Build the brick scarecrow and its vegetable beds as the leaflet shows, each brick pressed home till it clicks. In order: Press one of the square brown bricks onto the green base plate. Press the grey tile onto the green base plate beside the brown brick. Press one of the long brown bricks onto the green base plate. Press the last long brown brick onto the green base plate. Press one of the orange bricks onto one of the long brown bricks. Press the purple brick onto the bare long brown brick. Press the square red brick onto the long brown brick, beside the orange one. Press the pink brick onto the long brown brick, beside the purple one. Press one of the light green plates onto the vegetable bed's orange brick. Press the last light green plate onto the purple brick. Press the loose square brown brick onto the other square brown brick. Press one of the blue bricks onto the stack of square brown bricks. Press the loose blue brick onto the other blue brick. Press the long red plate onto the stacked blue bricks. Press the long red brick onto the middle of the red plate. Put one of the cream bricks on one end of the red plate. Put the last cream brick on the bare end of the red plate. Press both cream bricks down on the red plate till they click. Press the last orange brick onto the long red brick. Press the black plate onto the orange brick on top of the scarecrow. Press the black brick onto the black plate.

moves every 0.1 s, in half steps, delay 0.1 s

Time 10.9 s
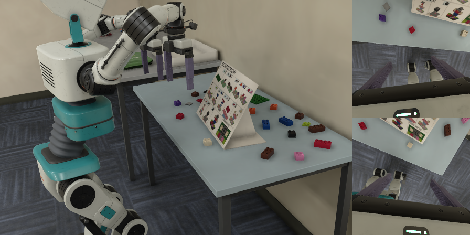C523 R494613587500600500554500416128e471544516 L462630677500600500555500416128e401574720

hold
R500494500 L500494500
R500480500e500482500 L500480500e500482500
R500464500e500464500 L500464500e500464500
R500456500e500456500 L500456500e500456500
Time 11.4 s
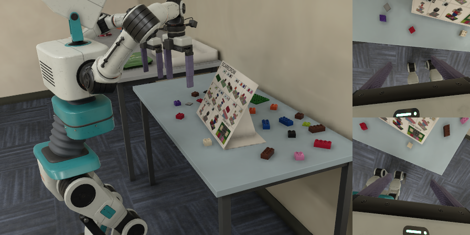C523 R494607587500600500554500416128e471540516 L462624677500600500555500416128e401570720

R500458500e500458500 L500456500e500458500
R500464500e500460500 L500462500e500460500
R500478500e502470501 L500478500e500472500
R500492500
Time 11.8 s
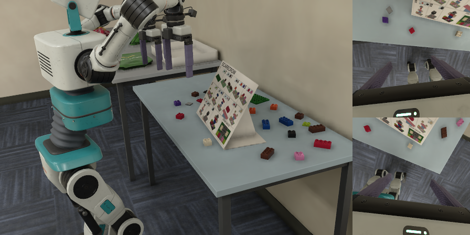C523 R494600587500600500554500416128e471532516 L462617677500600500554500416128e401561720

hold
hold
hold
hold
B501500498
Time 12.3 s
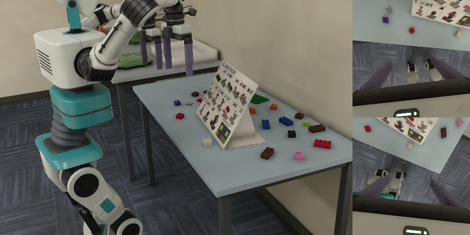C523 R494600587500600500554500416128e471532516 L462617677500600500555500416128e401561720

B504500491
B509500481
L503500499 B514500470
B519499460
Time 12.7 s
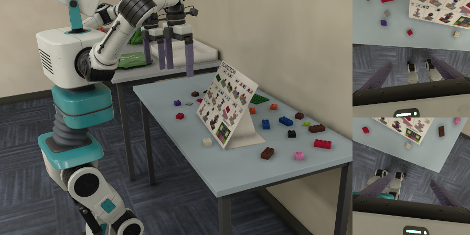C523 R496600583500600500550500413128e470532513 L469617675500600500550500413128e411561721

R501500498 B523499450
B527499442
B530498436
L502500498 B533498431
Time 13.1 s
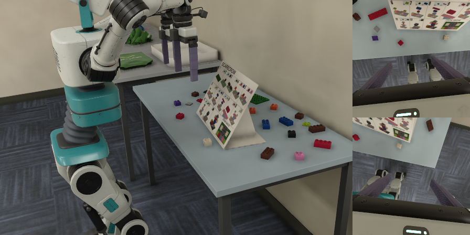C523 R503600567500600500531500405128e464532505 L495617662500600500531500405128e442561720

B534498427
B535497424
B536497423
R500500498 B536497424
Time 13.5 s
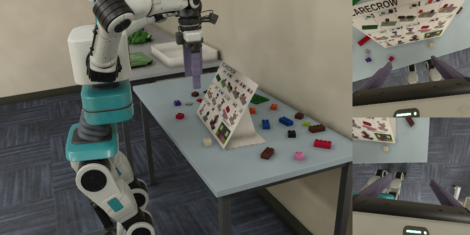C523 R506600547500600500508500400128e454532496 L521617641500600500508500400128e483561709

B534498426
B532498429
B530498434
B528498441
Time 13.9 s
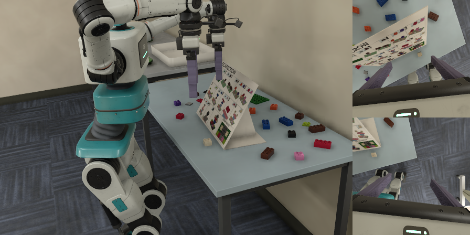C523 R505600529500600500486500401128e442532490 L540617617500600500487500401128e518561692

B524499449
L499500503 B520499457
R499500503 B516500467
B511500477
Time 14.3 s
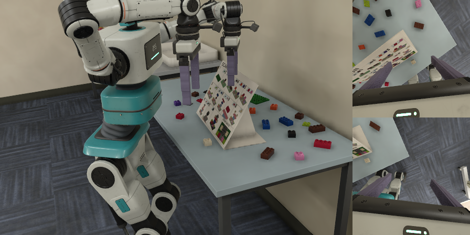C523 R503600518500600500474500403128e435532487 L548617602500600500474500403128e538561677

B506500487
L499500503
hold
R501500502
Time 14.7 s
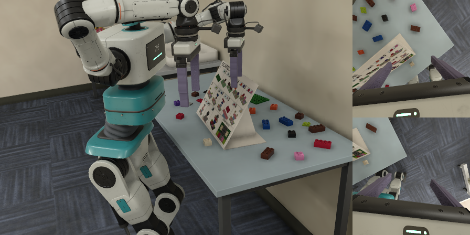C523 R502600518500600500473500404128e434532487 L549617601500600500473500404128e541561675

hold
hold
hold
E501500
E514502
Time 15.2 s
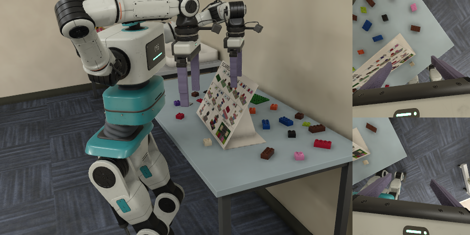C523 R503600518500600500473500404128e434532487 L549617601500600500473500404128e541561675

E539505
E571510
E602514
E627518
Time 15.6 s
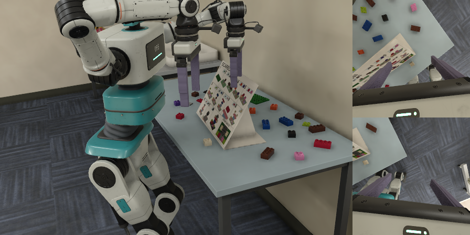C523 R503600518500600500473500404128e434532487 L549617601500600500473500404128e541561675

E642519
E645520
E637519
E617516
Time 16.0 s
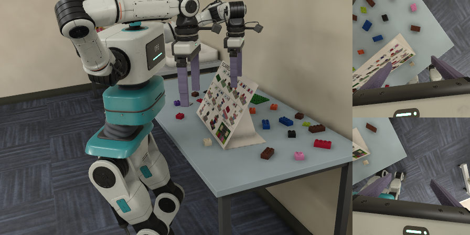C523 R503600518500600500473500404128e434532487 L549617601500600500473500404128e541561675

E589512
E554507
hold
hold
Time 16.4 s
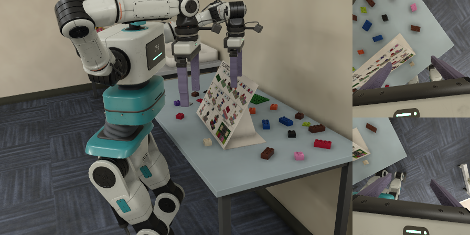C523 R503600518500600500473500404128e434532487 L549617601500600500473500404128e541561675

hold
hold
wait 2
L501478506500492500460
L501456514500484500460
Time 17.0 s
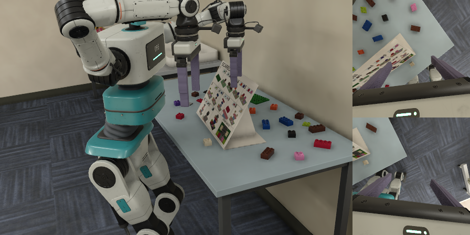C523 R503600517500600500473500404128e434532487 L549616601500600500476500403128e541561675

L505448538500478497460
L505456566500474497500
L507476589500470497460
L510498601500468500460
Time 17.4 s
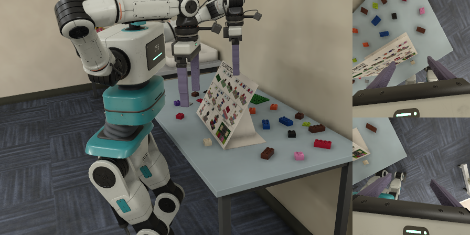C523 R503600518500600500473500404128e434532487 L550607614502600499495499400076e537558687

L510508604500466500472e465516590
L510510604501466498500e457514587
L509510606501468498500
L509510606501468498500
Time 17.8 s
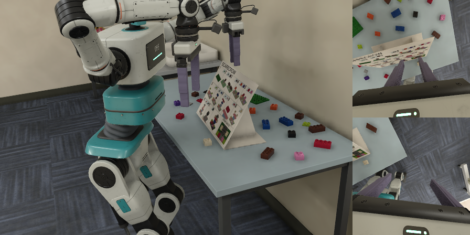C523 R503600518500600500473500404128e434532487 L552608635503600500518499402048e527562707

L510510604504468498500
L510510604504466498500
L509512606503466500500
L509512606501468498500
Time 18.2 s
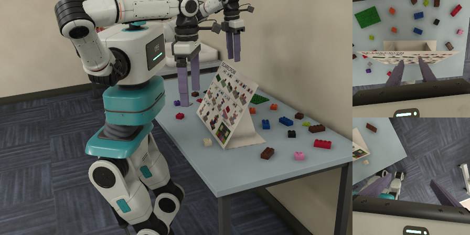C523 R503600517500600500473500404128e434532487 L554611659504600502543499410048e516569721

L509510606503468497500
L510508604504468498500
L510510604503468500500
L509512606501466498500
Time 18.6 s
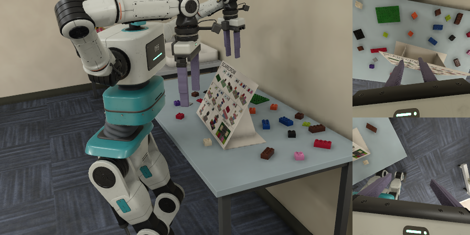C523 R503600517500600500473500404128e434532487 L557613685505600504566500425048e503575730

L509510606503466497500
L509510606504468498500
L507510604504468498500
L500510604504466498500
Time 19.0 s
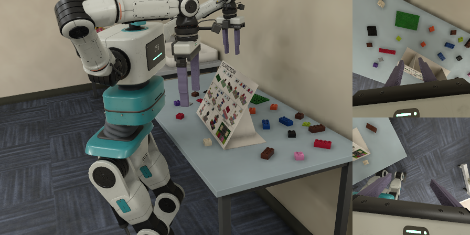C523 R503600517500600500473500404128e434532487 L558616709505600506583499444048e494580735

L486510602503466500500
L470510597503468500500
L453510586504470498500
L439510574504470498500e433512515
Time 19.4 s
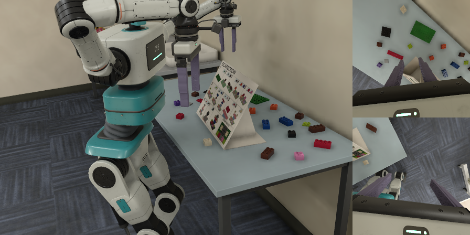C523 R503600518500600500473500404128e434532487 L554618728503600508593500464048e483583738

L430508569503468500500e425502513
L423508569503468500500e417490510
Re499500502 L420508569503468500500e412478503
L419508568503468500500e413468496
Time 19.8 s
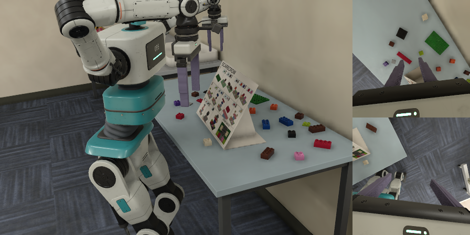C523 R503600518500600500473500404128e434532487 L537620744502599511599499488048e465582740

L420510569502466501500e418456490
L421514567502466501500e423446483
L429532561504468501500e430446478
L438554553504468501500e446466481
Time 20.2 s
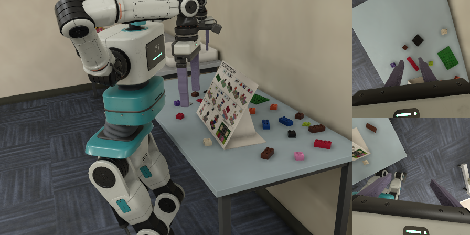C523 R503600518500600500473500404128e434531487 L518624761498599513599500517048e447571736

L457578537502468501500
L478596518502466501500
L492604506503466500500
L497604500503468500500e515520507
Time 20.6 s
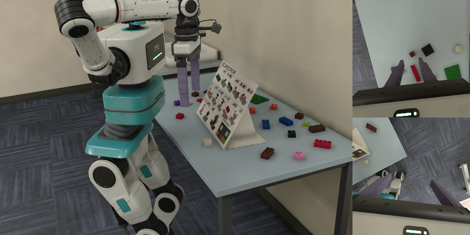C523 R503600518500600500473500404128e434531487 L511645766494599513591500542048e444571735

L498604499502468501500e519520508
L500604500502468501500e528520510
L498594499503470500500e531518510
L500582497503474500500e532514508
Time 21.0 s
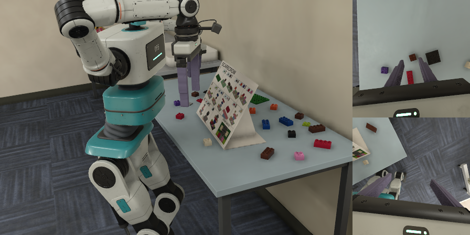C523 R503600518500600500473500404128e434531487 L511667766489599513578500563048e450575737

L498562499502482501500e526512506
L500540500500488500500
L500520500501492498500
hold
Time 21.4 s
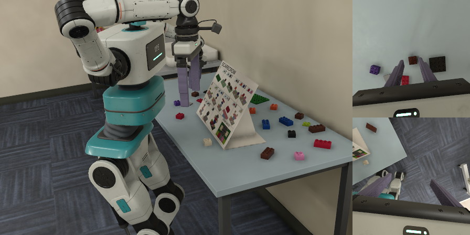C523 R503600518500600500473500404128e434532487 L511678766488599512570500571048e455577738

hold
hold
L505522504499504502500
L508544506
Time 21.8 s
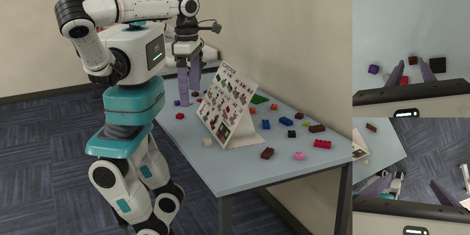C523 R503600517500600500473500404128e434532487 L511679766488598512571500571048e456578739

L506544505500502500500
L502534501
L498522499
L500512500
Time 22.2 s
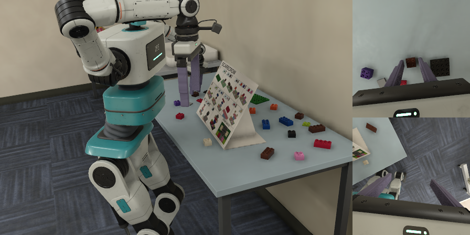C523 R503600518500600500473500404128e434532487 L512687767487598512571500570048e461579739

L500506500
hold
hold
L500500500500500500460
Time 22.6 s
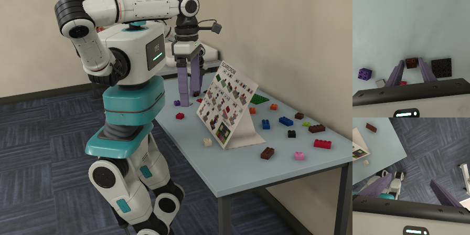C523 R503600518500600500473500404128e434532487 L512688767488598512571500570048e461579739

L500500500500500500460
L500500500500500500460
L500500500500500500461
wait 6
L500476500e483502499
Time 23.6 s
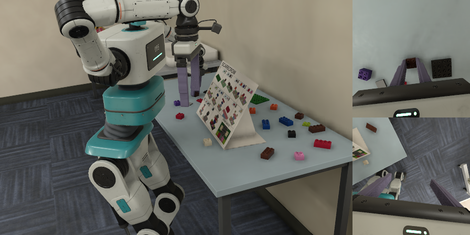C523 R503600518500600500473500404128e434532487 L512688767488598512571500570030e461579739

L503454500500504500500
L511448496500514500500
L524452493500526500500
L540466489500532500500
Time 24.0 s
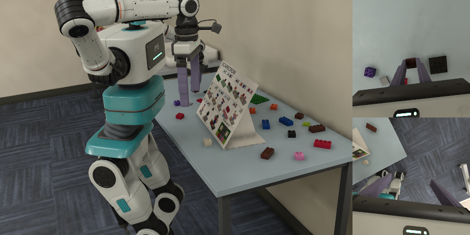C523 R503600517500600500473500404128e434531487 L515678766489598514579500562030e457578739

L553480486500534500500
L562490484500536500500
L562496484500536500500e539512503
L562498484500536500500e537514502
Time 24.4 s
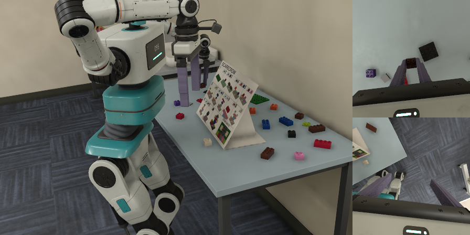C523 R503600518500600500473500404128e434531487 L526675763493599516591500541030e464579739

L562498484500536500500e538508501
L564500482500536500500e544510500
L564502482501536498500
L561500483501534498500
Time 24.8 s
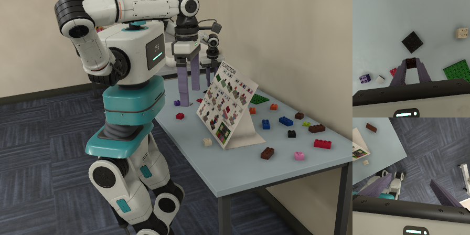C523 R503600518500600500473500404128e434531487 L542675759498598517599500511030e473581739

L561500483500534500500
L564500482500536500500
L564500482500536500500
L561500483501536498500
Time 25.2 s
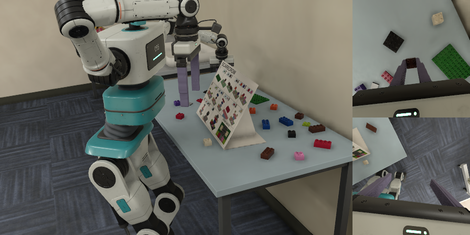C523 R503600518500600500473500404128e434531487 L554675755502598517599500487030e484582738

L561500483501536498500
L564500482500534500500
L564502482500534500500
L562502481500536500500
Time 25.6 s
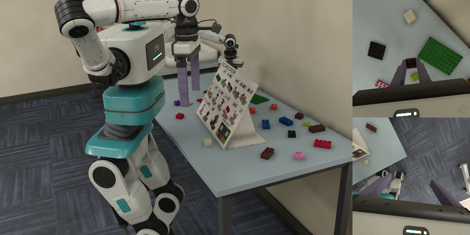C523 R503600518500600500473500404128e434531487 L568675751506599516592501460030e494584735

L562500481500536497500
L562500481500536497500
L561502483500536500500
L561506483502536501500
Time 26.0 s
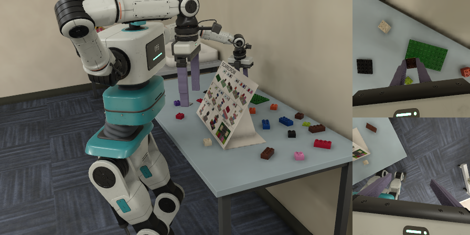C523 R503600518500600500473500404128e434531487 L583675747511599513575500434030e504587730

L559514481501534498500e551510469
L548522485501532498500e545510470
L534526490501528498500
L518526494500518500500
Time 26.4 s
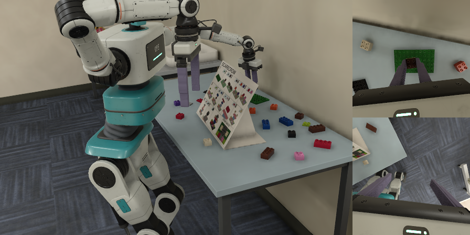C523 R503600517500600500473500404128e434532487 L594680743514598510556500417030e514589723

L507518498500510500500
L503508500500506500500
L500504500500504500500
hold
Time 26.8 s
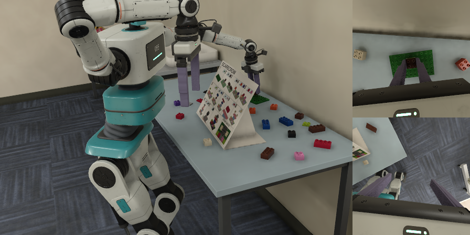C523 R503600518500600500473500404128e434532487 L595682743515598509551500414030e516591722

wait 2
L500500500
L500502500
L500508500
L500514503500498500500
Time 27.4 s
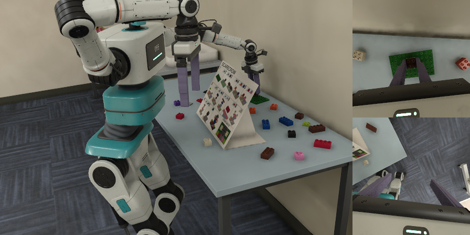C523 R503600518500600500473500404128e434532487 L595683743515598509551500414030e516591722

L502514501
L500510500
L500506500
L500508500
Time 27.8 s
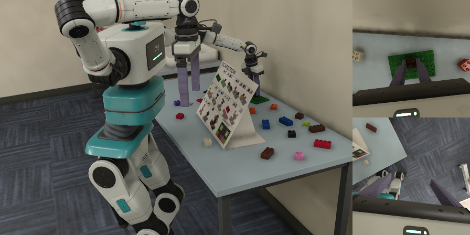C523 R503600518500600500473500404128e434532487 L595685743515598509552500415030e517592721

L501516498
L500524500
L500526500
hold
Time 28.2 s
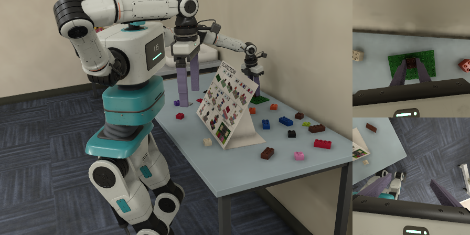C523 R502600517500600500473500404128e434531487 L595686743515598509552500415030e518593720

hold
hold
L500512500
L500500500
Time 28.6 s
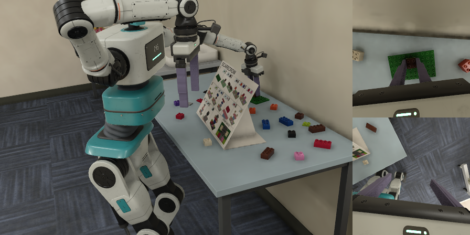C523 R502601517500600500473500404128e434532487 L595686743515599509552500415030e517593720

L498494499
L498490499
L500492500
hold
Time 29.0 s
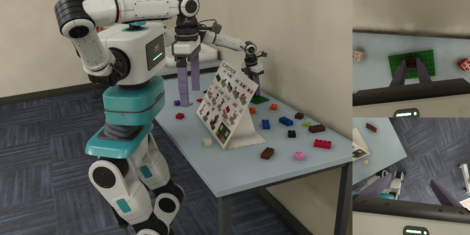C523 R503600517500600500473500404128e434532487 L595684743515598509552500415030e516592721

hold
hold
L500504500
L500508500
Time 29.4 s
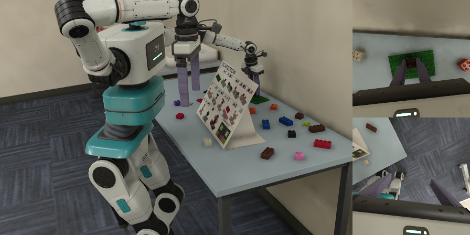C523 R503600517500600500473500404128e434532487 L595685743515598509552500415030e516592721

hold
L501504498
hold
hold
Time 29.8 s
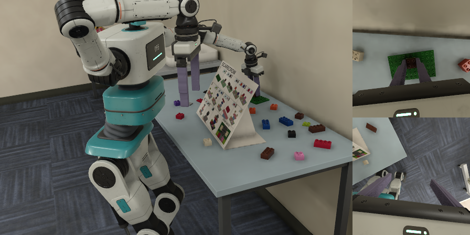C523 R503600518500600500473500404128e434532487 L595686743515598509552500415030e517593721

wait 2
L499500502
L497500500
hold
L500504500
L503514500
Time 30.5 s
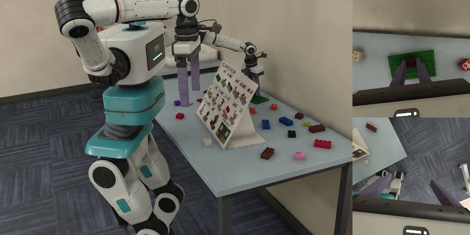C523 R503600518500600500473500404128e434532487 L595686743515598509552500415030e516593721

L503522500
L502524501
hold
hold
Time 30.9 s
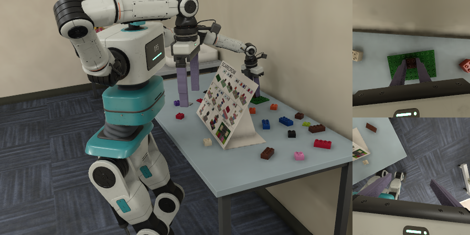C523 R502600517500600500473500404128e434531487 L595687743515598509552500415031e517594720

L500510500
L500502500500502500510
L500500500500502500508
hold
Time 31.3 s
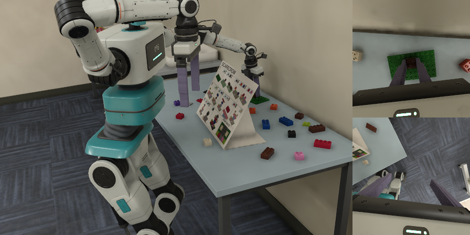C523 R503600518500600500473500404128e434532487 L595687743515598509552500414040e517593721

hold
L501496498
L500478500
L493458502499498502500
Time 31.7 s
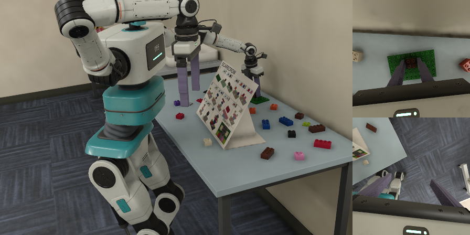C523 R503600518500600500473500404128e434532487 L595685743515598509551500414038e516592722

L461456509499494502500
L428468518497490503509
L406484523496486505500
L397494519496486505500
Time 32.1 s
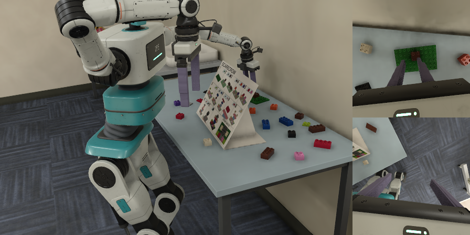C523 R503600518500600500473500404128e434532487 L584678746513599509556500417041e502587731

L392498512496486505500
L391498504495486506500
L391500494495486506500
L392500484495484506500e412484519
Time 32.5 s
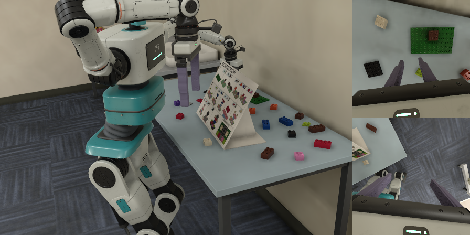C523 R503600518500600500473500404128e434532487 L557677747508599508566500425047e482581738

L393500476495486506500
L394500472493486505500
L394500472493486505500
L394500472495486506500e415478493
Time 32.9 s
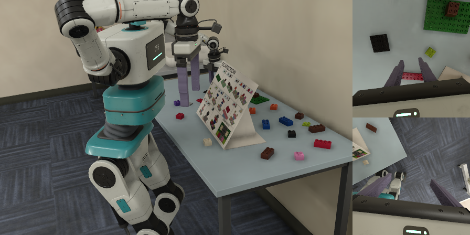C523 R503600518500600500473500404128e434531487 L536677743505600505573500432047e462577739

L394500472495486506500e419482488
L398500473493486505500e416480483
L407502475495486503500
L420508478496488505500
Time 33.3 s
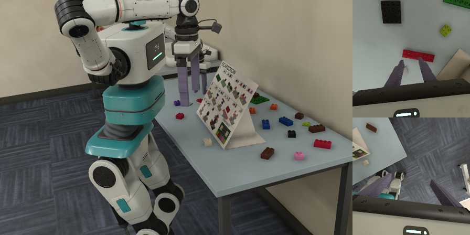C523 R503600518500600500473500404128e434531487 L511677736502600502581500441047e444572735

L446512484497492503500
L468514492497496503500
L487510497
hold
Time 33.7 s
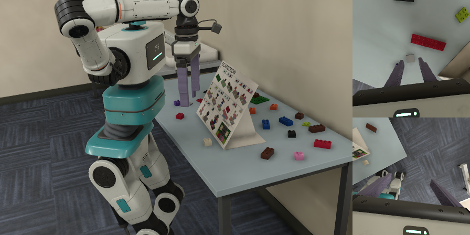C523 R503600518500600500473500404128e434531487 L502679734500600500583500445047e440570734

L500500500
hold
L500504500
L500522500e505512504
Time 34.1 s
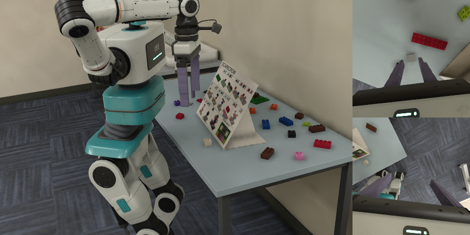C523 R503600518500600500473500404128e434531487 L502679734500600500583500445047e440570734

L500542500
L500544500
L499534502
L500522500
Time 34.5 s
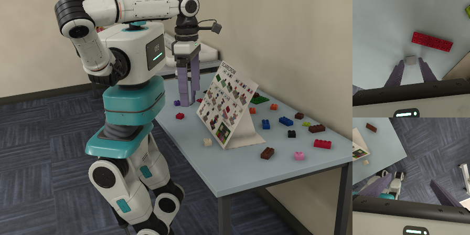C523 R503600518500600500473500404128e434532487 L502689734499600500583500445047e444573736

L500512500
hold
hold
L500500500500502500460
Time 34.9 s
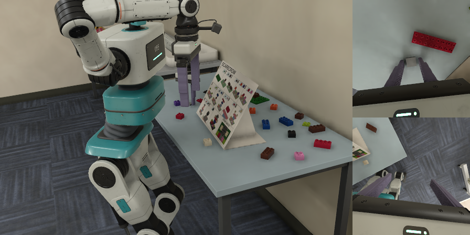C523 R503600518500600500473500404128e434532487 L502690734500600500583500445047e445574736

L500500500500502500460
L500500500500500500460
hold
L500500500500500500469
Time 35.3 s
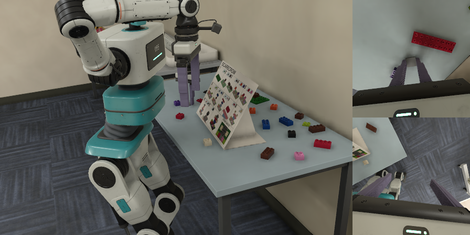C523 R503600518500600500473500404128e434532487 L502690734500600500583500444031e445574736

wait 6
L500476500
L505456504500496500500e474492491
L527458527500484500500
L552470550500474500500
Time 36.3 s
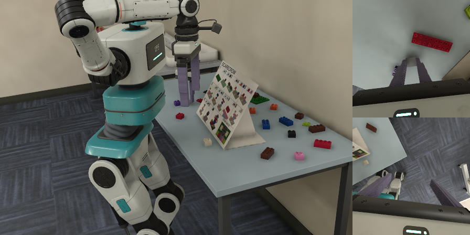C523 R502600517500600500473500404128e434531487 L505682736500600500586500449031e443573735

L569486564500468500500
L576494568500464500500e563528518
L585498560501462498500
L592498545501464498500
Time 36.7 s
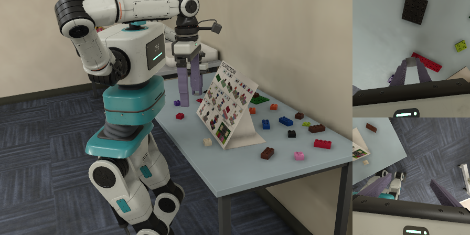C523 R503600518500600500473500404128e434531487 L519680749499600499595500470031e456578739

L597498520503464500500
L601498497503464500500
L602500480501464498500
L601498469501464498500
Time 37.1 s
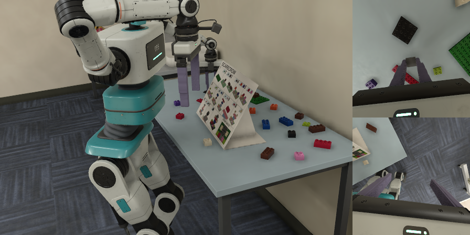C523 R503600518500600500473500404128e434531487 L541680752500600500600500498031e477581739

L599498465501464498500
L599498465501462498500
L599500465500462500500
L598500466500464500500
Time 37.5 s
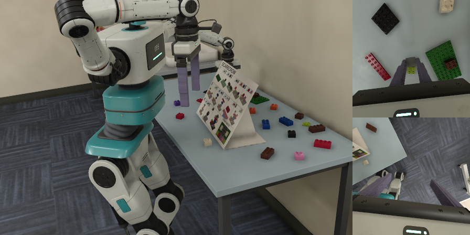C523 R503600518500600500473500404128e434531487 L563680744500600500596500527031e497585734

L587502470501468498500
L576506474501474498500e571512458
L551510482501482498500e554508466
L529510490501488498500
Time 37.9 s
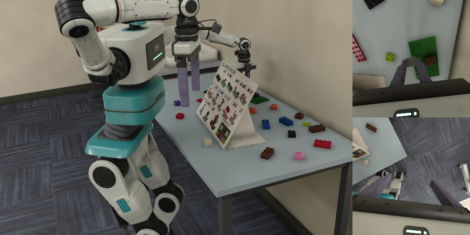C523 R503601518500600500473500404128e434532487 L582681737500600500588501548031e513588725

L511510496
L506506499500498500500
hold
hold
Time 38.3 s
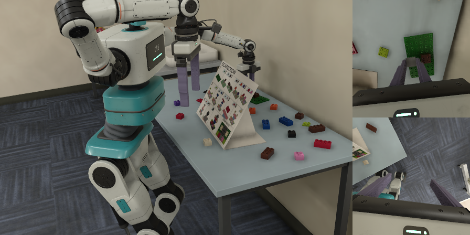C523 R503600518500600500473500404128e434532487 L584682736500600500586500552031e515589723

hold
hold
L502512501
L502524501
L501522498
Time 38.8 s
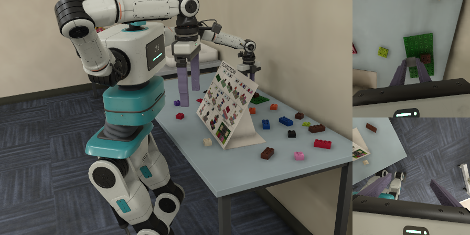C523 R503600517500600500473500404128e434532487 L584684737500600500586500552031e516590722

L500512500
L500508500
L500506500
L500506500
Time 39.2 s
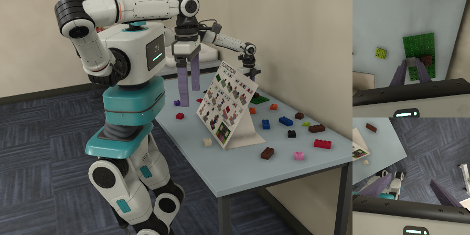C523 R503600518500600500473500404128e434532487 L584687736500600500586500552031e517591721

L500506500
L500506500
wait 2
L500504500
L500500500500500500510
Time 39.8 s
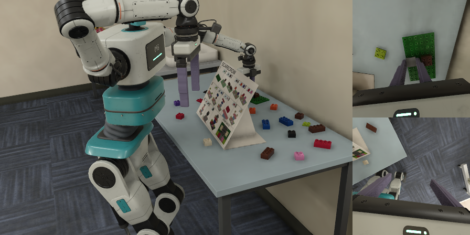C523 R503600517500600500473500404128e434532487 L584687736500600500586500551031e517592721

L500500500500500500508
hold
hold
hold
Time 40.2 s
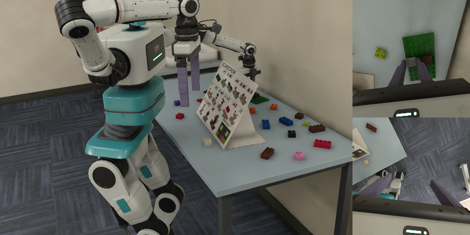C523 R503600518500600500473500404128e434532487 L584687736500600500586500551040e517591721

hold
L500498500
L500488500
L499480502
L499484502
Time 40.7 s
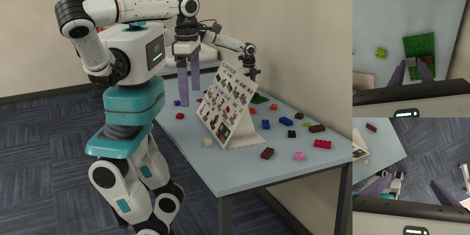C523 R503600518500600500473500404128e434532487 L584685736500600500586500551039e516590722

hold
hold
L501500498500500500474
hold
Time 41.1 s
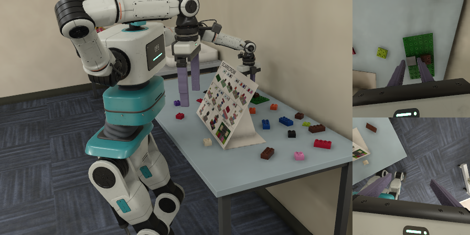C523 R503600518500600500473500404128e434532487 L584684737500600500586500551039e515590722

hold
hold
hold
hold
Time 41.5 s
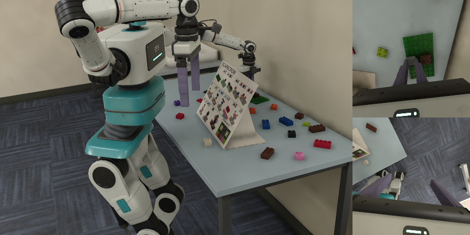C523 R503600518500600500473500404128e434532487 L584684737500600500586500551013e516590722

L500502500
L500510500
L500518500
L499522502
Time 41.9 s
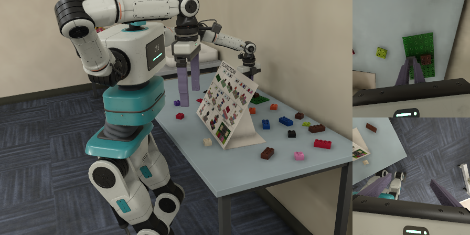C523 R503600517500600500473500404128e434532487 L584686736500600500586500552013e516591722

L499522502
L499522502
L499520502
hold
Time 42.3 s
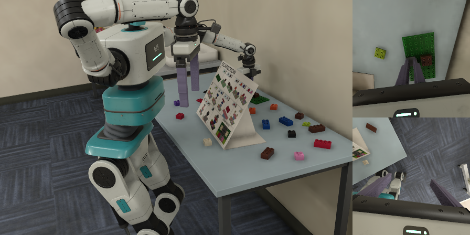C523 R502600517500600500473500404128e434532487 L584687736500600500586500552013e517592721

hold
L498486499
L501458493
L509444466500506500500
L518450434502514501535
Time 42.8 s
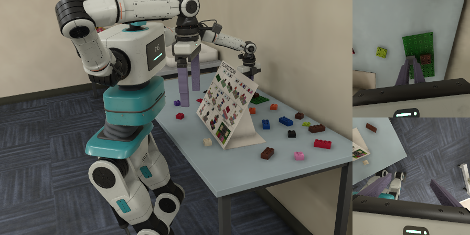C523 R503600518500600500473500404128e434532487 L585681735500600500586500551013e515588723

L524464414503516500500
L528474404502516501500
L528478399502518501500
L529480399503518503500e536488465
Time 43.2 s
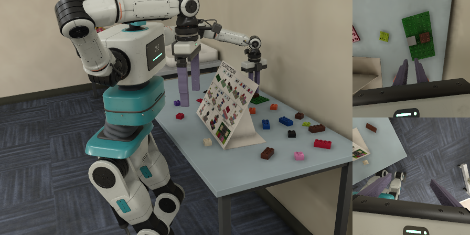C523 R503600518500600500473500404128e434532487 L591673712499600502593500538048e519586720

L529480399503518503500e541486459
L529480399502518501500
L529480399502516501500
L529478399503516500500
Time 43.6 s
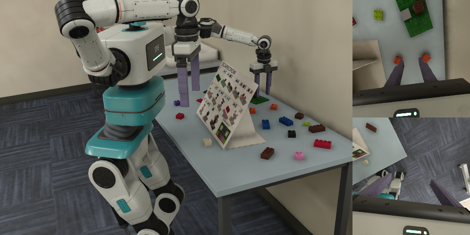C523 R503600518500600500473500404128e434532487 L597669690499600504597500525048e529584709

L529478399503518500500
L527480401502518501500
L529480399502516501500
L529480399503516500500
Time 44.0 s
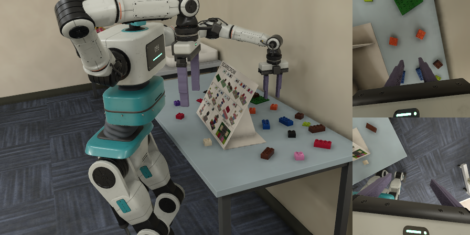C523 R503600518500600500473500404128e434532487 L604664667499600507599501512048e538583695

L530478400501518498500
L530478400501518498500
L529480399503518500500
L526480399503518500500
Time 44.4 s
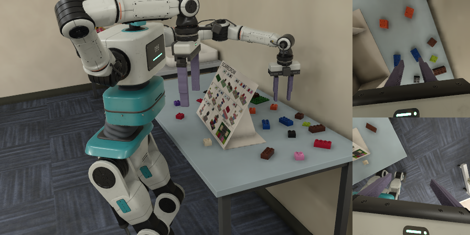C523 R503600518500600500473500404128e434532487 L610659645500600508600500498048e544583673

L514480398503518500500
L501478398504516498500
L480478401503516497500
L461480409501518498500
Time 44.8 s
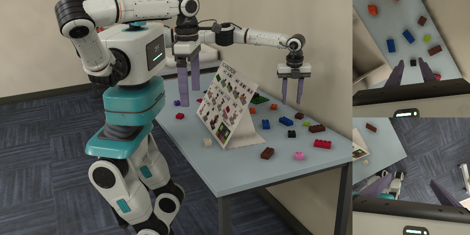C523 R503600517500600500473500404128e434532487 L610654622502599511599500485048e544582653

L444482417503518500500
L434482420503518500500
L430482422501516498500
L430482422500516500500e498476480
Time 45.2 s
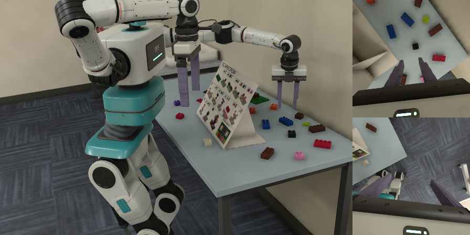C523 R503600518500600500473500404128e434532487 L598651606504599512596500473048e544578652

L430484422502518501500
L431490423503518500500
L435516428503516500500
L446544437502516501500
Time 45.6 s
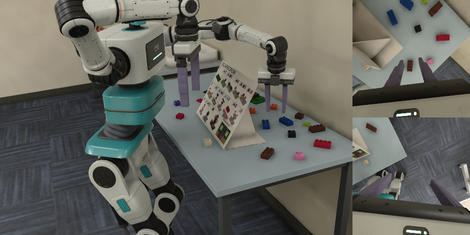C523 R503600517500600500473500404128e434531487 L581649586507599514591499459048e542575644

L465576461502518501500
L486596483501518498500
L498596496501516498500
L501582498500512500500
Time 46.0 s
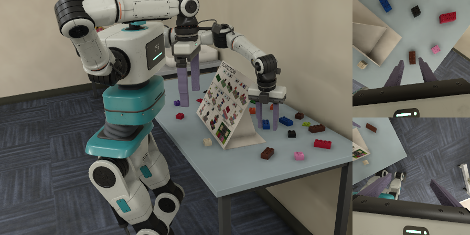C523 R503600518500600500473500404128e434531487 L576668581509599515585500448048e541585639

L500558500500510500500
L502538501
L502518501
L501504498498502499500
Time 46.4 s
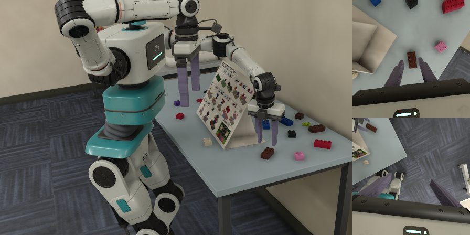C523 R503600518500600500473500404128e434531487 L576678581509599515583500444048e540590637

hold
hold
L502522501
L503544503
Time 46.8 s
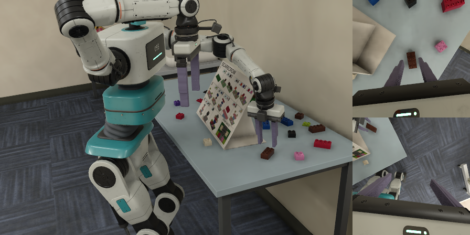C523 R503600518500600500473500404128e434531487 L576679581510599514582500443048e540591637

L502546501
L501534498
L498522499
L500512500
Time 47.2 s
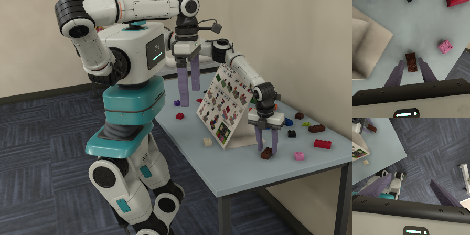C523 R503600518500600500473500404128e434531487 L577687581510599514582500443048e539596635

L500506500
hold
hold
L500498500500498500460
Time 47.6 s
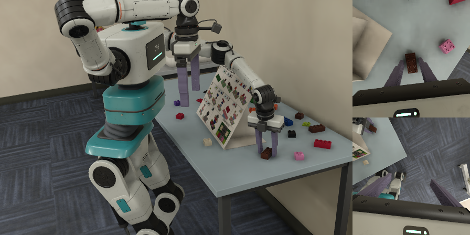C523 R503600518500600500473500404128e434531487 L576688581510599514582500443048e539596635

L500498500500498500460
L500500500500500500460
hold
L500500500500500500467
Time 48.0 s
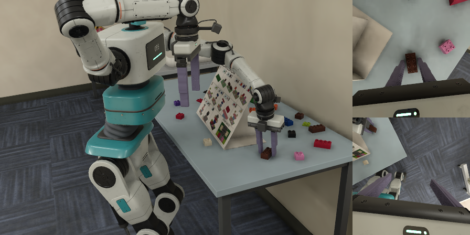C523 R503600518500600500473500404128e434531487 L576688581510599514583500444031e539596635

hold
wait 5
L500476500
L500450500
L500426500502494501500
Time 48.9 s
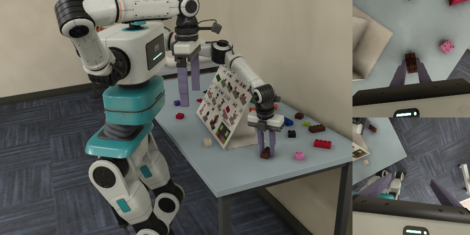C523 R503600517500600500473500404128e434531487 L577684581510599514583499444030e540593637

L500410500502488501500
L500398500500484500500
L501396506500484500500
L512400517502484501500
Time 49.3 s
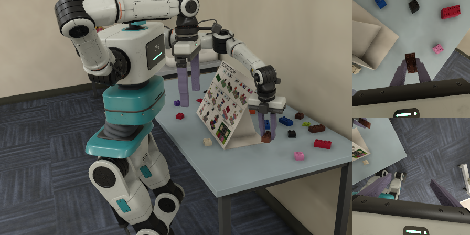C523 R503600517500600500473500404128e434531487 L577664581509599515587499452030e542581639

L526414534502484501500
L543448558500482500500
L557482575500482500500
L565506585500484500500
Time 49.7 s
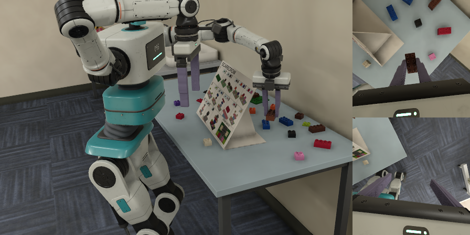C523 R503600518500600500473500404128e434531487 L586648593506599516594500465030e543575647

L565516585500484500500
L565518585500484500500
L564516586501484498500
L563518588501484498500
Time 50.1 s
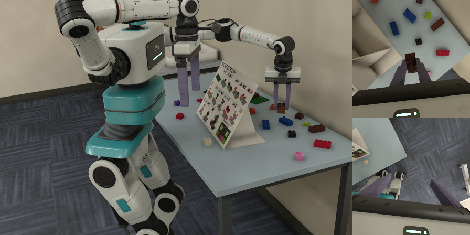C523 R503600518500600500473500404128e434531487 L600652613504599516597500477030e544578654

L560518588501484498500
L549518592501484498500
L531520598501484498500
L509520603500484500500
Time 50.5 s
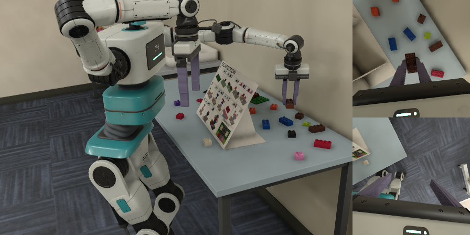C523 R503600517500600500473500404128e434531487 L610656630502598517599500488030e545582660

L489520602500484500500
L476520602500484500500
L469520601500484500500
Re502500501 L467520600500484500500e475494591
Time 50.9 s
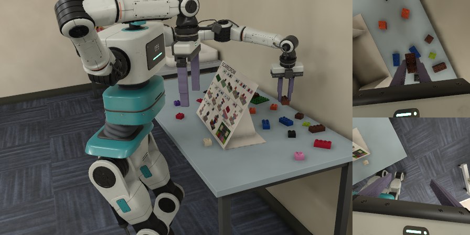C523 R503600518500600500473500404128e434531487 L607660654500598517600499500030e542582682

L467520600500484500500
L469518601499482502500
L469520601500482503500
L469522601502484501500
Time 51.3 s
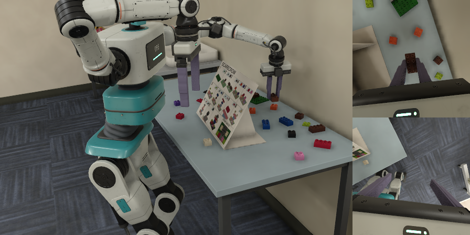C523 R503600518500600500473500404128e434531487 L600665676498599517599500514030e535582700

L467520600502484501500
L467520600500484500500
L469520601500484500500
L469520601500484500500
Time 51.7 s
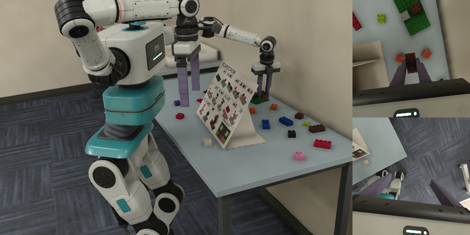C523 R503600518500600500473500404128e434531487 L592670702495598517596500527030e526583713

L469520601500484500500
L469520601500484500500
L469520601502484501500
L469520601502484501500
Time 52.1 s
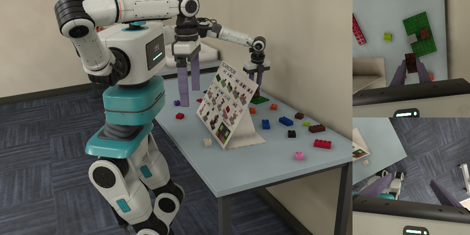C523 R503600518500600500473500404128e434531487 L585675724493598516592500539030e518585720

L470520600501484498500
L472522588501486498500
L476522573500488500500
L486520548500490500500
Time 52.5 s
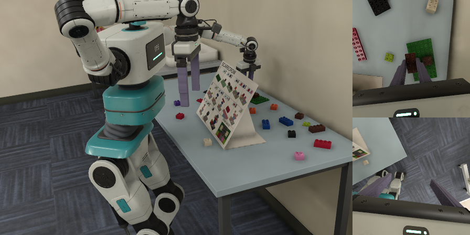C523 R503600518500600500473500404128e434531487 L579679742492598515588500548030e514588724

L494516526
L497512513503498500500
hold
L499502502
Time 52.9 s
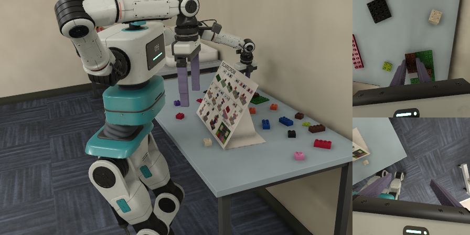C523 R503600518500600500473500404128e434531487 L577682748491598515586500552030e515589723

hold
hold
hold
L500508497
L500516497
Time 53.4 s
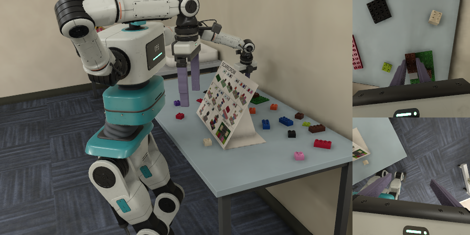C523 R503600518500600500473500404128e434531487 L577683748491598515586500552030e515589723

L500514497
L501508498498498499500
L503504497e508496496
L503504497
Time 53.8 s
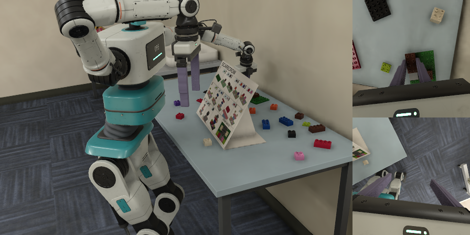C523 R503600518500600500473500404128e434531487 L578685747491599515585500552030e516589722

hold
L500506500
L499520502
L499530502
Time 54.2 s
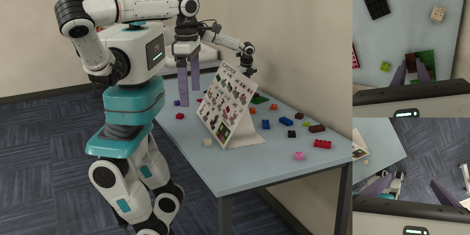C523 R502600517500600500473500404128e434531487 L578686747492599515585499553030e516590722

L499534502
hold
hold
L499514502
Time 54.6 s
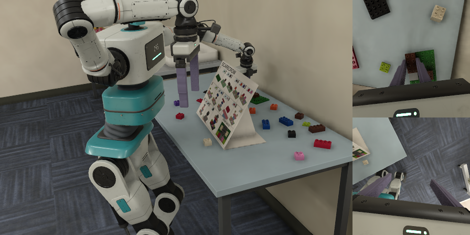C523 R502601517500600500473500404128e434531487 L578686747492599515585499553031e517590721

L500504500499502502510
L500502500500502500508
L498500499
hold
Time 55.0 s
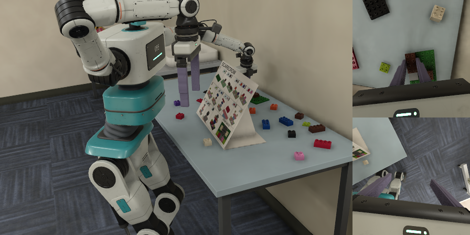C523 R503600518500600500473500404128e434532487 L578686747492599515586499552041e516590722

L499498502
L500480500
L497460497
L477452481493500496500
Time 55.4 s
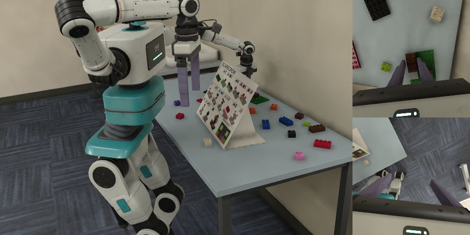C523 R503600518500600500473500404128e434531487 L577682747492599515586499552039e514588724

L455456466485500493510
L443470459484500492500
L446486456484500492500
L460502467487500494500
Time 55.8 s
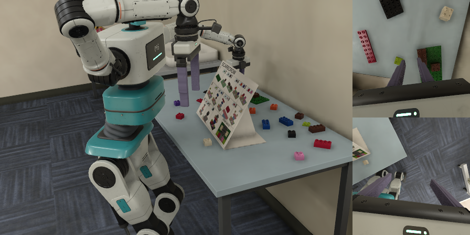C523 R503600518500600500473500404128e434531487 L566675739498600504586499552048e496584734

L477512481491500495500
L489510491
hold
hold
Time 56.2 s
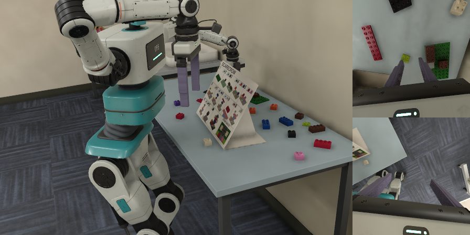C523 R503600518500600500473500404128e434531487 L563677736500600500586499552049e492584736

hold
B500500497
B499500488
B498500475
R498500499 L501500498 B498500462
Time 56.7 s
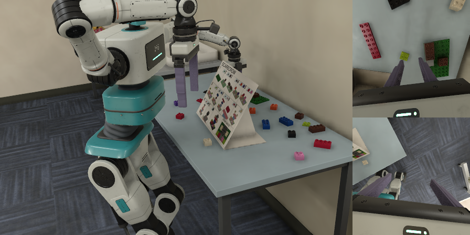C523 R499600515500600500469500405128e429531488 L568677731500600500587500548049e497584734

L502500497 B497500451
B497500441
R498500499 B496500434
L500498500 B496500430
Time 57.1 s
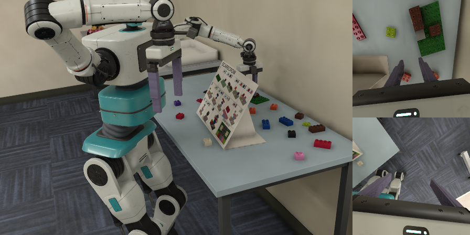C523 R477600505500600500451500413128e406532492 L589677703500600500596500530049e517584722

B496501427
L501500498 B496501427
B496500429
B496500434
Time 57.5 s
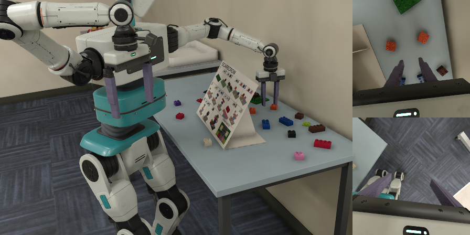C523 R455600501500600500434500425128e379532502 L603677671500600500599500510049e539584702

B497500442
L500500502 B498500451
B498500462
L500500502 B498500474
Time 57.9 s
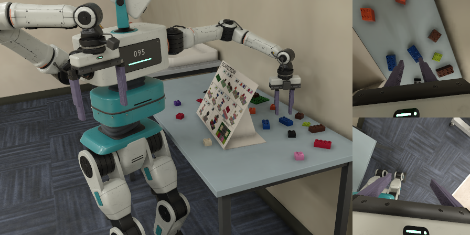C523 R437600500500600500423500436128e363532513 L610677645500600500600500494049e551584685

L500500504 B499500487
R502500500 L500500504
R504500500
hold
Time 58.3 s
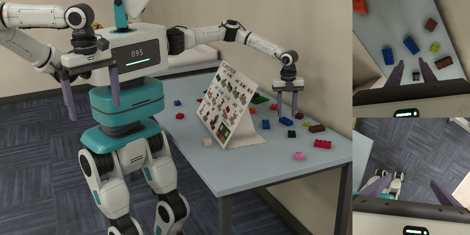C523 R434600500500600500422500437128e361531515 L611677642500600500600500492049e553584683

L500500500
hold
hold
L506500498502508500500
L512498495502516500500
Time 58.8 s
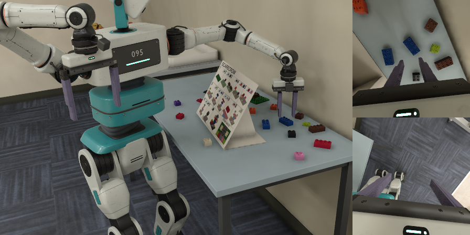C523 R434600500500600500422500437128e361531515 L611677642500600500599500490049e553584683

L521498491502522500500
L525500490504528498500
L529500488504532498500
L531498488504534498500
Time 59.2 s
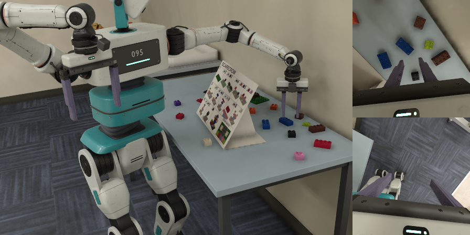C523 R434600500500600500422500437128e361531515 L617676639501600503594500466049e556584677

L531498488504534498500
L529498488506534496500
L529498488506534496500
L531498488504534496500
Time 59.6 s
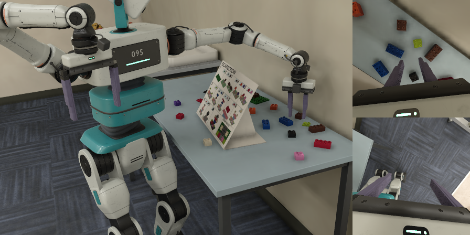C523 R434600500500600500422500437128e361531515 L623676637504600506584500445049e560585671

L531498488502534496500
L531498488502534496500
L531498488504534496500
L531498488504534496500
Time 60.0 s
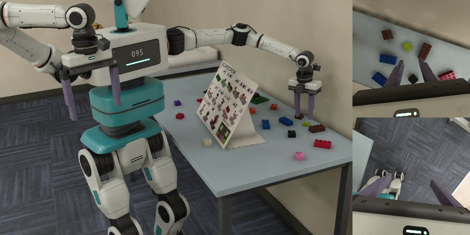C523 R434600500500600500422500437128e361531515 L630675634508599507566500425049e562586665

L531500486502534496500
L531500488502532496500
L531502486502534494500
L531504486502534494500
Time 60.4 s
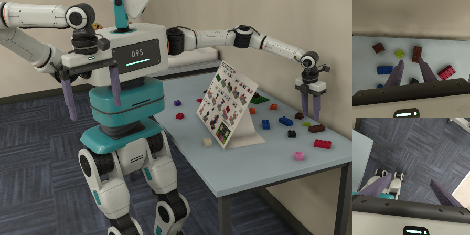C523 R434600500500600500422500437128e361531515 L637676631513599506544500410049e564587660

L527506490502530496500
L523506489502526496500
L514508493502518496500
L506508496500512498500
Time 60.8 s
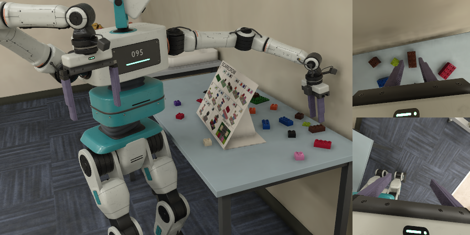C523 R434600500500600500422500437128e361531515 L642677629517599505525500403049e565589656

L504504500
hold
hold
hold
L500522502
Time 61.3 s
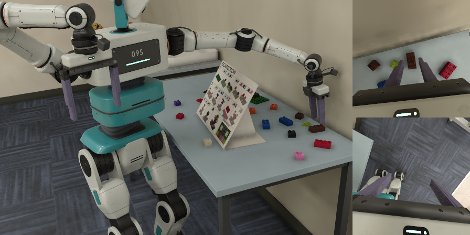C523 R434600500500600500422500437128e361531515 L642678629517598504524500403049e565589655

L500544502
L500546500
L500534498
L500522500
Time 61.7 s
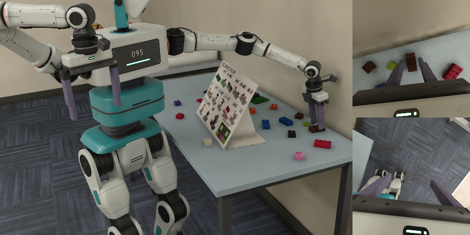C523 R434600500500600500422500437128e361531515 L642686629517599504524500403049e565594652

L500512500
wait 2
L500500500500500500460
L500500500500500500460
L500500500500500500460
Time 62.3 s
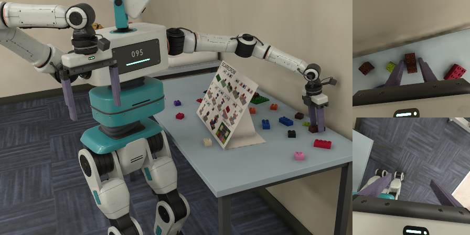C523 R434600500500600500422500437128e361531515 L642688629517598504524500403049e565594651

hold
L500500500500500500462
hold
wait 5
L500476500
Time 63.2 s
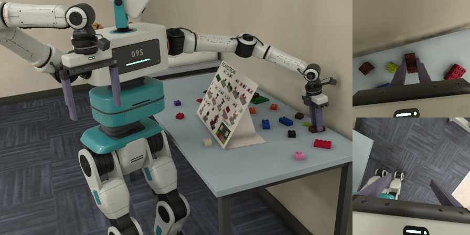C523 R434600500500600500422500437128e361531515 L642688629517599504524500403030e565594651

L498454504500496500500e498470524
L486456527500484500500e495464542
L475472548500472500500
L468484562500466500500
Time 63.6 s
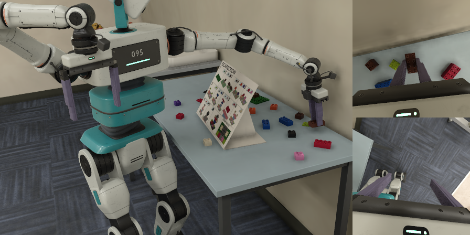C523 R434600500500600500422500437128e361531515 L640680633517598506532500405030e564588660

L465492568500464500500
L463496570500464502500
L463496572500462502500
L463496572500462500500
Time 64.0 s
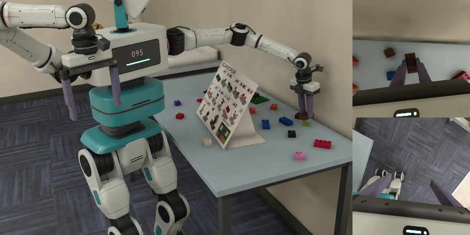C523 R434600500500600500422500437128e361531515 L632678648515598510557500418030e558585674

L463498570500464500500
L463498570500464500500
L463496570500462502500
L463496570500462502500
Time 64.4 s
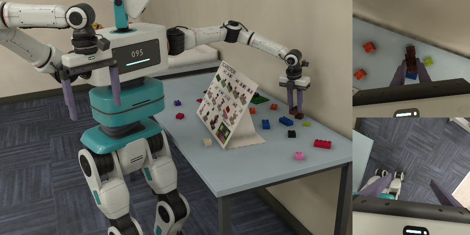C523 R434600500500600500422500437128e361531515 L623677666511598514580500440030e552584685

L463498570500464500500
L463498570500464500500
L463496570500464500500
L463496568500464502500e468498534
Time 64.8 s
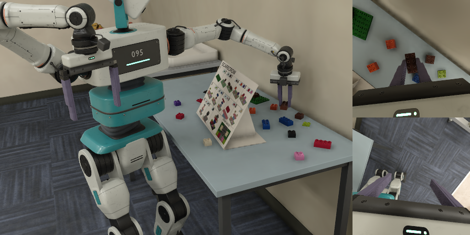C523 R434600500500600500422500437128e361531515 L616677680507598516593499462030e544582693

L463498570500462502500e470500530
L463498570500462500500e468496530
L463498568500464500500e468496526
L461498568500464500500e470498524
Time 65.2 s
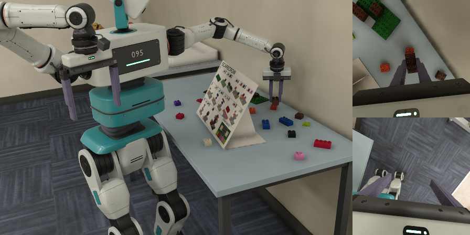C523 R434600500500600500422500437128e361531515 L608676695502599517600499490030e537582699

L461496570502462500500e470498522
L463496570502462500500
L463498568500464500500
L463502568500464500500
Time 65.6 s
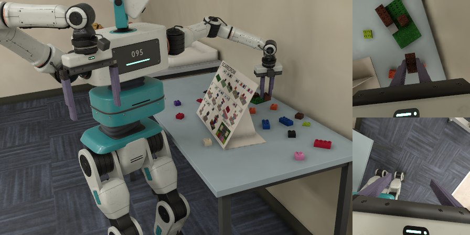C523 R434600500500600500422500437128e361531515 L599676711497598517598500519030e531581704

L466506566500464500500
L470518556500468500500e491510507
L477528543500472500500e498514504
L486526523500480500500e506510498
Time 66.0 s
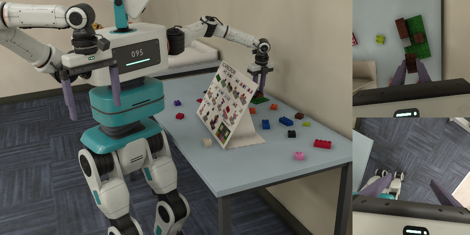C523 R434600500500600500422500437128e361532515 L591679725492599515588500547030e528583705

Re500500500 L495518508500488500500e506508496
L500510502
L500506500500498500500
hold
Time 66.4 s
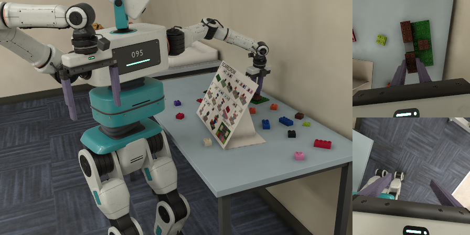C523 R434600500500600500422500437128e361532515 L591682726491599515586500552030e529584705

hold
L500500500
hold
L500502500
L498508502
L498514502
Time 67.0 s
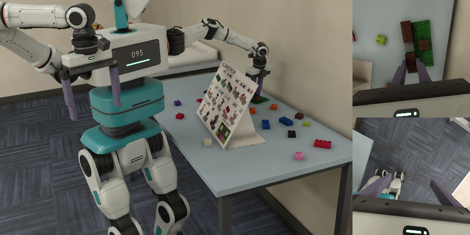C523 R434600500500600500422500437128e361532515 L590684727491599515585500552030e530584705

L500512502
L500508502
L498504502
L498502502
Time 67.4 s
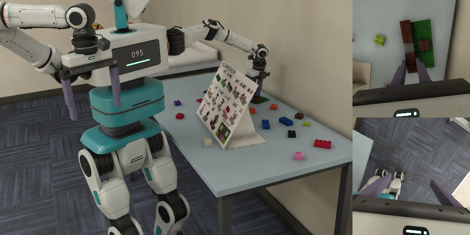C523 R434600500500600500422500437128e361532515 L590685727491599515586500552030e530585704

L498504502
L500508500
L500518500
L500532502
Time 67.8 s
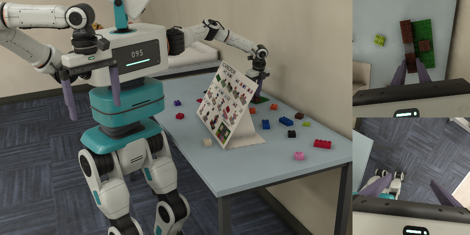C523 R434600500500600500422500437128e361532515 L590686727492599515585499552030e531585704

L500534502
hold
hold
hold
L500516500
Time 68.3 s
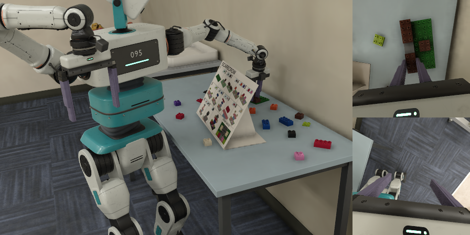C523 R433601499500600500422500437128e361532515 L590687727491599515585500552031e532586703

L500504500500500500510
L500502500500500500508
hold
hold
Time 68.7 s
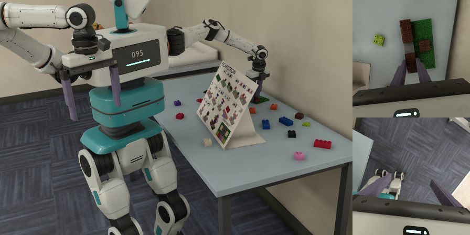C523 R434600500500600500422500437128e361532515 L590687727491599515585500552041e531585704

L500496500
L500476500
L500458498500504500500
L509460489498516500500e486490507
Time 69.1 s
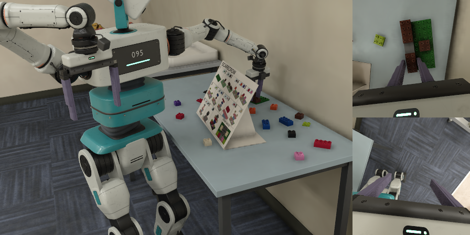C523 R434600500500600500422500437128e361532515 L590683727492599515586500552039e529583705

L520472477496526498509e490498505
L524484470494532498500
L526492464494536498500
L529494462494538500500
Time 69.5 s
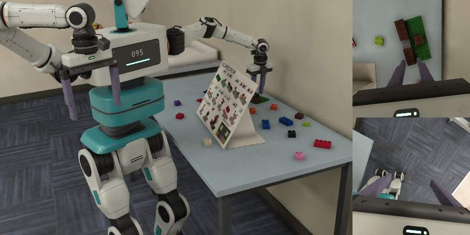C523 R434600500500600500422500437128e361531515 L595677721497599513596500529048e528582706

L529494462494536500500
L529496462492534499500
L529498462492536499500
L528498464494536500500
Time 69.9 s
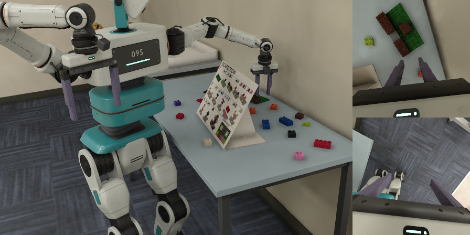C523 R434600500500600500422500437128e361531515 L601676712500600508600500501048e531583703

L526498464494536500500e515508489
L527498462494536500500e515512489
L524500464494534502500
L522504465494532502500
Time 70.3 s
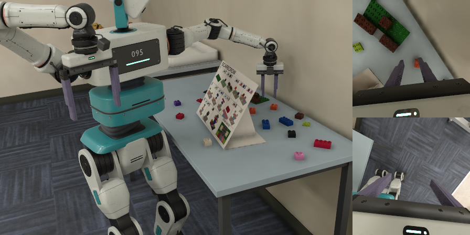C523 R434600500500600500422500437128e361531515 L607676705501600504597500477048e536585701

L520508473496528502500
L513510483496520502500
L507508490498512500500
L502506496500506500500
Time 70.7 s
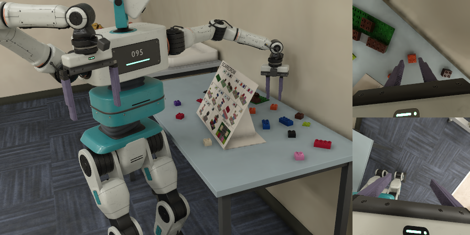C523 R434600500500600500422500437128e361531515 L610678699500600500591500458048e539585697

L500502498
hold
hold
L500524500
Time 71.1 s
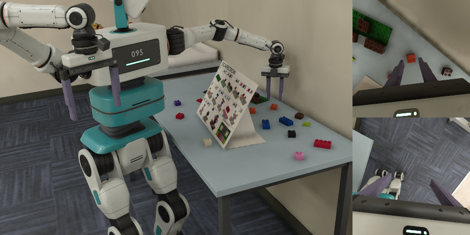C523 R434600500500600500422500437128e361531515 L610679699500600500591500458048e540585697

L500544500
L500544502
L500534502
L500522502
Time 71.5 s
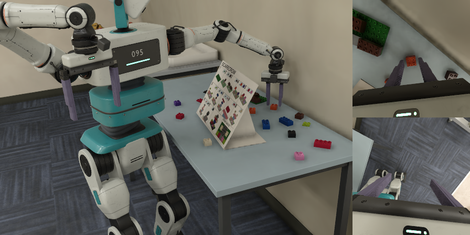C523 R434600500500600500422500437128e361531515 L610687699500600500591500458048e543586694

L500512498
L500504500
hold
hold
L500500500500500500460
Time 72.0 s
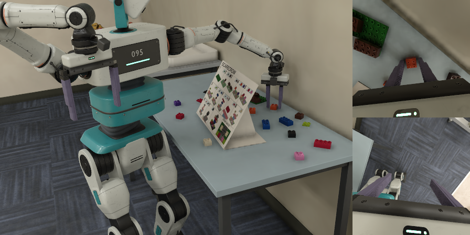C523 R434600500500600500422500437128e361531515 L610688699500600500591500458048e544586693

L500500500500500500460
L500500500500500500460
hold
hold
L500500500500500500469
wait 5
L500480500
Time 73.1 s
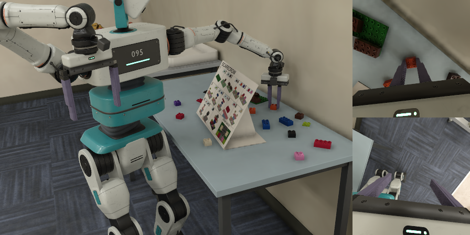C523 R434600500500600500422500437128e361531515 L610688699500600500591500458030e544586693

L498458496
L487444483
L480436467
L473432454
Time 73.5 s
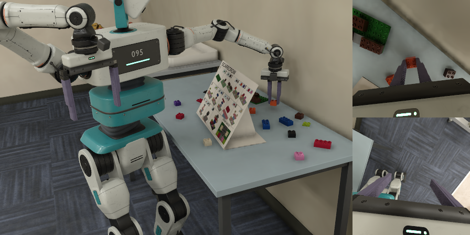C523 R434600500500600500422500437128e361531515 L608677695501600500591500458030e537584699

L468432444
L466436440e466496522
L464440439
L468446444
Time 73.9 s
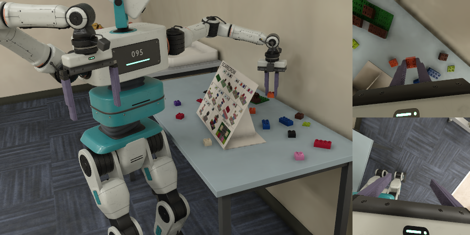C523 R434600500500600500422500437128e361532515 L601662683501600501591499458030e530582705

L471452452
L480466465
L487480477
L493492489
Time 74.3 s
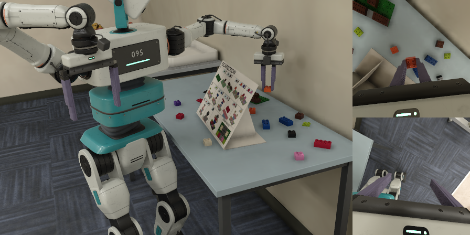C523 R434600500500600500422500437128e361532515 L596654675500600501591500458030e528580706

L498498496
hold
hold
B500500501
B500500507
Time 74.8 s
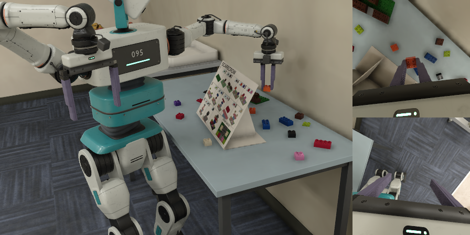C523 R434600500500600500422500437128e361532515 L596654674500600500591500458030e528580706

B499500518
B498500532
R502500502 L500500504 B497500544
B496500554
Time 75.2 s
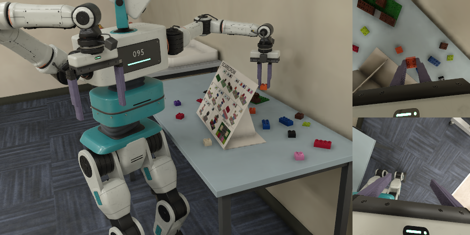C523 R444600501500600500428500431128e369532509 L589654689500600500594500466030e518580714

R502500500 L500500502 B496500562
B496500568
L499500502 B496499572
B496499574
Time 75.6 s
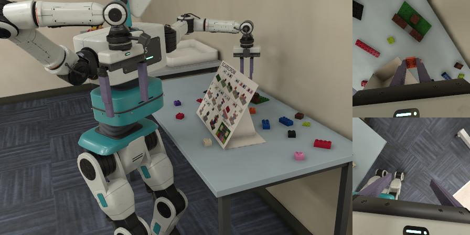C523 R465600507500600500444500417128e391531500 L568654721500600500599500486030e493580731

B495500572
B495500568
B496500562
B497500554
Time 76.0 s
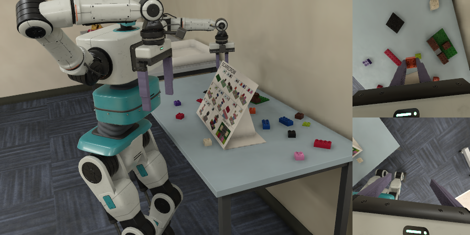C523 R485600517500600500463500407128e414531494 L539654749500600500600500508030e465580742

L501500498 B498500544
L501500498 B498500532
R498500499 B499500520
L501500498
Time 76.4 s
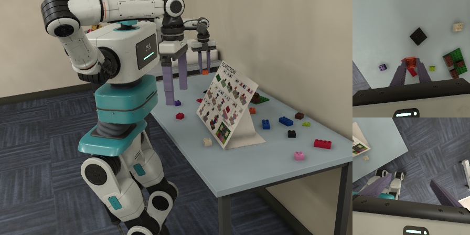C523 R494600524500600500473500404128e426531493 L524654759500600500598500518030e450580745

R500500497 L503500497
hold
hold
hold
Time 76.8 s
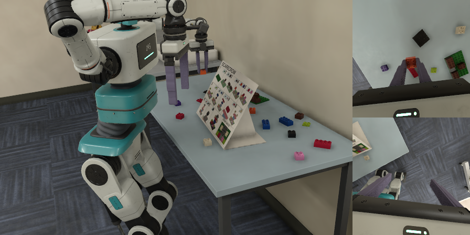C523 R494600523500600500473500404128e425532493 L524654759500600500598500518030e450580745

L518508497500496500500
L540516492500492500500
L560524490500488500500
L574530488500486500500
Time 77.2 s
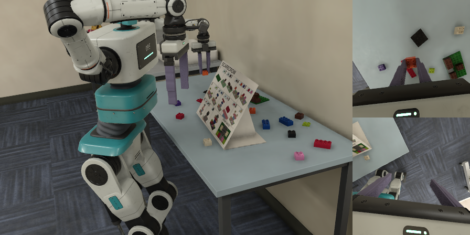C523 R494600523500600500473500404128e425532493 L530656758500600500597500522030e459581745

L583534488500484500500
L587536486501484498500
L588536487501484498500
L587536486501484498500
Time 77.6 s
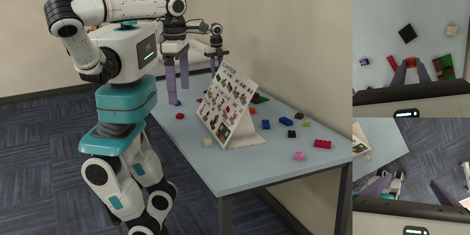C523 R494600523500600500473500404128e425532493 L551665755499600499593501536030e479583743

L587536486501482498500
L585536487501482498500
L577536488501486498500
L563534490501488498500
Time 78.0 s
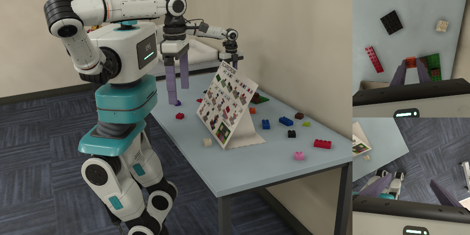C523 R494600523500600500473500404128e425532493 L569673751499600499588501547030e499587734

L541526495501490498500
L523518498501494498500
L510512500
L504506501
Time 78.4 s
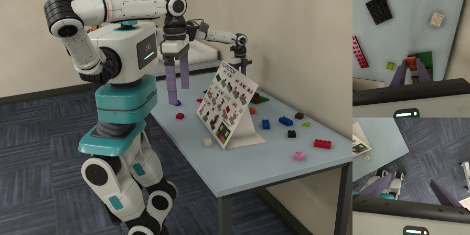C523 R494600523500600500473500404128e425532493 L576678751500600500585500552030e507591728

hold
hold
L500500500
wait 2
L500508500
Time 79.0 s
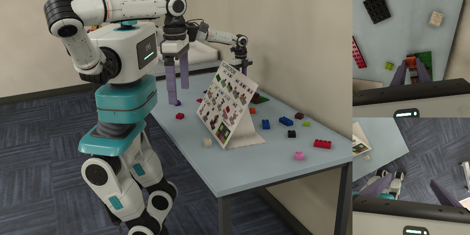C523 R494600523500600500473500404128e425532493 L576678751500600500586500552030e507591728

L498514499
L500514497
L500510500
L500506500
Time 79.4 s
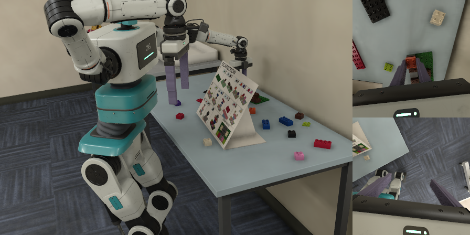C523 R494600523500600500473500404128e425532493 L576681750500600500586500552030e508592727

L500506500e504498498
L500514500e507500495
L500524500
L500524500
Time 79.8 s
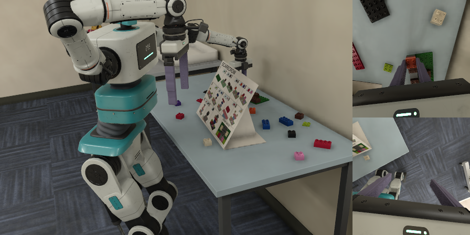C523 R494600523500600500473500404128e425532493 L576682750500600500585500552031e509592726

L500520500
L500520500500500500500
hold
hold
L500510500
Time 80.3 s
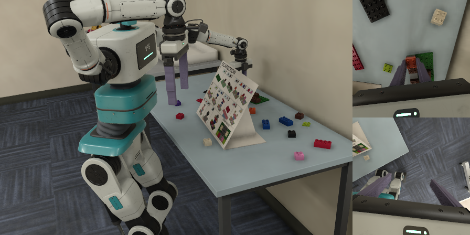C523 R494600523500600500473500404128e425532493 L576682750500600500585500552030e509592726

L500504500500500500510
L500502500500500500508
hold
hold
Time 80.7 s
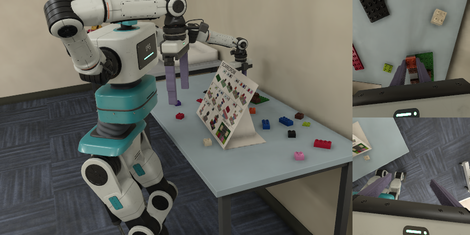C523 R494600523500600500473500404128e425532493 L576682750500600500585500552030e508592727

hold
hold
L500494500
L500476500
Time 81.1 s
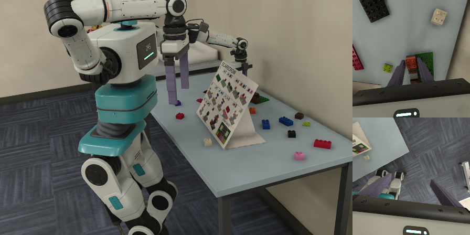C523 R494600523500600500473500404128e425532493 L576682750500600500585500552038e508592727

L493458502
L462460508500504500500
L429472511500506500509
L405486515500506500500
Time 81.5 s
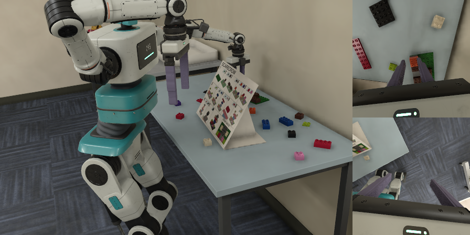C523 R494600523500600500473500404128e425532493 L568674752500600501587499550038e497587735

L396496513499506502500
L395502505499506502500
L396504495497508500500
L395502483497508500500
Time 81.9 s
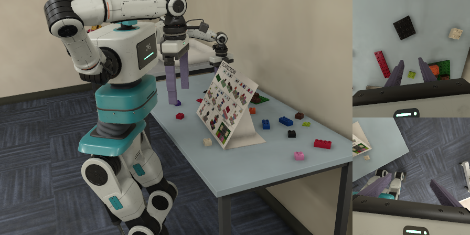C523 R494600523500600500473500404128e425532493 L545674753501600501589499546047e473582744

L395502473499508502500e403482511
L397504467499508502500e407488503
L400504464499506502500e407484496
L400502464499506502500e412478490
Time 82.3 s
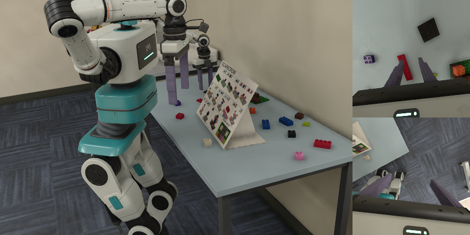C523 R494600523500600500473500404128e425532493 L519674746501600501592499540047e451578745

L400502464499508502500e415478484
L400504464499508502500e417474478
L401504466499506502500e423476473
L412506469499506502500e430480471
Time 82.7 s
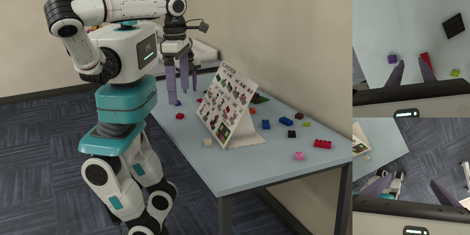C523 R494600523500600500473500404128e425531493 L497675738501600501594499535047e432572740

L423510473499506502500e445482473
L446514481499504502500e464490481
L469516490499502502500
L488510495
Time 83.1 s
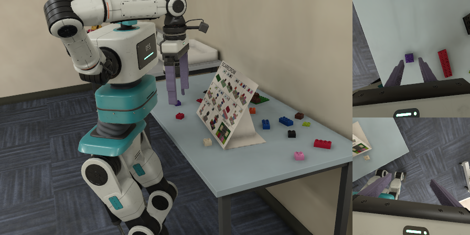C523 R494600523500600500473500404128e425532493 L487678735500600500595500532047e423570736

hold
L500500500
hold
L500504500
L500522500
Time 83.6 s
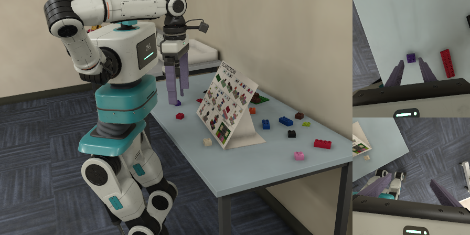C523 R494600523500600500473500404128e425532493 L486679734500600500595500533047e423570736

L499542502500502500500
L502544501
L502534501
L500522500
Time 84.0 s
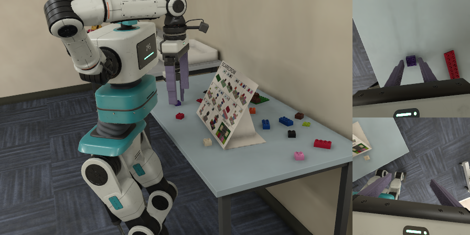C523 R494600523500600500473500404128e425532493 L486687735500600500595500532047e428572738

L500512500e499510502
hold
hold
hold
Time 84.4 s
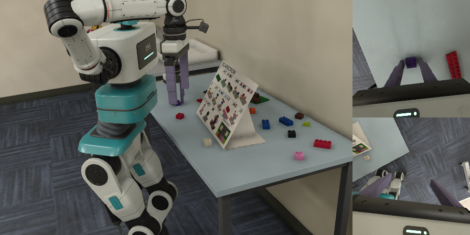C523 R494600523500600500473500404128e425532493 L486689735500600500595500532047e428574738

L500500500500500500460
L500500500500500500460
L500500500500500500460
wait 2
L500500500500500500469
hold
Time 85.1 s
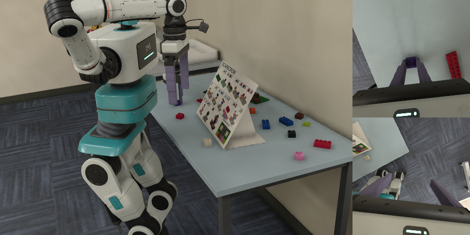C523 R494600523500600500473500404128e425532493 L486689735500600500595500532031e428574738

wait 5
L500478500
L506456502
L532456518500498500500
L562468535500496500500e531512515
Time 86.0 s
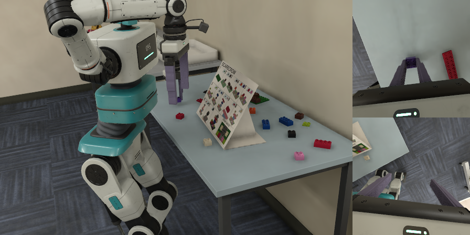C523 R494600523500600500473500404128e425532493 L489681736500600500595500532031e427571738

L581484543499494502500
L590492548500494500500
L596496547501494498500
L596496540501494498500e583526519
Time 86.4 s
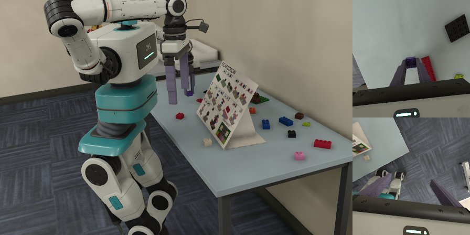C523 R494600523500600500473500404128e425532493 L512679748500600499593501537031e443576743

L599496524501494498500e582524513
L602496508501494498500e589524508
L603496489503496500500
L601496472503494500500
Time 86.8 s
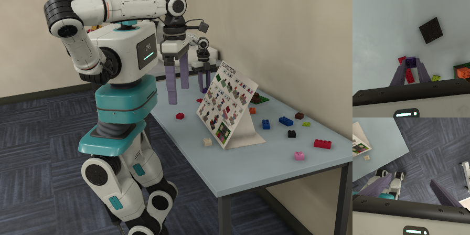C523 R494600523500600500473500404128e425532493 L534678747499600500591501541031e462581745

L597496463501494498500
L597494461501494498500
L595496459500494500500
L595496459500494500500
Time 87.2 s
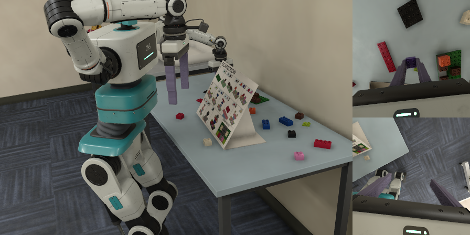C523 R494600523500600500473500404128e425532493 L553677740499600500589501545031e483584741

L595496459501494498500
L598496459501496498500
L597496461501496498500e591508446
L594496461501494498500
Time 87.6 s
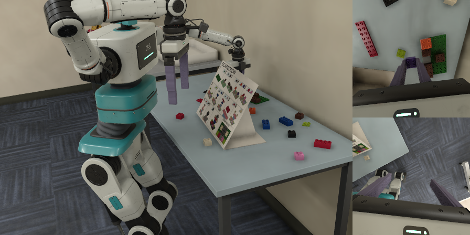C523 R494600523500600500473500404128e425532493 L575676730499600500587501549031e503587731

L588498466
L574504470501496498500
L549508481
L526512490501498498500
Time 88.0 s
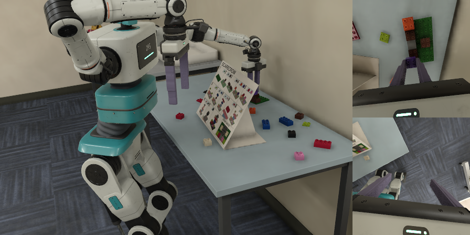C523 R494600523500600500473500404128e425531493 L591677723499600500586501551031e519590716

L513510497
L507504498
L503502500
hold
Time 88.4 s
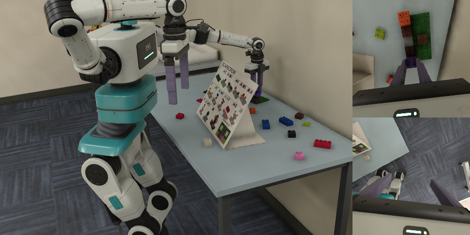C523 R494600523500600500473500404128e425532493 L593678723500600500586500552031e520592714

hold
hold
L500508500
L500514500
L500514500
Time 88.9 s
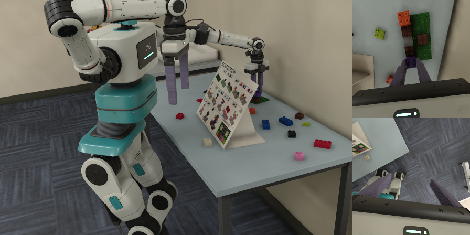C523 R494600523500600500473500404128e425532493 L592680723500600500586500552031e521593713

L500510500
L500506500
L500506500
L500516500
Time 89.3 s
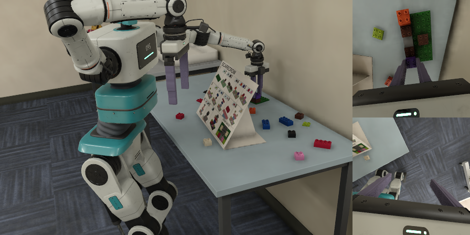C523 R494600523500600500473500404128e425532493 L592681723500600500586500552031e521593713

L500524500
L500524500500500500500
hold
hold
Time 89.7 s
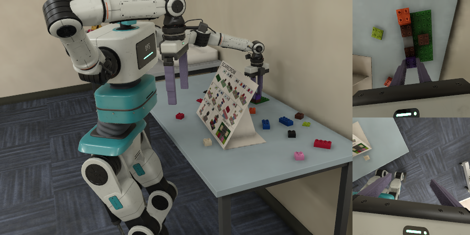C523 R494600523500600500473500404128e425531493 L592682723500600500585500552031e521594712

L500510500
L500502500500500500510
L500502500500500500508
hold
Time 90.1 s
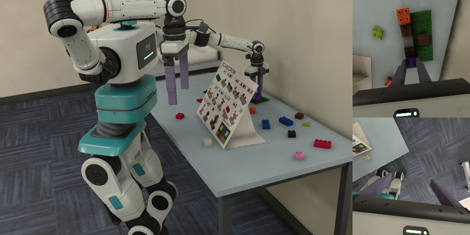C523 R494600523500600500473500404128e425532493 L592682723500600500586500552031e521594713

hold
L500500500
hold
L500494500
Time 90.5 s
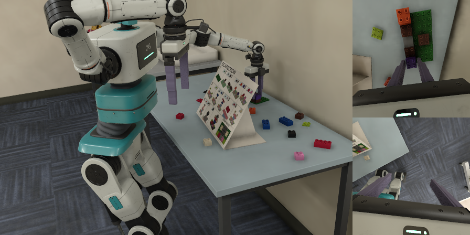C523 R494600523500600500473500404128e425532493 L592682723500600500586500552039e521594713

L500478500
L497456500500502500500
L487432500498510499500
L474420500494518498509
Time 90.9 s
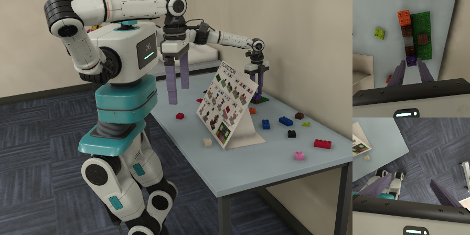C523 R494600523500600500473500404128e425532493 L591673723501600500587500549039e518589718

L447430498493522496500
L419450495493522496500
L402472497493524499500
L396488495492524501500
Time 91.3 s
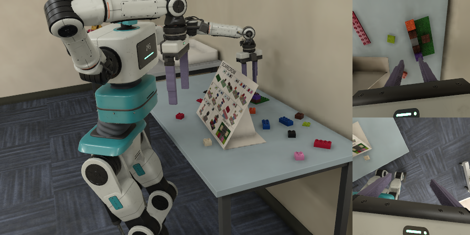C523 R494600523500600500473500404128e425532493 L578661723503600495593499535048e499584734

L394494493490524500500
L393496495490524500500
L393496495492524501500
Re502500501 L393494495492524501500e404506522
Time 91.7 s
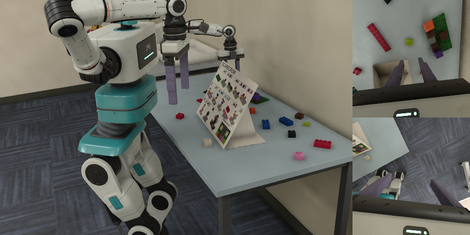C523 R494600523500600500473500404128e425532493 L555660722503599489598499518048e477583743

L393494495490526502500
L393496495490526502500
L393496492492524504500
L395494483492524504500e409504495
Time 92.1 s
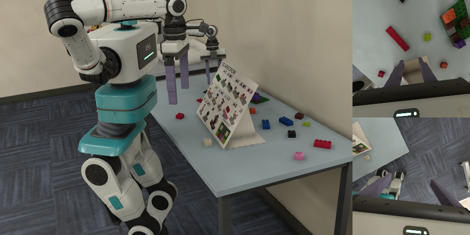C523 R494600523500600500473500404128e425532493 L528658720500598482600499496048e454583745

L399492469492524504500e415508490
L406494451492524504500
L417494434492524504500
L426494423492524504500e458502489
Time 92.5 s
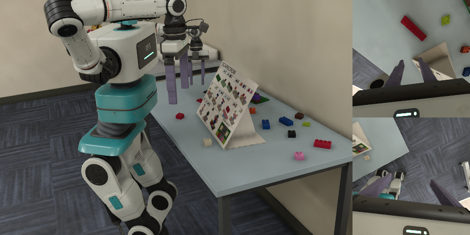C523 R494600523500600500473500404128e425531493 L509657712496597478598500480048e438584742

L432498419492524504500
L435508418492524504500
L445536429491524505500
Re502500501 L458564444491524505500e516502506
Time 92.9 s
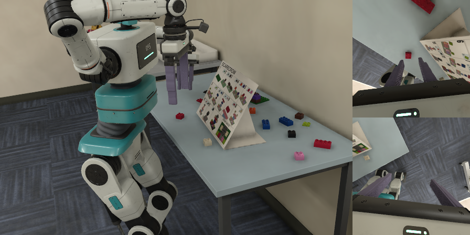C523 R494600523500600500473500404128e425531493 L493660692489596473592500460048e433583741

Re502500501 L474574468492522504500e531506510
L490572487495518503500e542504511
L497558497496514502500
L499538502497508500500
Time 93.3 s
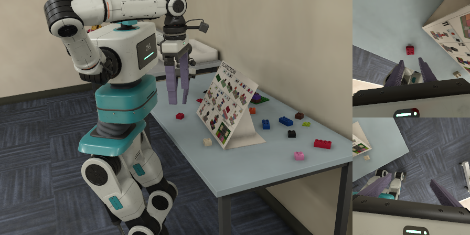C523 R494600523500600500473500404128e425532493 L490675688482594471585500447048e442584743

L499518502500504500500
hold
hold
hold
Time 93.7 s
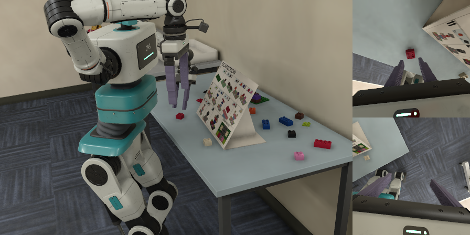C523 R494600523500600500473500404128e425532493 L489677688481594471584500446048e443584744

hold
L500522500
L500542500
L502542501
L502534501
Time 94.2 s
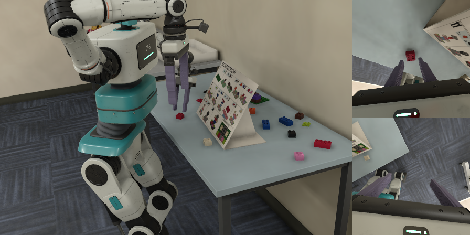C523 R494600523500600500473500404128e425532493 L489683688481594471584500446048e448584745

L500524500e520494504
L500512500e516490503
L500504500
hold
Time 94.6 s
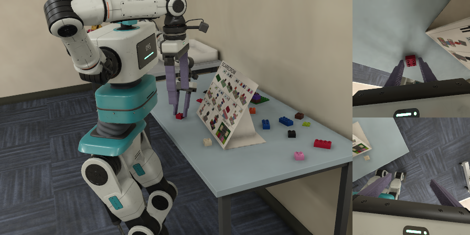C523 R494600523500600500473500404128e425531493 L489688688481594471584500446048e451583745

hold
L500500500500500500460
L500500500500500500460
L500500500500500500460
hold
L500500500500500500460
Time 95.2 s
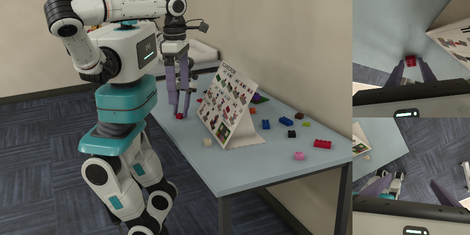C523 R494600523500600500473500404128e425531493 L489688688481594471584500446031e451583745

hold
hold
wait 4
L500478500
L502456504500498500500
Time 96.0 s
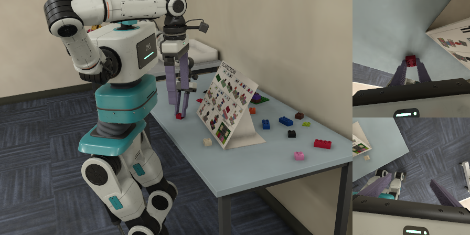C523 R494600523500600500473500404128e425531493 L490684688482594471584500446030e450583745

L513456531500490500500
L527466561499480502500e451496491
L536480582499472502500e458506494
L542490591500472500500e475508495
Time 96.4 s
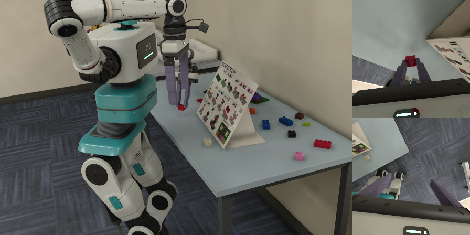C523 R494600523500600500473500404128e425531493 L496678703486594468592500461030e440582743

L546492592501472498500
L551494589503470500500
L563494578502472501500
L578494566500472500500e545514508
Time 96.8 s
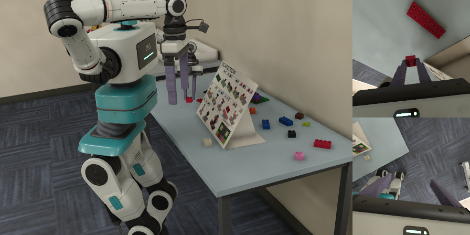C523 R494600523500600500473500404128e425532493 L507676719492594466598500479030e443583744

L590492551501470498500e555514509
L596492537503470500500e566506508
L600494530503472500500e571504504
L602494527501472498500e577504501
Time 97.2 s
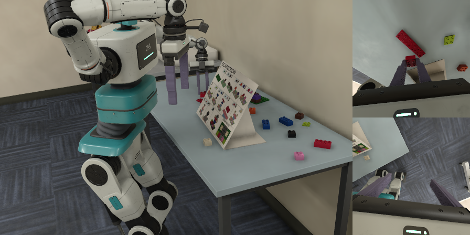C523 R494600523500600500473500404128e425532493 L528674729500594465600501501030e457585745

L602492527501472498500e578500497
L603492525501470498500e577498491
L603492525501470498500e580496488
L601494526501472498500
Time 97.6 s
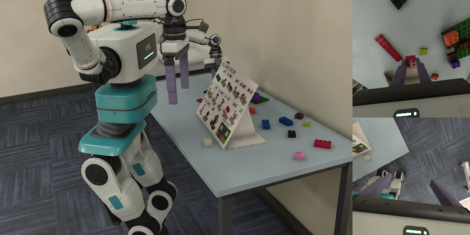C523 R494600523500600500473500404128e425531493 L554672735509594466596501526030e476585743

L601494526501472498500
L599494527501470498500
L591498525501474498500
L577504522503478500500
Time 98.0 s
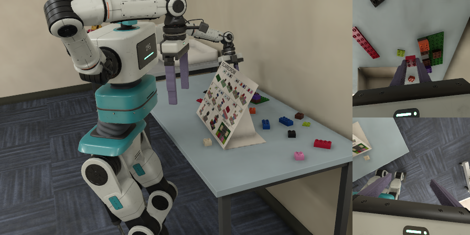C523 R494600523500600500473500404128e425532493 L572671740515594468590501544030e495585736

L553508515503484500500
L529510508501490498500
L513508506
L505506504500498500500
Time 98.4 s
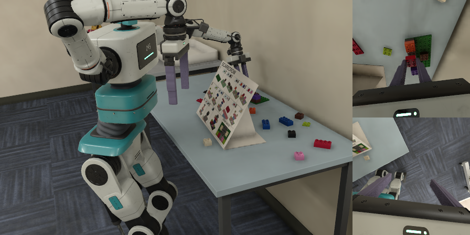C523 R494600523500600500473500404128e425532493 L581673742518594470586500551030e504587730

L502504501500498500500
hold
L499500502
hold
hold
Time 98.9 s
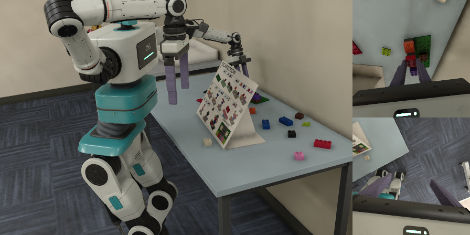C523 R494600523500600500473500404128e425532493 L581673742518594471586500552030e504587730

L500512503
L499524504
L499526504
L499522504
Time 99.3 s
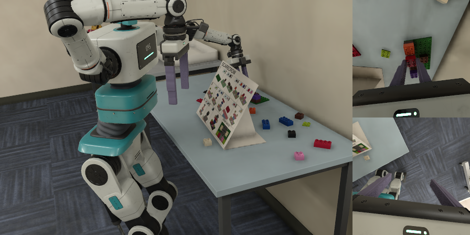C523 R494600523500600500473500404128e425532493 L581678743518594470586500552030e506590729

L499514502
L500510500
L500508500
L500508500
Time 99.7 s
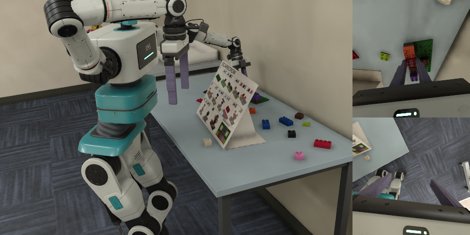C523 R494600523500600500473500404128e425532493 L580680743518594470586500552030e507592728

L500514500
L500524497
L500524497
L500520497
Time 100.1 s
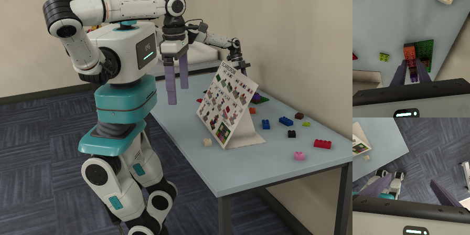C523 R494600523500600500473500404128e425531493 L580681743519594470585499552030e508593727

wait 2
L500510500
L500502500502500501510
L500500500502500501508
hold
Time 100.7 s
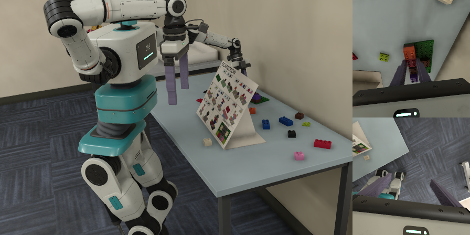C523 R494600523500600500473500404128e425532493 L581681743518594471585500552030e507592728

hold
L499496502
L499478502
L499458494
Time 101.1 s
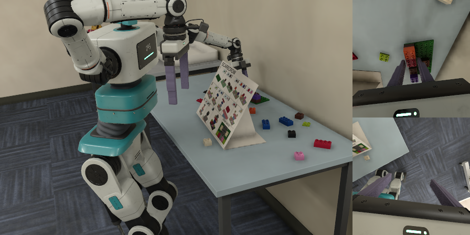C523 R494600523500600500473500404128e425532493 L580679743518594471585500552038e506591729

L508456462505500504500e483460517
L514466429512500507510e490458512
L518480409515500510500
L519490402515500510500
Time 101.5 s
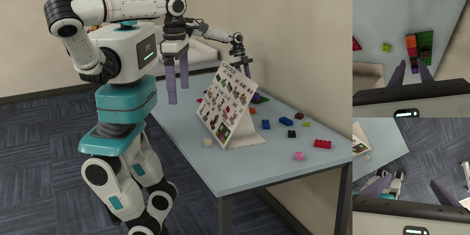C523 R494600523500600500473500404128e425531493 L583671730514597478585500552045e504583731

L520492397515500510500
L518492399515500510500
L518494399515500510500
L518494399514500509500
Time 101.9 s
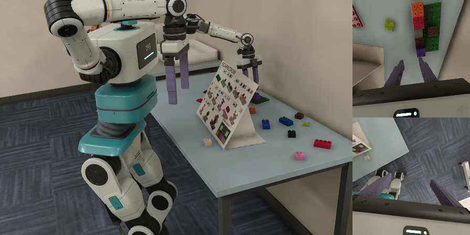C523 R494600523500600500473500404128e425531493 L587670710507599489586500552048e512579724

L518498409512500507500
L515504422511498509500
L510510446508498506500
L505512468505500504500
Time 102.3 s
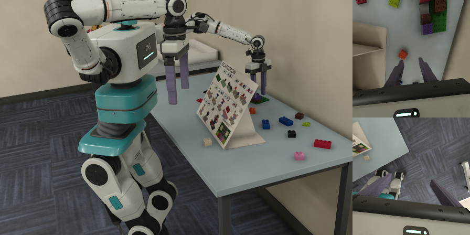C523 R494600523500600500473500404128e425531493 L590670691501600498585500552048e522578712

L502510488
L500504497
L500500500
hold
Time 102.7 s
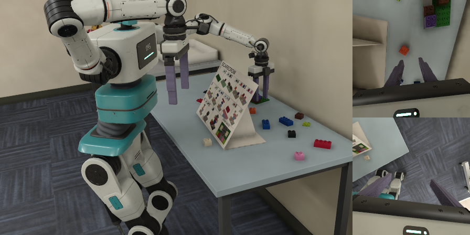C523 R494600523500600500473500404128e425531493 L591672688500600500585500552048e524579710

B500500499
B501500493
B502500480
L503500497 B502500466
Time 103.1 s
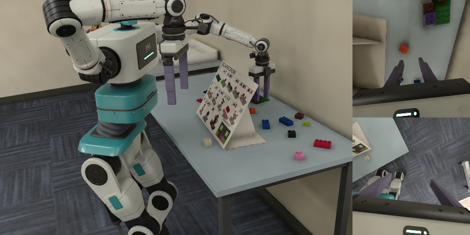C523 R492600522500600500470500405128e422531493 L593672684500600499587500550048e527579707

B503500454
R497500498 L500500497 B504500444
B505500436
L499500497501502498500 B505499431
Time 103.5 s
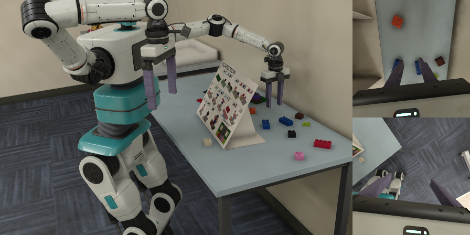C523 R475600510500600500452500412128e404532495 L606672650500600500595500532048e543579689

B505499429
L500498500500500500500 B505500429
B505500432
B505500437
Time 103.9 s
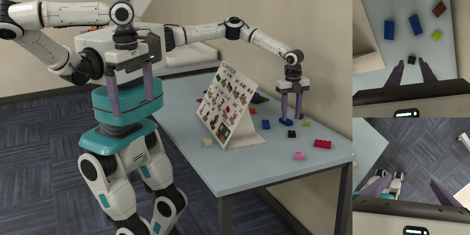C523 R456600503500600500436500423128e381532503 L611672614500600500599500513048e559579662

B504500446
B503500457
L502500502 B502500469
L501500504 B501500482
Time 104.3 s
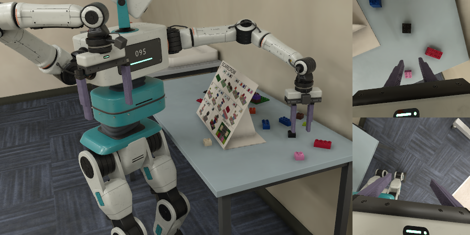C523 R442600500500600500426500433128e367532511 L611671589500600500600500499048e566579643

R502500500
hold
R502500500
L500500500
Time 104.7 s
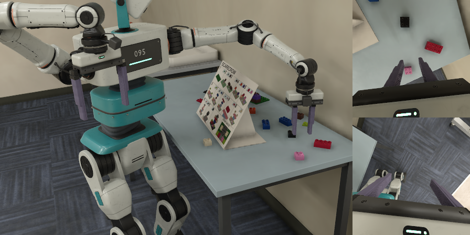C523 R441600500500600500426500433128e367532511 L611672587500600500600500498048e566579642

hold
hold
L492504479
L483510456500502500500
L475518439500504500500
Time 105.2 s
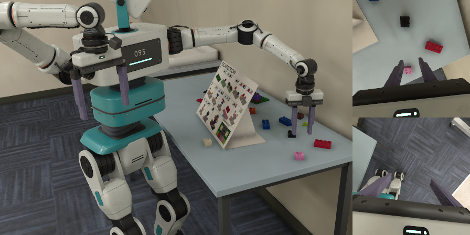C523 R441600500500600500426500433128e367532511 L609673583500600500600500497048e566579638

L474522434500504500500
L480524451
L489522472500502500500
L495512487
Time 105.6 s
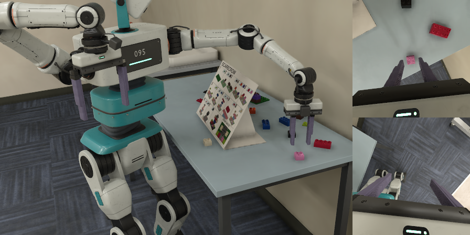C523 R441600500500600500426500433128e367532511 L605678572500600500600500495048e565582629

hold
L500500500
hold
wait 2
L500522502
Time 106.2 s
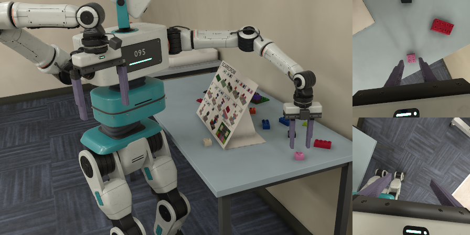C523 R441600500500600500426500433128e367532511 L605678571500600500600500494048e565583629

L500544502
L500546500
L500534498
L500522500
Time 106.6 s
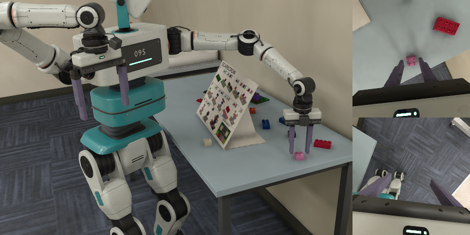C523 R441600500500600500426500433128e367532511 L605686572500600500600500495048e565588626

L502512500
hold
hold
L498500500500500500460
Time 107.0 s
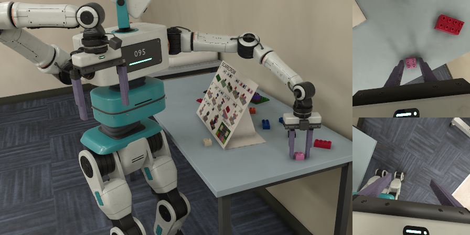C523 R441600500500600500426500433128e367532511 L605688572500600500600500494048e564589626

L500500500500500500460
L500500500500500500460
L500500500500500500460
L500500500500500500490
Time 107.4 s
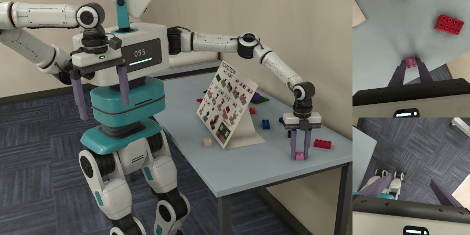C523 R441600500500600500426500433128e367532511 L605688572500600500600500494031e564589626

L500500500500500500490
L500500500500500500490
hold
L500500500
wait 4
L500478500
L503456506500498500500
L520454533500494500500
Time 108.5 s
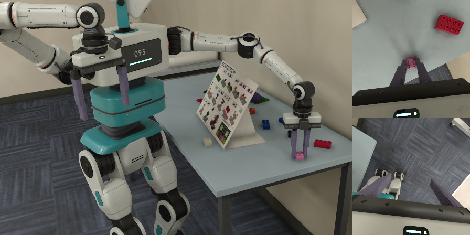C523 R441600500500600500426500433128e367532511 L605684572500600500600500495030e565586628

L537468561500492500500
L551482581500492500500
L556492589500490500500e505496541
L556496589500490500500
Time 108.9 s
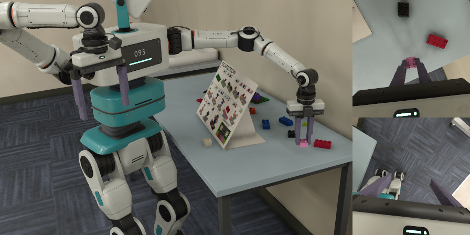C523 R441600500500600500426500433128e367532511 L614679586500600500600500501030e566584638

L556494589502490500500
L557496592502490500500
L555496591500490498500
L549496593500490498500
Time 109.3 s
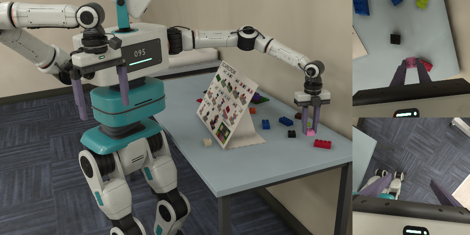C523 R441600500500600500426500433128e367532511 L628678609500600500600500510030e566586644

L539496597502490500500
L518496599500490500500
L500496603500490498500
L479494604500490500500
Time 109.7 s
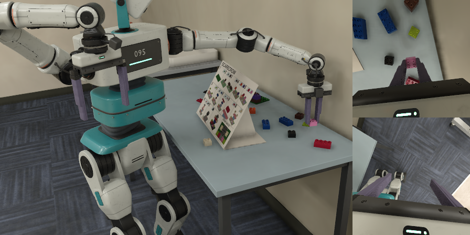C523 R441600500500600500426500433128e367532511 L633677631500600500598500517030e565586655

L462494598500490502500
L456494595500488500500
L454494597500488500500
L454496597500490502500
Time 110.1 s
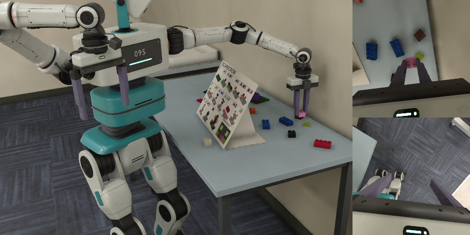C523 R441600500500600500426500433128e367532511 L624675653501600500597499526030e556583679

L456496595502490502500
L456494595502490502500
L456494597500490500500
L456496597500490500500e436516561
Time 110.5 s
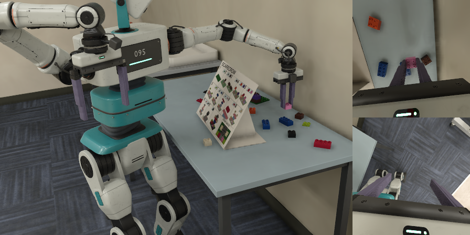C523 R441600500500600500426500433128e367532511 L614674675500600500594500533030e544585695

L454496597500490502500e439520553
L456496595500490502500e440516545
L456496597502490500500e445512540
L456494595502490500500e448506534
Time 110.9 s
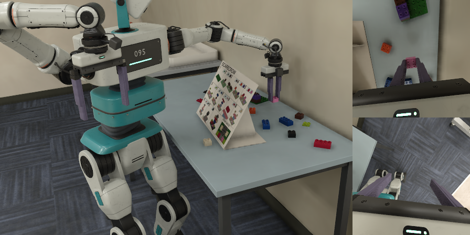C523 R441600500500600500426500433128e367532511 L605673694500600499592500540030e531589706

L456494595500490500500e452508528
L456496597500490500500e453506524
L456498595502490500500e461504519
L461500586502490500500
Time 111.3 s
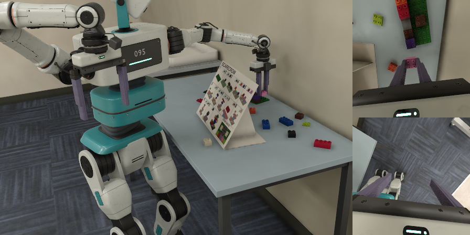C523 R441600500500600500426500433128e367531511 L594672718500600500588500548030e520590711

L467504573500492500500
L478508550500494500500
L489510527
L497508512
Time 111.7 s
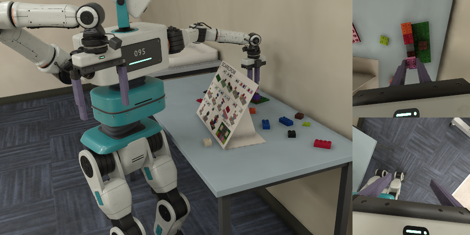C523 R441600500500600500426500433128e367531511 L589673729500600499586500552030e517590713

L497506506
hold
hold
hold
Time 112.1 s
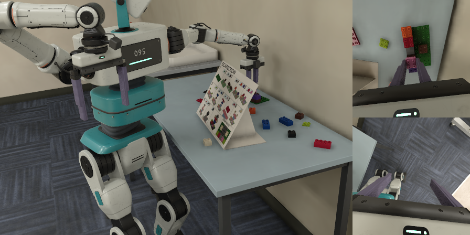C523 R441600500500600500426500433128e367531511 L588675730500600500586500552030e517590713

L500512500
L502522500
L502524498
L502520496
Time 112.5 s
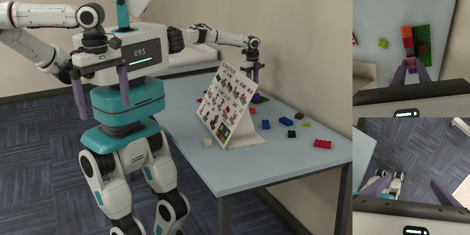C523 R441600500500600500426500433128e367531511 L588678730500600500586500551030e518592712

L502514498
L500510498
L500508498
L500508500e504510498
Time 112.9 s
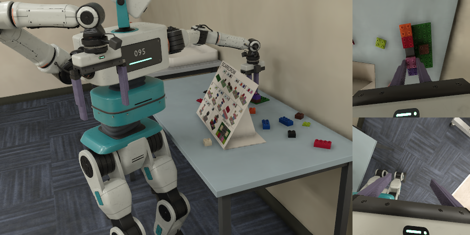C523 R441600500500600500426500433128e367531511 L589681730500600500586500552030e518592712

L500516500e500512498
L500522500e502510498
L500522502
L500518502500500502500
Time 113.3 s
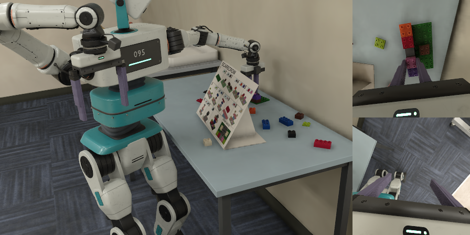C523 R440601500500600500426500433128e367532511 L589682730500600500586500552030e519594711

hold
hold
L500510500
L500502500500500500510
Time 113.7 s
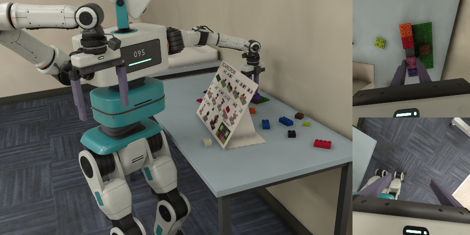C523 R441601500500600500426500433128e367532511 L589682730500600500586500552030e519594711

L500500500500500500508
hold
hold
L500496500
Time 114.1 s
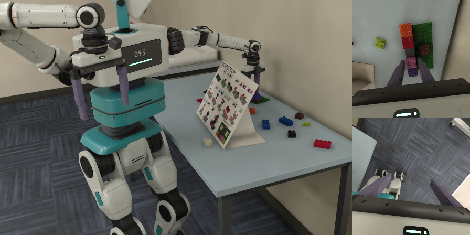C523 R441600500500600500426500433128e367532512 L589682730500600500586500552038e519593712

L500478500
L498460502500498500500
L488462503500488500500
L475474503500474500509
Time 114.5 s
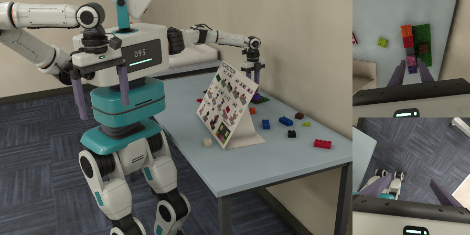C523 R441600500500600500426500433128e367532512 L588675730500600500583500555038e517591713

L469484502500468500500e460498513
L463490504500466500500
L461494503500466500500
L461496503500466500500
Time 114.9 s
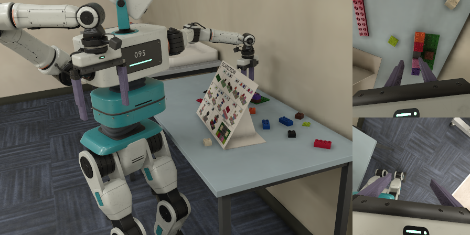C523 R441600500500600500426500433128e367532512 L579673731500600500564500577047e508590716

L461498503500466500500
L461498503500466502500e465502506
L461500503498466502500
L463502504498466500500
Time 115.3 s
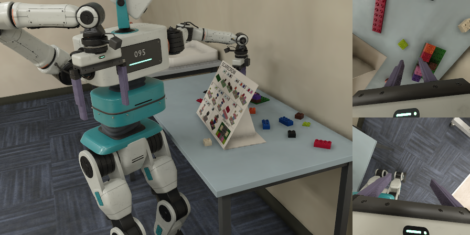C523 R441600500500600500426500433128e367531511 L571672732500600500545500590047e499589718

L461504503500466500500
L463506504500466500500
L463512504500466500500
L466516502500468500500
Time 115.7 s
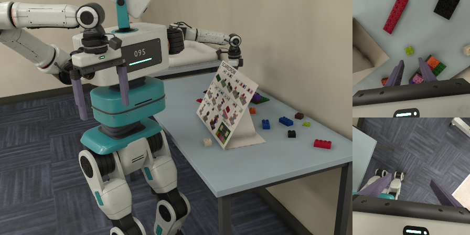C523 R441600500500600500426500433128e367532511 L562674732500600500516500599047e491588718

L476520501500470500500
L484522502500474502500
L492520501500482502500e502494500
L498514500500488500500e502492500
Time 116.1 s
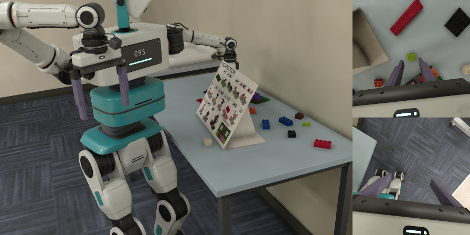C523 R441600500500600500426500433128e367532511 L559679733500600500499500600047e489588718

L500506500e502494500
hold
L500500500500500500500
L500500500
L500504500
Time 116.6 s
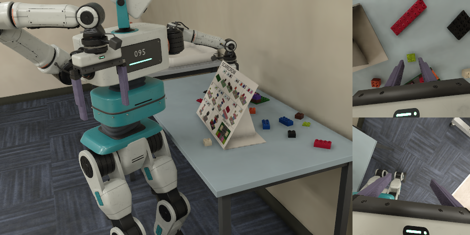C523 R441600500500600500426500433128e367532511 L559679733500600500497500600047e489588718

L498522500e506500501
L498540500e514498500
L500542500e516504498
Re500496498 L502536500e512508499
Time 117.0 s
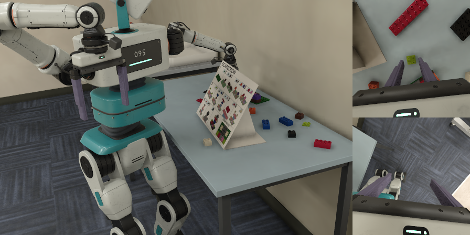C523 R441600500500600500426500433128e367531511 L559686733500600500497500600047e491588718

L500524500
L500512500
hold
hold
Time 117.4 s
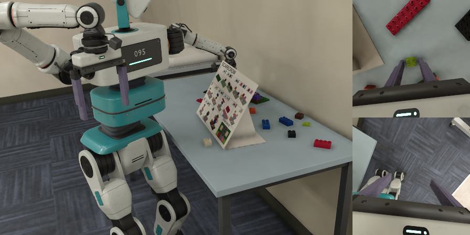C523 R441600500500600500426500433128e367531511 L559690733500600500497500600047e493589718

L500500500500500500460
L500500500500500500460
L500500500500500500460
hold
L500500500500500500460
hold
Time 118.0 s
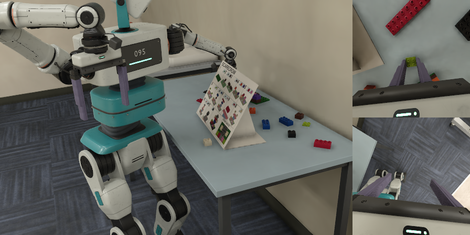C523 R441600500500600500426500433128e367531511 L559690733500600500497500600031e493589718

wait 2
L500478500
L500458500500502500500
L500456502500512500500
L503464504500524500500
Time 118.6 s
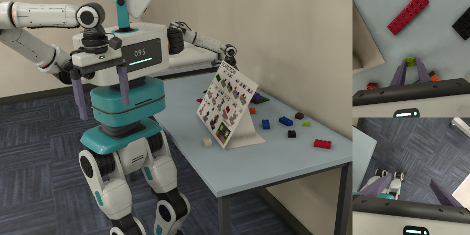C523 R441600500500600500426500433128e367531511 L559684733500600500499500600031e491585719

L509470509500532500500
L512474514500534500500e510498501
L518476518500534500500e516506500
L522480519500534500500
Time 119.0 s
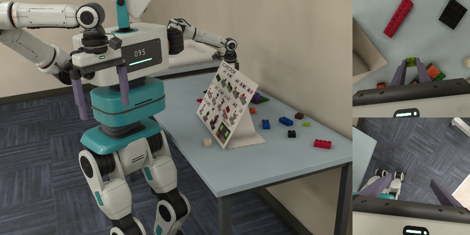C523 R441600500500600500425500433128e367532512 L561677736500600500526500596031e492584719

L522486521500534500500
L523490523500534500500
L523490523500534500500
L523492525500534500500
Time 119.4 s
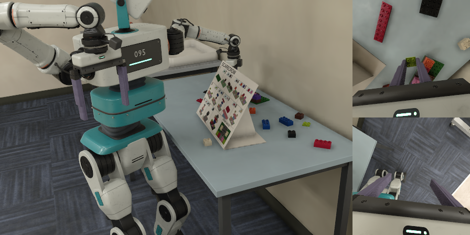C523 R441600500500600500426500433128e367532511 L566674740500600500548500588031e498585718

L525494525502534500500
L525496523502534500500
L523498523500534500500
L523498525500534500500
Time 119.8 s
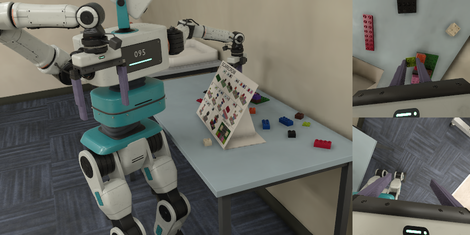C523 R441600500500600500426500433128e367532511 L572673746500600500572500570031e506586717

L521502523502530500500
L518506516502526500500
L513506510500518498500
L505506507500510498500
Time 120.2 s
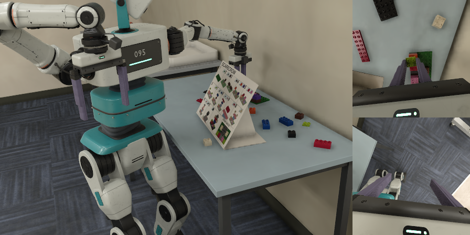C523 R441600500500600500426500433128e367532511 L576673750500600500583500555031e512588715

L502504504500506500500
hold
L500502500500502500500
hold
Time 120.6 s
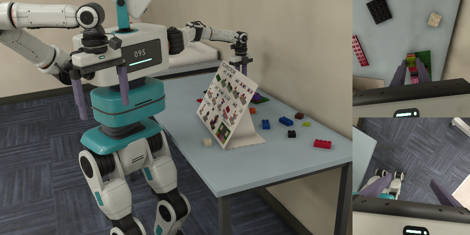C523 R441600500500600500426500433128e367532511 L576674750500600500586500552031e512588715

hold
hold
L502508498
L502514498
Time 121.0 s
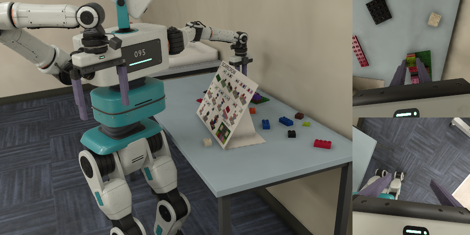C523 R441600500500600500426500433128e367532511 L576675750500600500586500551031e513589715

L502514500
L500510502
L500506500
L500508500
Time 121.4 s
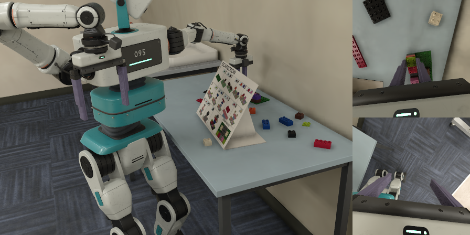C523 R441600500500600500426500433128e367532511 L576677750500600500586500552031e513590714

L500516500
L500522500
L500522500e504518498
L500518500
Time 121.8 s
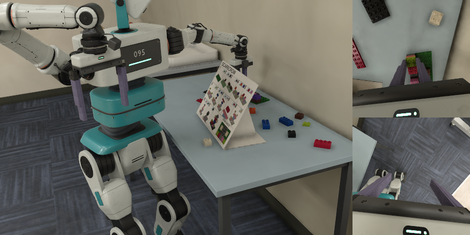C523 R440601500500600500426500433128e367532511 L576679750501600500586499552031e514591714

hold
hold
L500510500
L500502500500500502510
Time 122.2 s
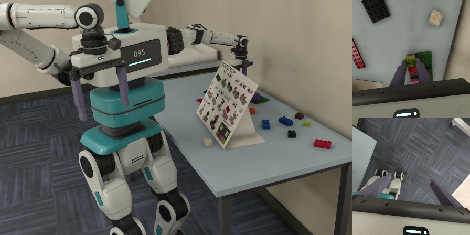C523 R441601500500600500426500433128e367532511 L576679750500600501586500552031e514591714

L500500500498500500508
hold
hold
L500496500
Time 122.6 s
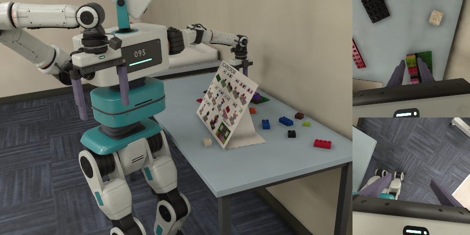C523 R441600500500600500426500433128e367532511 L576678750500600500586500552039e513591714

L500476500
L503456494502502502500
L518460464502510502500
L536476432502520502509
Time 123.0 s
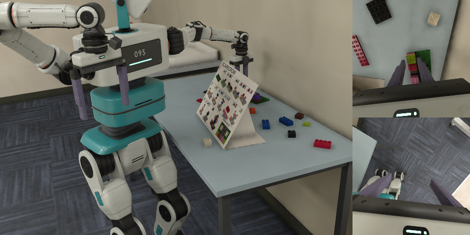C523 R441600500500600500426500433128e367532511 L578671747500600500587500549039e513587715

L549492415504524502500e515492494
L551502410504526500500
L554506404504528500500
L554506406504526502500
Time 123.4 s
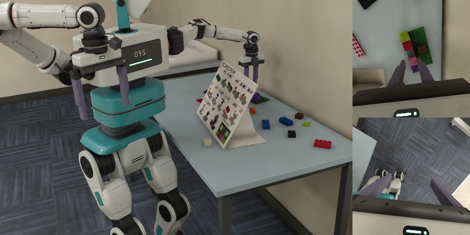C523 R441600500500600500426500433128e367532512 L589671727499600504595500530039e518585713

L554506406504526502500e549498476
L554506406504526500500e550504474
L554506406504528500500e550502470
L554506406504528500500
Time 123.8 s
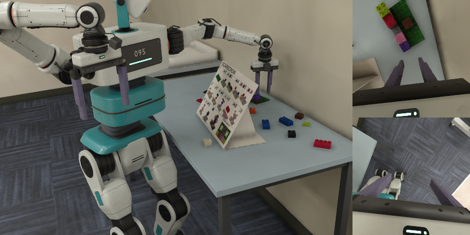C523 R441600500500600500426500433128e367532511 L601672706499600508600500510048e530585707

L554506406504526500500
L554506406502526498500
L554506406502526498500
L554504406504526498500
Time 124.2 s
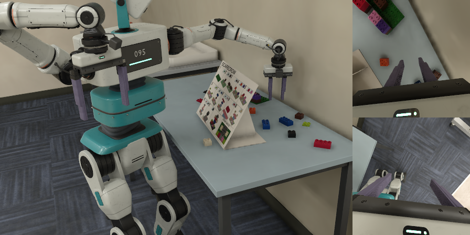C523 R441600500500600500426500433128e367532511 L613674685501599511599500489048e543584696

L554504404504528498500
L556506406504528498500
L556506406504526498500
L554506408504526498500e551500414
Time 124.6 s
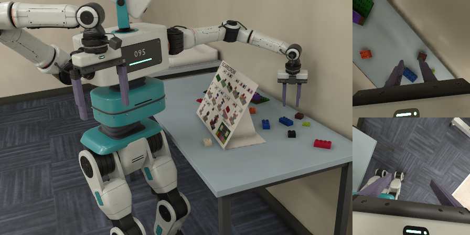C523 R441600500500600500426500433128e367532511 L626675663504599514595501469048e556585679

L549508415502524498500
L543510429502520496500
L528518453502514498500
L518516472502510498500
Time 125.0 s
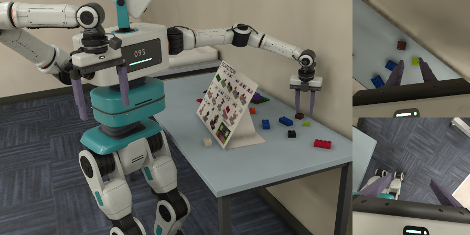C523 R441600500500600500426500433128e367532511 L635678647507599515589501454048e563587662

L508510487500506498500
hold
hold
hold
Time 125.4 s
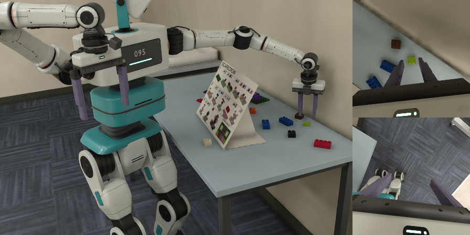C523 R441600500500600500426500433128e367532511 L636679646508599515588500452048e563588661

L502522502
L502544502
L500546502
L500536500
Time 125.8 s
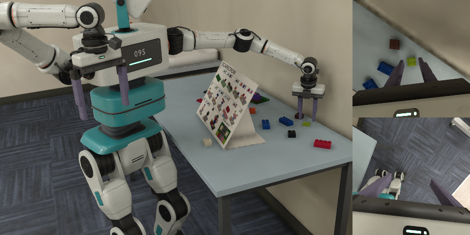C523 R441600500500600500426500433128e367532511 L636686646508599515588500452048e564591658

L500522500
L500512498
hold
hold
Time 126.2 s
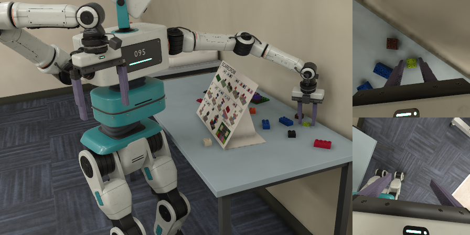C523 R441600500500600500426500433128e367532511 L636689646508599515588500452048e564594656

L500500500500500500460
L500500500500500500460
L500500500500500500460
L500500500500500500460
hold
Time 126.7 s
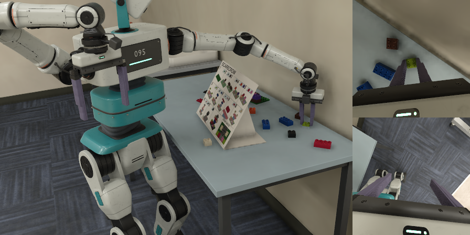C523 R441600500500600500426500433128e367532511 L636689646508599515588500452031e564594656

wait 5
L500478500
L497456506500496500500
L482452530500486500500
L467462558500476500500
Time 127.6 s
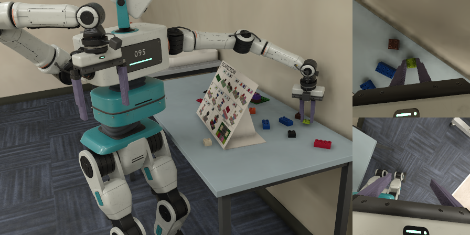C523 R441600500500600500426500433128e367532511 L635683647508598515589500455031e563589662

L458476578500470500500
L451484587500466502500
L449488588500466502500
L449490590500466502500
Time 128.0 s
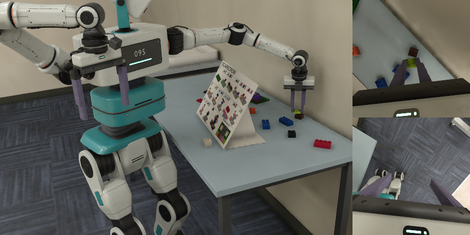C523 R441600500500600500426500433128e367532511 L624678668504598517598500480031e555585681

L451490589500466500500
L451490589500468500500
L449490588500468502500
L449488588500466502500
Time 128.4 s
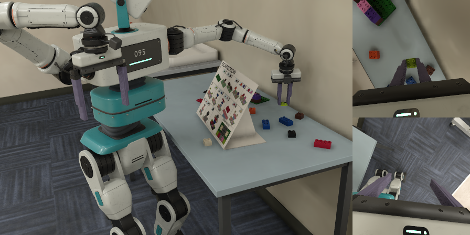C523 R441600500500600500426500433128e367532511 L613675688499599517600500505031e545584695

Re500500500 L451488589502466500500e450504546
L451490589502466500500e449510542
L449492586500466500500e455504537
L451492589500468500500e458498531
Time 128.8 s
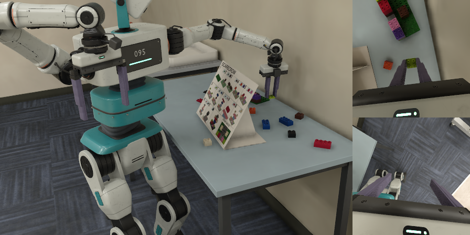C523 R441600500500600500426500433128e367531511 L602673707495599516595500532031e533585704

L456494579500470502500e467498522
L464498566500474500500e474500517
L476504545502482500500e481502510
L487510525502490500500
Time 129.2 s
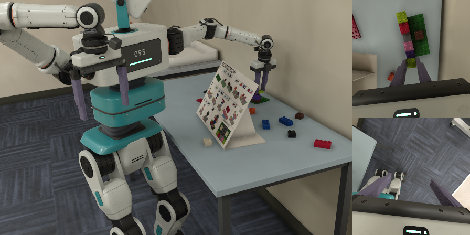C523 R441600500500600500426500433128e367532511 L594672721492599515587500549031e527585708

L495508511
L497504506500498500500
L498502502
hold
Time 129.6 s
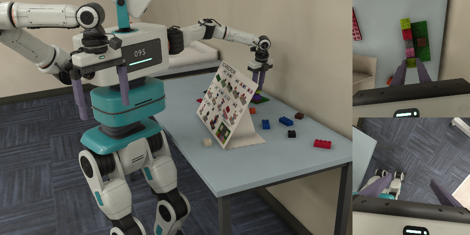C523 R441600500500600500426500433128e367532511 L592674724491598515586500552031e527585708

hold
hold
L500508500
L500514500
L502514500
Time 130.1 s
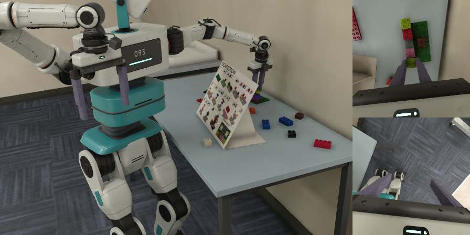C523 R441600500500600500426500433128e367532511 L592675724491598515586500552031e527585708

L502510500
L500508500
L498508500
L500514500
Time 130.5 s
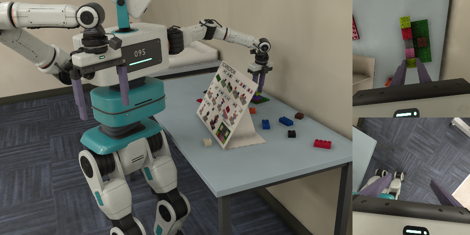C523 R441600500500600500426500433128e367532511 L592677724491598515586500552031e528585708

L500522502
L500522502
hold
hold
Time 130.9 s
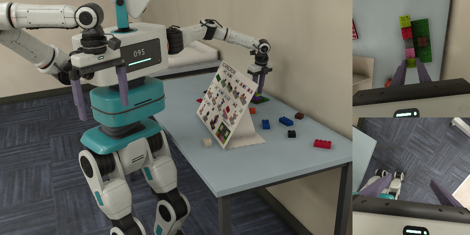C523 R440601500500600500426500433128e367532511 L592678724491599515586500552031e529585707

L500510502
L500502500500500500510
L500500500500500500508
hold
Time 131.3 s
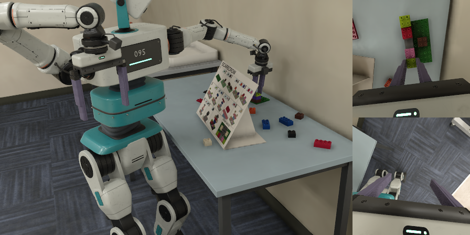C523 R441600500500600500426500433128e367532511 L593678724491598515586500552031e528585708

hold
hold
hold
L500496500
L500476500
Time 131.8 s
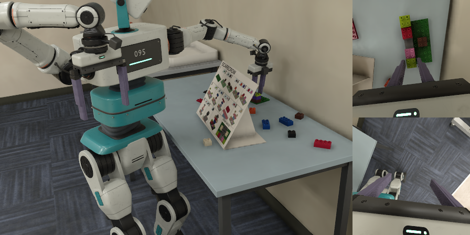C523 R441600500500600500426500433128e367532511 L593677724491598515586500551039e528585708

L500458496500502500500
L503460476502514502500
L508476453504528502509e496498502
L511490439506534503500
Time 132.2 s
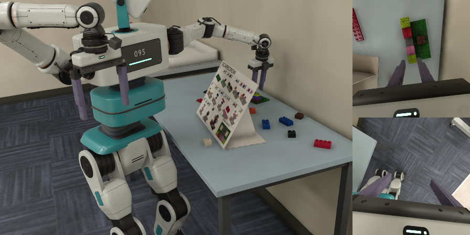C523 R441600500500600500426500433128e367531511 L593670718492598517591500542039e526584709

L514500433504536502500
L520504432504538500500
L526506433504536500500
L534506436504536500500
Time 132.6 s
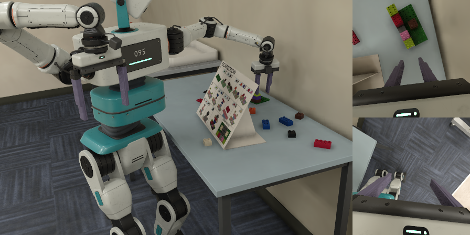C523 R441600500500600500426500433128e367531511 L598671703497597522599500515048e530583706

L544506439504536500500
L549506444504536500500
L551504446506538501500
L553504448506538499500
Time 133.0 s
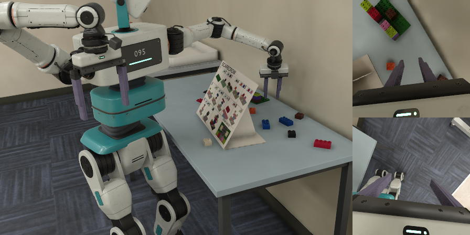C523 R441600500500600500426500433128e367531511 L610672689504596527598501482048e540583699

L557506448504536498500
L556506450504536498500
L555504448504536497500
L555504448504536497500
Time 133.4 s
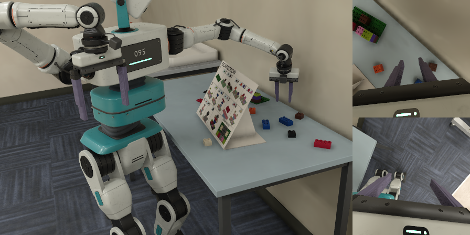C523 R441600500500600500426500433128e367531511 L621673679512595528591500459048e548584691

L555506448502536496500
L550510454502534496500
L541514463502528496500
L527514475502520498500
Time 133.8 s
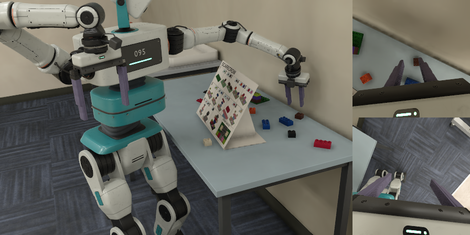C523 R441600500500600500426500433128e367531511 L632676668521594526576500436048e554586683

L516514486502514498500
L507510493
hold
hold
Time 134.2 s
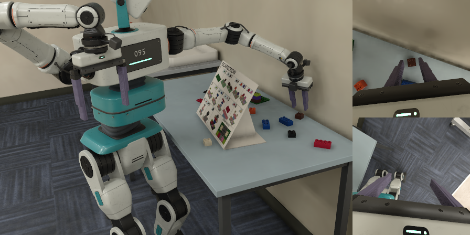C523 R441600500500600500426500433128e367531511 L634677667523594525574500432048e555586681

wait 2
L500522502
L500542502e512504483
L500544500
L502532498
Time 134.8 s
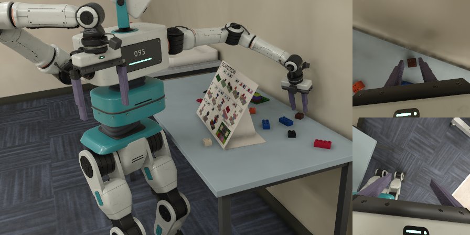C523 R441600500500600500426500433128e367532511 L634683667523594525574500432048e557587678

L500524500
L500512500
L498506500
hold
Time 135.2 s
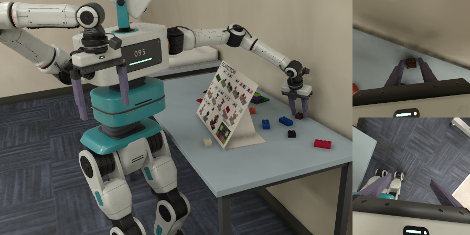C523 R441600500500600500426500433128e367532511 L634687667523594525574500432048e557588676

L500500500
L500500500500500500460
L500500500500500500460
L500500500500500500460
L500498500500500500461
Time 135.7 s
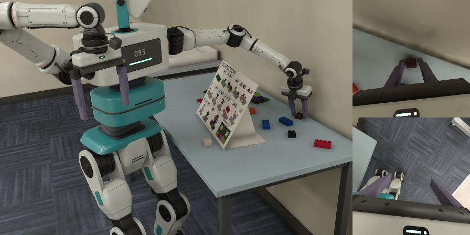C523 R441600500500600500426500433128e367532511 L634688667523594525574500432031e557588676

hold
L500500500
hold
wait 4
L500476500
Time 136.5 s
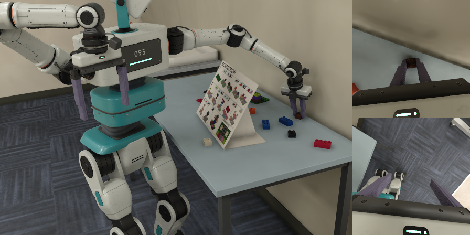C523 R441600500500600500426500433128e367532511 L634688667523594525574500432030e557588676

L498452504500498500500
L484440516500486500500
L468442530500472500500
L450460548500466500500
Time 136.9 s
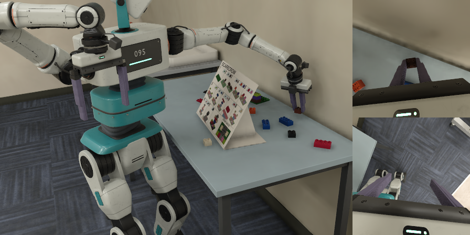C523 R441600500500600500426500433128e367532511 L631677669522594527578500438030e553585684

L436478563500464502500
L435488571500462502500
L439492573500462502500
L446494578500464500500
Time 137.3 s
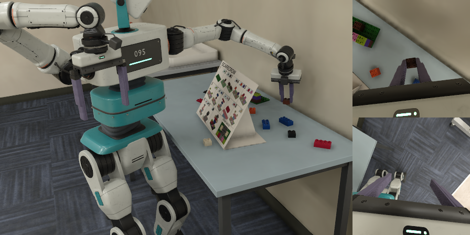C523 R441600500500600500426500433128e367532511 L618672683513594531593500462030e544583695

L454496583500464500500e464498532
L461496588500462502500e471502525
L469494589500462502500e476502519
L471494589502464500500e480500516
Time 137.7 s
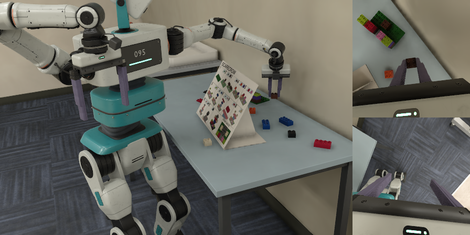C523 R441600500500600500425500433128e367532511 L608671702503594533600500491030e537583701

L471494589502464500500e482500512
Re500498500 L471494589500464500500e487502510
L473494589502464500500e489502505
L473496589502464500500
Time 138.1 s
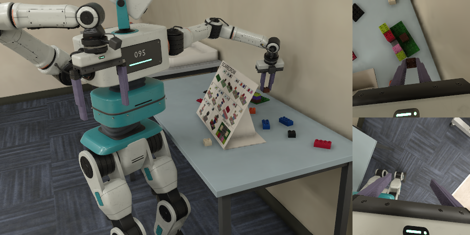C523 R441600500500600500426500433128e367532511 L601670722493594533598500519030e534584704

L473500587502464500500
L475512574500468500500
L481524558500472500500
L490526535502480498500
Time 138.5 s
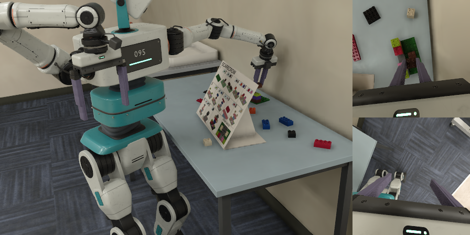C523 R441600500500600500426500433128e367532511 L595672741483594530589501547030e538585701

L498520514502490498500
L500514504500494500500
L500508502
hold
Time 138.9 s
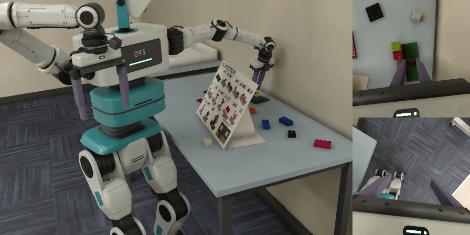C523 R441600500500600500426500433128e367532511 L595675743482594529586500552030e541586698

hold
hold
L500514500
L500526500
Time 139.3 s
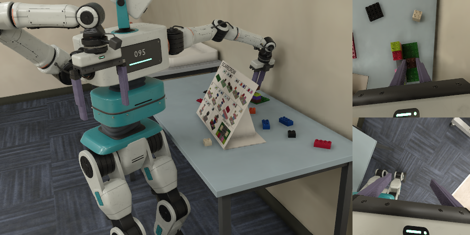C523 R441600500500600500426500433128e367532511 L594677743482594529586500552030e542586698

L502520500
L502510500
L500506500
L500508500
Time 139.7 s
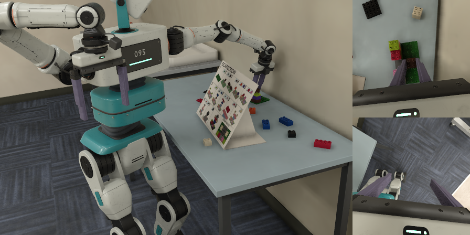C523 R441600500500600500426500433128e367532511 L595680743482594529586500551030e544586695

L498518500
L498522502
L498522502
hold
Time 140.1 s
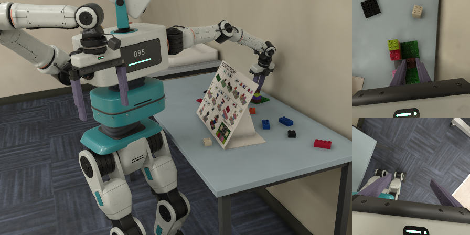C523 R440601499500600500425500433128e367532511 L595681743483594529586500551030e547587692

hold
hold
L498510500
L500502500500500500510
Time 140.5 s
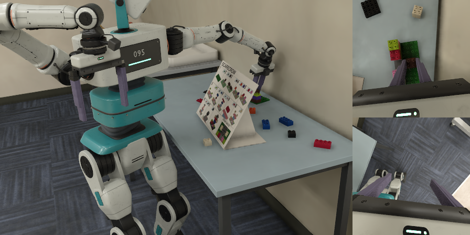C523 R441601500500600500426500433128e367532511 L595681744482594530586500552030e546587693

L500500500500500500508
hold
hold
hold
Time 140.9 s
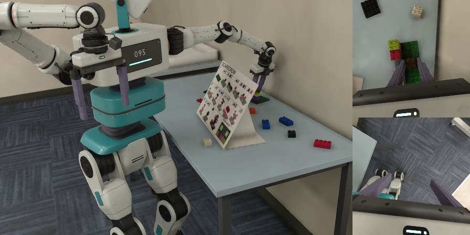C523 R441600500500600500426500433128e367532511 L595681744482594530586500551038e545587694

hold
L498498498
L498478498e490488515
Re500496498 L501458494498500500500e477482523
Re500502500 L503448472494502497500e466480534
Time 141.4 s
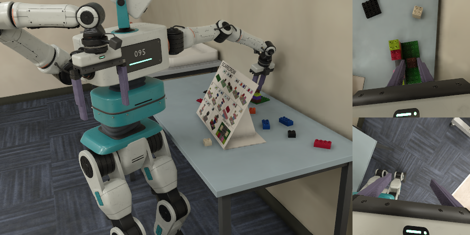C523 R441600500500600500426500433128e367531511 L595677743482594529586500551038e542584697

L512446447493502495509
L520464420493502495500
L522490400491504495500
L523506392491504495500
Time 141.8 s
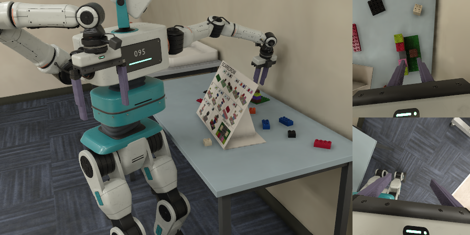C523 R441600500500600500426500433128e367531511 L599669726487596523587500549047e536581702

L521510394491502495500
L521510392489502495500
L523510392489504495500
L523510392488504497500e518510486
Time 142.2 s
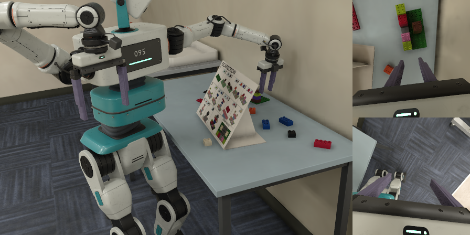C523 R441600500500600500426500433128e367531511 L603671705491598518588499548047e538581700

L521508394488504497500e520512482
L523508394489504495500
L523508394489502495500
L523510394489502495500
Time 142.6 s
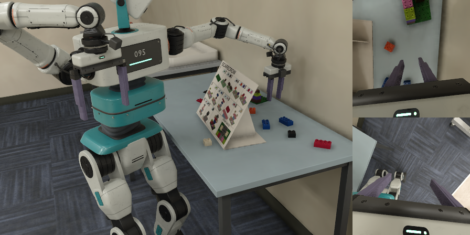C523 R441600500500600500426500433128e367532511 L609673678496600509589500545047e544583696

L521510396491504495500
L518512405491504495500
L518514420490502497500
L513516445492502497500
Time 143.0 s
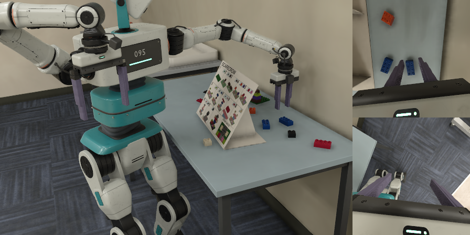C523 R441600500500600500426500433128e367532511 L612675659499600503590500543047e550585689

L508516469
L502510486
L500504496
hold
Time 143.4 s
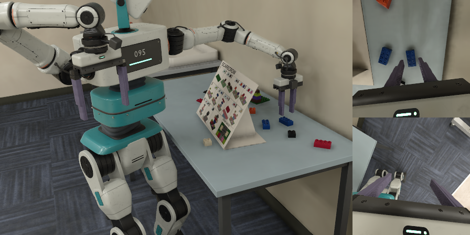C523 R441600500500600500426500433128e367532511 L614678653500600500591500542047e551585686

hold
hold
hold
L500522500
L500542502
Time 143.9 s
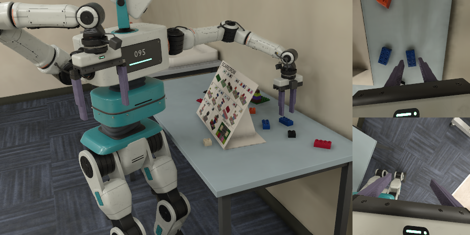C523 R441600500500600500426500433128e367532511 L614681653500600500591500542047e552586686

L502544500
L500536500
L500524500
L500512500
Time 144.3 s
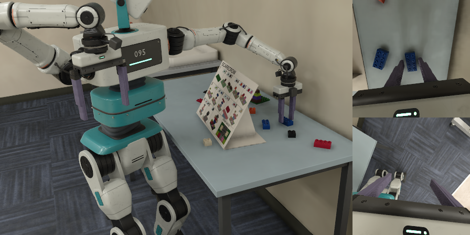C523 R441600500500600500426500433128e367532511 L614688653500600500591500542047e553587683

hold
hold
L500500500500500500460
L500500500500500500460
L500500500500500500460
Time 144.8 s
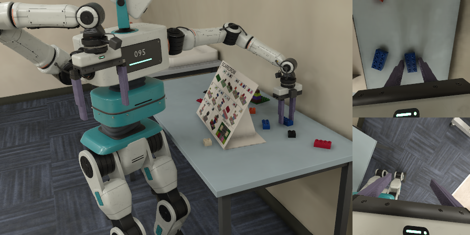C523 R441600500500600500426500433128e367532511 L614688653500600500591500542032e554587683

L500500500500500500460
hold
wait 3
L500476500
L499454506
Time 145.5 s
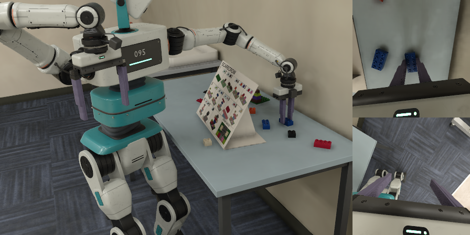C523 R441600500500600500426500433128e367532511 L614688653500600500591500542030e553587684

L491452537
L485460571500498500500
L481470592498496500500
Re500500498 L478480602e456488549
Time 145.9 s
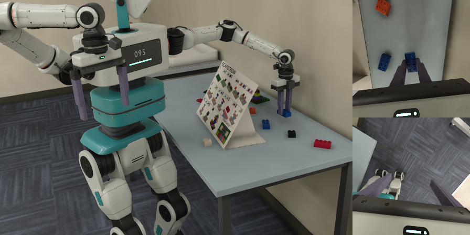C523 R441600500500600500426500433128e367532511 L611677667501600500590500544030e546583694

L477484604500498502500e456494543
L479484604500496500500
L479484606502496500500
L477484604502496500500
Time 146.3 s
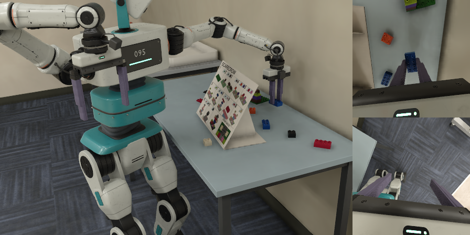C523 R441600500500600500426500433128e367532511 L607674688500600499589500546030e536581703

L477484604502496500500
L477484606500496500500e473500521
L479484606e478504515
L479484604502496500500e487504510
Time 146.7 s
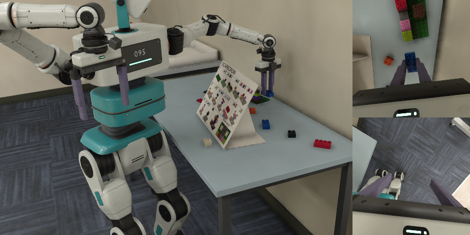C523 R441600500500600500426500433128e367532511 L602670711500600499588500548030e529580707

L477486604502496500500e491506507
L479488602500496500500e500510500
L481502592
L485518575502498500500
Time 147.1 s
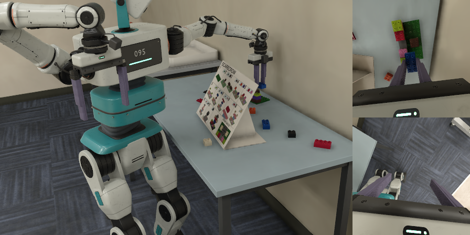C523 R441600500500600500426500433128e367532511 L597668734500600499586500551030e530583707

L492522545
L498520520
L499516508
L500510504
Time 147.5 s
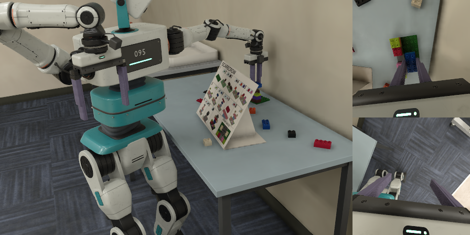C523 R441600500500600500426500433128e367532511 L595673743500600500586500551030e533586705

hold
hold
hold
L500508500
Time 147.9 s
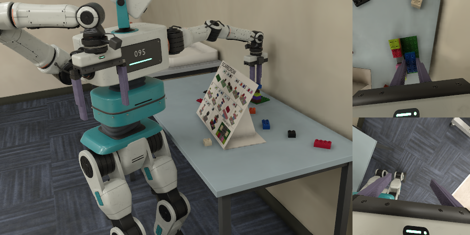C523 R441600500500600500426500433128e367532511 L595673743500600500586500551030e533586704

L502514500
L504514500
L502510500
L500506500
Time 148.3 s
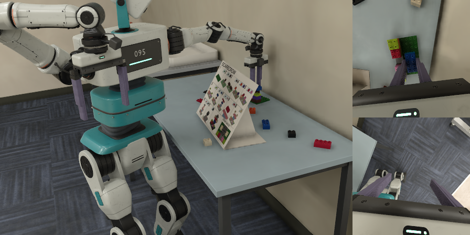C523 R441600500500600500426500433128e367532511 L595676743500600500586500551030e535588703

L500506500
L500516500
L500524500
L500522500
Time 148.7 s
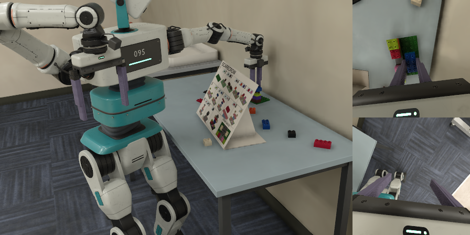C523 R440600500500600500426500433128e367532511 L595677743500600500586500551031e536590702

hold
hold
L500510500
L500502500498500500510
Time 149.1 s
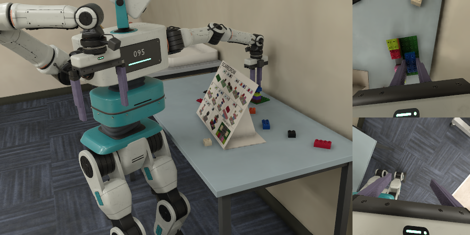C523 R441601500500600500426500433128e367532511 L595677743500600500586500551030e536590702

L500500500500500500508
L498500500500500500500
hold
hold
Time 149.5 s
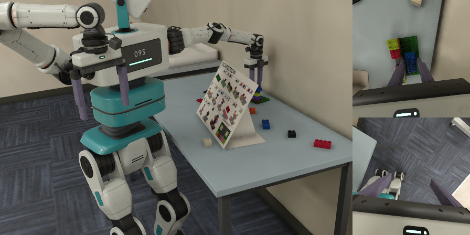C523 R441600500500600500426500433128e367532511 L595677743500600500586500551038e535589703

hold
L500496500
L500478498
L499460494
L496464465500508500500e462470530
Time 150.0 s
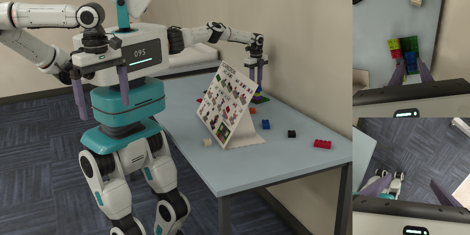C523 R441600500500600500426500433128e367532511 L595674743500600500586500551038e533586704

L496476435500514500509e451472534
L496488413500518500500
L494500399500520500500
L493506390498522500500
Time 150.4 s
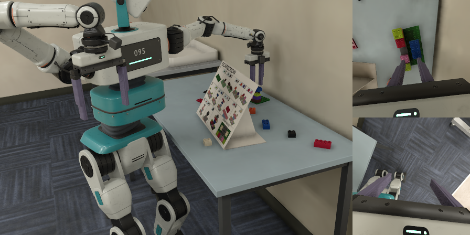C523 R441600500500600500426500433128e367531511 L594669727500600501591500541047e524580710

L491508390498522500500
L493510390498522500500e500494500
L493510390498522502500e506504497
L493508390498522502500
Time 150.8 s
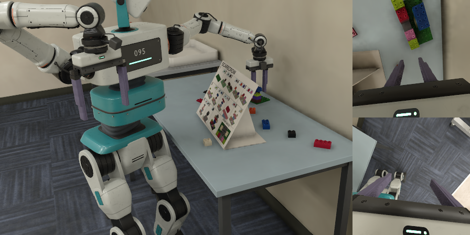C523 R441600500500600500426500433128e367532511 L593671703500600501597499525047e523578711

L493506390498522500500
L491508390500522500500
L491508390500520502500
L493508390498520502500
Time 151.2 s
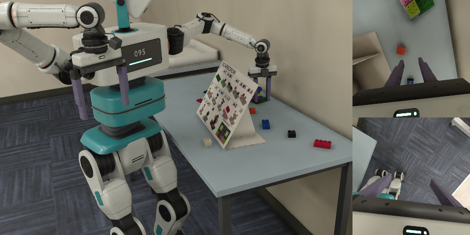C523 R441600500500600500426500433128e367532511 L591673675500600501600500507047e529578707

L493510392498522500500
L494510401500520500500
L494512415500518500500
L496516437498514500500
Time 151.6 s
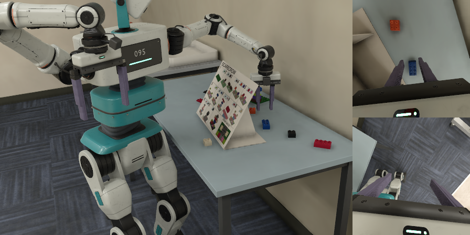C523 R441600500500600500426500433128e367532511 L589675654500600501600500491047e538580701

L499518462498508500500
L498514482500504500500
hold
hold
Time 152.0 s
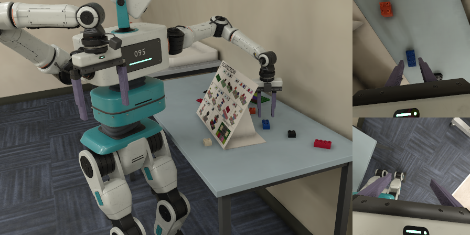C523 R441600500500600500426500433128e367532511 L589678648500600500599500487047e541581698

hold
hold
L500522500
L500544500
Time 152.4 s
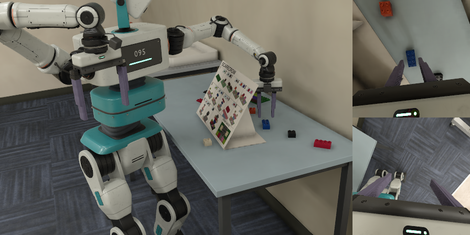C523 R441600500500600500426500433128e367532511 L589678648500600500599500487047e542581698

L502544500
L502534500
L500522500
L500512500
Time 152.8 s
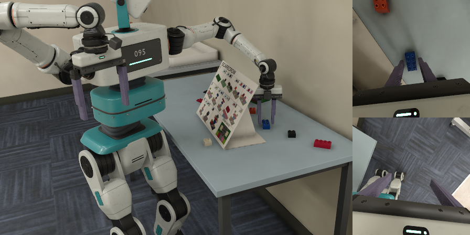C523 R441600500500600500426500433128e367532511 L589687648500600500599500487047e544582695

L500506500
hold
hold
L500498500500500500460
L500500500500500502460
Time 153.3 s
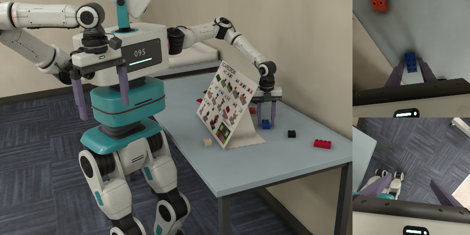C523 R441600500500600500426500433128e367532511 L589688648500600500599500487047e544582695

L500500500500500500460
hold
L500500500500498500460
L500500500500500500490
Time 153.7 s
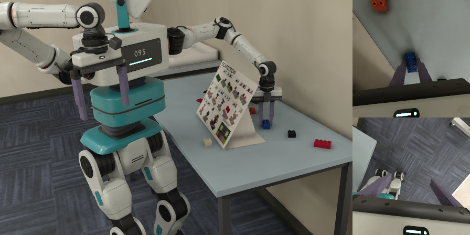C523 R441600500500600500426500433128e367532511 L589688648500600500599500488031e545582695

L500500500500500500490
L500500500500500500490
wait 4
L500476500
L499454506498498500500
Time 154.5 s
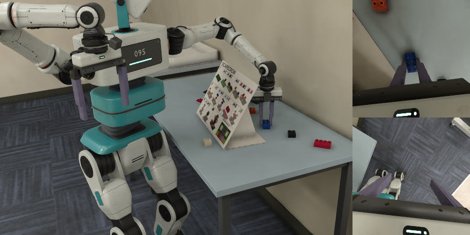C523 R441600500500600500426500433128e367532511 L589688648500600500599500488030e544582695

L501452538498490500500e466492534
L503460573500484502500e455494541
L507472595500480502500
L507480606500480500500
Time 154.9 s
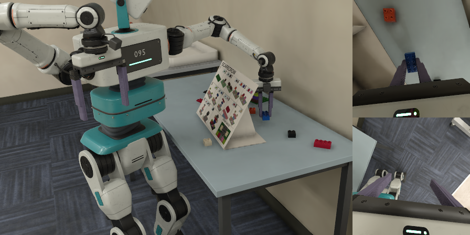C523 R441600500500600500426500433128e367532511 L590678659500600499600500496030e535580703

L507484608502480500500
L507484608502478500500
L507484610502478500500
L507484610500478500500e470498516
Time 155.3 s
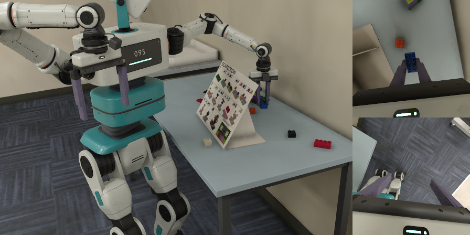C523 R441600500500600500426500433128e367532511 L592674687500600500599500515030e526577709

L507484608500478500500e474502513
L507484608502480500500e483502508
L507484608502480500500e489506505
L509484608502478498500
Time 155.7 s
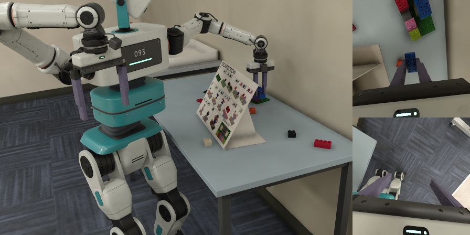C523 R441600500500600500426500433128e367532511 L593670708499600499596501529030e522578711

L507486610502478500500
L507486606502480500500
L508490596502482498500
L506496583502484500500
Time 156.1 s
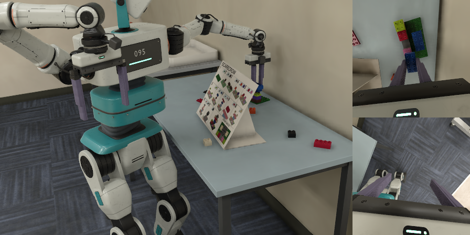C523 R441600500500600500426500433128e367532511 L594667731500600499590501544030e527580709

L503504557502488500500
L504508533502492500500
L502506518
L501502508
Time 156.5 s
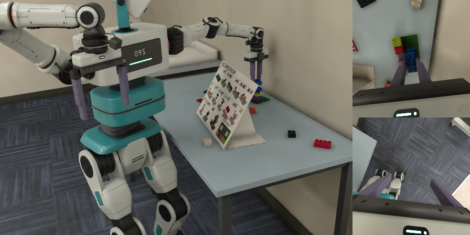C523 R441600500500600500426500433128e367532511 L595668742499600500586501551030e533584705

hold
hold
hold
L500510500
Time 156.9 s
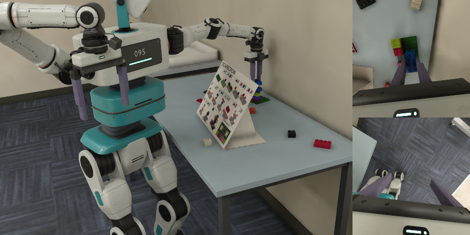C523 R441600500500600500426500433128e367532511 L595668743499600500586500551030e533584705

L500516500500498498500
L502514500
L500510502500500500500
L500506500
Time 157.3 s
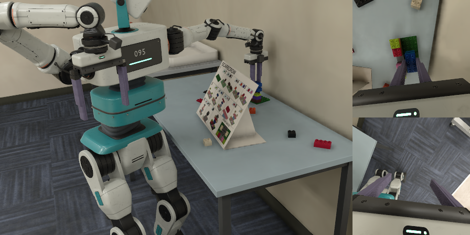C523 R441600500500600500426500433128e367532511 L595671743500600500586500551030e534585704

L500508500
L500520500
L500532500
L500534500
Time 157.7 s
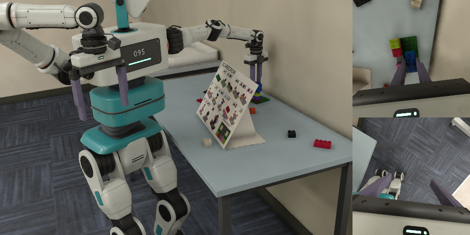C523 R440601499500600500426500433128e367532511 L595672743501600500586499551031e535587703

hold
hold
L500516500
L500504500500500502510
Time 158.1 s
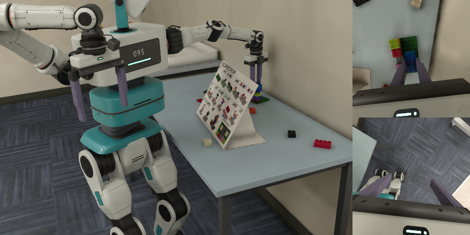C523 R441601500500600500426500433128e367532511 L595672743500600500586500551031e535587703

L500502500500500500508
hold
hold
L500494500
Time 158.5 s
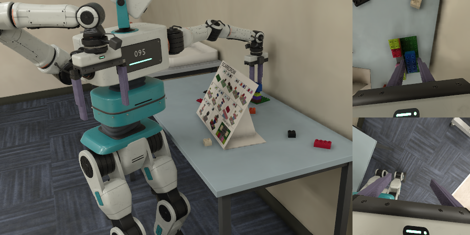C523 R441600500500600500426500433128e367532511 L595673743500600500586500551041e534586704

L498476500
L498458500498496502500
L496458500500484500500
L492468497500472500509
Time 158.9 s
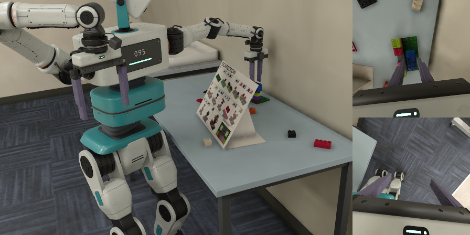C523 R441600500500600500426500433128e367532511 L595665743500600500581500558039e532582705

L484476500500466500500e470488518
L478484497500464500500
L472492497500462500500
L468496496500462500500
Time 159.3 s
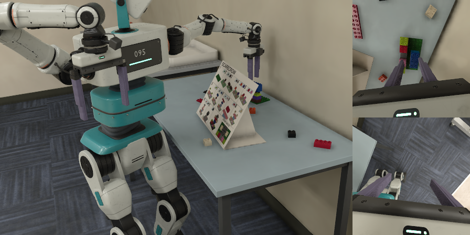C523 R441600500500600500426500433128e367532511 L590661742500600500561500579048e524579710

L468500496498462500500
L468502496498462500500
L468506494500464500500
L470506494500464500500
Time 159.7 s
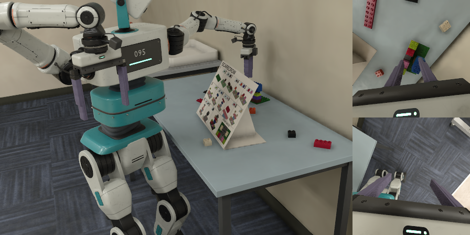C523 R441600500500600500426500433128e367532511 L583662741500600500537500593048e516575713

L470506496500462502500
L470508496498462500500
L468508496498464500500
L468506496500464500500e471494509
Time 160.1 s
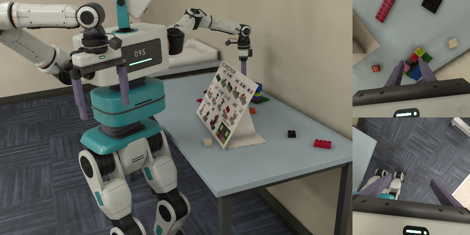C523 R441600500500600500426500433128e367532511 L577664741500600500512500599048e510572715

L470508494500464500500
L470508496500462500500
L470508496500462502500
L470508496500464500500
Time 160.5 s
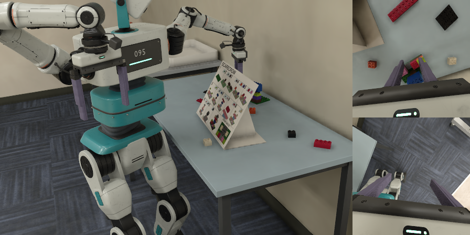C523 R441600500500600500426500433128e367532511 L569665740500600500479500598048e504570716

L470508496500464500500
L470508496500464500500
L470508496500462500500
L470506496498462500500e478490501
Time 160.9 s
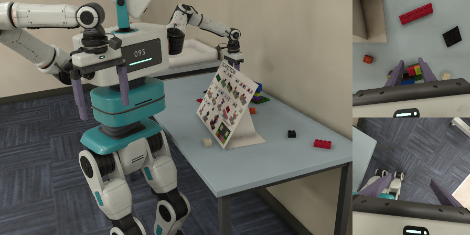C523 R441600500500600500426500433128e367532511 L562667739500600500452500588048e499566716

L468506496498464500500e478492501
L470508494500464500500e480494502
L470508494500464502500
L470508496500464500500
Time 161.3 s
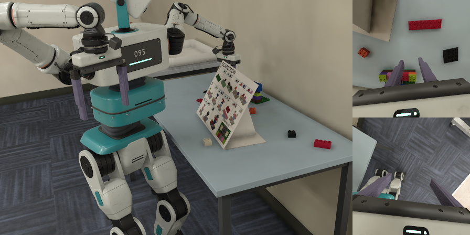C523 R441600500500600500426500433128e367532511 L556669738500600500429500571048e494564716

L468508496500462500500
L470506496500462500500
L470508496500464500500e499472492
L470508496500464502500e512462487
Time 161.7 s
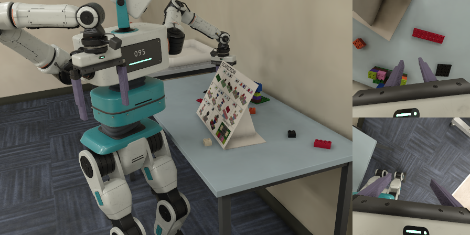C523 R441600500500600500426500433128e367532511 L549671737500600500412500547048e492560715

L470506496500464502500e518458484
L470506494500464500500e520458482
L468508496500462500500e512470487
L470508496500462500500e509478489
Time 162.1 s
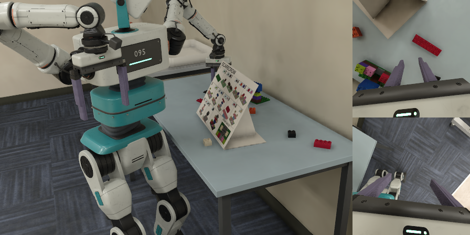C523 R441600500500600500426500433128e367532511 L542672736500600500402500520048e495551712

L470508496500464500500e514478488
L470508494498464500500e509482489
L470508494498464500500e503488494
L470508496500464500500e500490496
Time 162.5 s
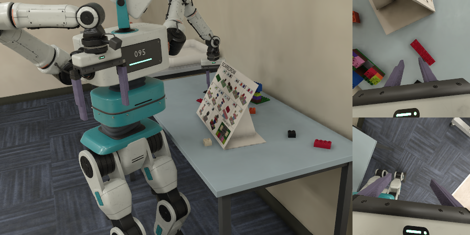C523 R441600500500600500426500433128e367532511 L535674735500600500400500492048e497547710

L470508498500464500500e500490496
L470510496500464502500e500494496
L470510496500462502500
L472512495500464500500
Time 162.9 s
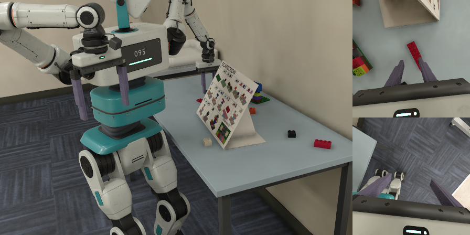C523 R441600500500600500426500433128e367532511 L529676734500600500407500463048e497546709

L476512497500468500500
L480514498500472500500
L488512499500480500500
L494510499500488502500
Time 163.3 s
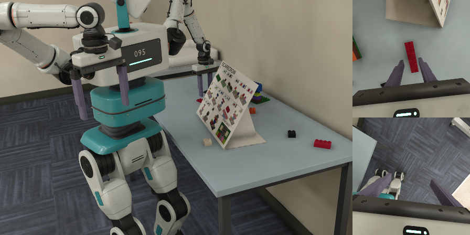C523 R441600500500600500426500433128e367532511 L525679734500600500415500447048e498546709

L500504500500494500500
hold
L500500500
hold
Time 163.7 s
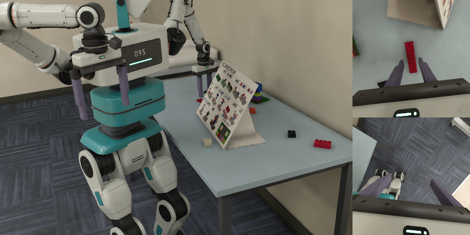C523 R441600500500600500426500433128e367532511 L525679734500600500416500445048e499546709

L500504500
L500522500
L500540500
L500544500
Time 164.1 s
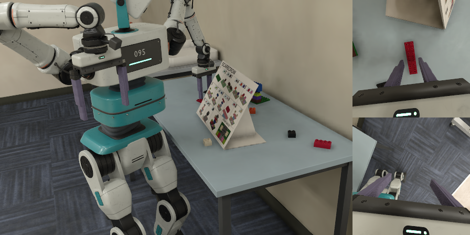C523 R441600500500600500426500433128e367532511 L525684734500600500416500445048e500550710

L500536502
L500522500
L500510500
L500504500
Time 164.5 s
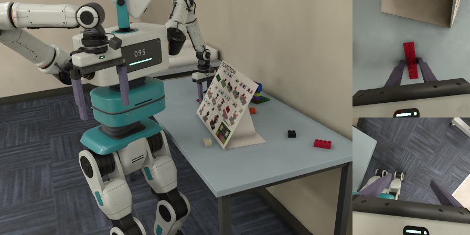C523 R441600500500600500426500433128e367532511 L525690734500600500416500445048e502554712

L500502500
hold
L500500500500500500460
L500500500500500500460
L500500500500500500460
hold
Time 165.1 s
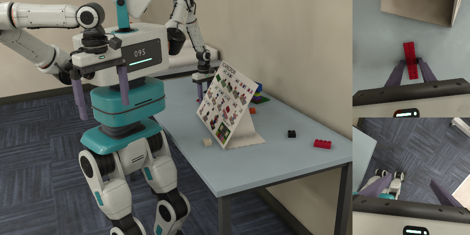C523 R441600500500600500426500433128e367532511 L525690734500600500416500445043e502554712

L500500500500500500460
L500500500500500500490
L500500500500500500490
L500500500500500500490
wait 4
L500478500
L504454500
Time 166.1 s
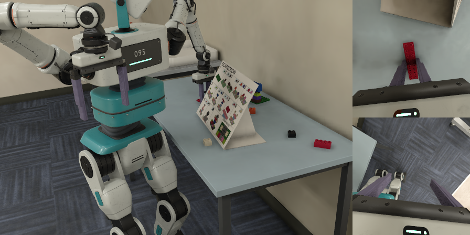C523 R441600500500600500426500433128e367532511 L525688734500600500416500445031e502553711

L520440502e486460484
L542436503e496464483
L566448508e518480486
L585464512500502500500e535500492
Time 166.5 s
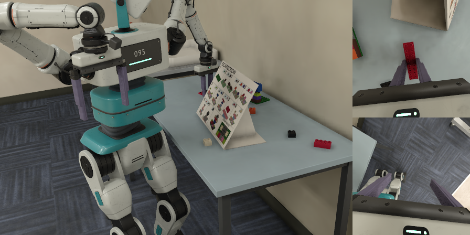C523 R441600500500600500426500433128e367532511 L532676735500600500416500445031e502545708

L597476512e545514495
L599480512500502500500e549520498
L597482512e549524498
L597482514e549528496
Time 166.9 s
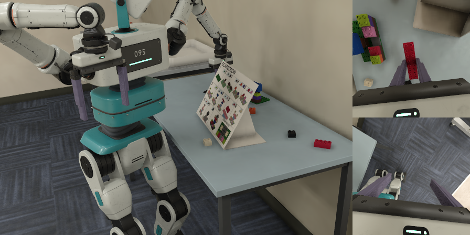C523 R441600500500600500426500433128e367532511 L553670737499600500416499446031e513549707

L597482512500502498500e549534494
L597480512e551538492
L597480514502502500500e556546491
L595482514502502500500
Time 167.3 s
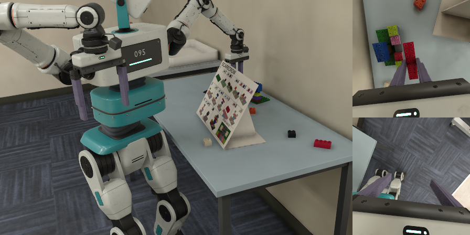C523 R441600500500600500426500433128e367532511 L577665741499600500415499448031e525558705

L589488513
L575494511
L551500508500502498500
L530506506
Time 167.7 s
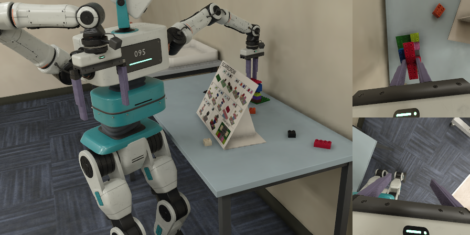C523 R441600500500600500426500433128e367532511 L592664742499600499414499448031e537571701

L513506506
L508504503502500498500
hold
hold
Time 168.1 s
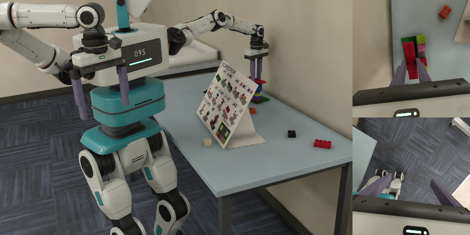C523 R441600500500600500426500433128e367532511 L596665743500600500414500449031e539574700

hold
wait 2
L500506500
L500514500
L502514500
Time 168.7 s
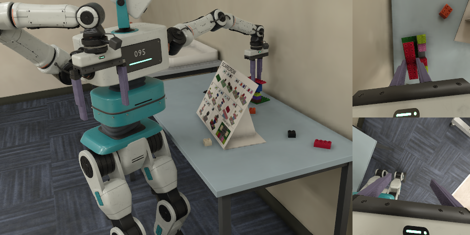C523 R441600500500600500426500433128e367532511 L595666743500600500414500449031e539575700

L502510500
L500508500
L500510502
L500520502
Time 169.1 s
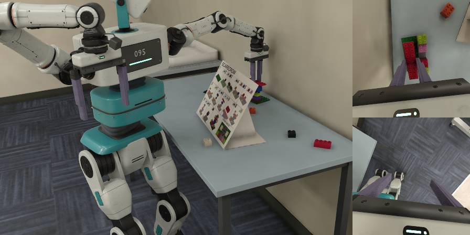C523 R441600500500600500426500433128e367532511 L596668743500600500414500449031e540576699

L500532500
L500534500
hold
hold
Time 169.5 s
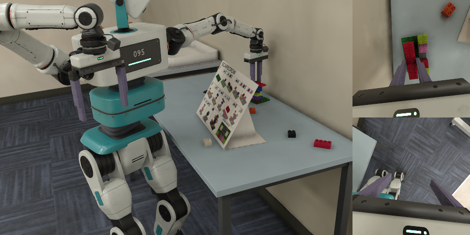C523 R440601499500600500425500433128e367532511 L596669743501600500414501449031e541578698

L500516500
L500504500500500502510
L500502500500500502508
hold
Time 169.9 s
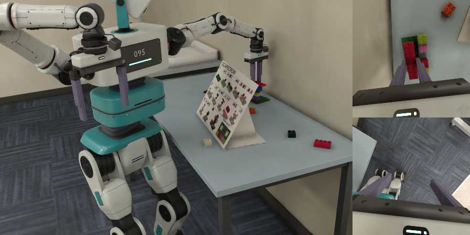C523 R441600500500600500426500433128e367532511 L596669743500600500414500449031e540577699

hold
L500500498
hold
L500496500
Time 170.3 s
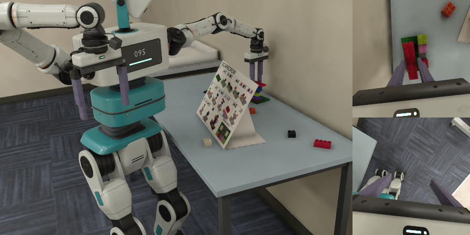C523 R441600500500600500426500433128e367532511 L596669743500600500414500449039e540577699

L498482500
L496466498
L488458480
L481458457500500500509
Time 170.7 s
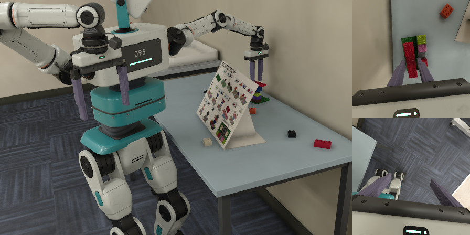C523 R441600500500600500426500433128e367532511 L595664742500600500414500448039e536570701

L475466437
L469478426e457428505
L469490428e464444502
L473500436
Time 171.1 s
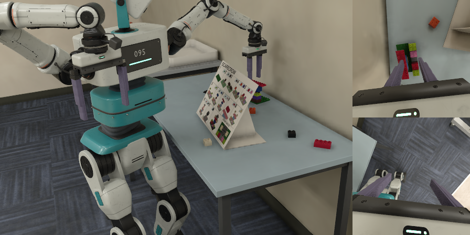C523 R441600500500600500426500433128e367532511 L589658728500600501414501449048e527553702

L481508455
L489512476
L495508489
hold
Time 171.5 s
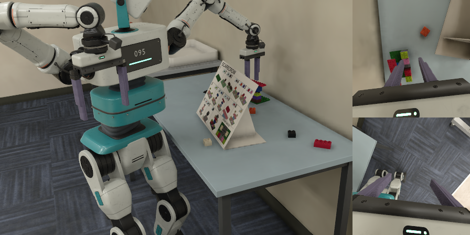C523 R441600500500600500426500433128e367532511 L586659720500600500414500448048e526550701

hold
B500500499
L498502500 B500500491
B500500475
L502500498 B501500458
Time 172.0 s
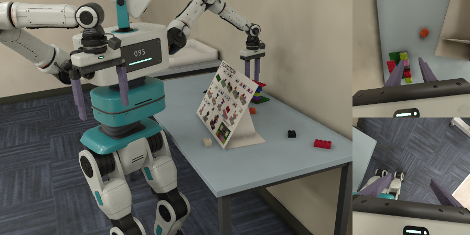C523 R437600500500600500423500436128e363532514 L589659715500600500413500452048e529550698

R498500500 L502500496 B502500446
B502500439
R498500500 L500500498 B501500437
B501500441
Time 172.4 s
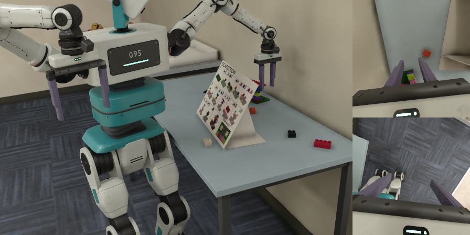C523 R420600500500600500414500449128e347532528 L604659688500600500406500466048e544550679

B501500451
L500500502 B501500465
R502500500 B500500482
R502500500
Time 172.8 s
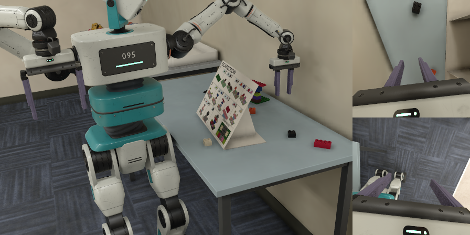C523 R405600503500600500408500461128e338532538 L614659664500600500402500479048e551550665

L499500504
R502500500
hold
hold
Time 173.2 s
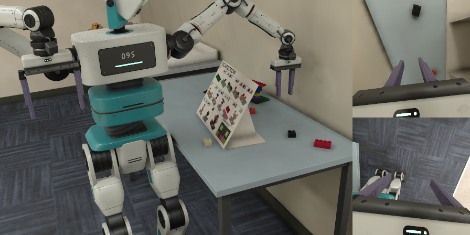C523 R406600503500600500408500461128e339532538 L613659665500600500402500479048e551550666

hold
Le496506509
Le492514520
Le489522527
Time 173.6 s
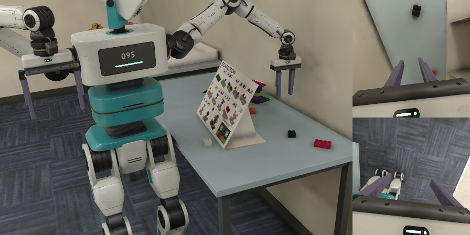C523 R406600503500600500408500461128e339532538 L613659665500600500402500479048e550551668

Le488526529
Le488528529
Le487528527
Le487530525
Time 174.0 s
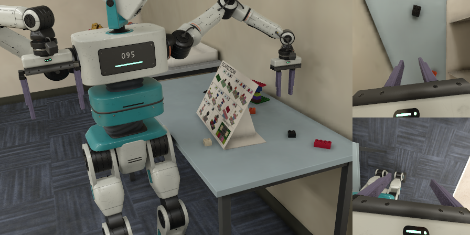C523 R406600503500600500408500461128e339531538 L613659665500600500402500479048e547557675

Le488532523
Le488534523
Le492530518
hold
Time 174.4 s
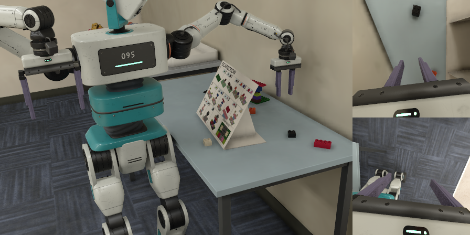C523 R406600503500600500408500461128e339531538 L613659665500600500402500479048e545564679

hold
hold
L500502490500508500500
L497504478500518500500
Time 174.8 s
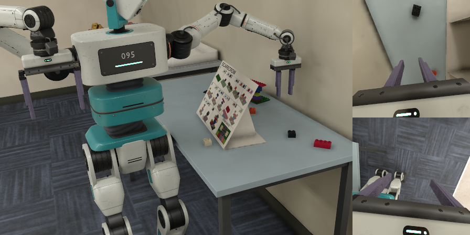C523 R406600503500600500408500461128e339532538 L613659664500600500402500481048e545565679

L495506468500526500500
L496508462500532500500
L495508458500534500500
L494508454500536500500e507510496
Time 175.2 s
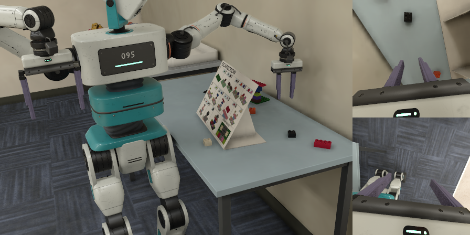C523 R406600503500600500408500461128e339532538 L612661656500600500400500504048e546565678

L496510454500538500500
L499510455500538500500
L501510455500538500500
L503508454498536500500
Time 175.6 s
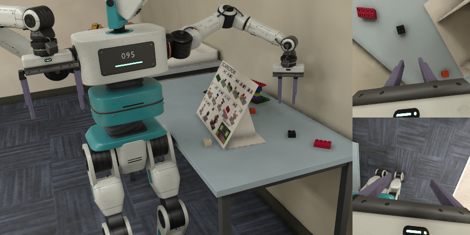C523 R406600503500600500408500461128e339531538 L612663644500600500407500537048e549567676

L507508456500536500500
L509510455500538500500
L511510455500538500500
L513508456500536500500
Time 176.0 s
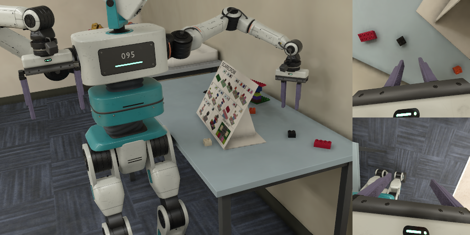C523 R406600503500600500408500461128e339531538 L614665635500600500419500559048e554570672

L516510458500536500500
L518510459500538500500
L520510459500538500500
L520510461500536500500
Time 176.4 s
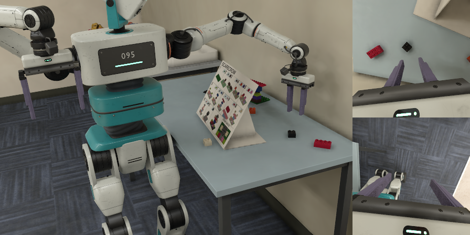C523 R406600503500600500408500461128e339532538 L618667626500600500440499580048e560573665

L520510461500536498500
L522508459498538498500
L522508459498538500500
L520510461500536500500
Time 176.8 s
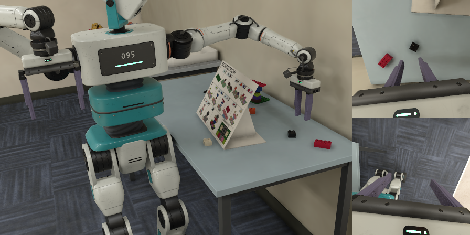C523 R406600503500600500408500461128e339532538 L623670616499600500469500595048e564578658

L520510461500536500500
L522508459500538498500
L522508459500538498500
L520510461500536500500
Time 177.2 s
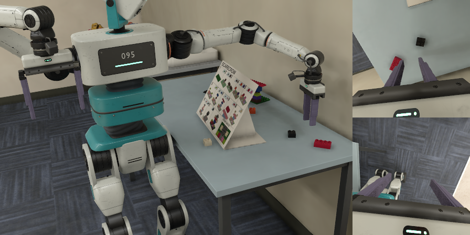C523 R406600503500600500408500461128e339532538 L628672607500600500497500600048e568582650

L520510461500536500500
L522510461500538498500
L522512459500538498500
L520514461500536500500
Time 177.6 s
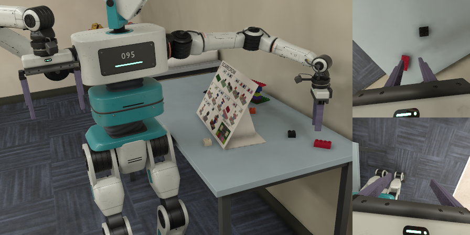C523 R406600503500600500408500461128e339532538 L632674598500600500526500597048e571587640

L517516466500532500500
L515516472500528498500
L511514483500522498500
L505510493500514500500
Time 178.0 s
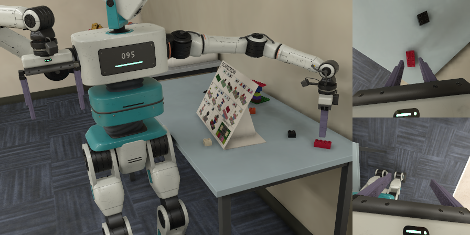C523 R406600503500600500408500461128e339532538 L635677593500600500543500590048e573591631

L502506498500506500500
hold
hold
L500524500
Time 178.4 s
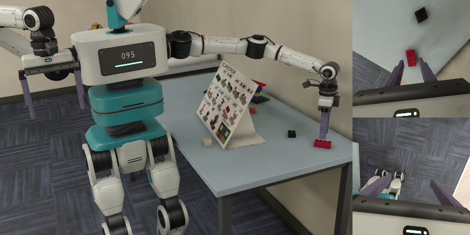C523 R406600503500600500408500461128e339532538 L635678593500600500546500589048e573592630

L500544500
L500546500
L500536500
L500522500502502498500
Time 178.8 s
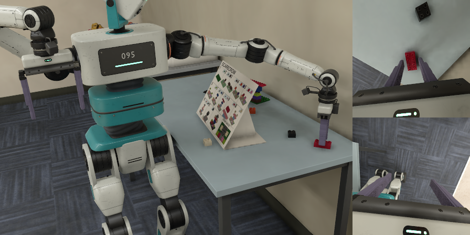C523 R406600503500600500408500461128e339532538 L635687593500600500546500589048e572596627

L502512500
L500504500500500500500
hold
hold
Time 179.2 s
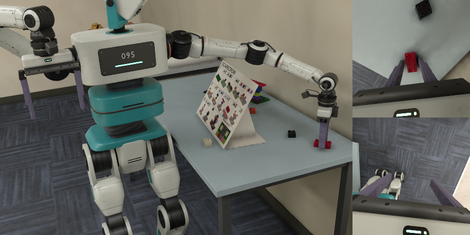C523 R406600503500600500408500461128e339532538 L635689593500600500546500589048e572597626

L500500500500500500460
L500500500500500500460
L500500500500500500460
hold
L500500500500500500465
hold
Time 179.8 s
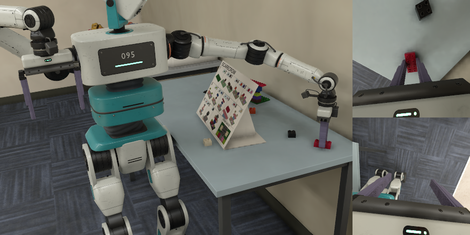C523 R406600503500600500408500461128e339532538 L635689593500600500546500589030e572597626

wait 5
L500478500e504482507
L496454501
L473442508
L446442514
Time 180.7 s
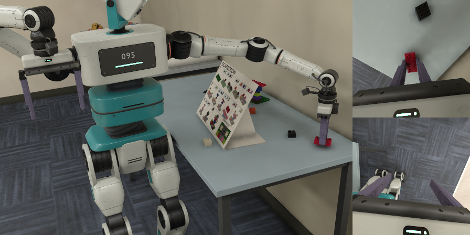C523 R406600503500600500408500461128e339532538 L633680593501600500546499589030e573591633

L432452516
L432466514
L449488511
L469504509
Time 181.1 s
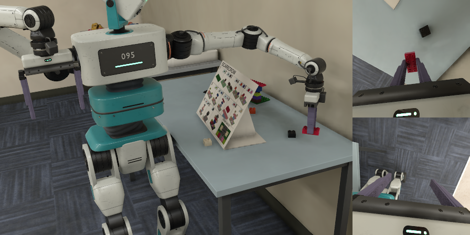C523 R406600503500600500408500461128e339532538 L620673596501600500546499589030e569583649

L486506503
L496502501
hold
hold
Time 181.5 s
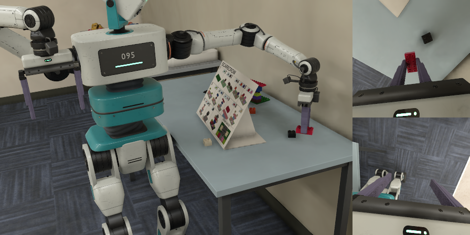C523 R406600503500600500408500461128e339532538 L617674597500600500546500589030e569583650

B497500502
B487500506
B473500511
B460499516
B450499520
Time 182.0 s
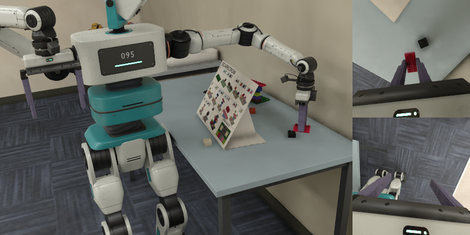C523 R405601510500600500409500459128e337532545 L614674608500600501544499590030e563583663

B444499523
B441499524
B441499524
R500500500 B445499523
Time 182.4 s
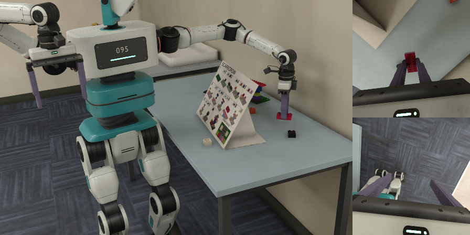C523 R401600534500600500413500451128e331532561 L602674649500600500537500593030e548583696

L500500500 B453499520
B463499515
L500502496 B475499510
B489500505
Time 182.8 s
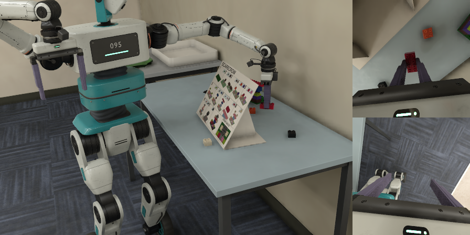C523 R398600547500600500415500447128e326532572 L593674672500600500532500595030e536583718

hold
hold
hold
hold
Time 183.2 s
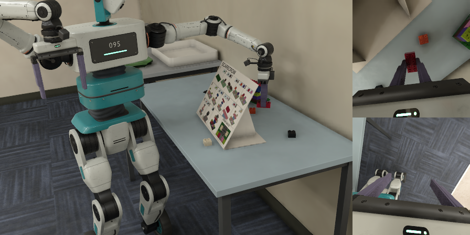C523 R398600548500600500415500447128e326532572 L592674673500600500532500595030e536583718

hold
hold
L501482512500506500500
L501464528500512500500
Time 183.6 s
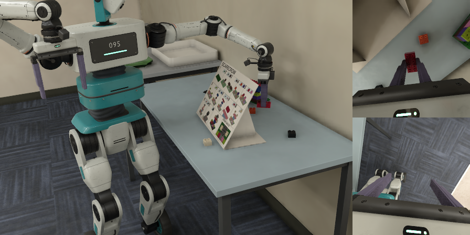C523 R398600548500600500415500447128e326532572 L592673674500600500533500595030e535583719

L503462552500518500500
L504470576500524500500
L505480592500526502500
L505486600500528502500
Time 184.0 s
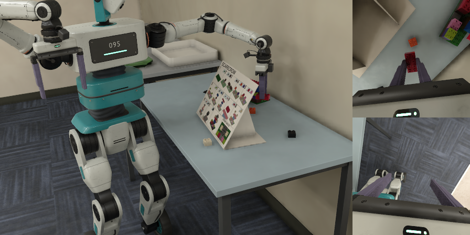C523 R398600548500600500415500447128e326532572 L593666687500600500547500588030e530578726

L505488602500528500500
L505488602500528500500
L503488602502528500500e475494525
L505488602502528500500
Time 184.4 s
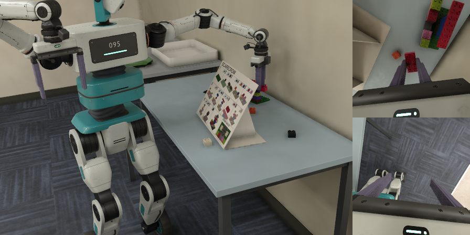C523 R398600548500600500415500447128e326532572 L594663713500600500567500575030e524575733

L505488602500528500500
L505488600500528500500
L505492590502526500500
L504498576502522500500
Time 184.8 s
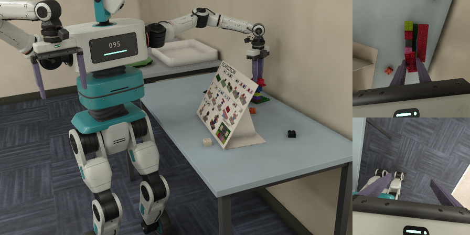C523 R398600548500600500415500447128e326532572 L595660735500600500581500559030e522575735

L505504550502516500500
L503508528502510500500
L501508514500506500500
L500506506
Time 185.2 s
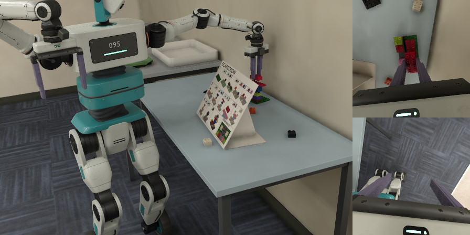C523 R398600548500600500415500447128e326532572 L595662743500600500586500552030e523576734

hold
hold
hold
hold
L500508502
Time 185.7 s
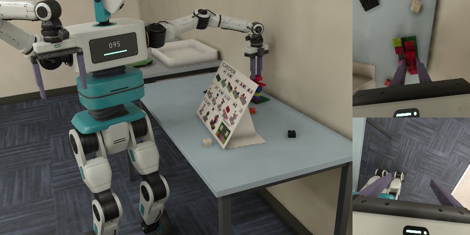C523 R398600548500600500415500447128e326532572 L595662743500600500586500552030e523577734

L500514502500502500500
L502514502
L500510502
L500506500
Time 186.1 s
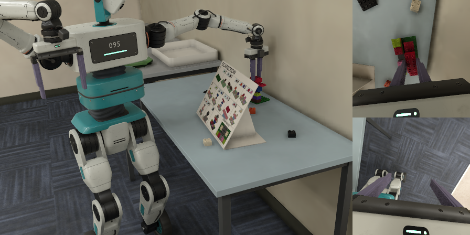C523 R398600548500600500415500447128e326532572 L596665743500600500586500551030e524578733

L500508500
L500520500
L500532500
L500534500
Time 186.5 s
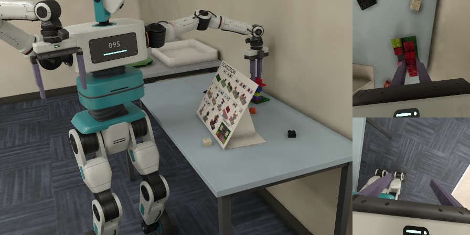C523 R397600548500600500415500447128e326532572 L596666743501600500586499551030e524578733

hold
hold
hold
L500514500
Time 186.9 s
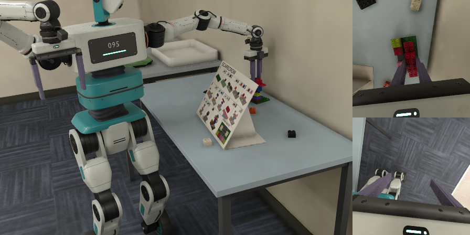C523 R397601548500600500415500447128e326532572 L596666743501600500586499551030e524578733

L500504500500500502510
L500500500500500500508
hold
hold
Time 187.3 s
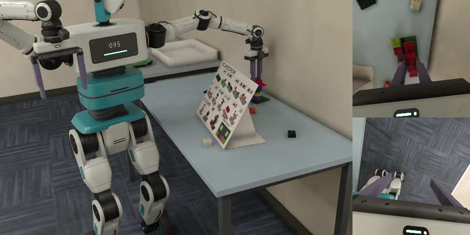C523 R398600548500600500415500447128e326532572 L596666743501600500586499551030e524578733

hold
hold
L500496500
L500478500e494500506
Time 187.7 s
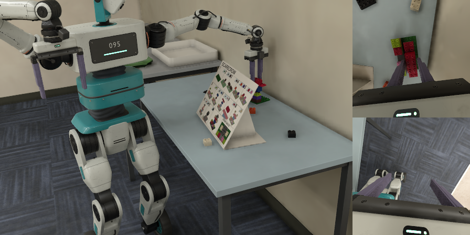C523 R398600548500600500415500447128e326532572 L596666743501600500586499551038e524577733

L498460502500498500500e491494510
L492452506496488498500e483486517
L485454511494478496509e469482526
L471476520492470494500e456486536
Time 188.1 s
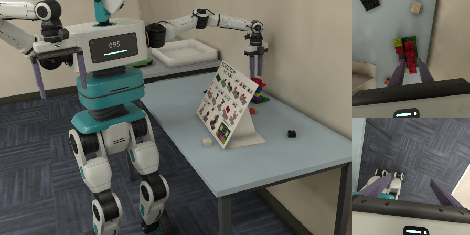C523 R398600548500600500415500447128e326532572 L594656744502600498581500559038e519575737

L459498528492468494500
L460514534492468494500
L464522540494468492500
L472524543494468492500
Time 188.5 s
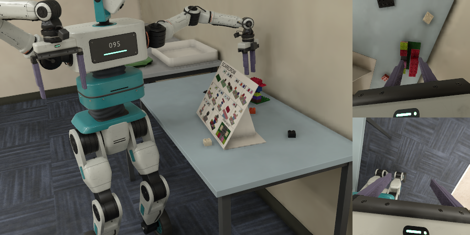C523 R398600548500600500415500447128e326532572 L585658752509599494564499577047e507573745

L480524549494468492500
L489526553494468492500
L493526554495468490500
L497524556497466490500
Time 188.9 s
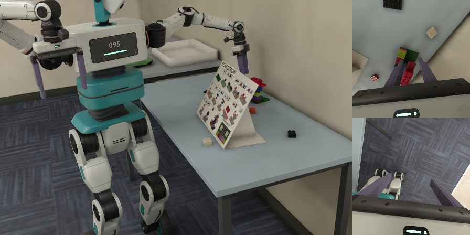C523 R398600548500600500415500447128e326532572 L582664763517598492542500591047e502576749

L499522556497468490500
L501524556497468490500e488532509
L501524558497468490500e488528505
L501526558499468490500e496522504
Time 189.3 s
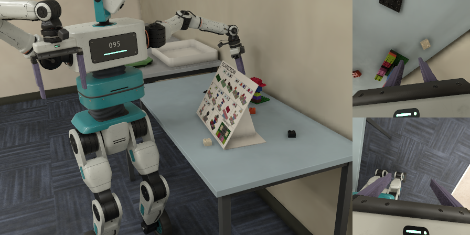C523 R398600548500600500415500447128e326532572 L582668774525597494521500598047e499581750

L501526554499468490500e496526502
L500526548500472492500
L498526540502476494500
L501520526502482494500
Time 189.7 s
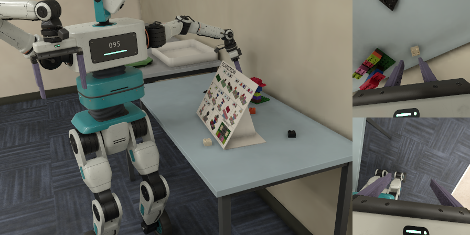C523 R398600548500600500415500447128e326532572 L582674786532595500498500600047e499587750

L501514516502488496500
L500508506500494498500
hold
hold
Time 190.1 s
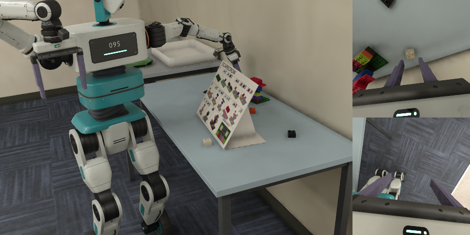C523 R398600548500600500415500447128e326532572 L582677789534594503491500600047e499588750

hold
hold
L500522500
L500544500
L500546498
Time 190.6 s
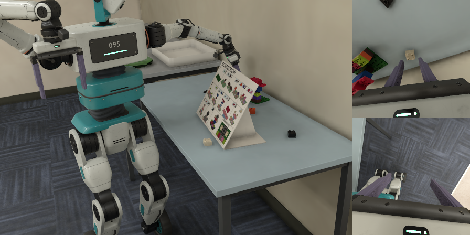C523 R398600548500600500415500447128e326532572 L582683789534594503491500600047e500592749

L500536500
L500522500
L500512500
hold
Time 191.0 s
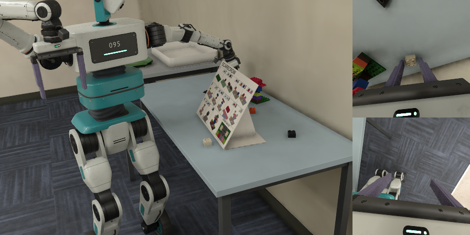C523 R398600548500600500415500447128e326532572 L582687789534594503491500600047e501596748

L500502500
L500500500500500500460
L500500500500500500460
L500500500500500500460
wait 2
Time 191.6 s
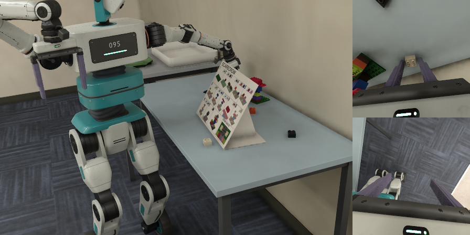C523 R398600548500600500415500447128e326532572 L582688789534594503491500600031e501596748

L500500500500500500469
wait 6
L500478500
L500454498500504500500
L500448494500516500500
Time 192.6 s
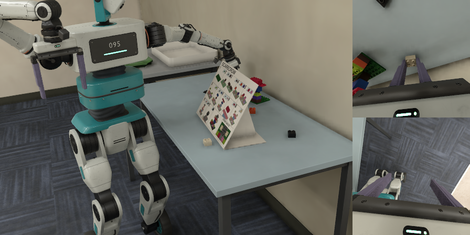C523 R398600548500600500415500447128e326532572 L582684789534594503491500600030e500592749

L503454486500526500500
L507460476500532500500
L506462470500536500500
L506464464500538500500
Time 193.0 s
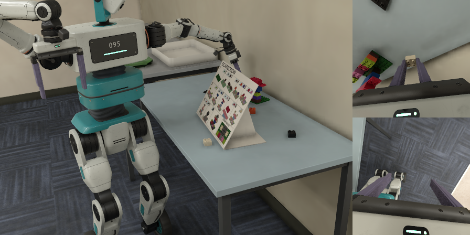C523 R398600548500600500415500447128e326532572 L583674785534594496512500599030e499588750

L508468460498536500500
L510472457498536500500
L510474457500536500500
L510474455500536500500
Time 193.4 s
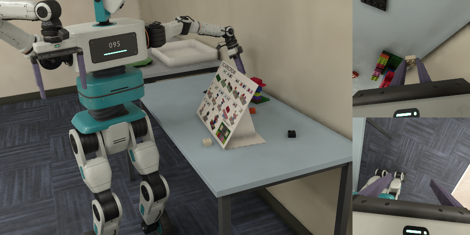C523 R398600548500600500415500447128e326532572 L585667776532594487540500592030e500585750

L510474453500536500500
L508476454500536500500
L508478456500536500500
L510478455498536500500
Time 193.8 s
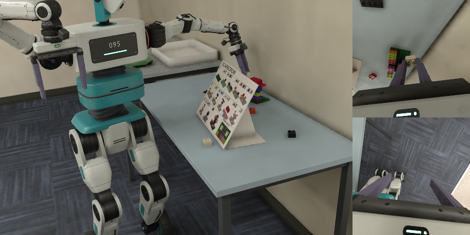C523 R398600548500600500415500447128e326532572 L587661764526594478566499575030e502583749

L510478455498534500500
L508482460500532500500
L506488464500528500500
L505496476500518500500
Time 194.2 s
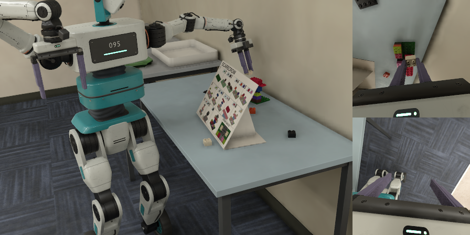C523 R398600548500600500415500447128e326532572 L589657756520594472581500558030e507582746

L503504486500510500500
L500504494500506500500
L500502498500504500500
hold
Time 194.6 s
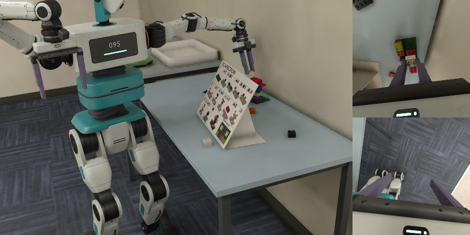C523 R398600548500600500415500447128e326532572 L589657753518594471586499551030e508582746

hold
L502514500
L502526500
L502526498
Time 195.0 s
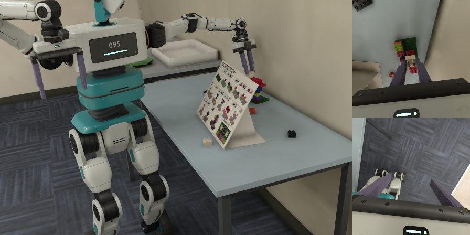C523 R398600548500600500415500447128e326532572 L590660753518594471586500551030e509584745

L502520498
L500514498
L500510500
L500508502
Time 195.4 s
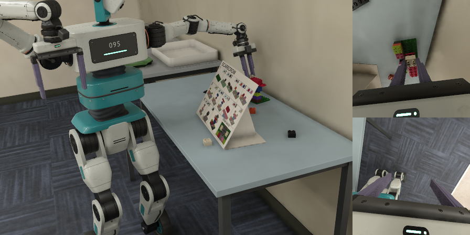C523 R398600548500600500415500447128e326532572 L590664753518594471586499551030e509585745

L500506500
L500504500
L500504500
hold
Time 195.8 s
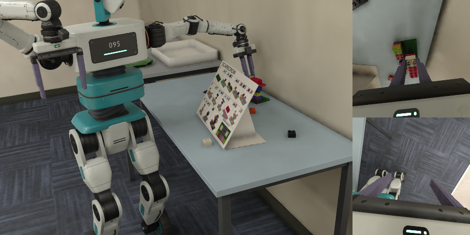C523 R397600548500600500415500447128e326532572 L590665753518594471586499551030e510586745

hold
L500502500
L500502500500500502510
L500500500500500502508
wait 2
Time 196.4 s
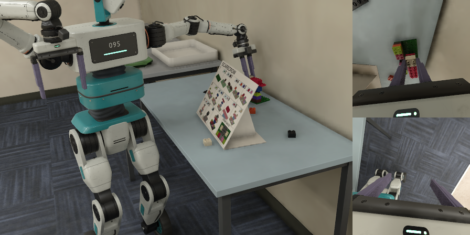C523 R398600548500600500415500447128e326532572 L590665753517594471586500551040e510586744

L500498500
L500482500e494496502
L500462500e492492506
L500450500e490480505
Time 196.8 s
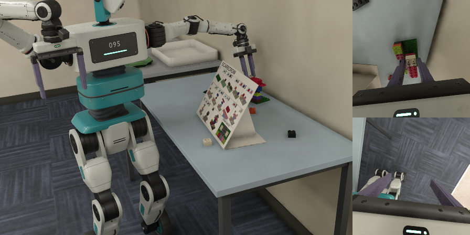C523 R398600548500600500415500447128e326532572 L590660753517594471586500551038e509585745

L500448500
L500468500
hold
hold
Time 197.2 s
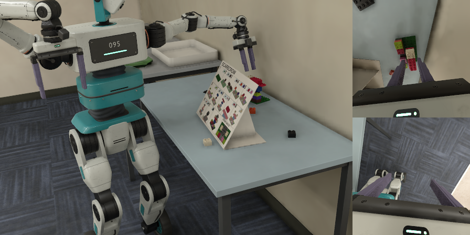C523 R398600548500600500415500447128e326532572 L590653753517594471586500551038e509581745

hold
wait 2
Le494520504
Le492534504
Le492544502
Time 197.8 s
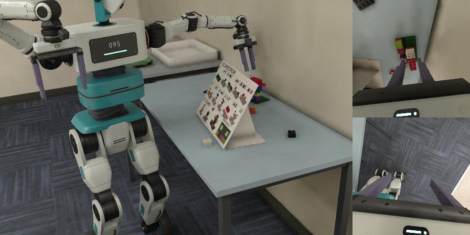C523 R398600548500600500415500447128e326532572 L590653753517594471586500551038e509582745

Re500500500 Le494560500
Re500500500 Le496576498
Re500500498 Le498590494
Le499600490
hold
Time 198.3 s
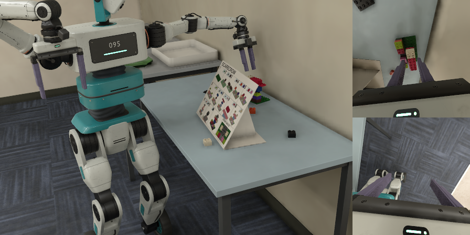C523 R398600548500600500415500447128e326532572 L590653753518594470586500551038e508593745

hold
hold
hold
hold
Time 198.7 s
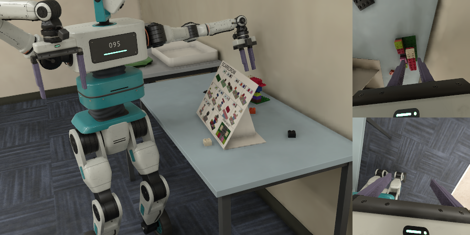C523 R398600548500600500415500447128e326532572 L590653753517594471586500551038e509595744

L500476500500498500509
L500450500502494500500
L500428500502490502500e496474504
L500412494502488502500e500470504
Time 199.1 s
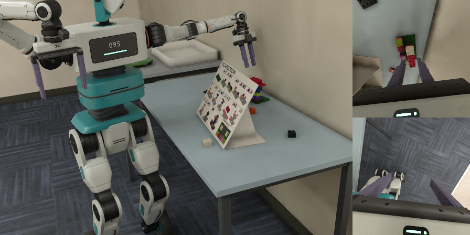C523 R398600548500600500415500447128e326532572 L590643753518594472584500555046e508591745

L497410472504486502500e492474508
L493418450504484504500e484480509
L490442424502484504500e484492509
L487466405502486504500e486504507
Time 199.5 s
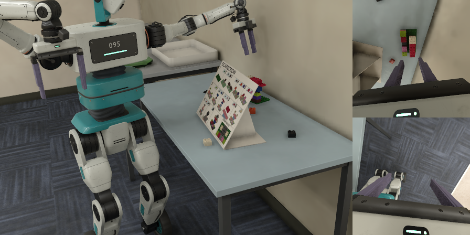C523 R398600548500600500415500447128e326532572 L588625740519596478576500565047e505587747

L487482397502486502500e492508504
L487490395502486502500e500506500
L487490393500486504500e512504493
L486490391500486504500e519502489
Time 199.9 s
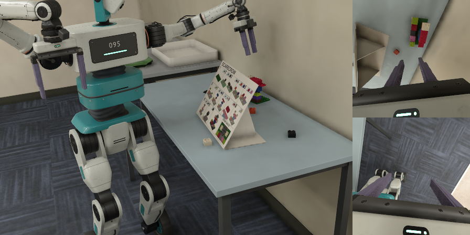C523 R398600548500600500415500447128e326532572 L585623719520596482569499573047e505588747

L487492393500486504500
L487492393500486504500
L487492395500486504500
L487490395502486504500
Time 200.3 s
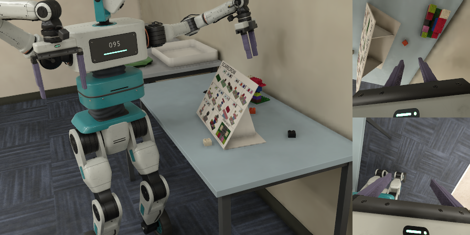C523 R398600548500600500415500447128e326532572 L582620693519597487559499581047e512585743

L487490395502486504500e554490459
L485490395500486504500e556494453
L487490395500486504500
L487490395500486504500
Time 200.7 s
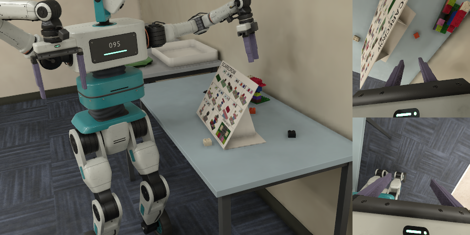C523 R398600548500600500415500447128e326532572 L579618669517598490550500586047e525583733

L485490395500484504500
L483490395502484504500
L477490397502486504500
L465490402500486504500
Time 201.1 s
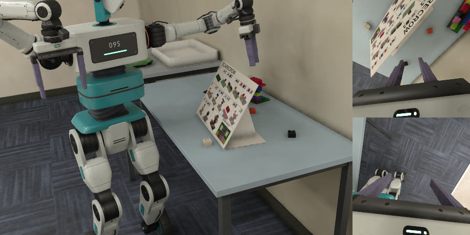C523 R398600548500600500415500447128e326532572 L574616646515599494540500592047e537580716

L446490415500486502500
L426490428500486502500
L413492440500486504500
L405492449500484506500e514488451
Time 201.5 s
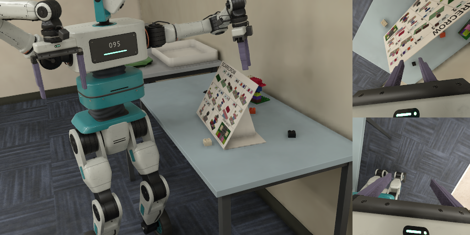C523 R398600548500600500415500447128e326532572 L559614631514599496531500595047e543579702

L403492453500484506500e512482451
L401492453500486506500e511484447
L401494453500486506500e509480439
L404498455500486506500e505470440
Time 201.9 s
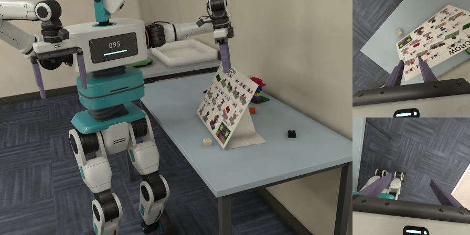C523 R398600548500600500415500447128e326532572 L538612621511599498520500598047e545575690

L410518457500484506500e501470444
L420542462500484506500
L447572475498486506500
L473598487498486506500
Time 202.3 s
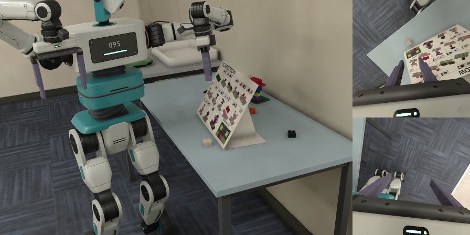C523 R397600548500600500415500447128e326532572 L521621613508600500508500600047e546573680

L490608497500486506500
L498608500500486504500
L500606500498484504500
L500606500498484504500
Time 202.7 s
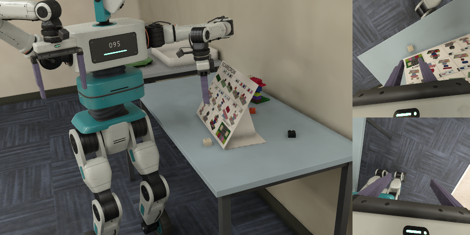C523 R398600548500600500415500447128e326532572 L519649612504600501495500600047e546582681

L500608500498486504500
L500606500498486504500
L500594500498488504500
L498580500498490502500
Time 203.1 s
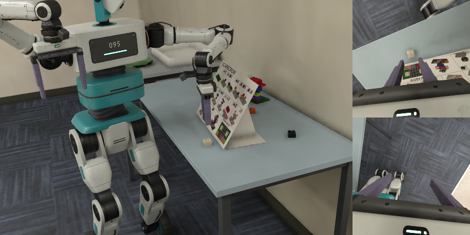C523 R398600548500600500415500447128e326532572 L519671613501600501485500599047e546590681

L498560500498492502500
L500538500498494502500
L500518500
L500504500500500500500
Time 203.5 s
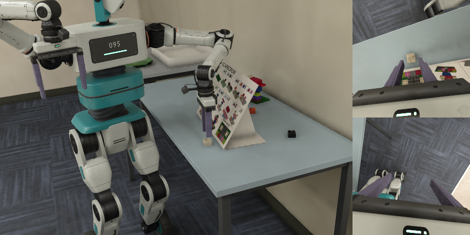C523 R398600548500600500415500447128e326532572 L519678612500600500481500598047e545594681

hold
hold
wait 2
L500520500
L498540500
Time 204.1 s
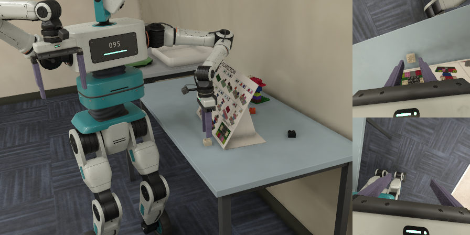C523 R398600548500600500415500447128e326532572 L519681613500600500482500598047e545594681

L498544500
L500534498
L500522500
L500512500e500500494
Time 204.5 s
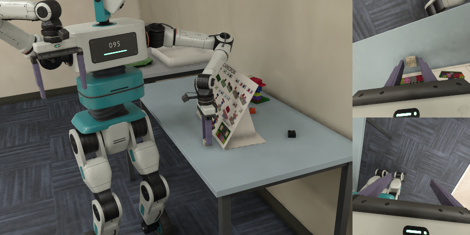C523 R398600548500600500415500447128e326532572 L519688612500600500482500598047e545598679

L500506500e502492496
Le500498498
hold
L500500500500500500460
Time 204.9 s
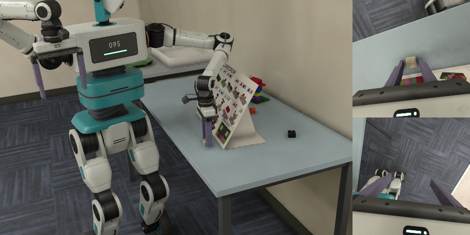C523 R398600548500600500415500447128e326532572 L519689612500600500482500598047e545597679

L500500500500500500460
L500500500500500500460
L500500500500500500463
hold
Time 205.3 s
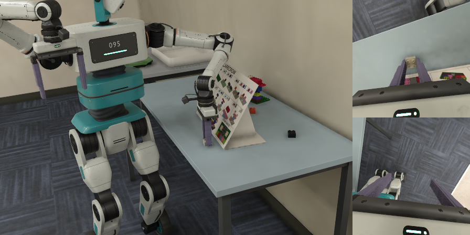C523 R398600548500600500415500447128e326532572 L519689612500600500482500598031e545597679

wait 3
L500476500
L500448500500502500500
L500424500500506500500
L500410500500510500500
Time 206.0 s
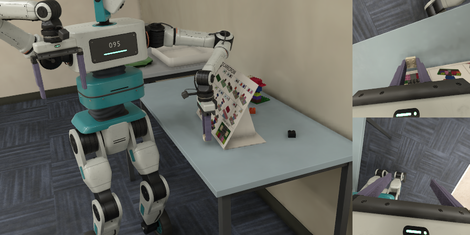C523 R398600548500600500415500447128e326532572 L519676612500600499485501599030e545593681

L500398500500514500500
L500394502502516500500
L500392502502514500500e502460498
L500392500502514500500e504458498
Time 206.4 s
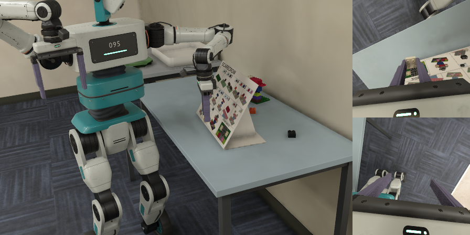C523 R398600548500600500415500447128e326532572 L519652612501600499496501600030e546585683

L500392502502516502500
L502392506500516502500
L509400522500514500500
L518412543502514500500
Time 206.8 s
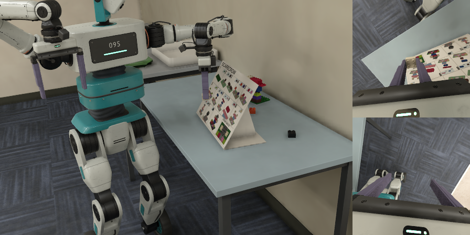C523 R398600548500600500415500447128e326532572 L520628616500600499508501600030e546578684

L530438571502514500500
L537462590502514500500
L539476598500514500500
L541484600502516500500
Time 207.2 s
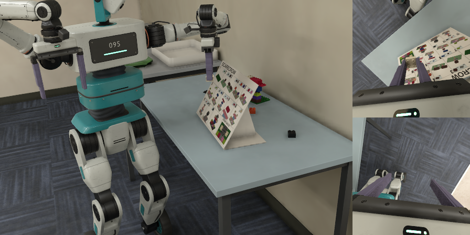C523 R398600548500600500415500447128e326532572 L528620636500600499519501598030e542578703

L541488600502516500500
L541486598502514500500
L541486600502514500500
L543486600502514500500
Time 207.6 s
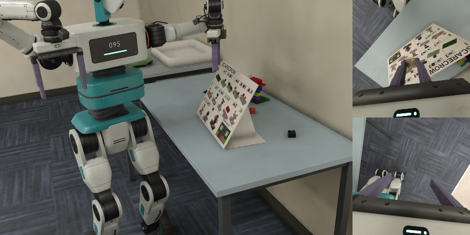C523 R398600548500600500415500447128e326532572 L536617656500600499529501596030e532582724

Re500500500 L543486600502514500500e438496575
L541486600502516498500e431482570
L541486600502516498500e433480559
L541486600500516500500e433474551
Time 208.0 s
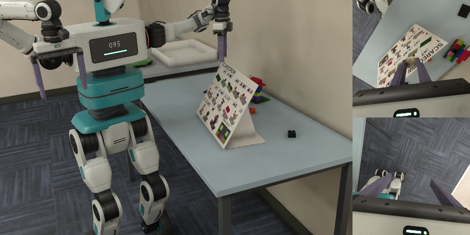C523 R398600548500600500415500447128e326532572 L546614678500600499540501592030e517580739

L541486600500516500500e432460544
L543486598502514498500e434450535
L549486596502514498500e447444521
L557486589502516498500e460440508
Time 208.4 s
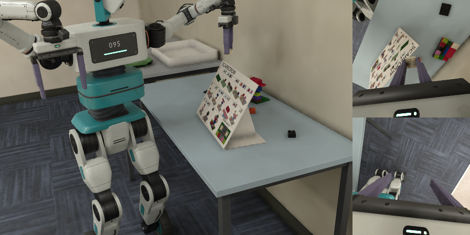C523 R397600548500600500415500447128e326532572 L556611700499600499550501587030e503569747

L568486581500516498500e488438491
L580486572500516500500e509440478
L589486562502516498500e528448467
L595488551502516498500e550462455
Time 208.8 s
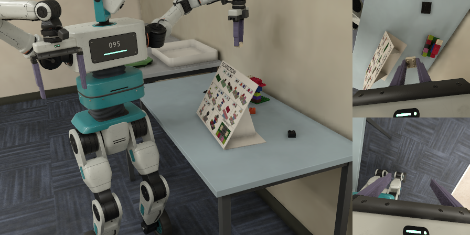C523 R398600548500600500415500447128e326532572 L575607718499600499561501579030e504557743

L599488549502516498500e565480449
L599492547502516498500e573504444
L586510542502514498500e571518446
L574526534502512498500
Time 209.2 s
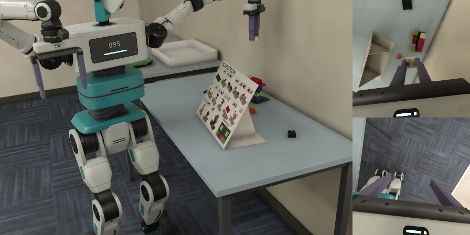C523 R398600548500600500415500447128e326532572 L595606728500600500569500572030e520556730

L559548527500512498500
L539582518500514500500
L521604511502516500500
L508610502500514500500
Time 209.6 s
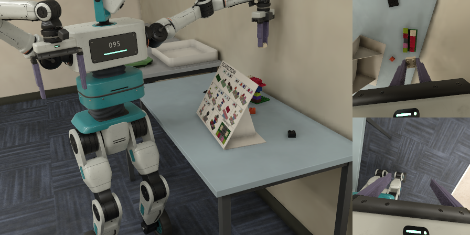C523 R398600548500600500415500447128e326532572 L602622733500600500576500565030e528564726

L502610498500514500500
L500610498500516500500
L500604498500514500500
L500592500500512500500
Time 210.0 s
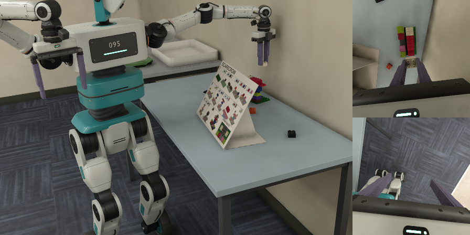C523 R398600548500600500415500447128e326532572 L602646732500600500583500556030e528570728

L500572500500510500500
L500548500500506498500
L500526500500504498500
L500512500
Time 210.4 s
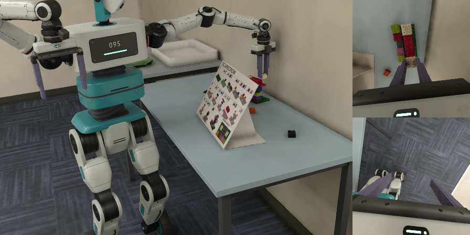C523 R398600548500600500415500447128e326532572 L602658732500600500586500551030e529573727

L500506500
hold
hold
L498512502
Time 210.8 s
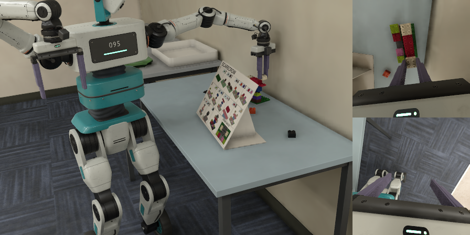C523 R398600548500600500415500447128e326532572 L602658732500600499586500551030e529573727

L498524502
L498526502
L498520504
L498514504
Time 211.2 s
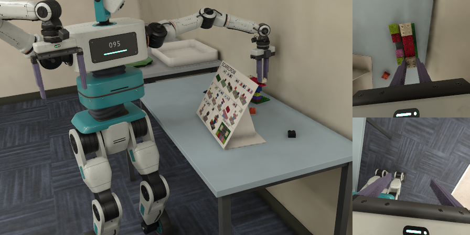C523 R398600548500600500415500447128e326532572 L602664733500600499586500551030e530575726

L498510502
L500508500
L500506498
L500504500
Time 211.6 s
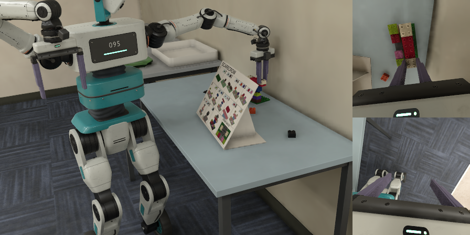C523 R398600548500600500415500447128e326532572 L602665733500600500586500551030e530575726

L500504500
hold
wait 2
L500502500502502502510
L500500500502502502508
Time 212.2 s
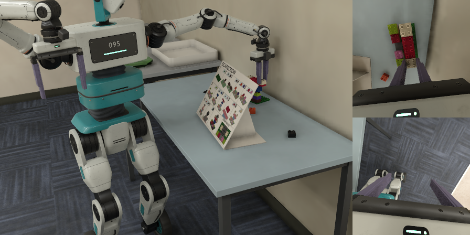C523 R398600548500600500415500447128e326532572 L602665733500600500586500551030e530576725

L500500500500500500500
hold
hold
hold
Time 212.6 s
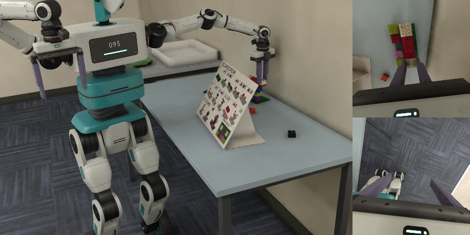C523 R398600548500600500415500447128e326532572 L602665733500600500586500551030e530575726

hold
hold
L500496500
L500476500
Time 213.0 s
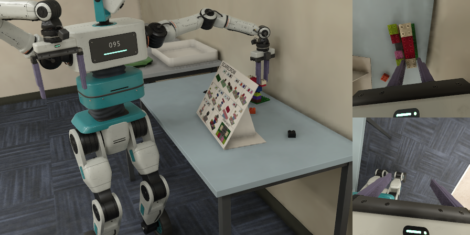C523 R398600548500600500415500447128e326532572 L602665733500600500586500551038e530575726

L496456506
L476464539
L459482568500506500540e468476534
L470494550498544500540e475492525
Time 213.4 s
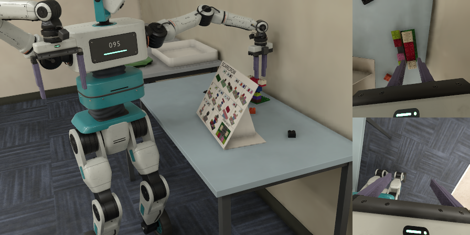C523 R398600548500600500415500447128e326532572 L597658741500600500587500549038e525570731

L489500515498582500540e491504512
L500502500500598502540e498510502
L500500500502602500540
L500500500500602500540
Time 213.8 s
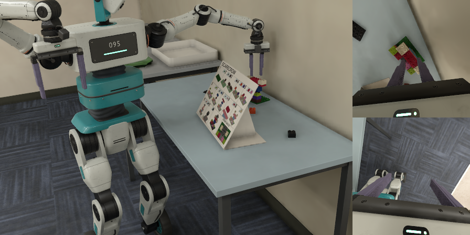C523 R398600548500600500415500447128e326532572 L596658743500600500598500482039e524571733

L500500502500602500540
L500500500500602500540
L500502498500596500527
L500510500500558500500
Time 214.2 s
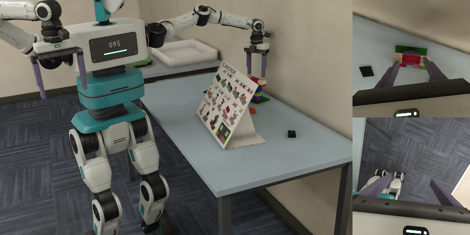C523 R398600548500600500415500447128e326532572 L596658743500600499558500419079e523572733

L500518500502520500500
L500518500
L500514500
L500514500
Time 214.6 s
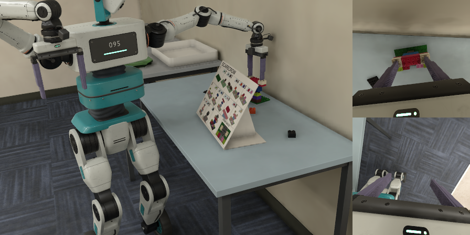C523 R397600548500600500415500447128e326532572 L596661743500600500550500414085e524573732

L500520500
L500528500
L502534500
L502532500
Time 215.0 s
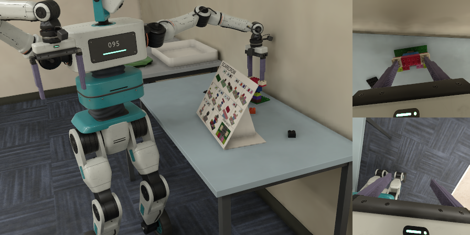C523 R397601548500600500415500447128e326532572 L595662743501600500550500414085e524574732

hold
hold
L502494500
L500464494500496502500
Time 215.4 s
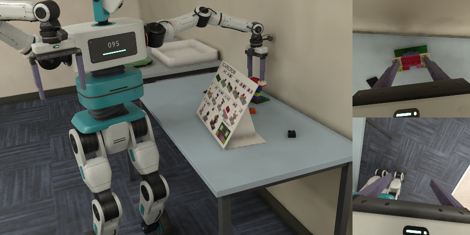C523 R397601548500600500415500447128e326532572 L596662743500600500550500413085e524573732

L490458468500484500500e479478517
L481478439500474498463
L480506423500468500500
L478524419498464502500
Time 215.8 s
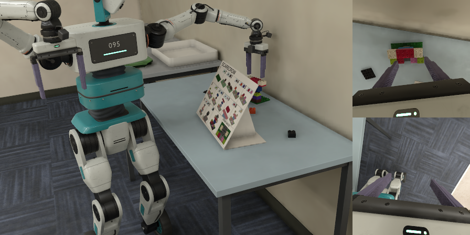C523 R398600548500600500415500447128e326532572 L592658729500600501567500426070e520569735

L478528415498464500500
L476526415500464500500
L478528415500464500500
L478530415498464500500
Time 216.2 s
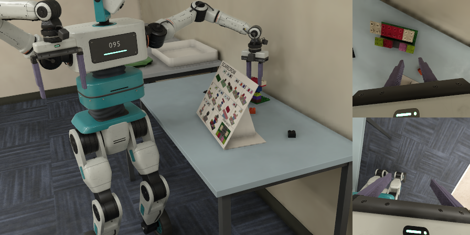C523 R398600548500600500415500447128e326532572 L587663713500600501583501444048e521567734

L478532415498462500500
L478536421500464500500
L483542433498468500500
L485544451498472500500
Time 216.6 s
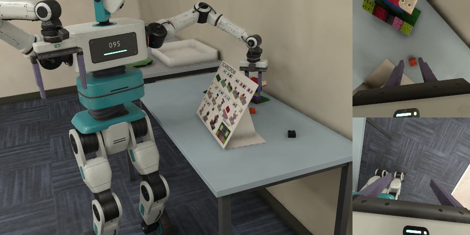C523 R398600548500600500415500447128e326532572 L583672695500600500595500468048e526569730

L490538470500480500500
L497530488500488500500
L500516498500494500500
hold
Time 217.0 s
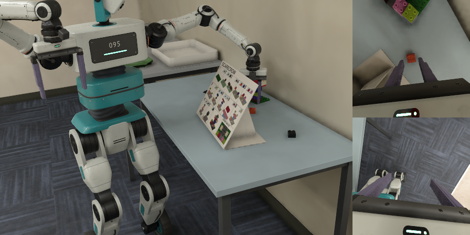C523 R398600548500600500415500447128e326532572 L581678691500600500598500479048e528572727

hold
L500522500
L500542500
L500544500
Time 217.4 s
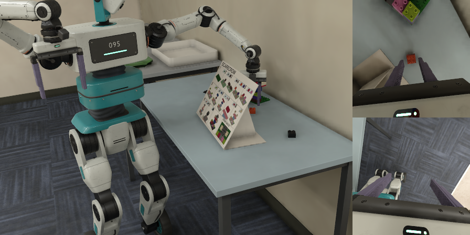C523 R398600548500600500415500447128e326532572 L581684691499600500598501479048e530574726

L502536502
L502522502
L500512500
hold
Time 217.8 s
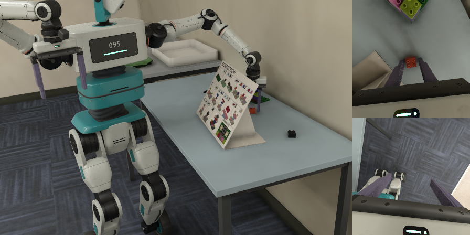C523 R398600548500600500415500447128e326532572 L582688692500600500598500479048e531576724

L500502500
L500500500500500498460
L500500500500500500460
L500500502500500500460
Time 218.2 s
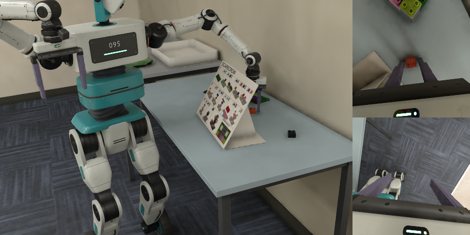C523 R398600548500600500415500447128e326532572 L582689692500600500598500479048e531576724

L500500500
L498500500500500500463
hold
hold
hold
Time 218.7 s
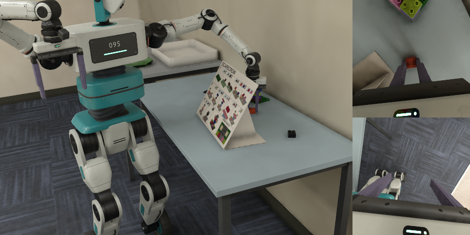C523 R398600548500600500415500447128e326532572 L581689692500600500598500479031e531576724

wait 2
L500478500
L502454502500498500500e483484519
L505436516500488500500e477480525
L510430534500476500500
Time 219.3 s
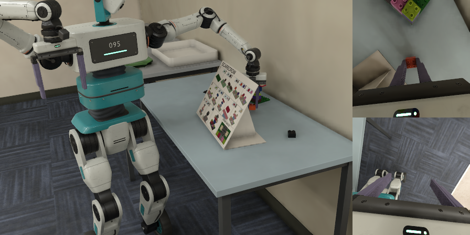C523 R398600548500600500415500447128e326532572 L582680693501600500598500483031e528573728

L515434555498470500500
L520444573500468500500
L522452585500468502500
L524456587500468502500
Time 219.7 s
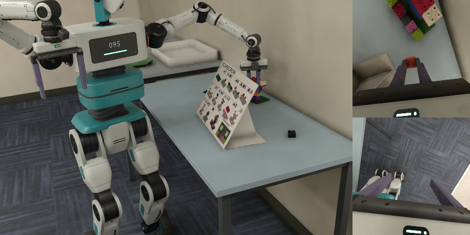C523 R398600548500600500415500447128e326532572 L586667708500600500600500507030e522567733

L524458587500468500500
L524458587502468500500
L525458589502468500500
L524462587500468498500
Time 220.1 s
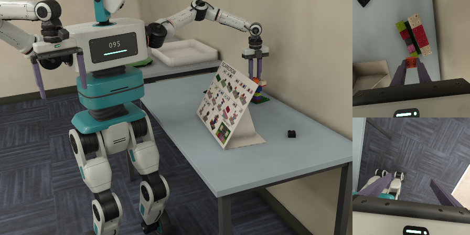C523 R398600548500600500415500447128e326532572 L592656730500600500594500534030e521565734

L522478579500470498500
L519496567502476500500
L512510543502484500500
L507518518502490500500
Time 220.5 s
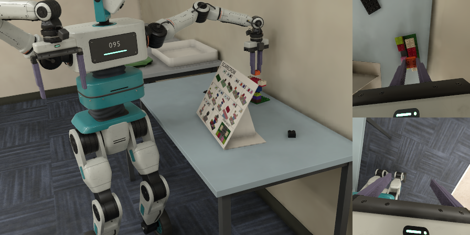C523 R398600548500600500415500447128e326532572 L595655742500600499588500548030e523569732

L502514506502494500500
L500508502
L500504502
hold
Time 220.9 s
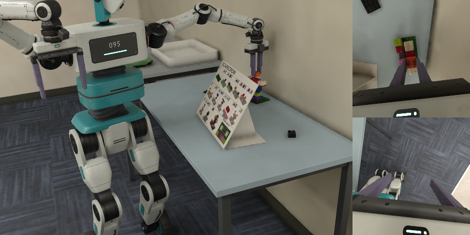C523 R398600548500600500415500447128e326532572 L596657743500600500586500551030e524570732

hold
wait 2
L500508500
L498514500
L498514500
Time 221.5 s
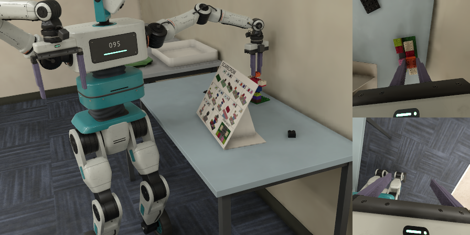C523 R398600548500600500415500447128e326532572 L596659743500600500586500551030e524570732

L500510500
L500506500
L500508500
L500516500
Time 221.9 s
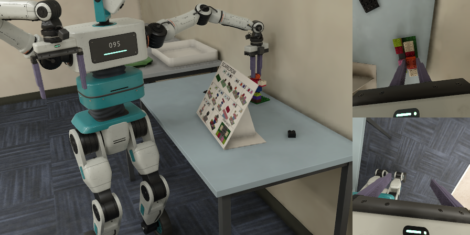C523 R398600548500600500415500447128e326532572 L595661743500600500586500551030e525571731

L500522500
L500524500
hold
hold
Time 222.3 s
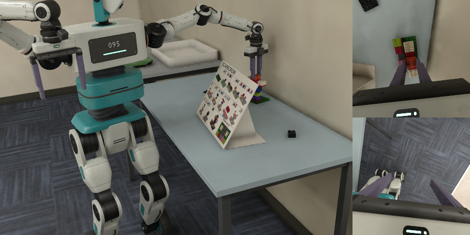C523 R397601548500600500415500447128e326532572 L595661743501600500586499551031e525571731

L500510500
L500502500500500502510
L500500500500500502508
hold
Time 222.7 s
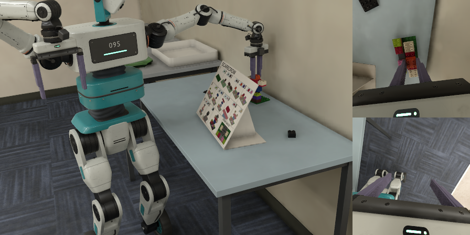C523 R398600548500600500415500447128e326532572 L596661743500600500586500551030e525571731

hold
hold
hold
L500496500
L500478500
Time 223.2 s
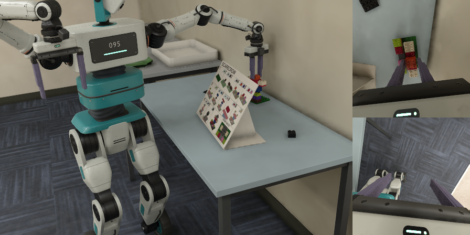C523 R398600548500600500415500447128e326532572 L595661743500600500586500551038e525571731

L496460502e485490513
L477454513500498500500e469474524
L453462526500494500540e450462535
L434490537500492500540e442464539
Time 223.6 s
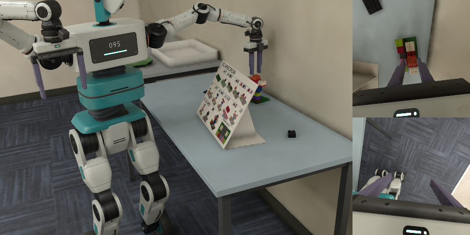C523 R398600548500600500415500447128e326532572 L590652746500600501585500553038e518565736

L422522544498492500540
L418536546498492500540
L418538546500492500540
L418538544500492502540
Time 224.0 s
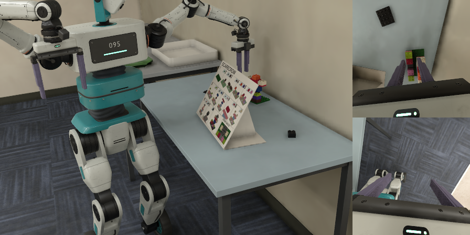C523 R398600548500600500415500447128e326532572 L572659756501600500581499558053e505560744

L420538544500492502527
L420540546500492500500
L420538546500492500500
L418538546500492502500
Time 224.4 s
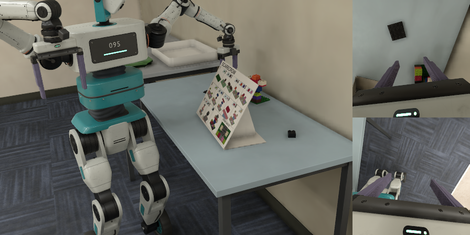C523 R398600548500600500415500447128e326532572 L554667767501600500578500563080e493559749

L420538546500492502500e451516521
L430538540500492500500
L444536533500492500500
L461530522
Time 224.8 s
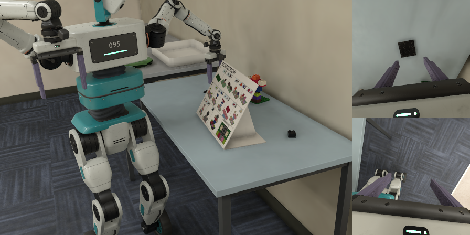C523 R398600548500600500415500447128e326532572 L539676775500600500574500568080e483563753

L479524513500498500500
L490514505
hold
L500500500
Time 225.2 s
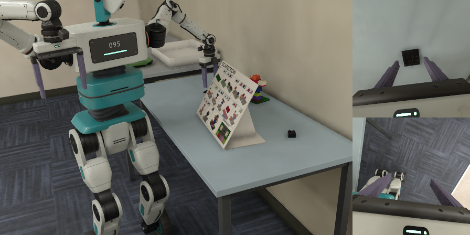C523 R398600548500600500415500447128e326532572 L536679777501600500573500568080e482565753

hold
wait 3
L502500498
hold
hold
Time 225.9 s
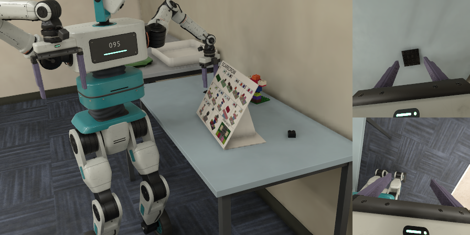C523 R398600548500600500415500447128e326532572 L536679777500600500573500568080e482565753

hold
L500520502
L500542502
L500544500
L500534500
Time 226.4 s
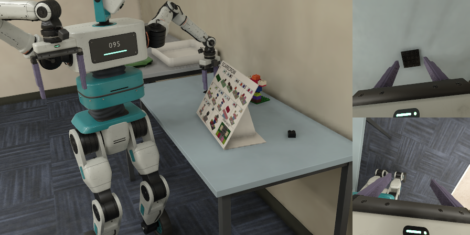C523 R398600548500600500415500447128e326532572 L536686777500600499573500568080e484569754

L500522500
L500512500
L500506500
hold
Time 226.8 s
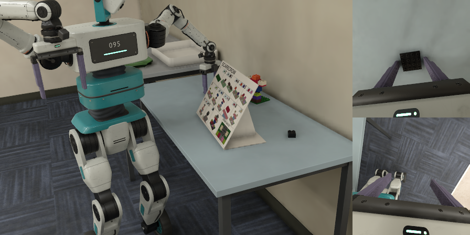C523 R398600548500600500415500447128e326532572 L536690777500600500573500568080e485572754

hold
L500500500500500502460
L500500500500500502460
L500500500500500500460
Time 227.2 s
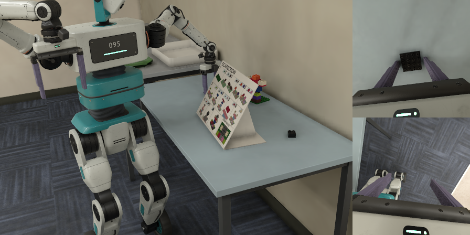C523 R398600548500600500415500447128e326532572 L536690777500600500573501568080e486572754

hold
L500498500500500500460
L500500500500500500490
L500500500500500500490
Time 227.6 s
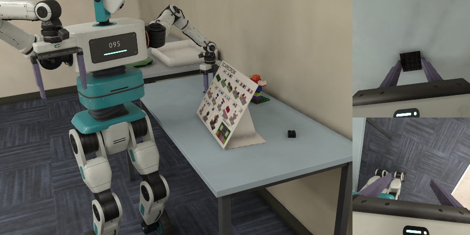C523 R398600548500600500415500447128e326532572 L536690777500600500573500568063e486572754

L500500500500500500490
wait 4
L500476500
L504452498
L516434491500502500500
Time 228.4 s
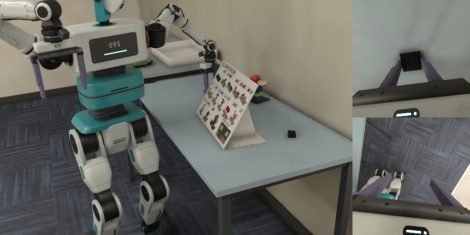C523 R398600548500600500415500447128e326532572 L537683777500600500573500568063e485568753

L535428480500506500500
L556434467500508500500
L574446456500508500500
L582454452500508500500
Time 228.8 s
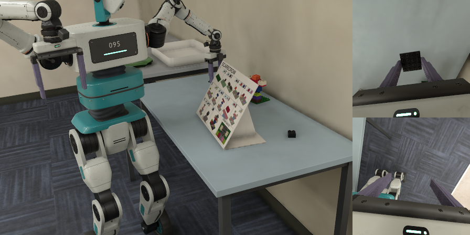C523 R398600548500600500415500447128e326532572 L548670770500600500576500564063e490559750

L586458452500508500500e547500484
L586458454500508500500e551508483
L586458454498508498500e553502477
L584458452500508498500e555504475
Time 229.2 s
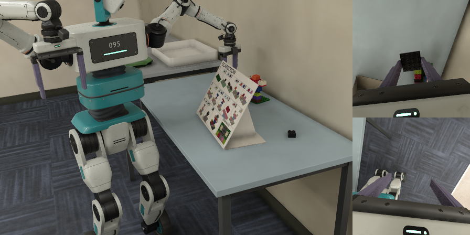C523 R398600548500600500415500447128e326532572 L567660759500600500580500560063e501559745

L584458452500508500500
L584460454500508500500
L584464454500508498500
L578478456500508498500
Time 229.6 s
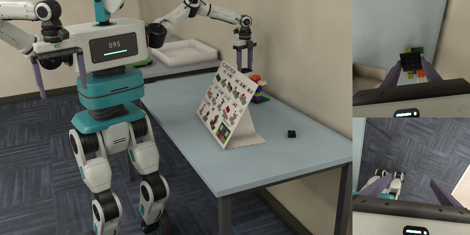C523 R398600548500600500415500447128e326532572 L586651749500600500584500554063e515563738

L566494463500508500500
L541510478
L518518491502502498500
L506514498
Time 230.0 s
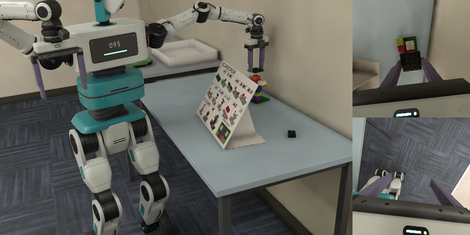C523 R398600548500600500415500447128e326532572 L596652743500600500586500551063e523568732

L502508498
L502504500
hold
hold
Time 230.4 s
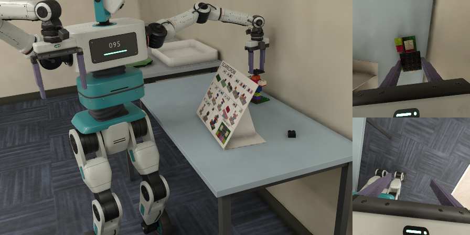C523 R398600548500600500415500447128e326532572 L596653743500600500586500551063e524568732

hold
L500508500
L498514502
L498514502
L500510500
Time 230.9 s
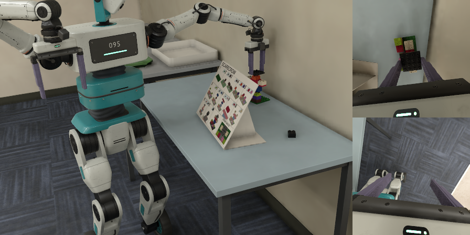C523 R398600548500600500415500447128e326532572 L596656743500600500586500551063e524569732

L500508500
L500508500
L500514500
L500522500
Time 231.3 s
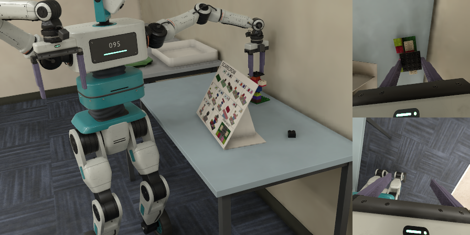C523 R398600548500600500415500447128e326532572 L596657743500600500586500551063e524570732

L500522500
hold
hold
hold
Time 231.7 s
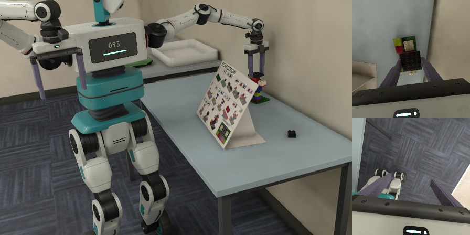C523 R397601548500600500415500447128e326532572 L596658743501600500586499551063e524570731

L500508500
L500502500500500502510
L500500500500500502508
hold
hold
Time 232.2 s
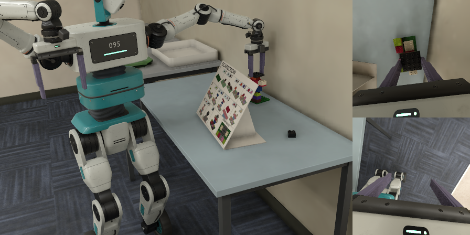C523 R398600548500600500415500447128e326532572 L596658743500600500586500551063e524570731

hold
hold
L500496500
L500480500
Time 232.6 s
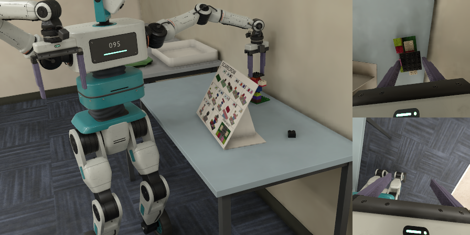C523 R398600548500600500415500447128e326532572 L596657743500600500586500551071e524570731

L500464496
L499458472
L499460448500500500477
L498472426
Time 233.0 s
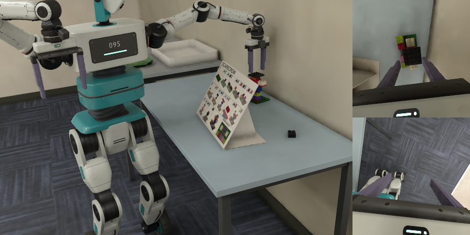C523 R398600548500600500415500447128e326532572 L596648735500600500586500551071e522565732

L498484414e496490500
L497490410
L500492412
L498498420
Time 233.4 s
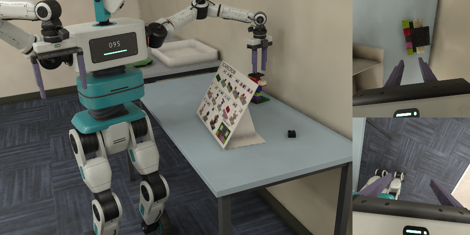C523 R398600548500600500415500447128e326532572 L595646718500600501586500551048e523564731

L498502430
L500508452
L499512472
hold
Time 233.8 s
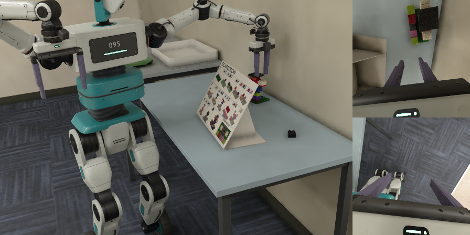C523 R398600548500600500415500447128e326532572 L595648706500600500586500551048e525565729

L500502498
hold
hold
B505500498
B516500493
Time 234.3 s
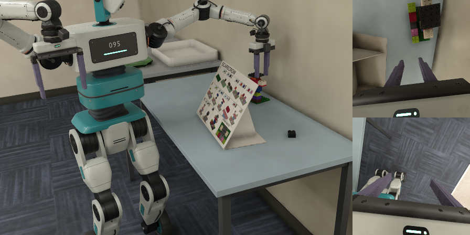C523 R398600548500600500415500447128e326532571 L595648705500600500586500551048e526565728

B531500486
B544499480
B552499476
L502500496 B553499476
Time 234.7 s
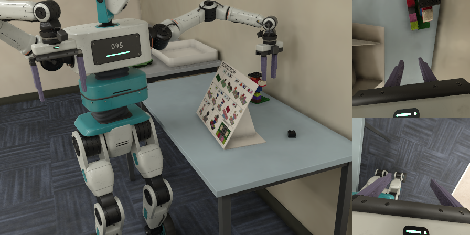C523 R401600533500600500412500452128e331532561 L607648679500600500589500546048e538565706

B547499479
B535499484
L497498505 B519500491
L497498507
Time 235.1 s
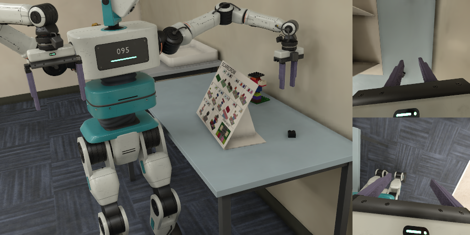C523 R403601519500600500410500456128e334532551 L616648655500600500591500542048e549565686

hold
hold
hold
hold
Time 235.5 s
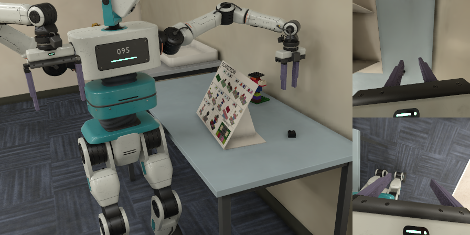C523 R402600520500600500410500456128e334532552 L616648656500600500591500542048e549565686

hold
hold
L497512484500508500500
L496526464500516500500
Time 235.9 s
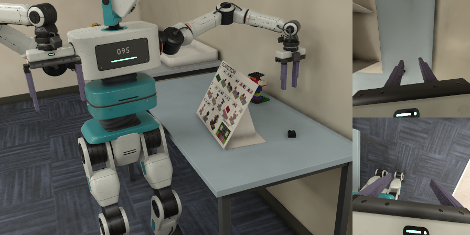C523 R402600520500600500410500457128e334532551 L616649655500600500592500539048e549565686

L493540446500524500500
L491550435500530500500
L491554429500532500500
L492556424500534500500
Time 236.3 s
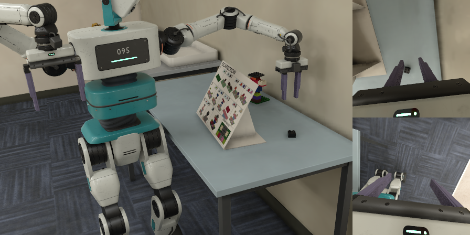C523 R402600520500600500410500457128e334532551 L614661639500600500599500515048e554572681

L492558424500536500500
L490558427500534500500
L491552435498530498500
L493548446498528498500
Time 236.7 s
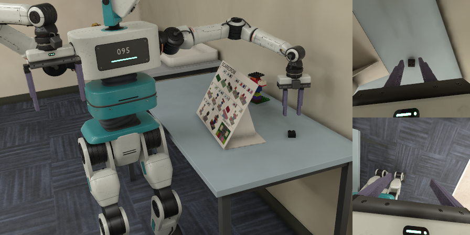C523 R402600520500600500410500457128e334532551 L612672625500600500600500493048e559582673

L496538464500520500500
L499528480500512500500
L499514492
hold
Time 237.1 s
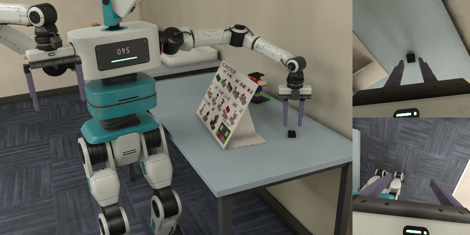C523 R402600520500600500410500457128e334532551 L611678619500600500598500482048e560587669

L500500502500500500500
L500500500
L500504500
L500520500
L498540500
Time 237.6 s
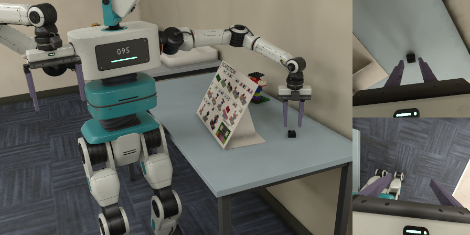C523 R402600520500600500410500457128e334532551 L611680620500600500598500482048e560588669

L500544500
L500536502
L500522500
L500512500
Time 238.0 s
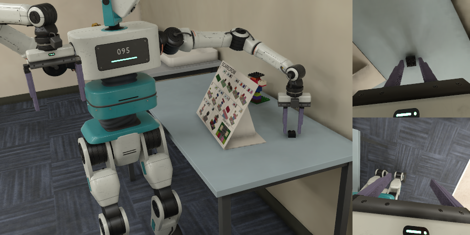C523 R402600520500600500410500457128e334532551 L611688620500600500598500482048e560592667

hold
L500502500
L500500500500502500460
L500500500500502500460
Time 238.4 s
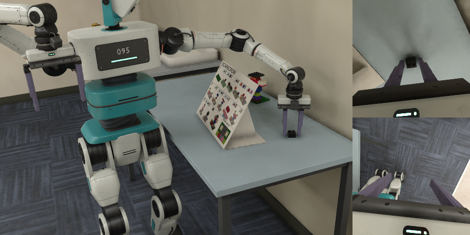C523 R402600520500600500410500457128e334532551 L611689620500600500598500481048e560592667

L500500500500500500460
hold
L500500500500500500460
L500500500500500500490
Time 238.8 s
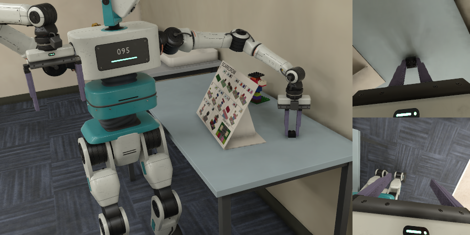C523 R402600520500600500410500457128e334532551 L611689620500600500598500481031e560592667

L500500500500500500490
L500500500500500500490
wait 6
L498500502
hold
hold
hold
L500476500
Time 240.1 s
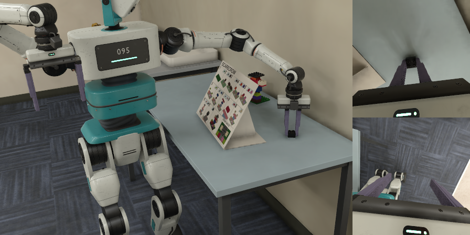C523 R402600520500600500410500457128e334532551 L611689620500600500598500481031e560592667

L499452506500498500500
L496446535500492500500
L491452568500488500500
L488460591500486500500
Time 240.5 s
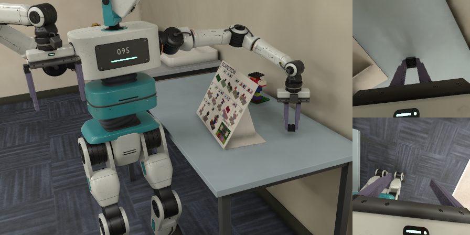C523 R402600520500600500410500457128e334532551 L610679625500600500599500485031e558581674

L488466599500484502500
L486468602500482502500e467436544
L486468603500482500500
L486470603500484500500
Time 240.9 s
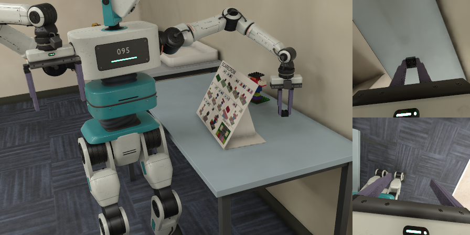C523 R402600520500600500410500457128e334532551 L607671647500600500600500498031e551566684

L486470604500484502500
L488470603500484502500
L488470603500482500500
L486470603500482500500
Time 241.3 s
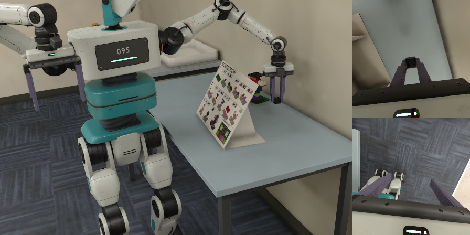C523 R402600520500600500410500457128e334532551 L604664674500600500599500513031e542557691

L487470605500484502500
L488470603502484502500
L488470603502484500500e468496527
L486470603502484500500
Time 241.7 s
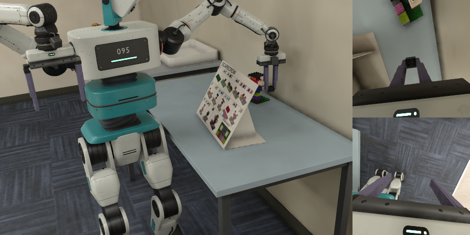C523 R402600520500600500410500457128e334532551 L602658694500600500597500524031e535554697

L486470604500482500500
L486470603500482500500
L488470603502484500500
L489470605502484502500
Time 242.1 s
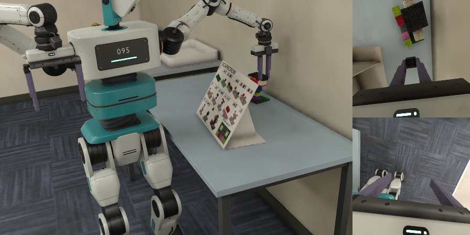C523 R402600520500600500410500457128e334532551 L599651717500600499593500537031e530556701

L488474601500484502500
L488490591500484500500
L490504579502486500500
L496514549
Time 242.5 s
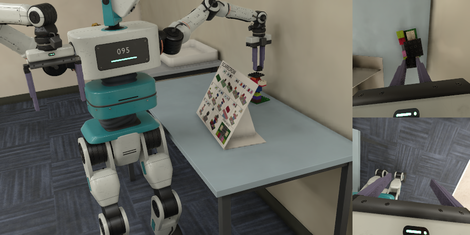C523 R402600520500600500410500457128e334532551 L596647739500600499588501548031e533565703

L499520520502496500500
L501516506
L501508504502498500500
hold
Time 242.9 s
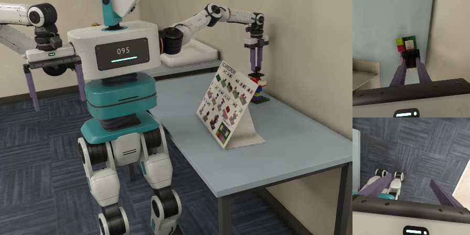C523 R402600520500600500410500457128e334532551 L596650743500600500586500550031e534568703

L500502500
hold
hold
L500508500
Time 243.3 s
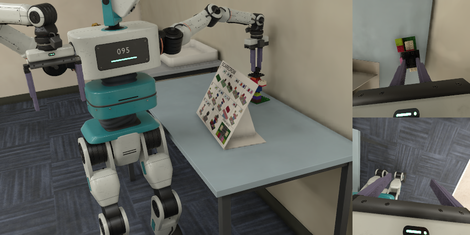C523 R402600520500600500410500457128e334532551 L596651743500600500586500551031e534568703

L498514502
L500514502
L500510502
L500506500
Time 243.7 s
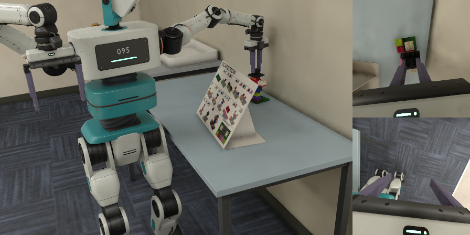C523 R402600520500600500410500457128e334532551 L595654744500600500586500551031e534570703

L500506500
L500518500
L500530500
L502532500
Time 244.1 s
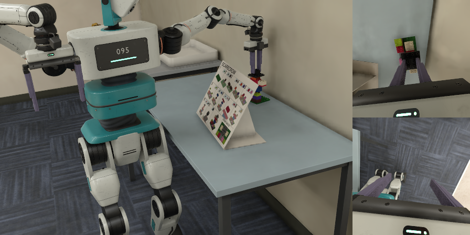C523 R402601520500600500410500457128e334532551 L595654744501600500586499551031e534571703

L502534500
hold
hold
L502516500
L502502500
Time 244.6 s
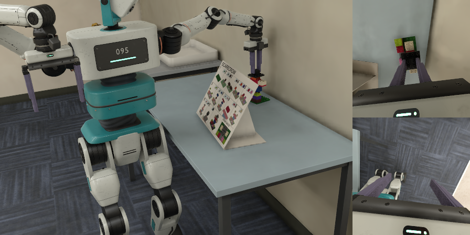C523 R402601520500600500410500457128e334532551 L595654744501600500586499551030e534571703

L502494500500500502500
L500490500
hold
hold
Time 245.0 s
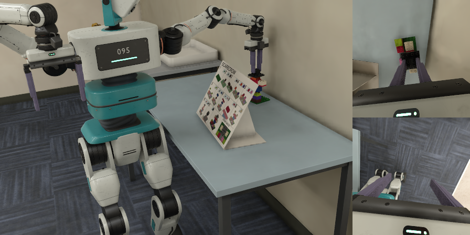C523 R402600520500600500410500457128e334532551 L595652744500600500586500551030e534570703

hold
L500504500
L500508498
L500508498
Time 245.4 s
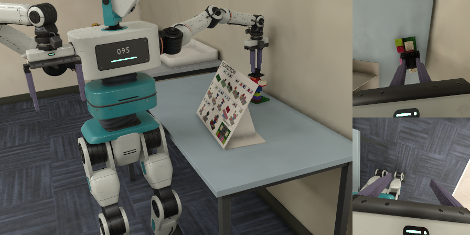C523 R402600520500600500410500457128e334532551 L595653744500600500586500551030e534570703

L500506500
hold
hold
hold
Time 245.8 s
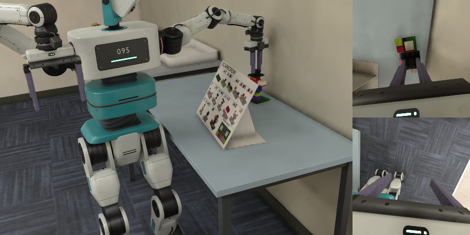C523 R402600520500600500410500457128e334532551 L595654743500600500586500551030e534570703

L500502502
hold
L498502500
hold
L500504500
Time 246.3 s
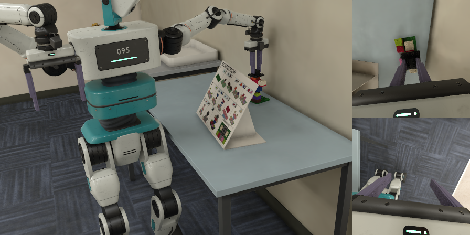C523 R402600520500600500410500457128e334532551 L595654744500600500586500551030e534570703

L502516500
L502528500
L502528500
hold
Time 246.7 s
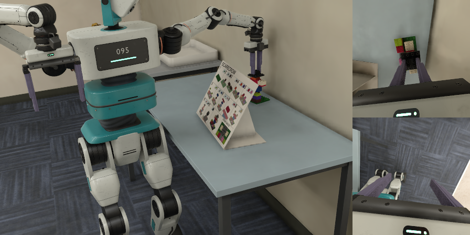C523 R402601520500600500410500457128e334532551 L595655744501600500586499551031e535572703

hold
L502514500
L502504500500500502510
L500500500500500502508
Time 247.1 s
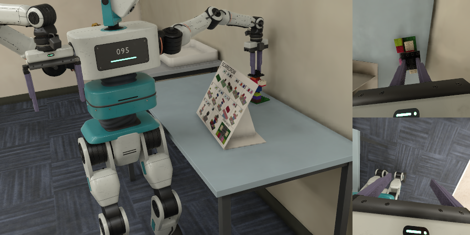C523 R402600520500600500410500457128e334532551 L596655744500600500586500551031e535571703

hold
hold
L502498500500500500510
L502482500
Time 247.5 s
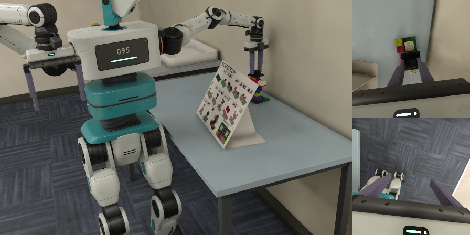C523 R402600520500600500410500457128e334532551 L596654744500600500586500551039e535571703

L498462498500500500540
L487440496500500500540
L476426492500500500540
L464428488500500500540
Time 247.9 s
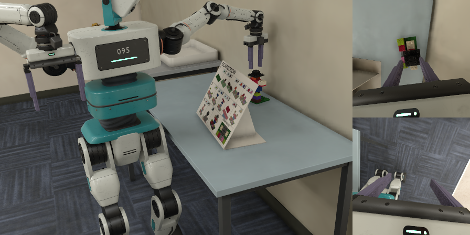C523 R402600520500600500410500457128e334532551 L592640742500600500586500551078e530561704

L457440485500500500540
L463460486498500500540
L476478490498500500540
L489492496498500500540
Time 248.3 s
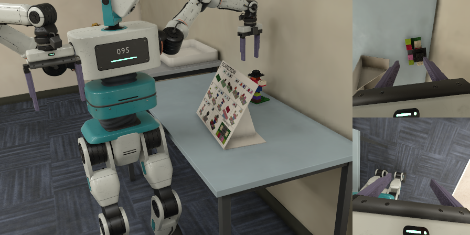C523 R402600520500600500410500457128e334532551 L585633740500600500586500551096e521549704

L498498498498500500533
L500500500
L500502500500500500500
hold
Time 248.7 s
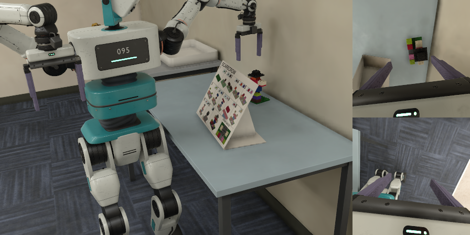C523 R402600520500600500410500457128e334532551 L585632740500600500586500551128e520549705

L500500500
hold
hold
hold
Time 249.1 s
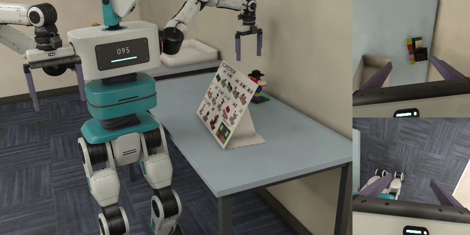C523 R402600520500600500410500457128e334532551 L585632740500600500586500551128e520549704

hold
hold
hold
hold
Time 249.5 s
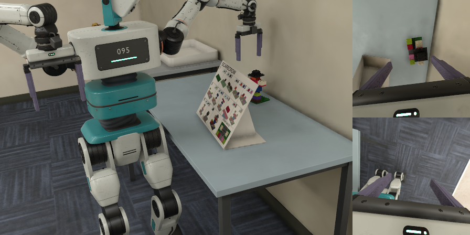C523 R402600520500600500410500457128e334532551 L585632740500600500586500551128e520549704

done
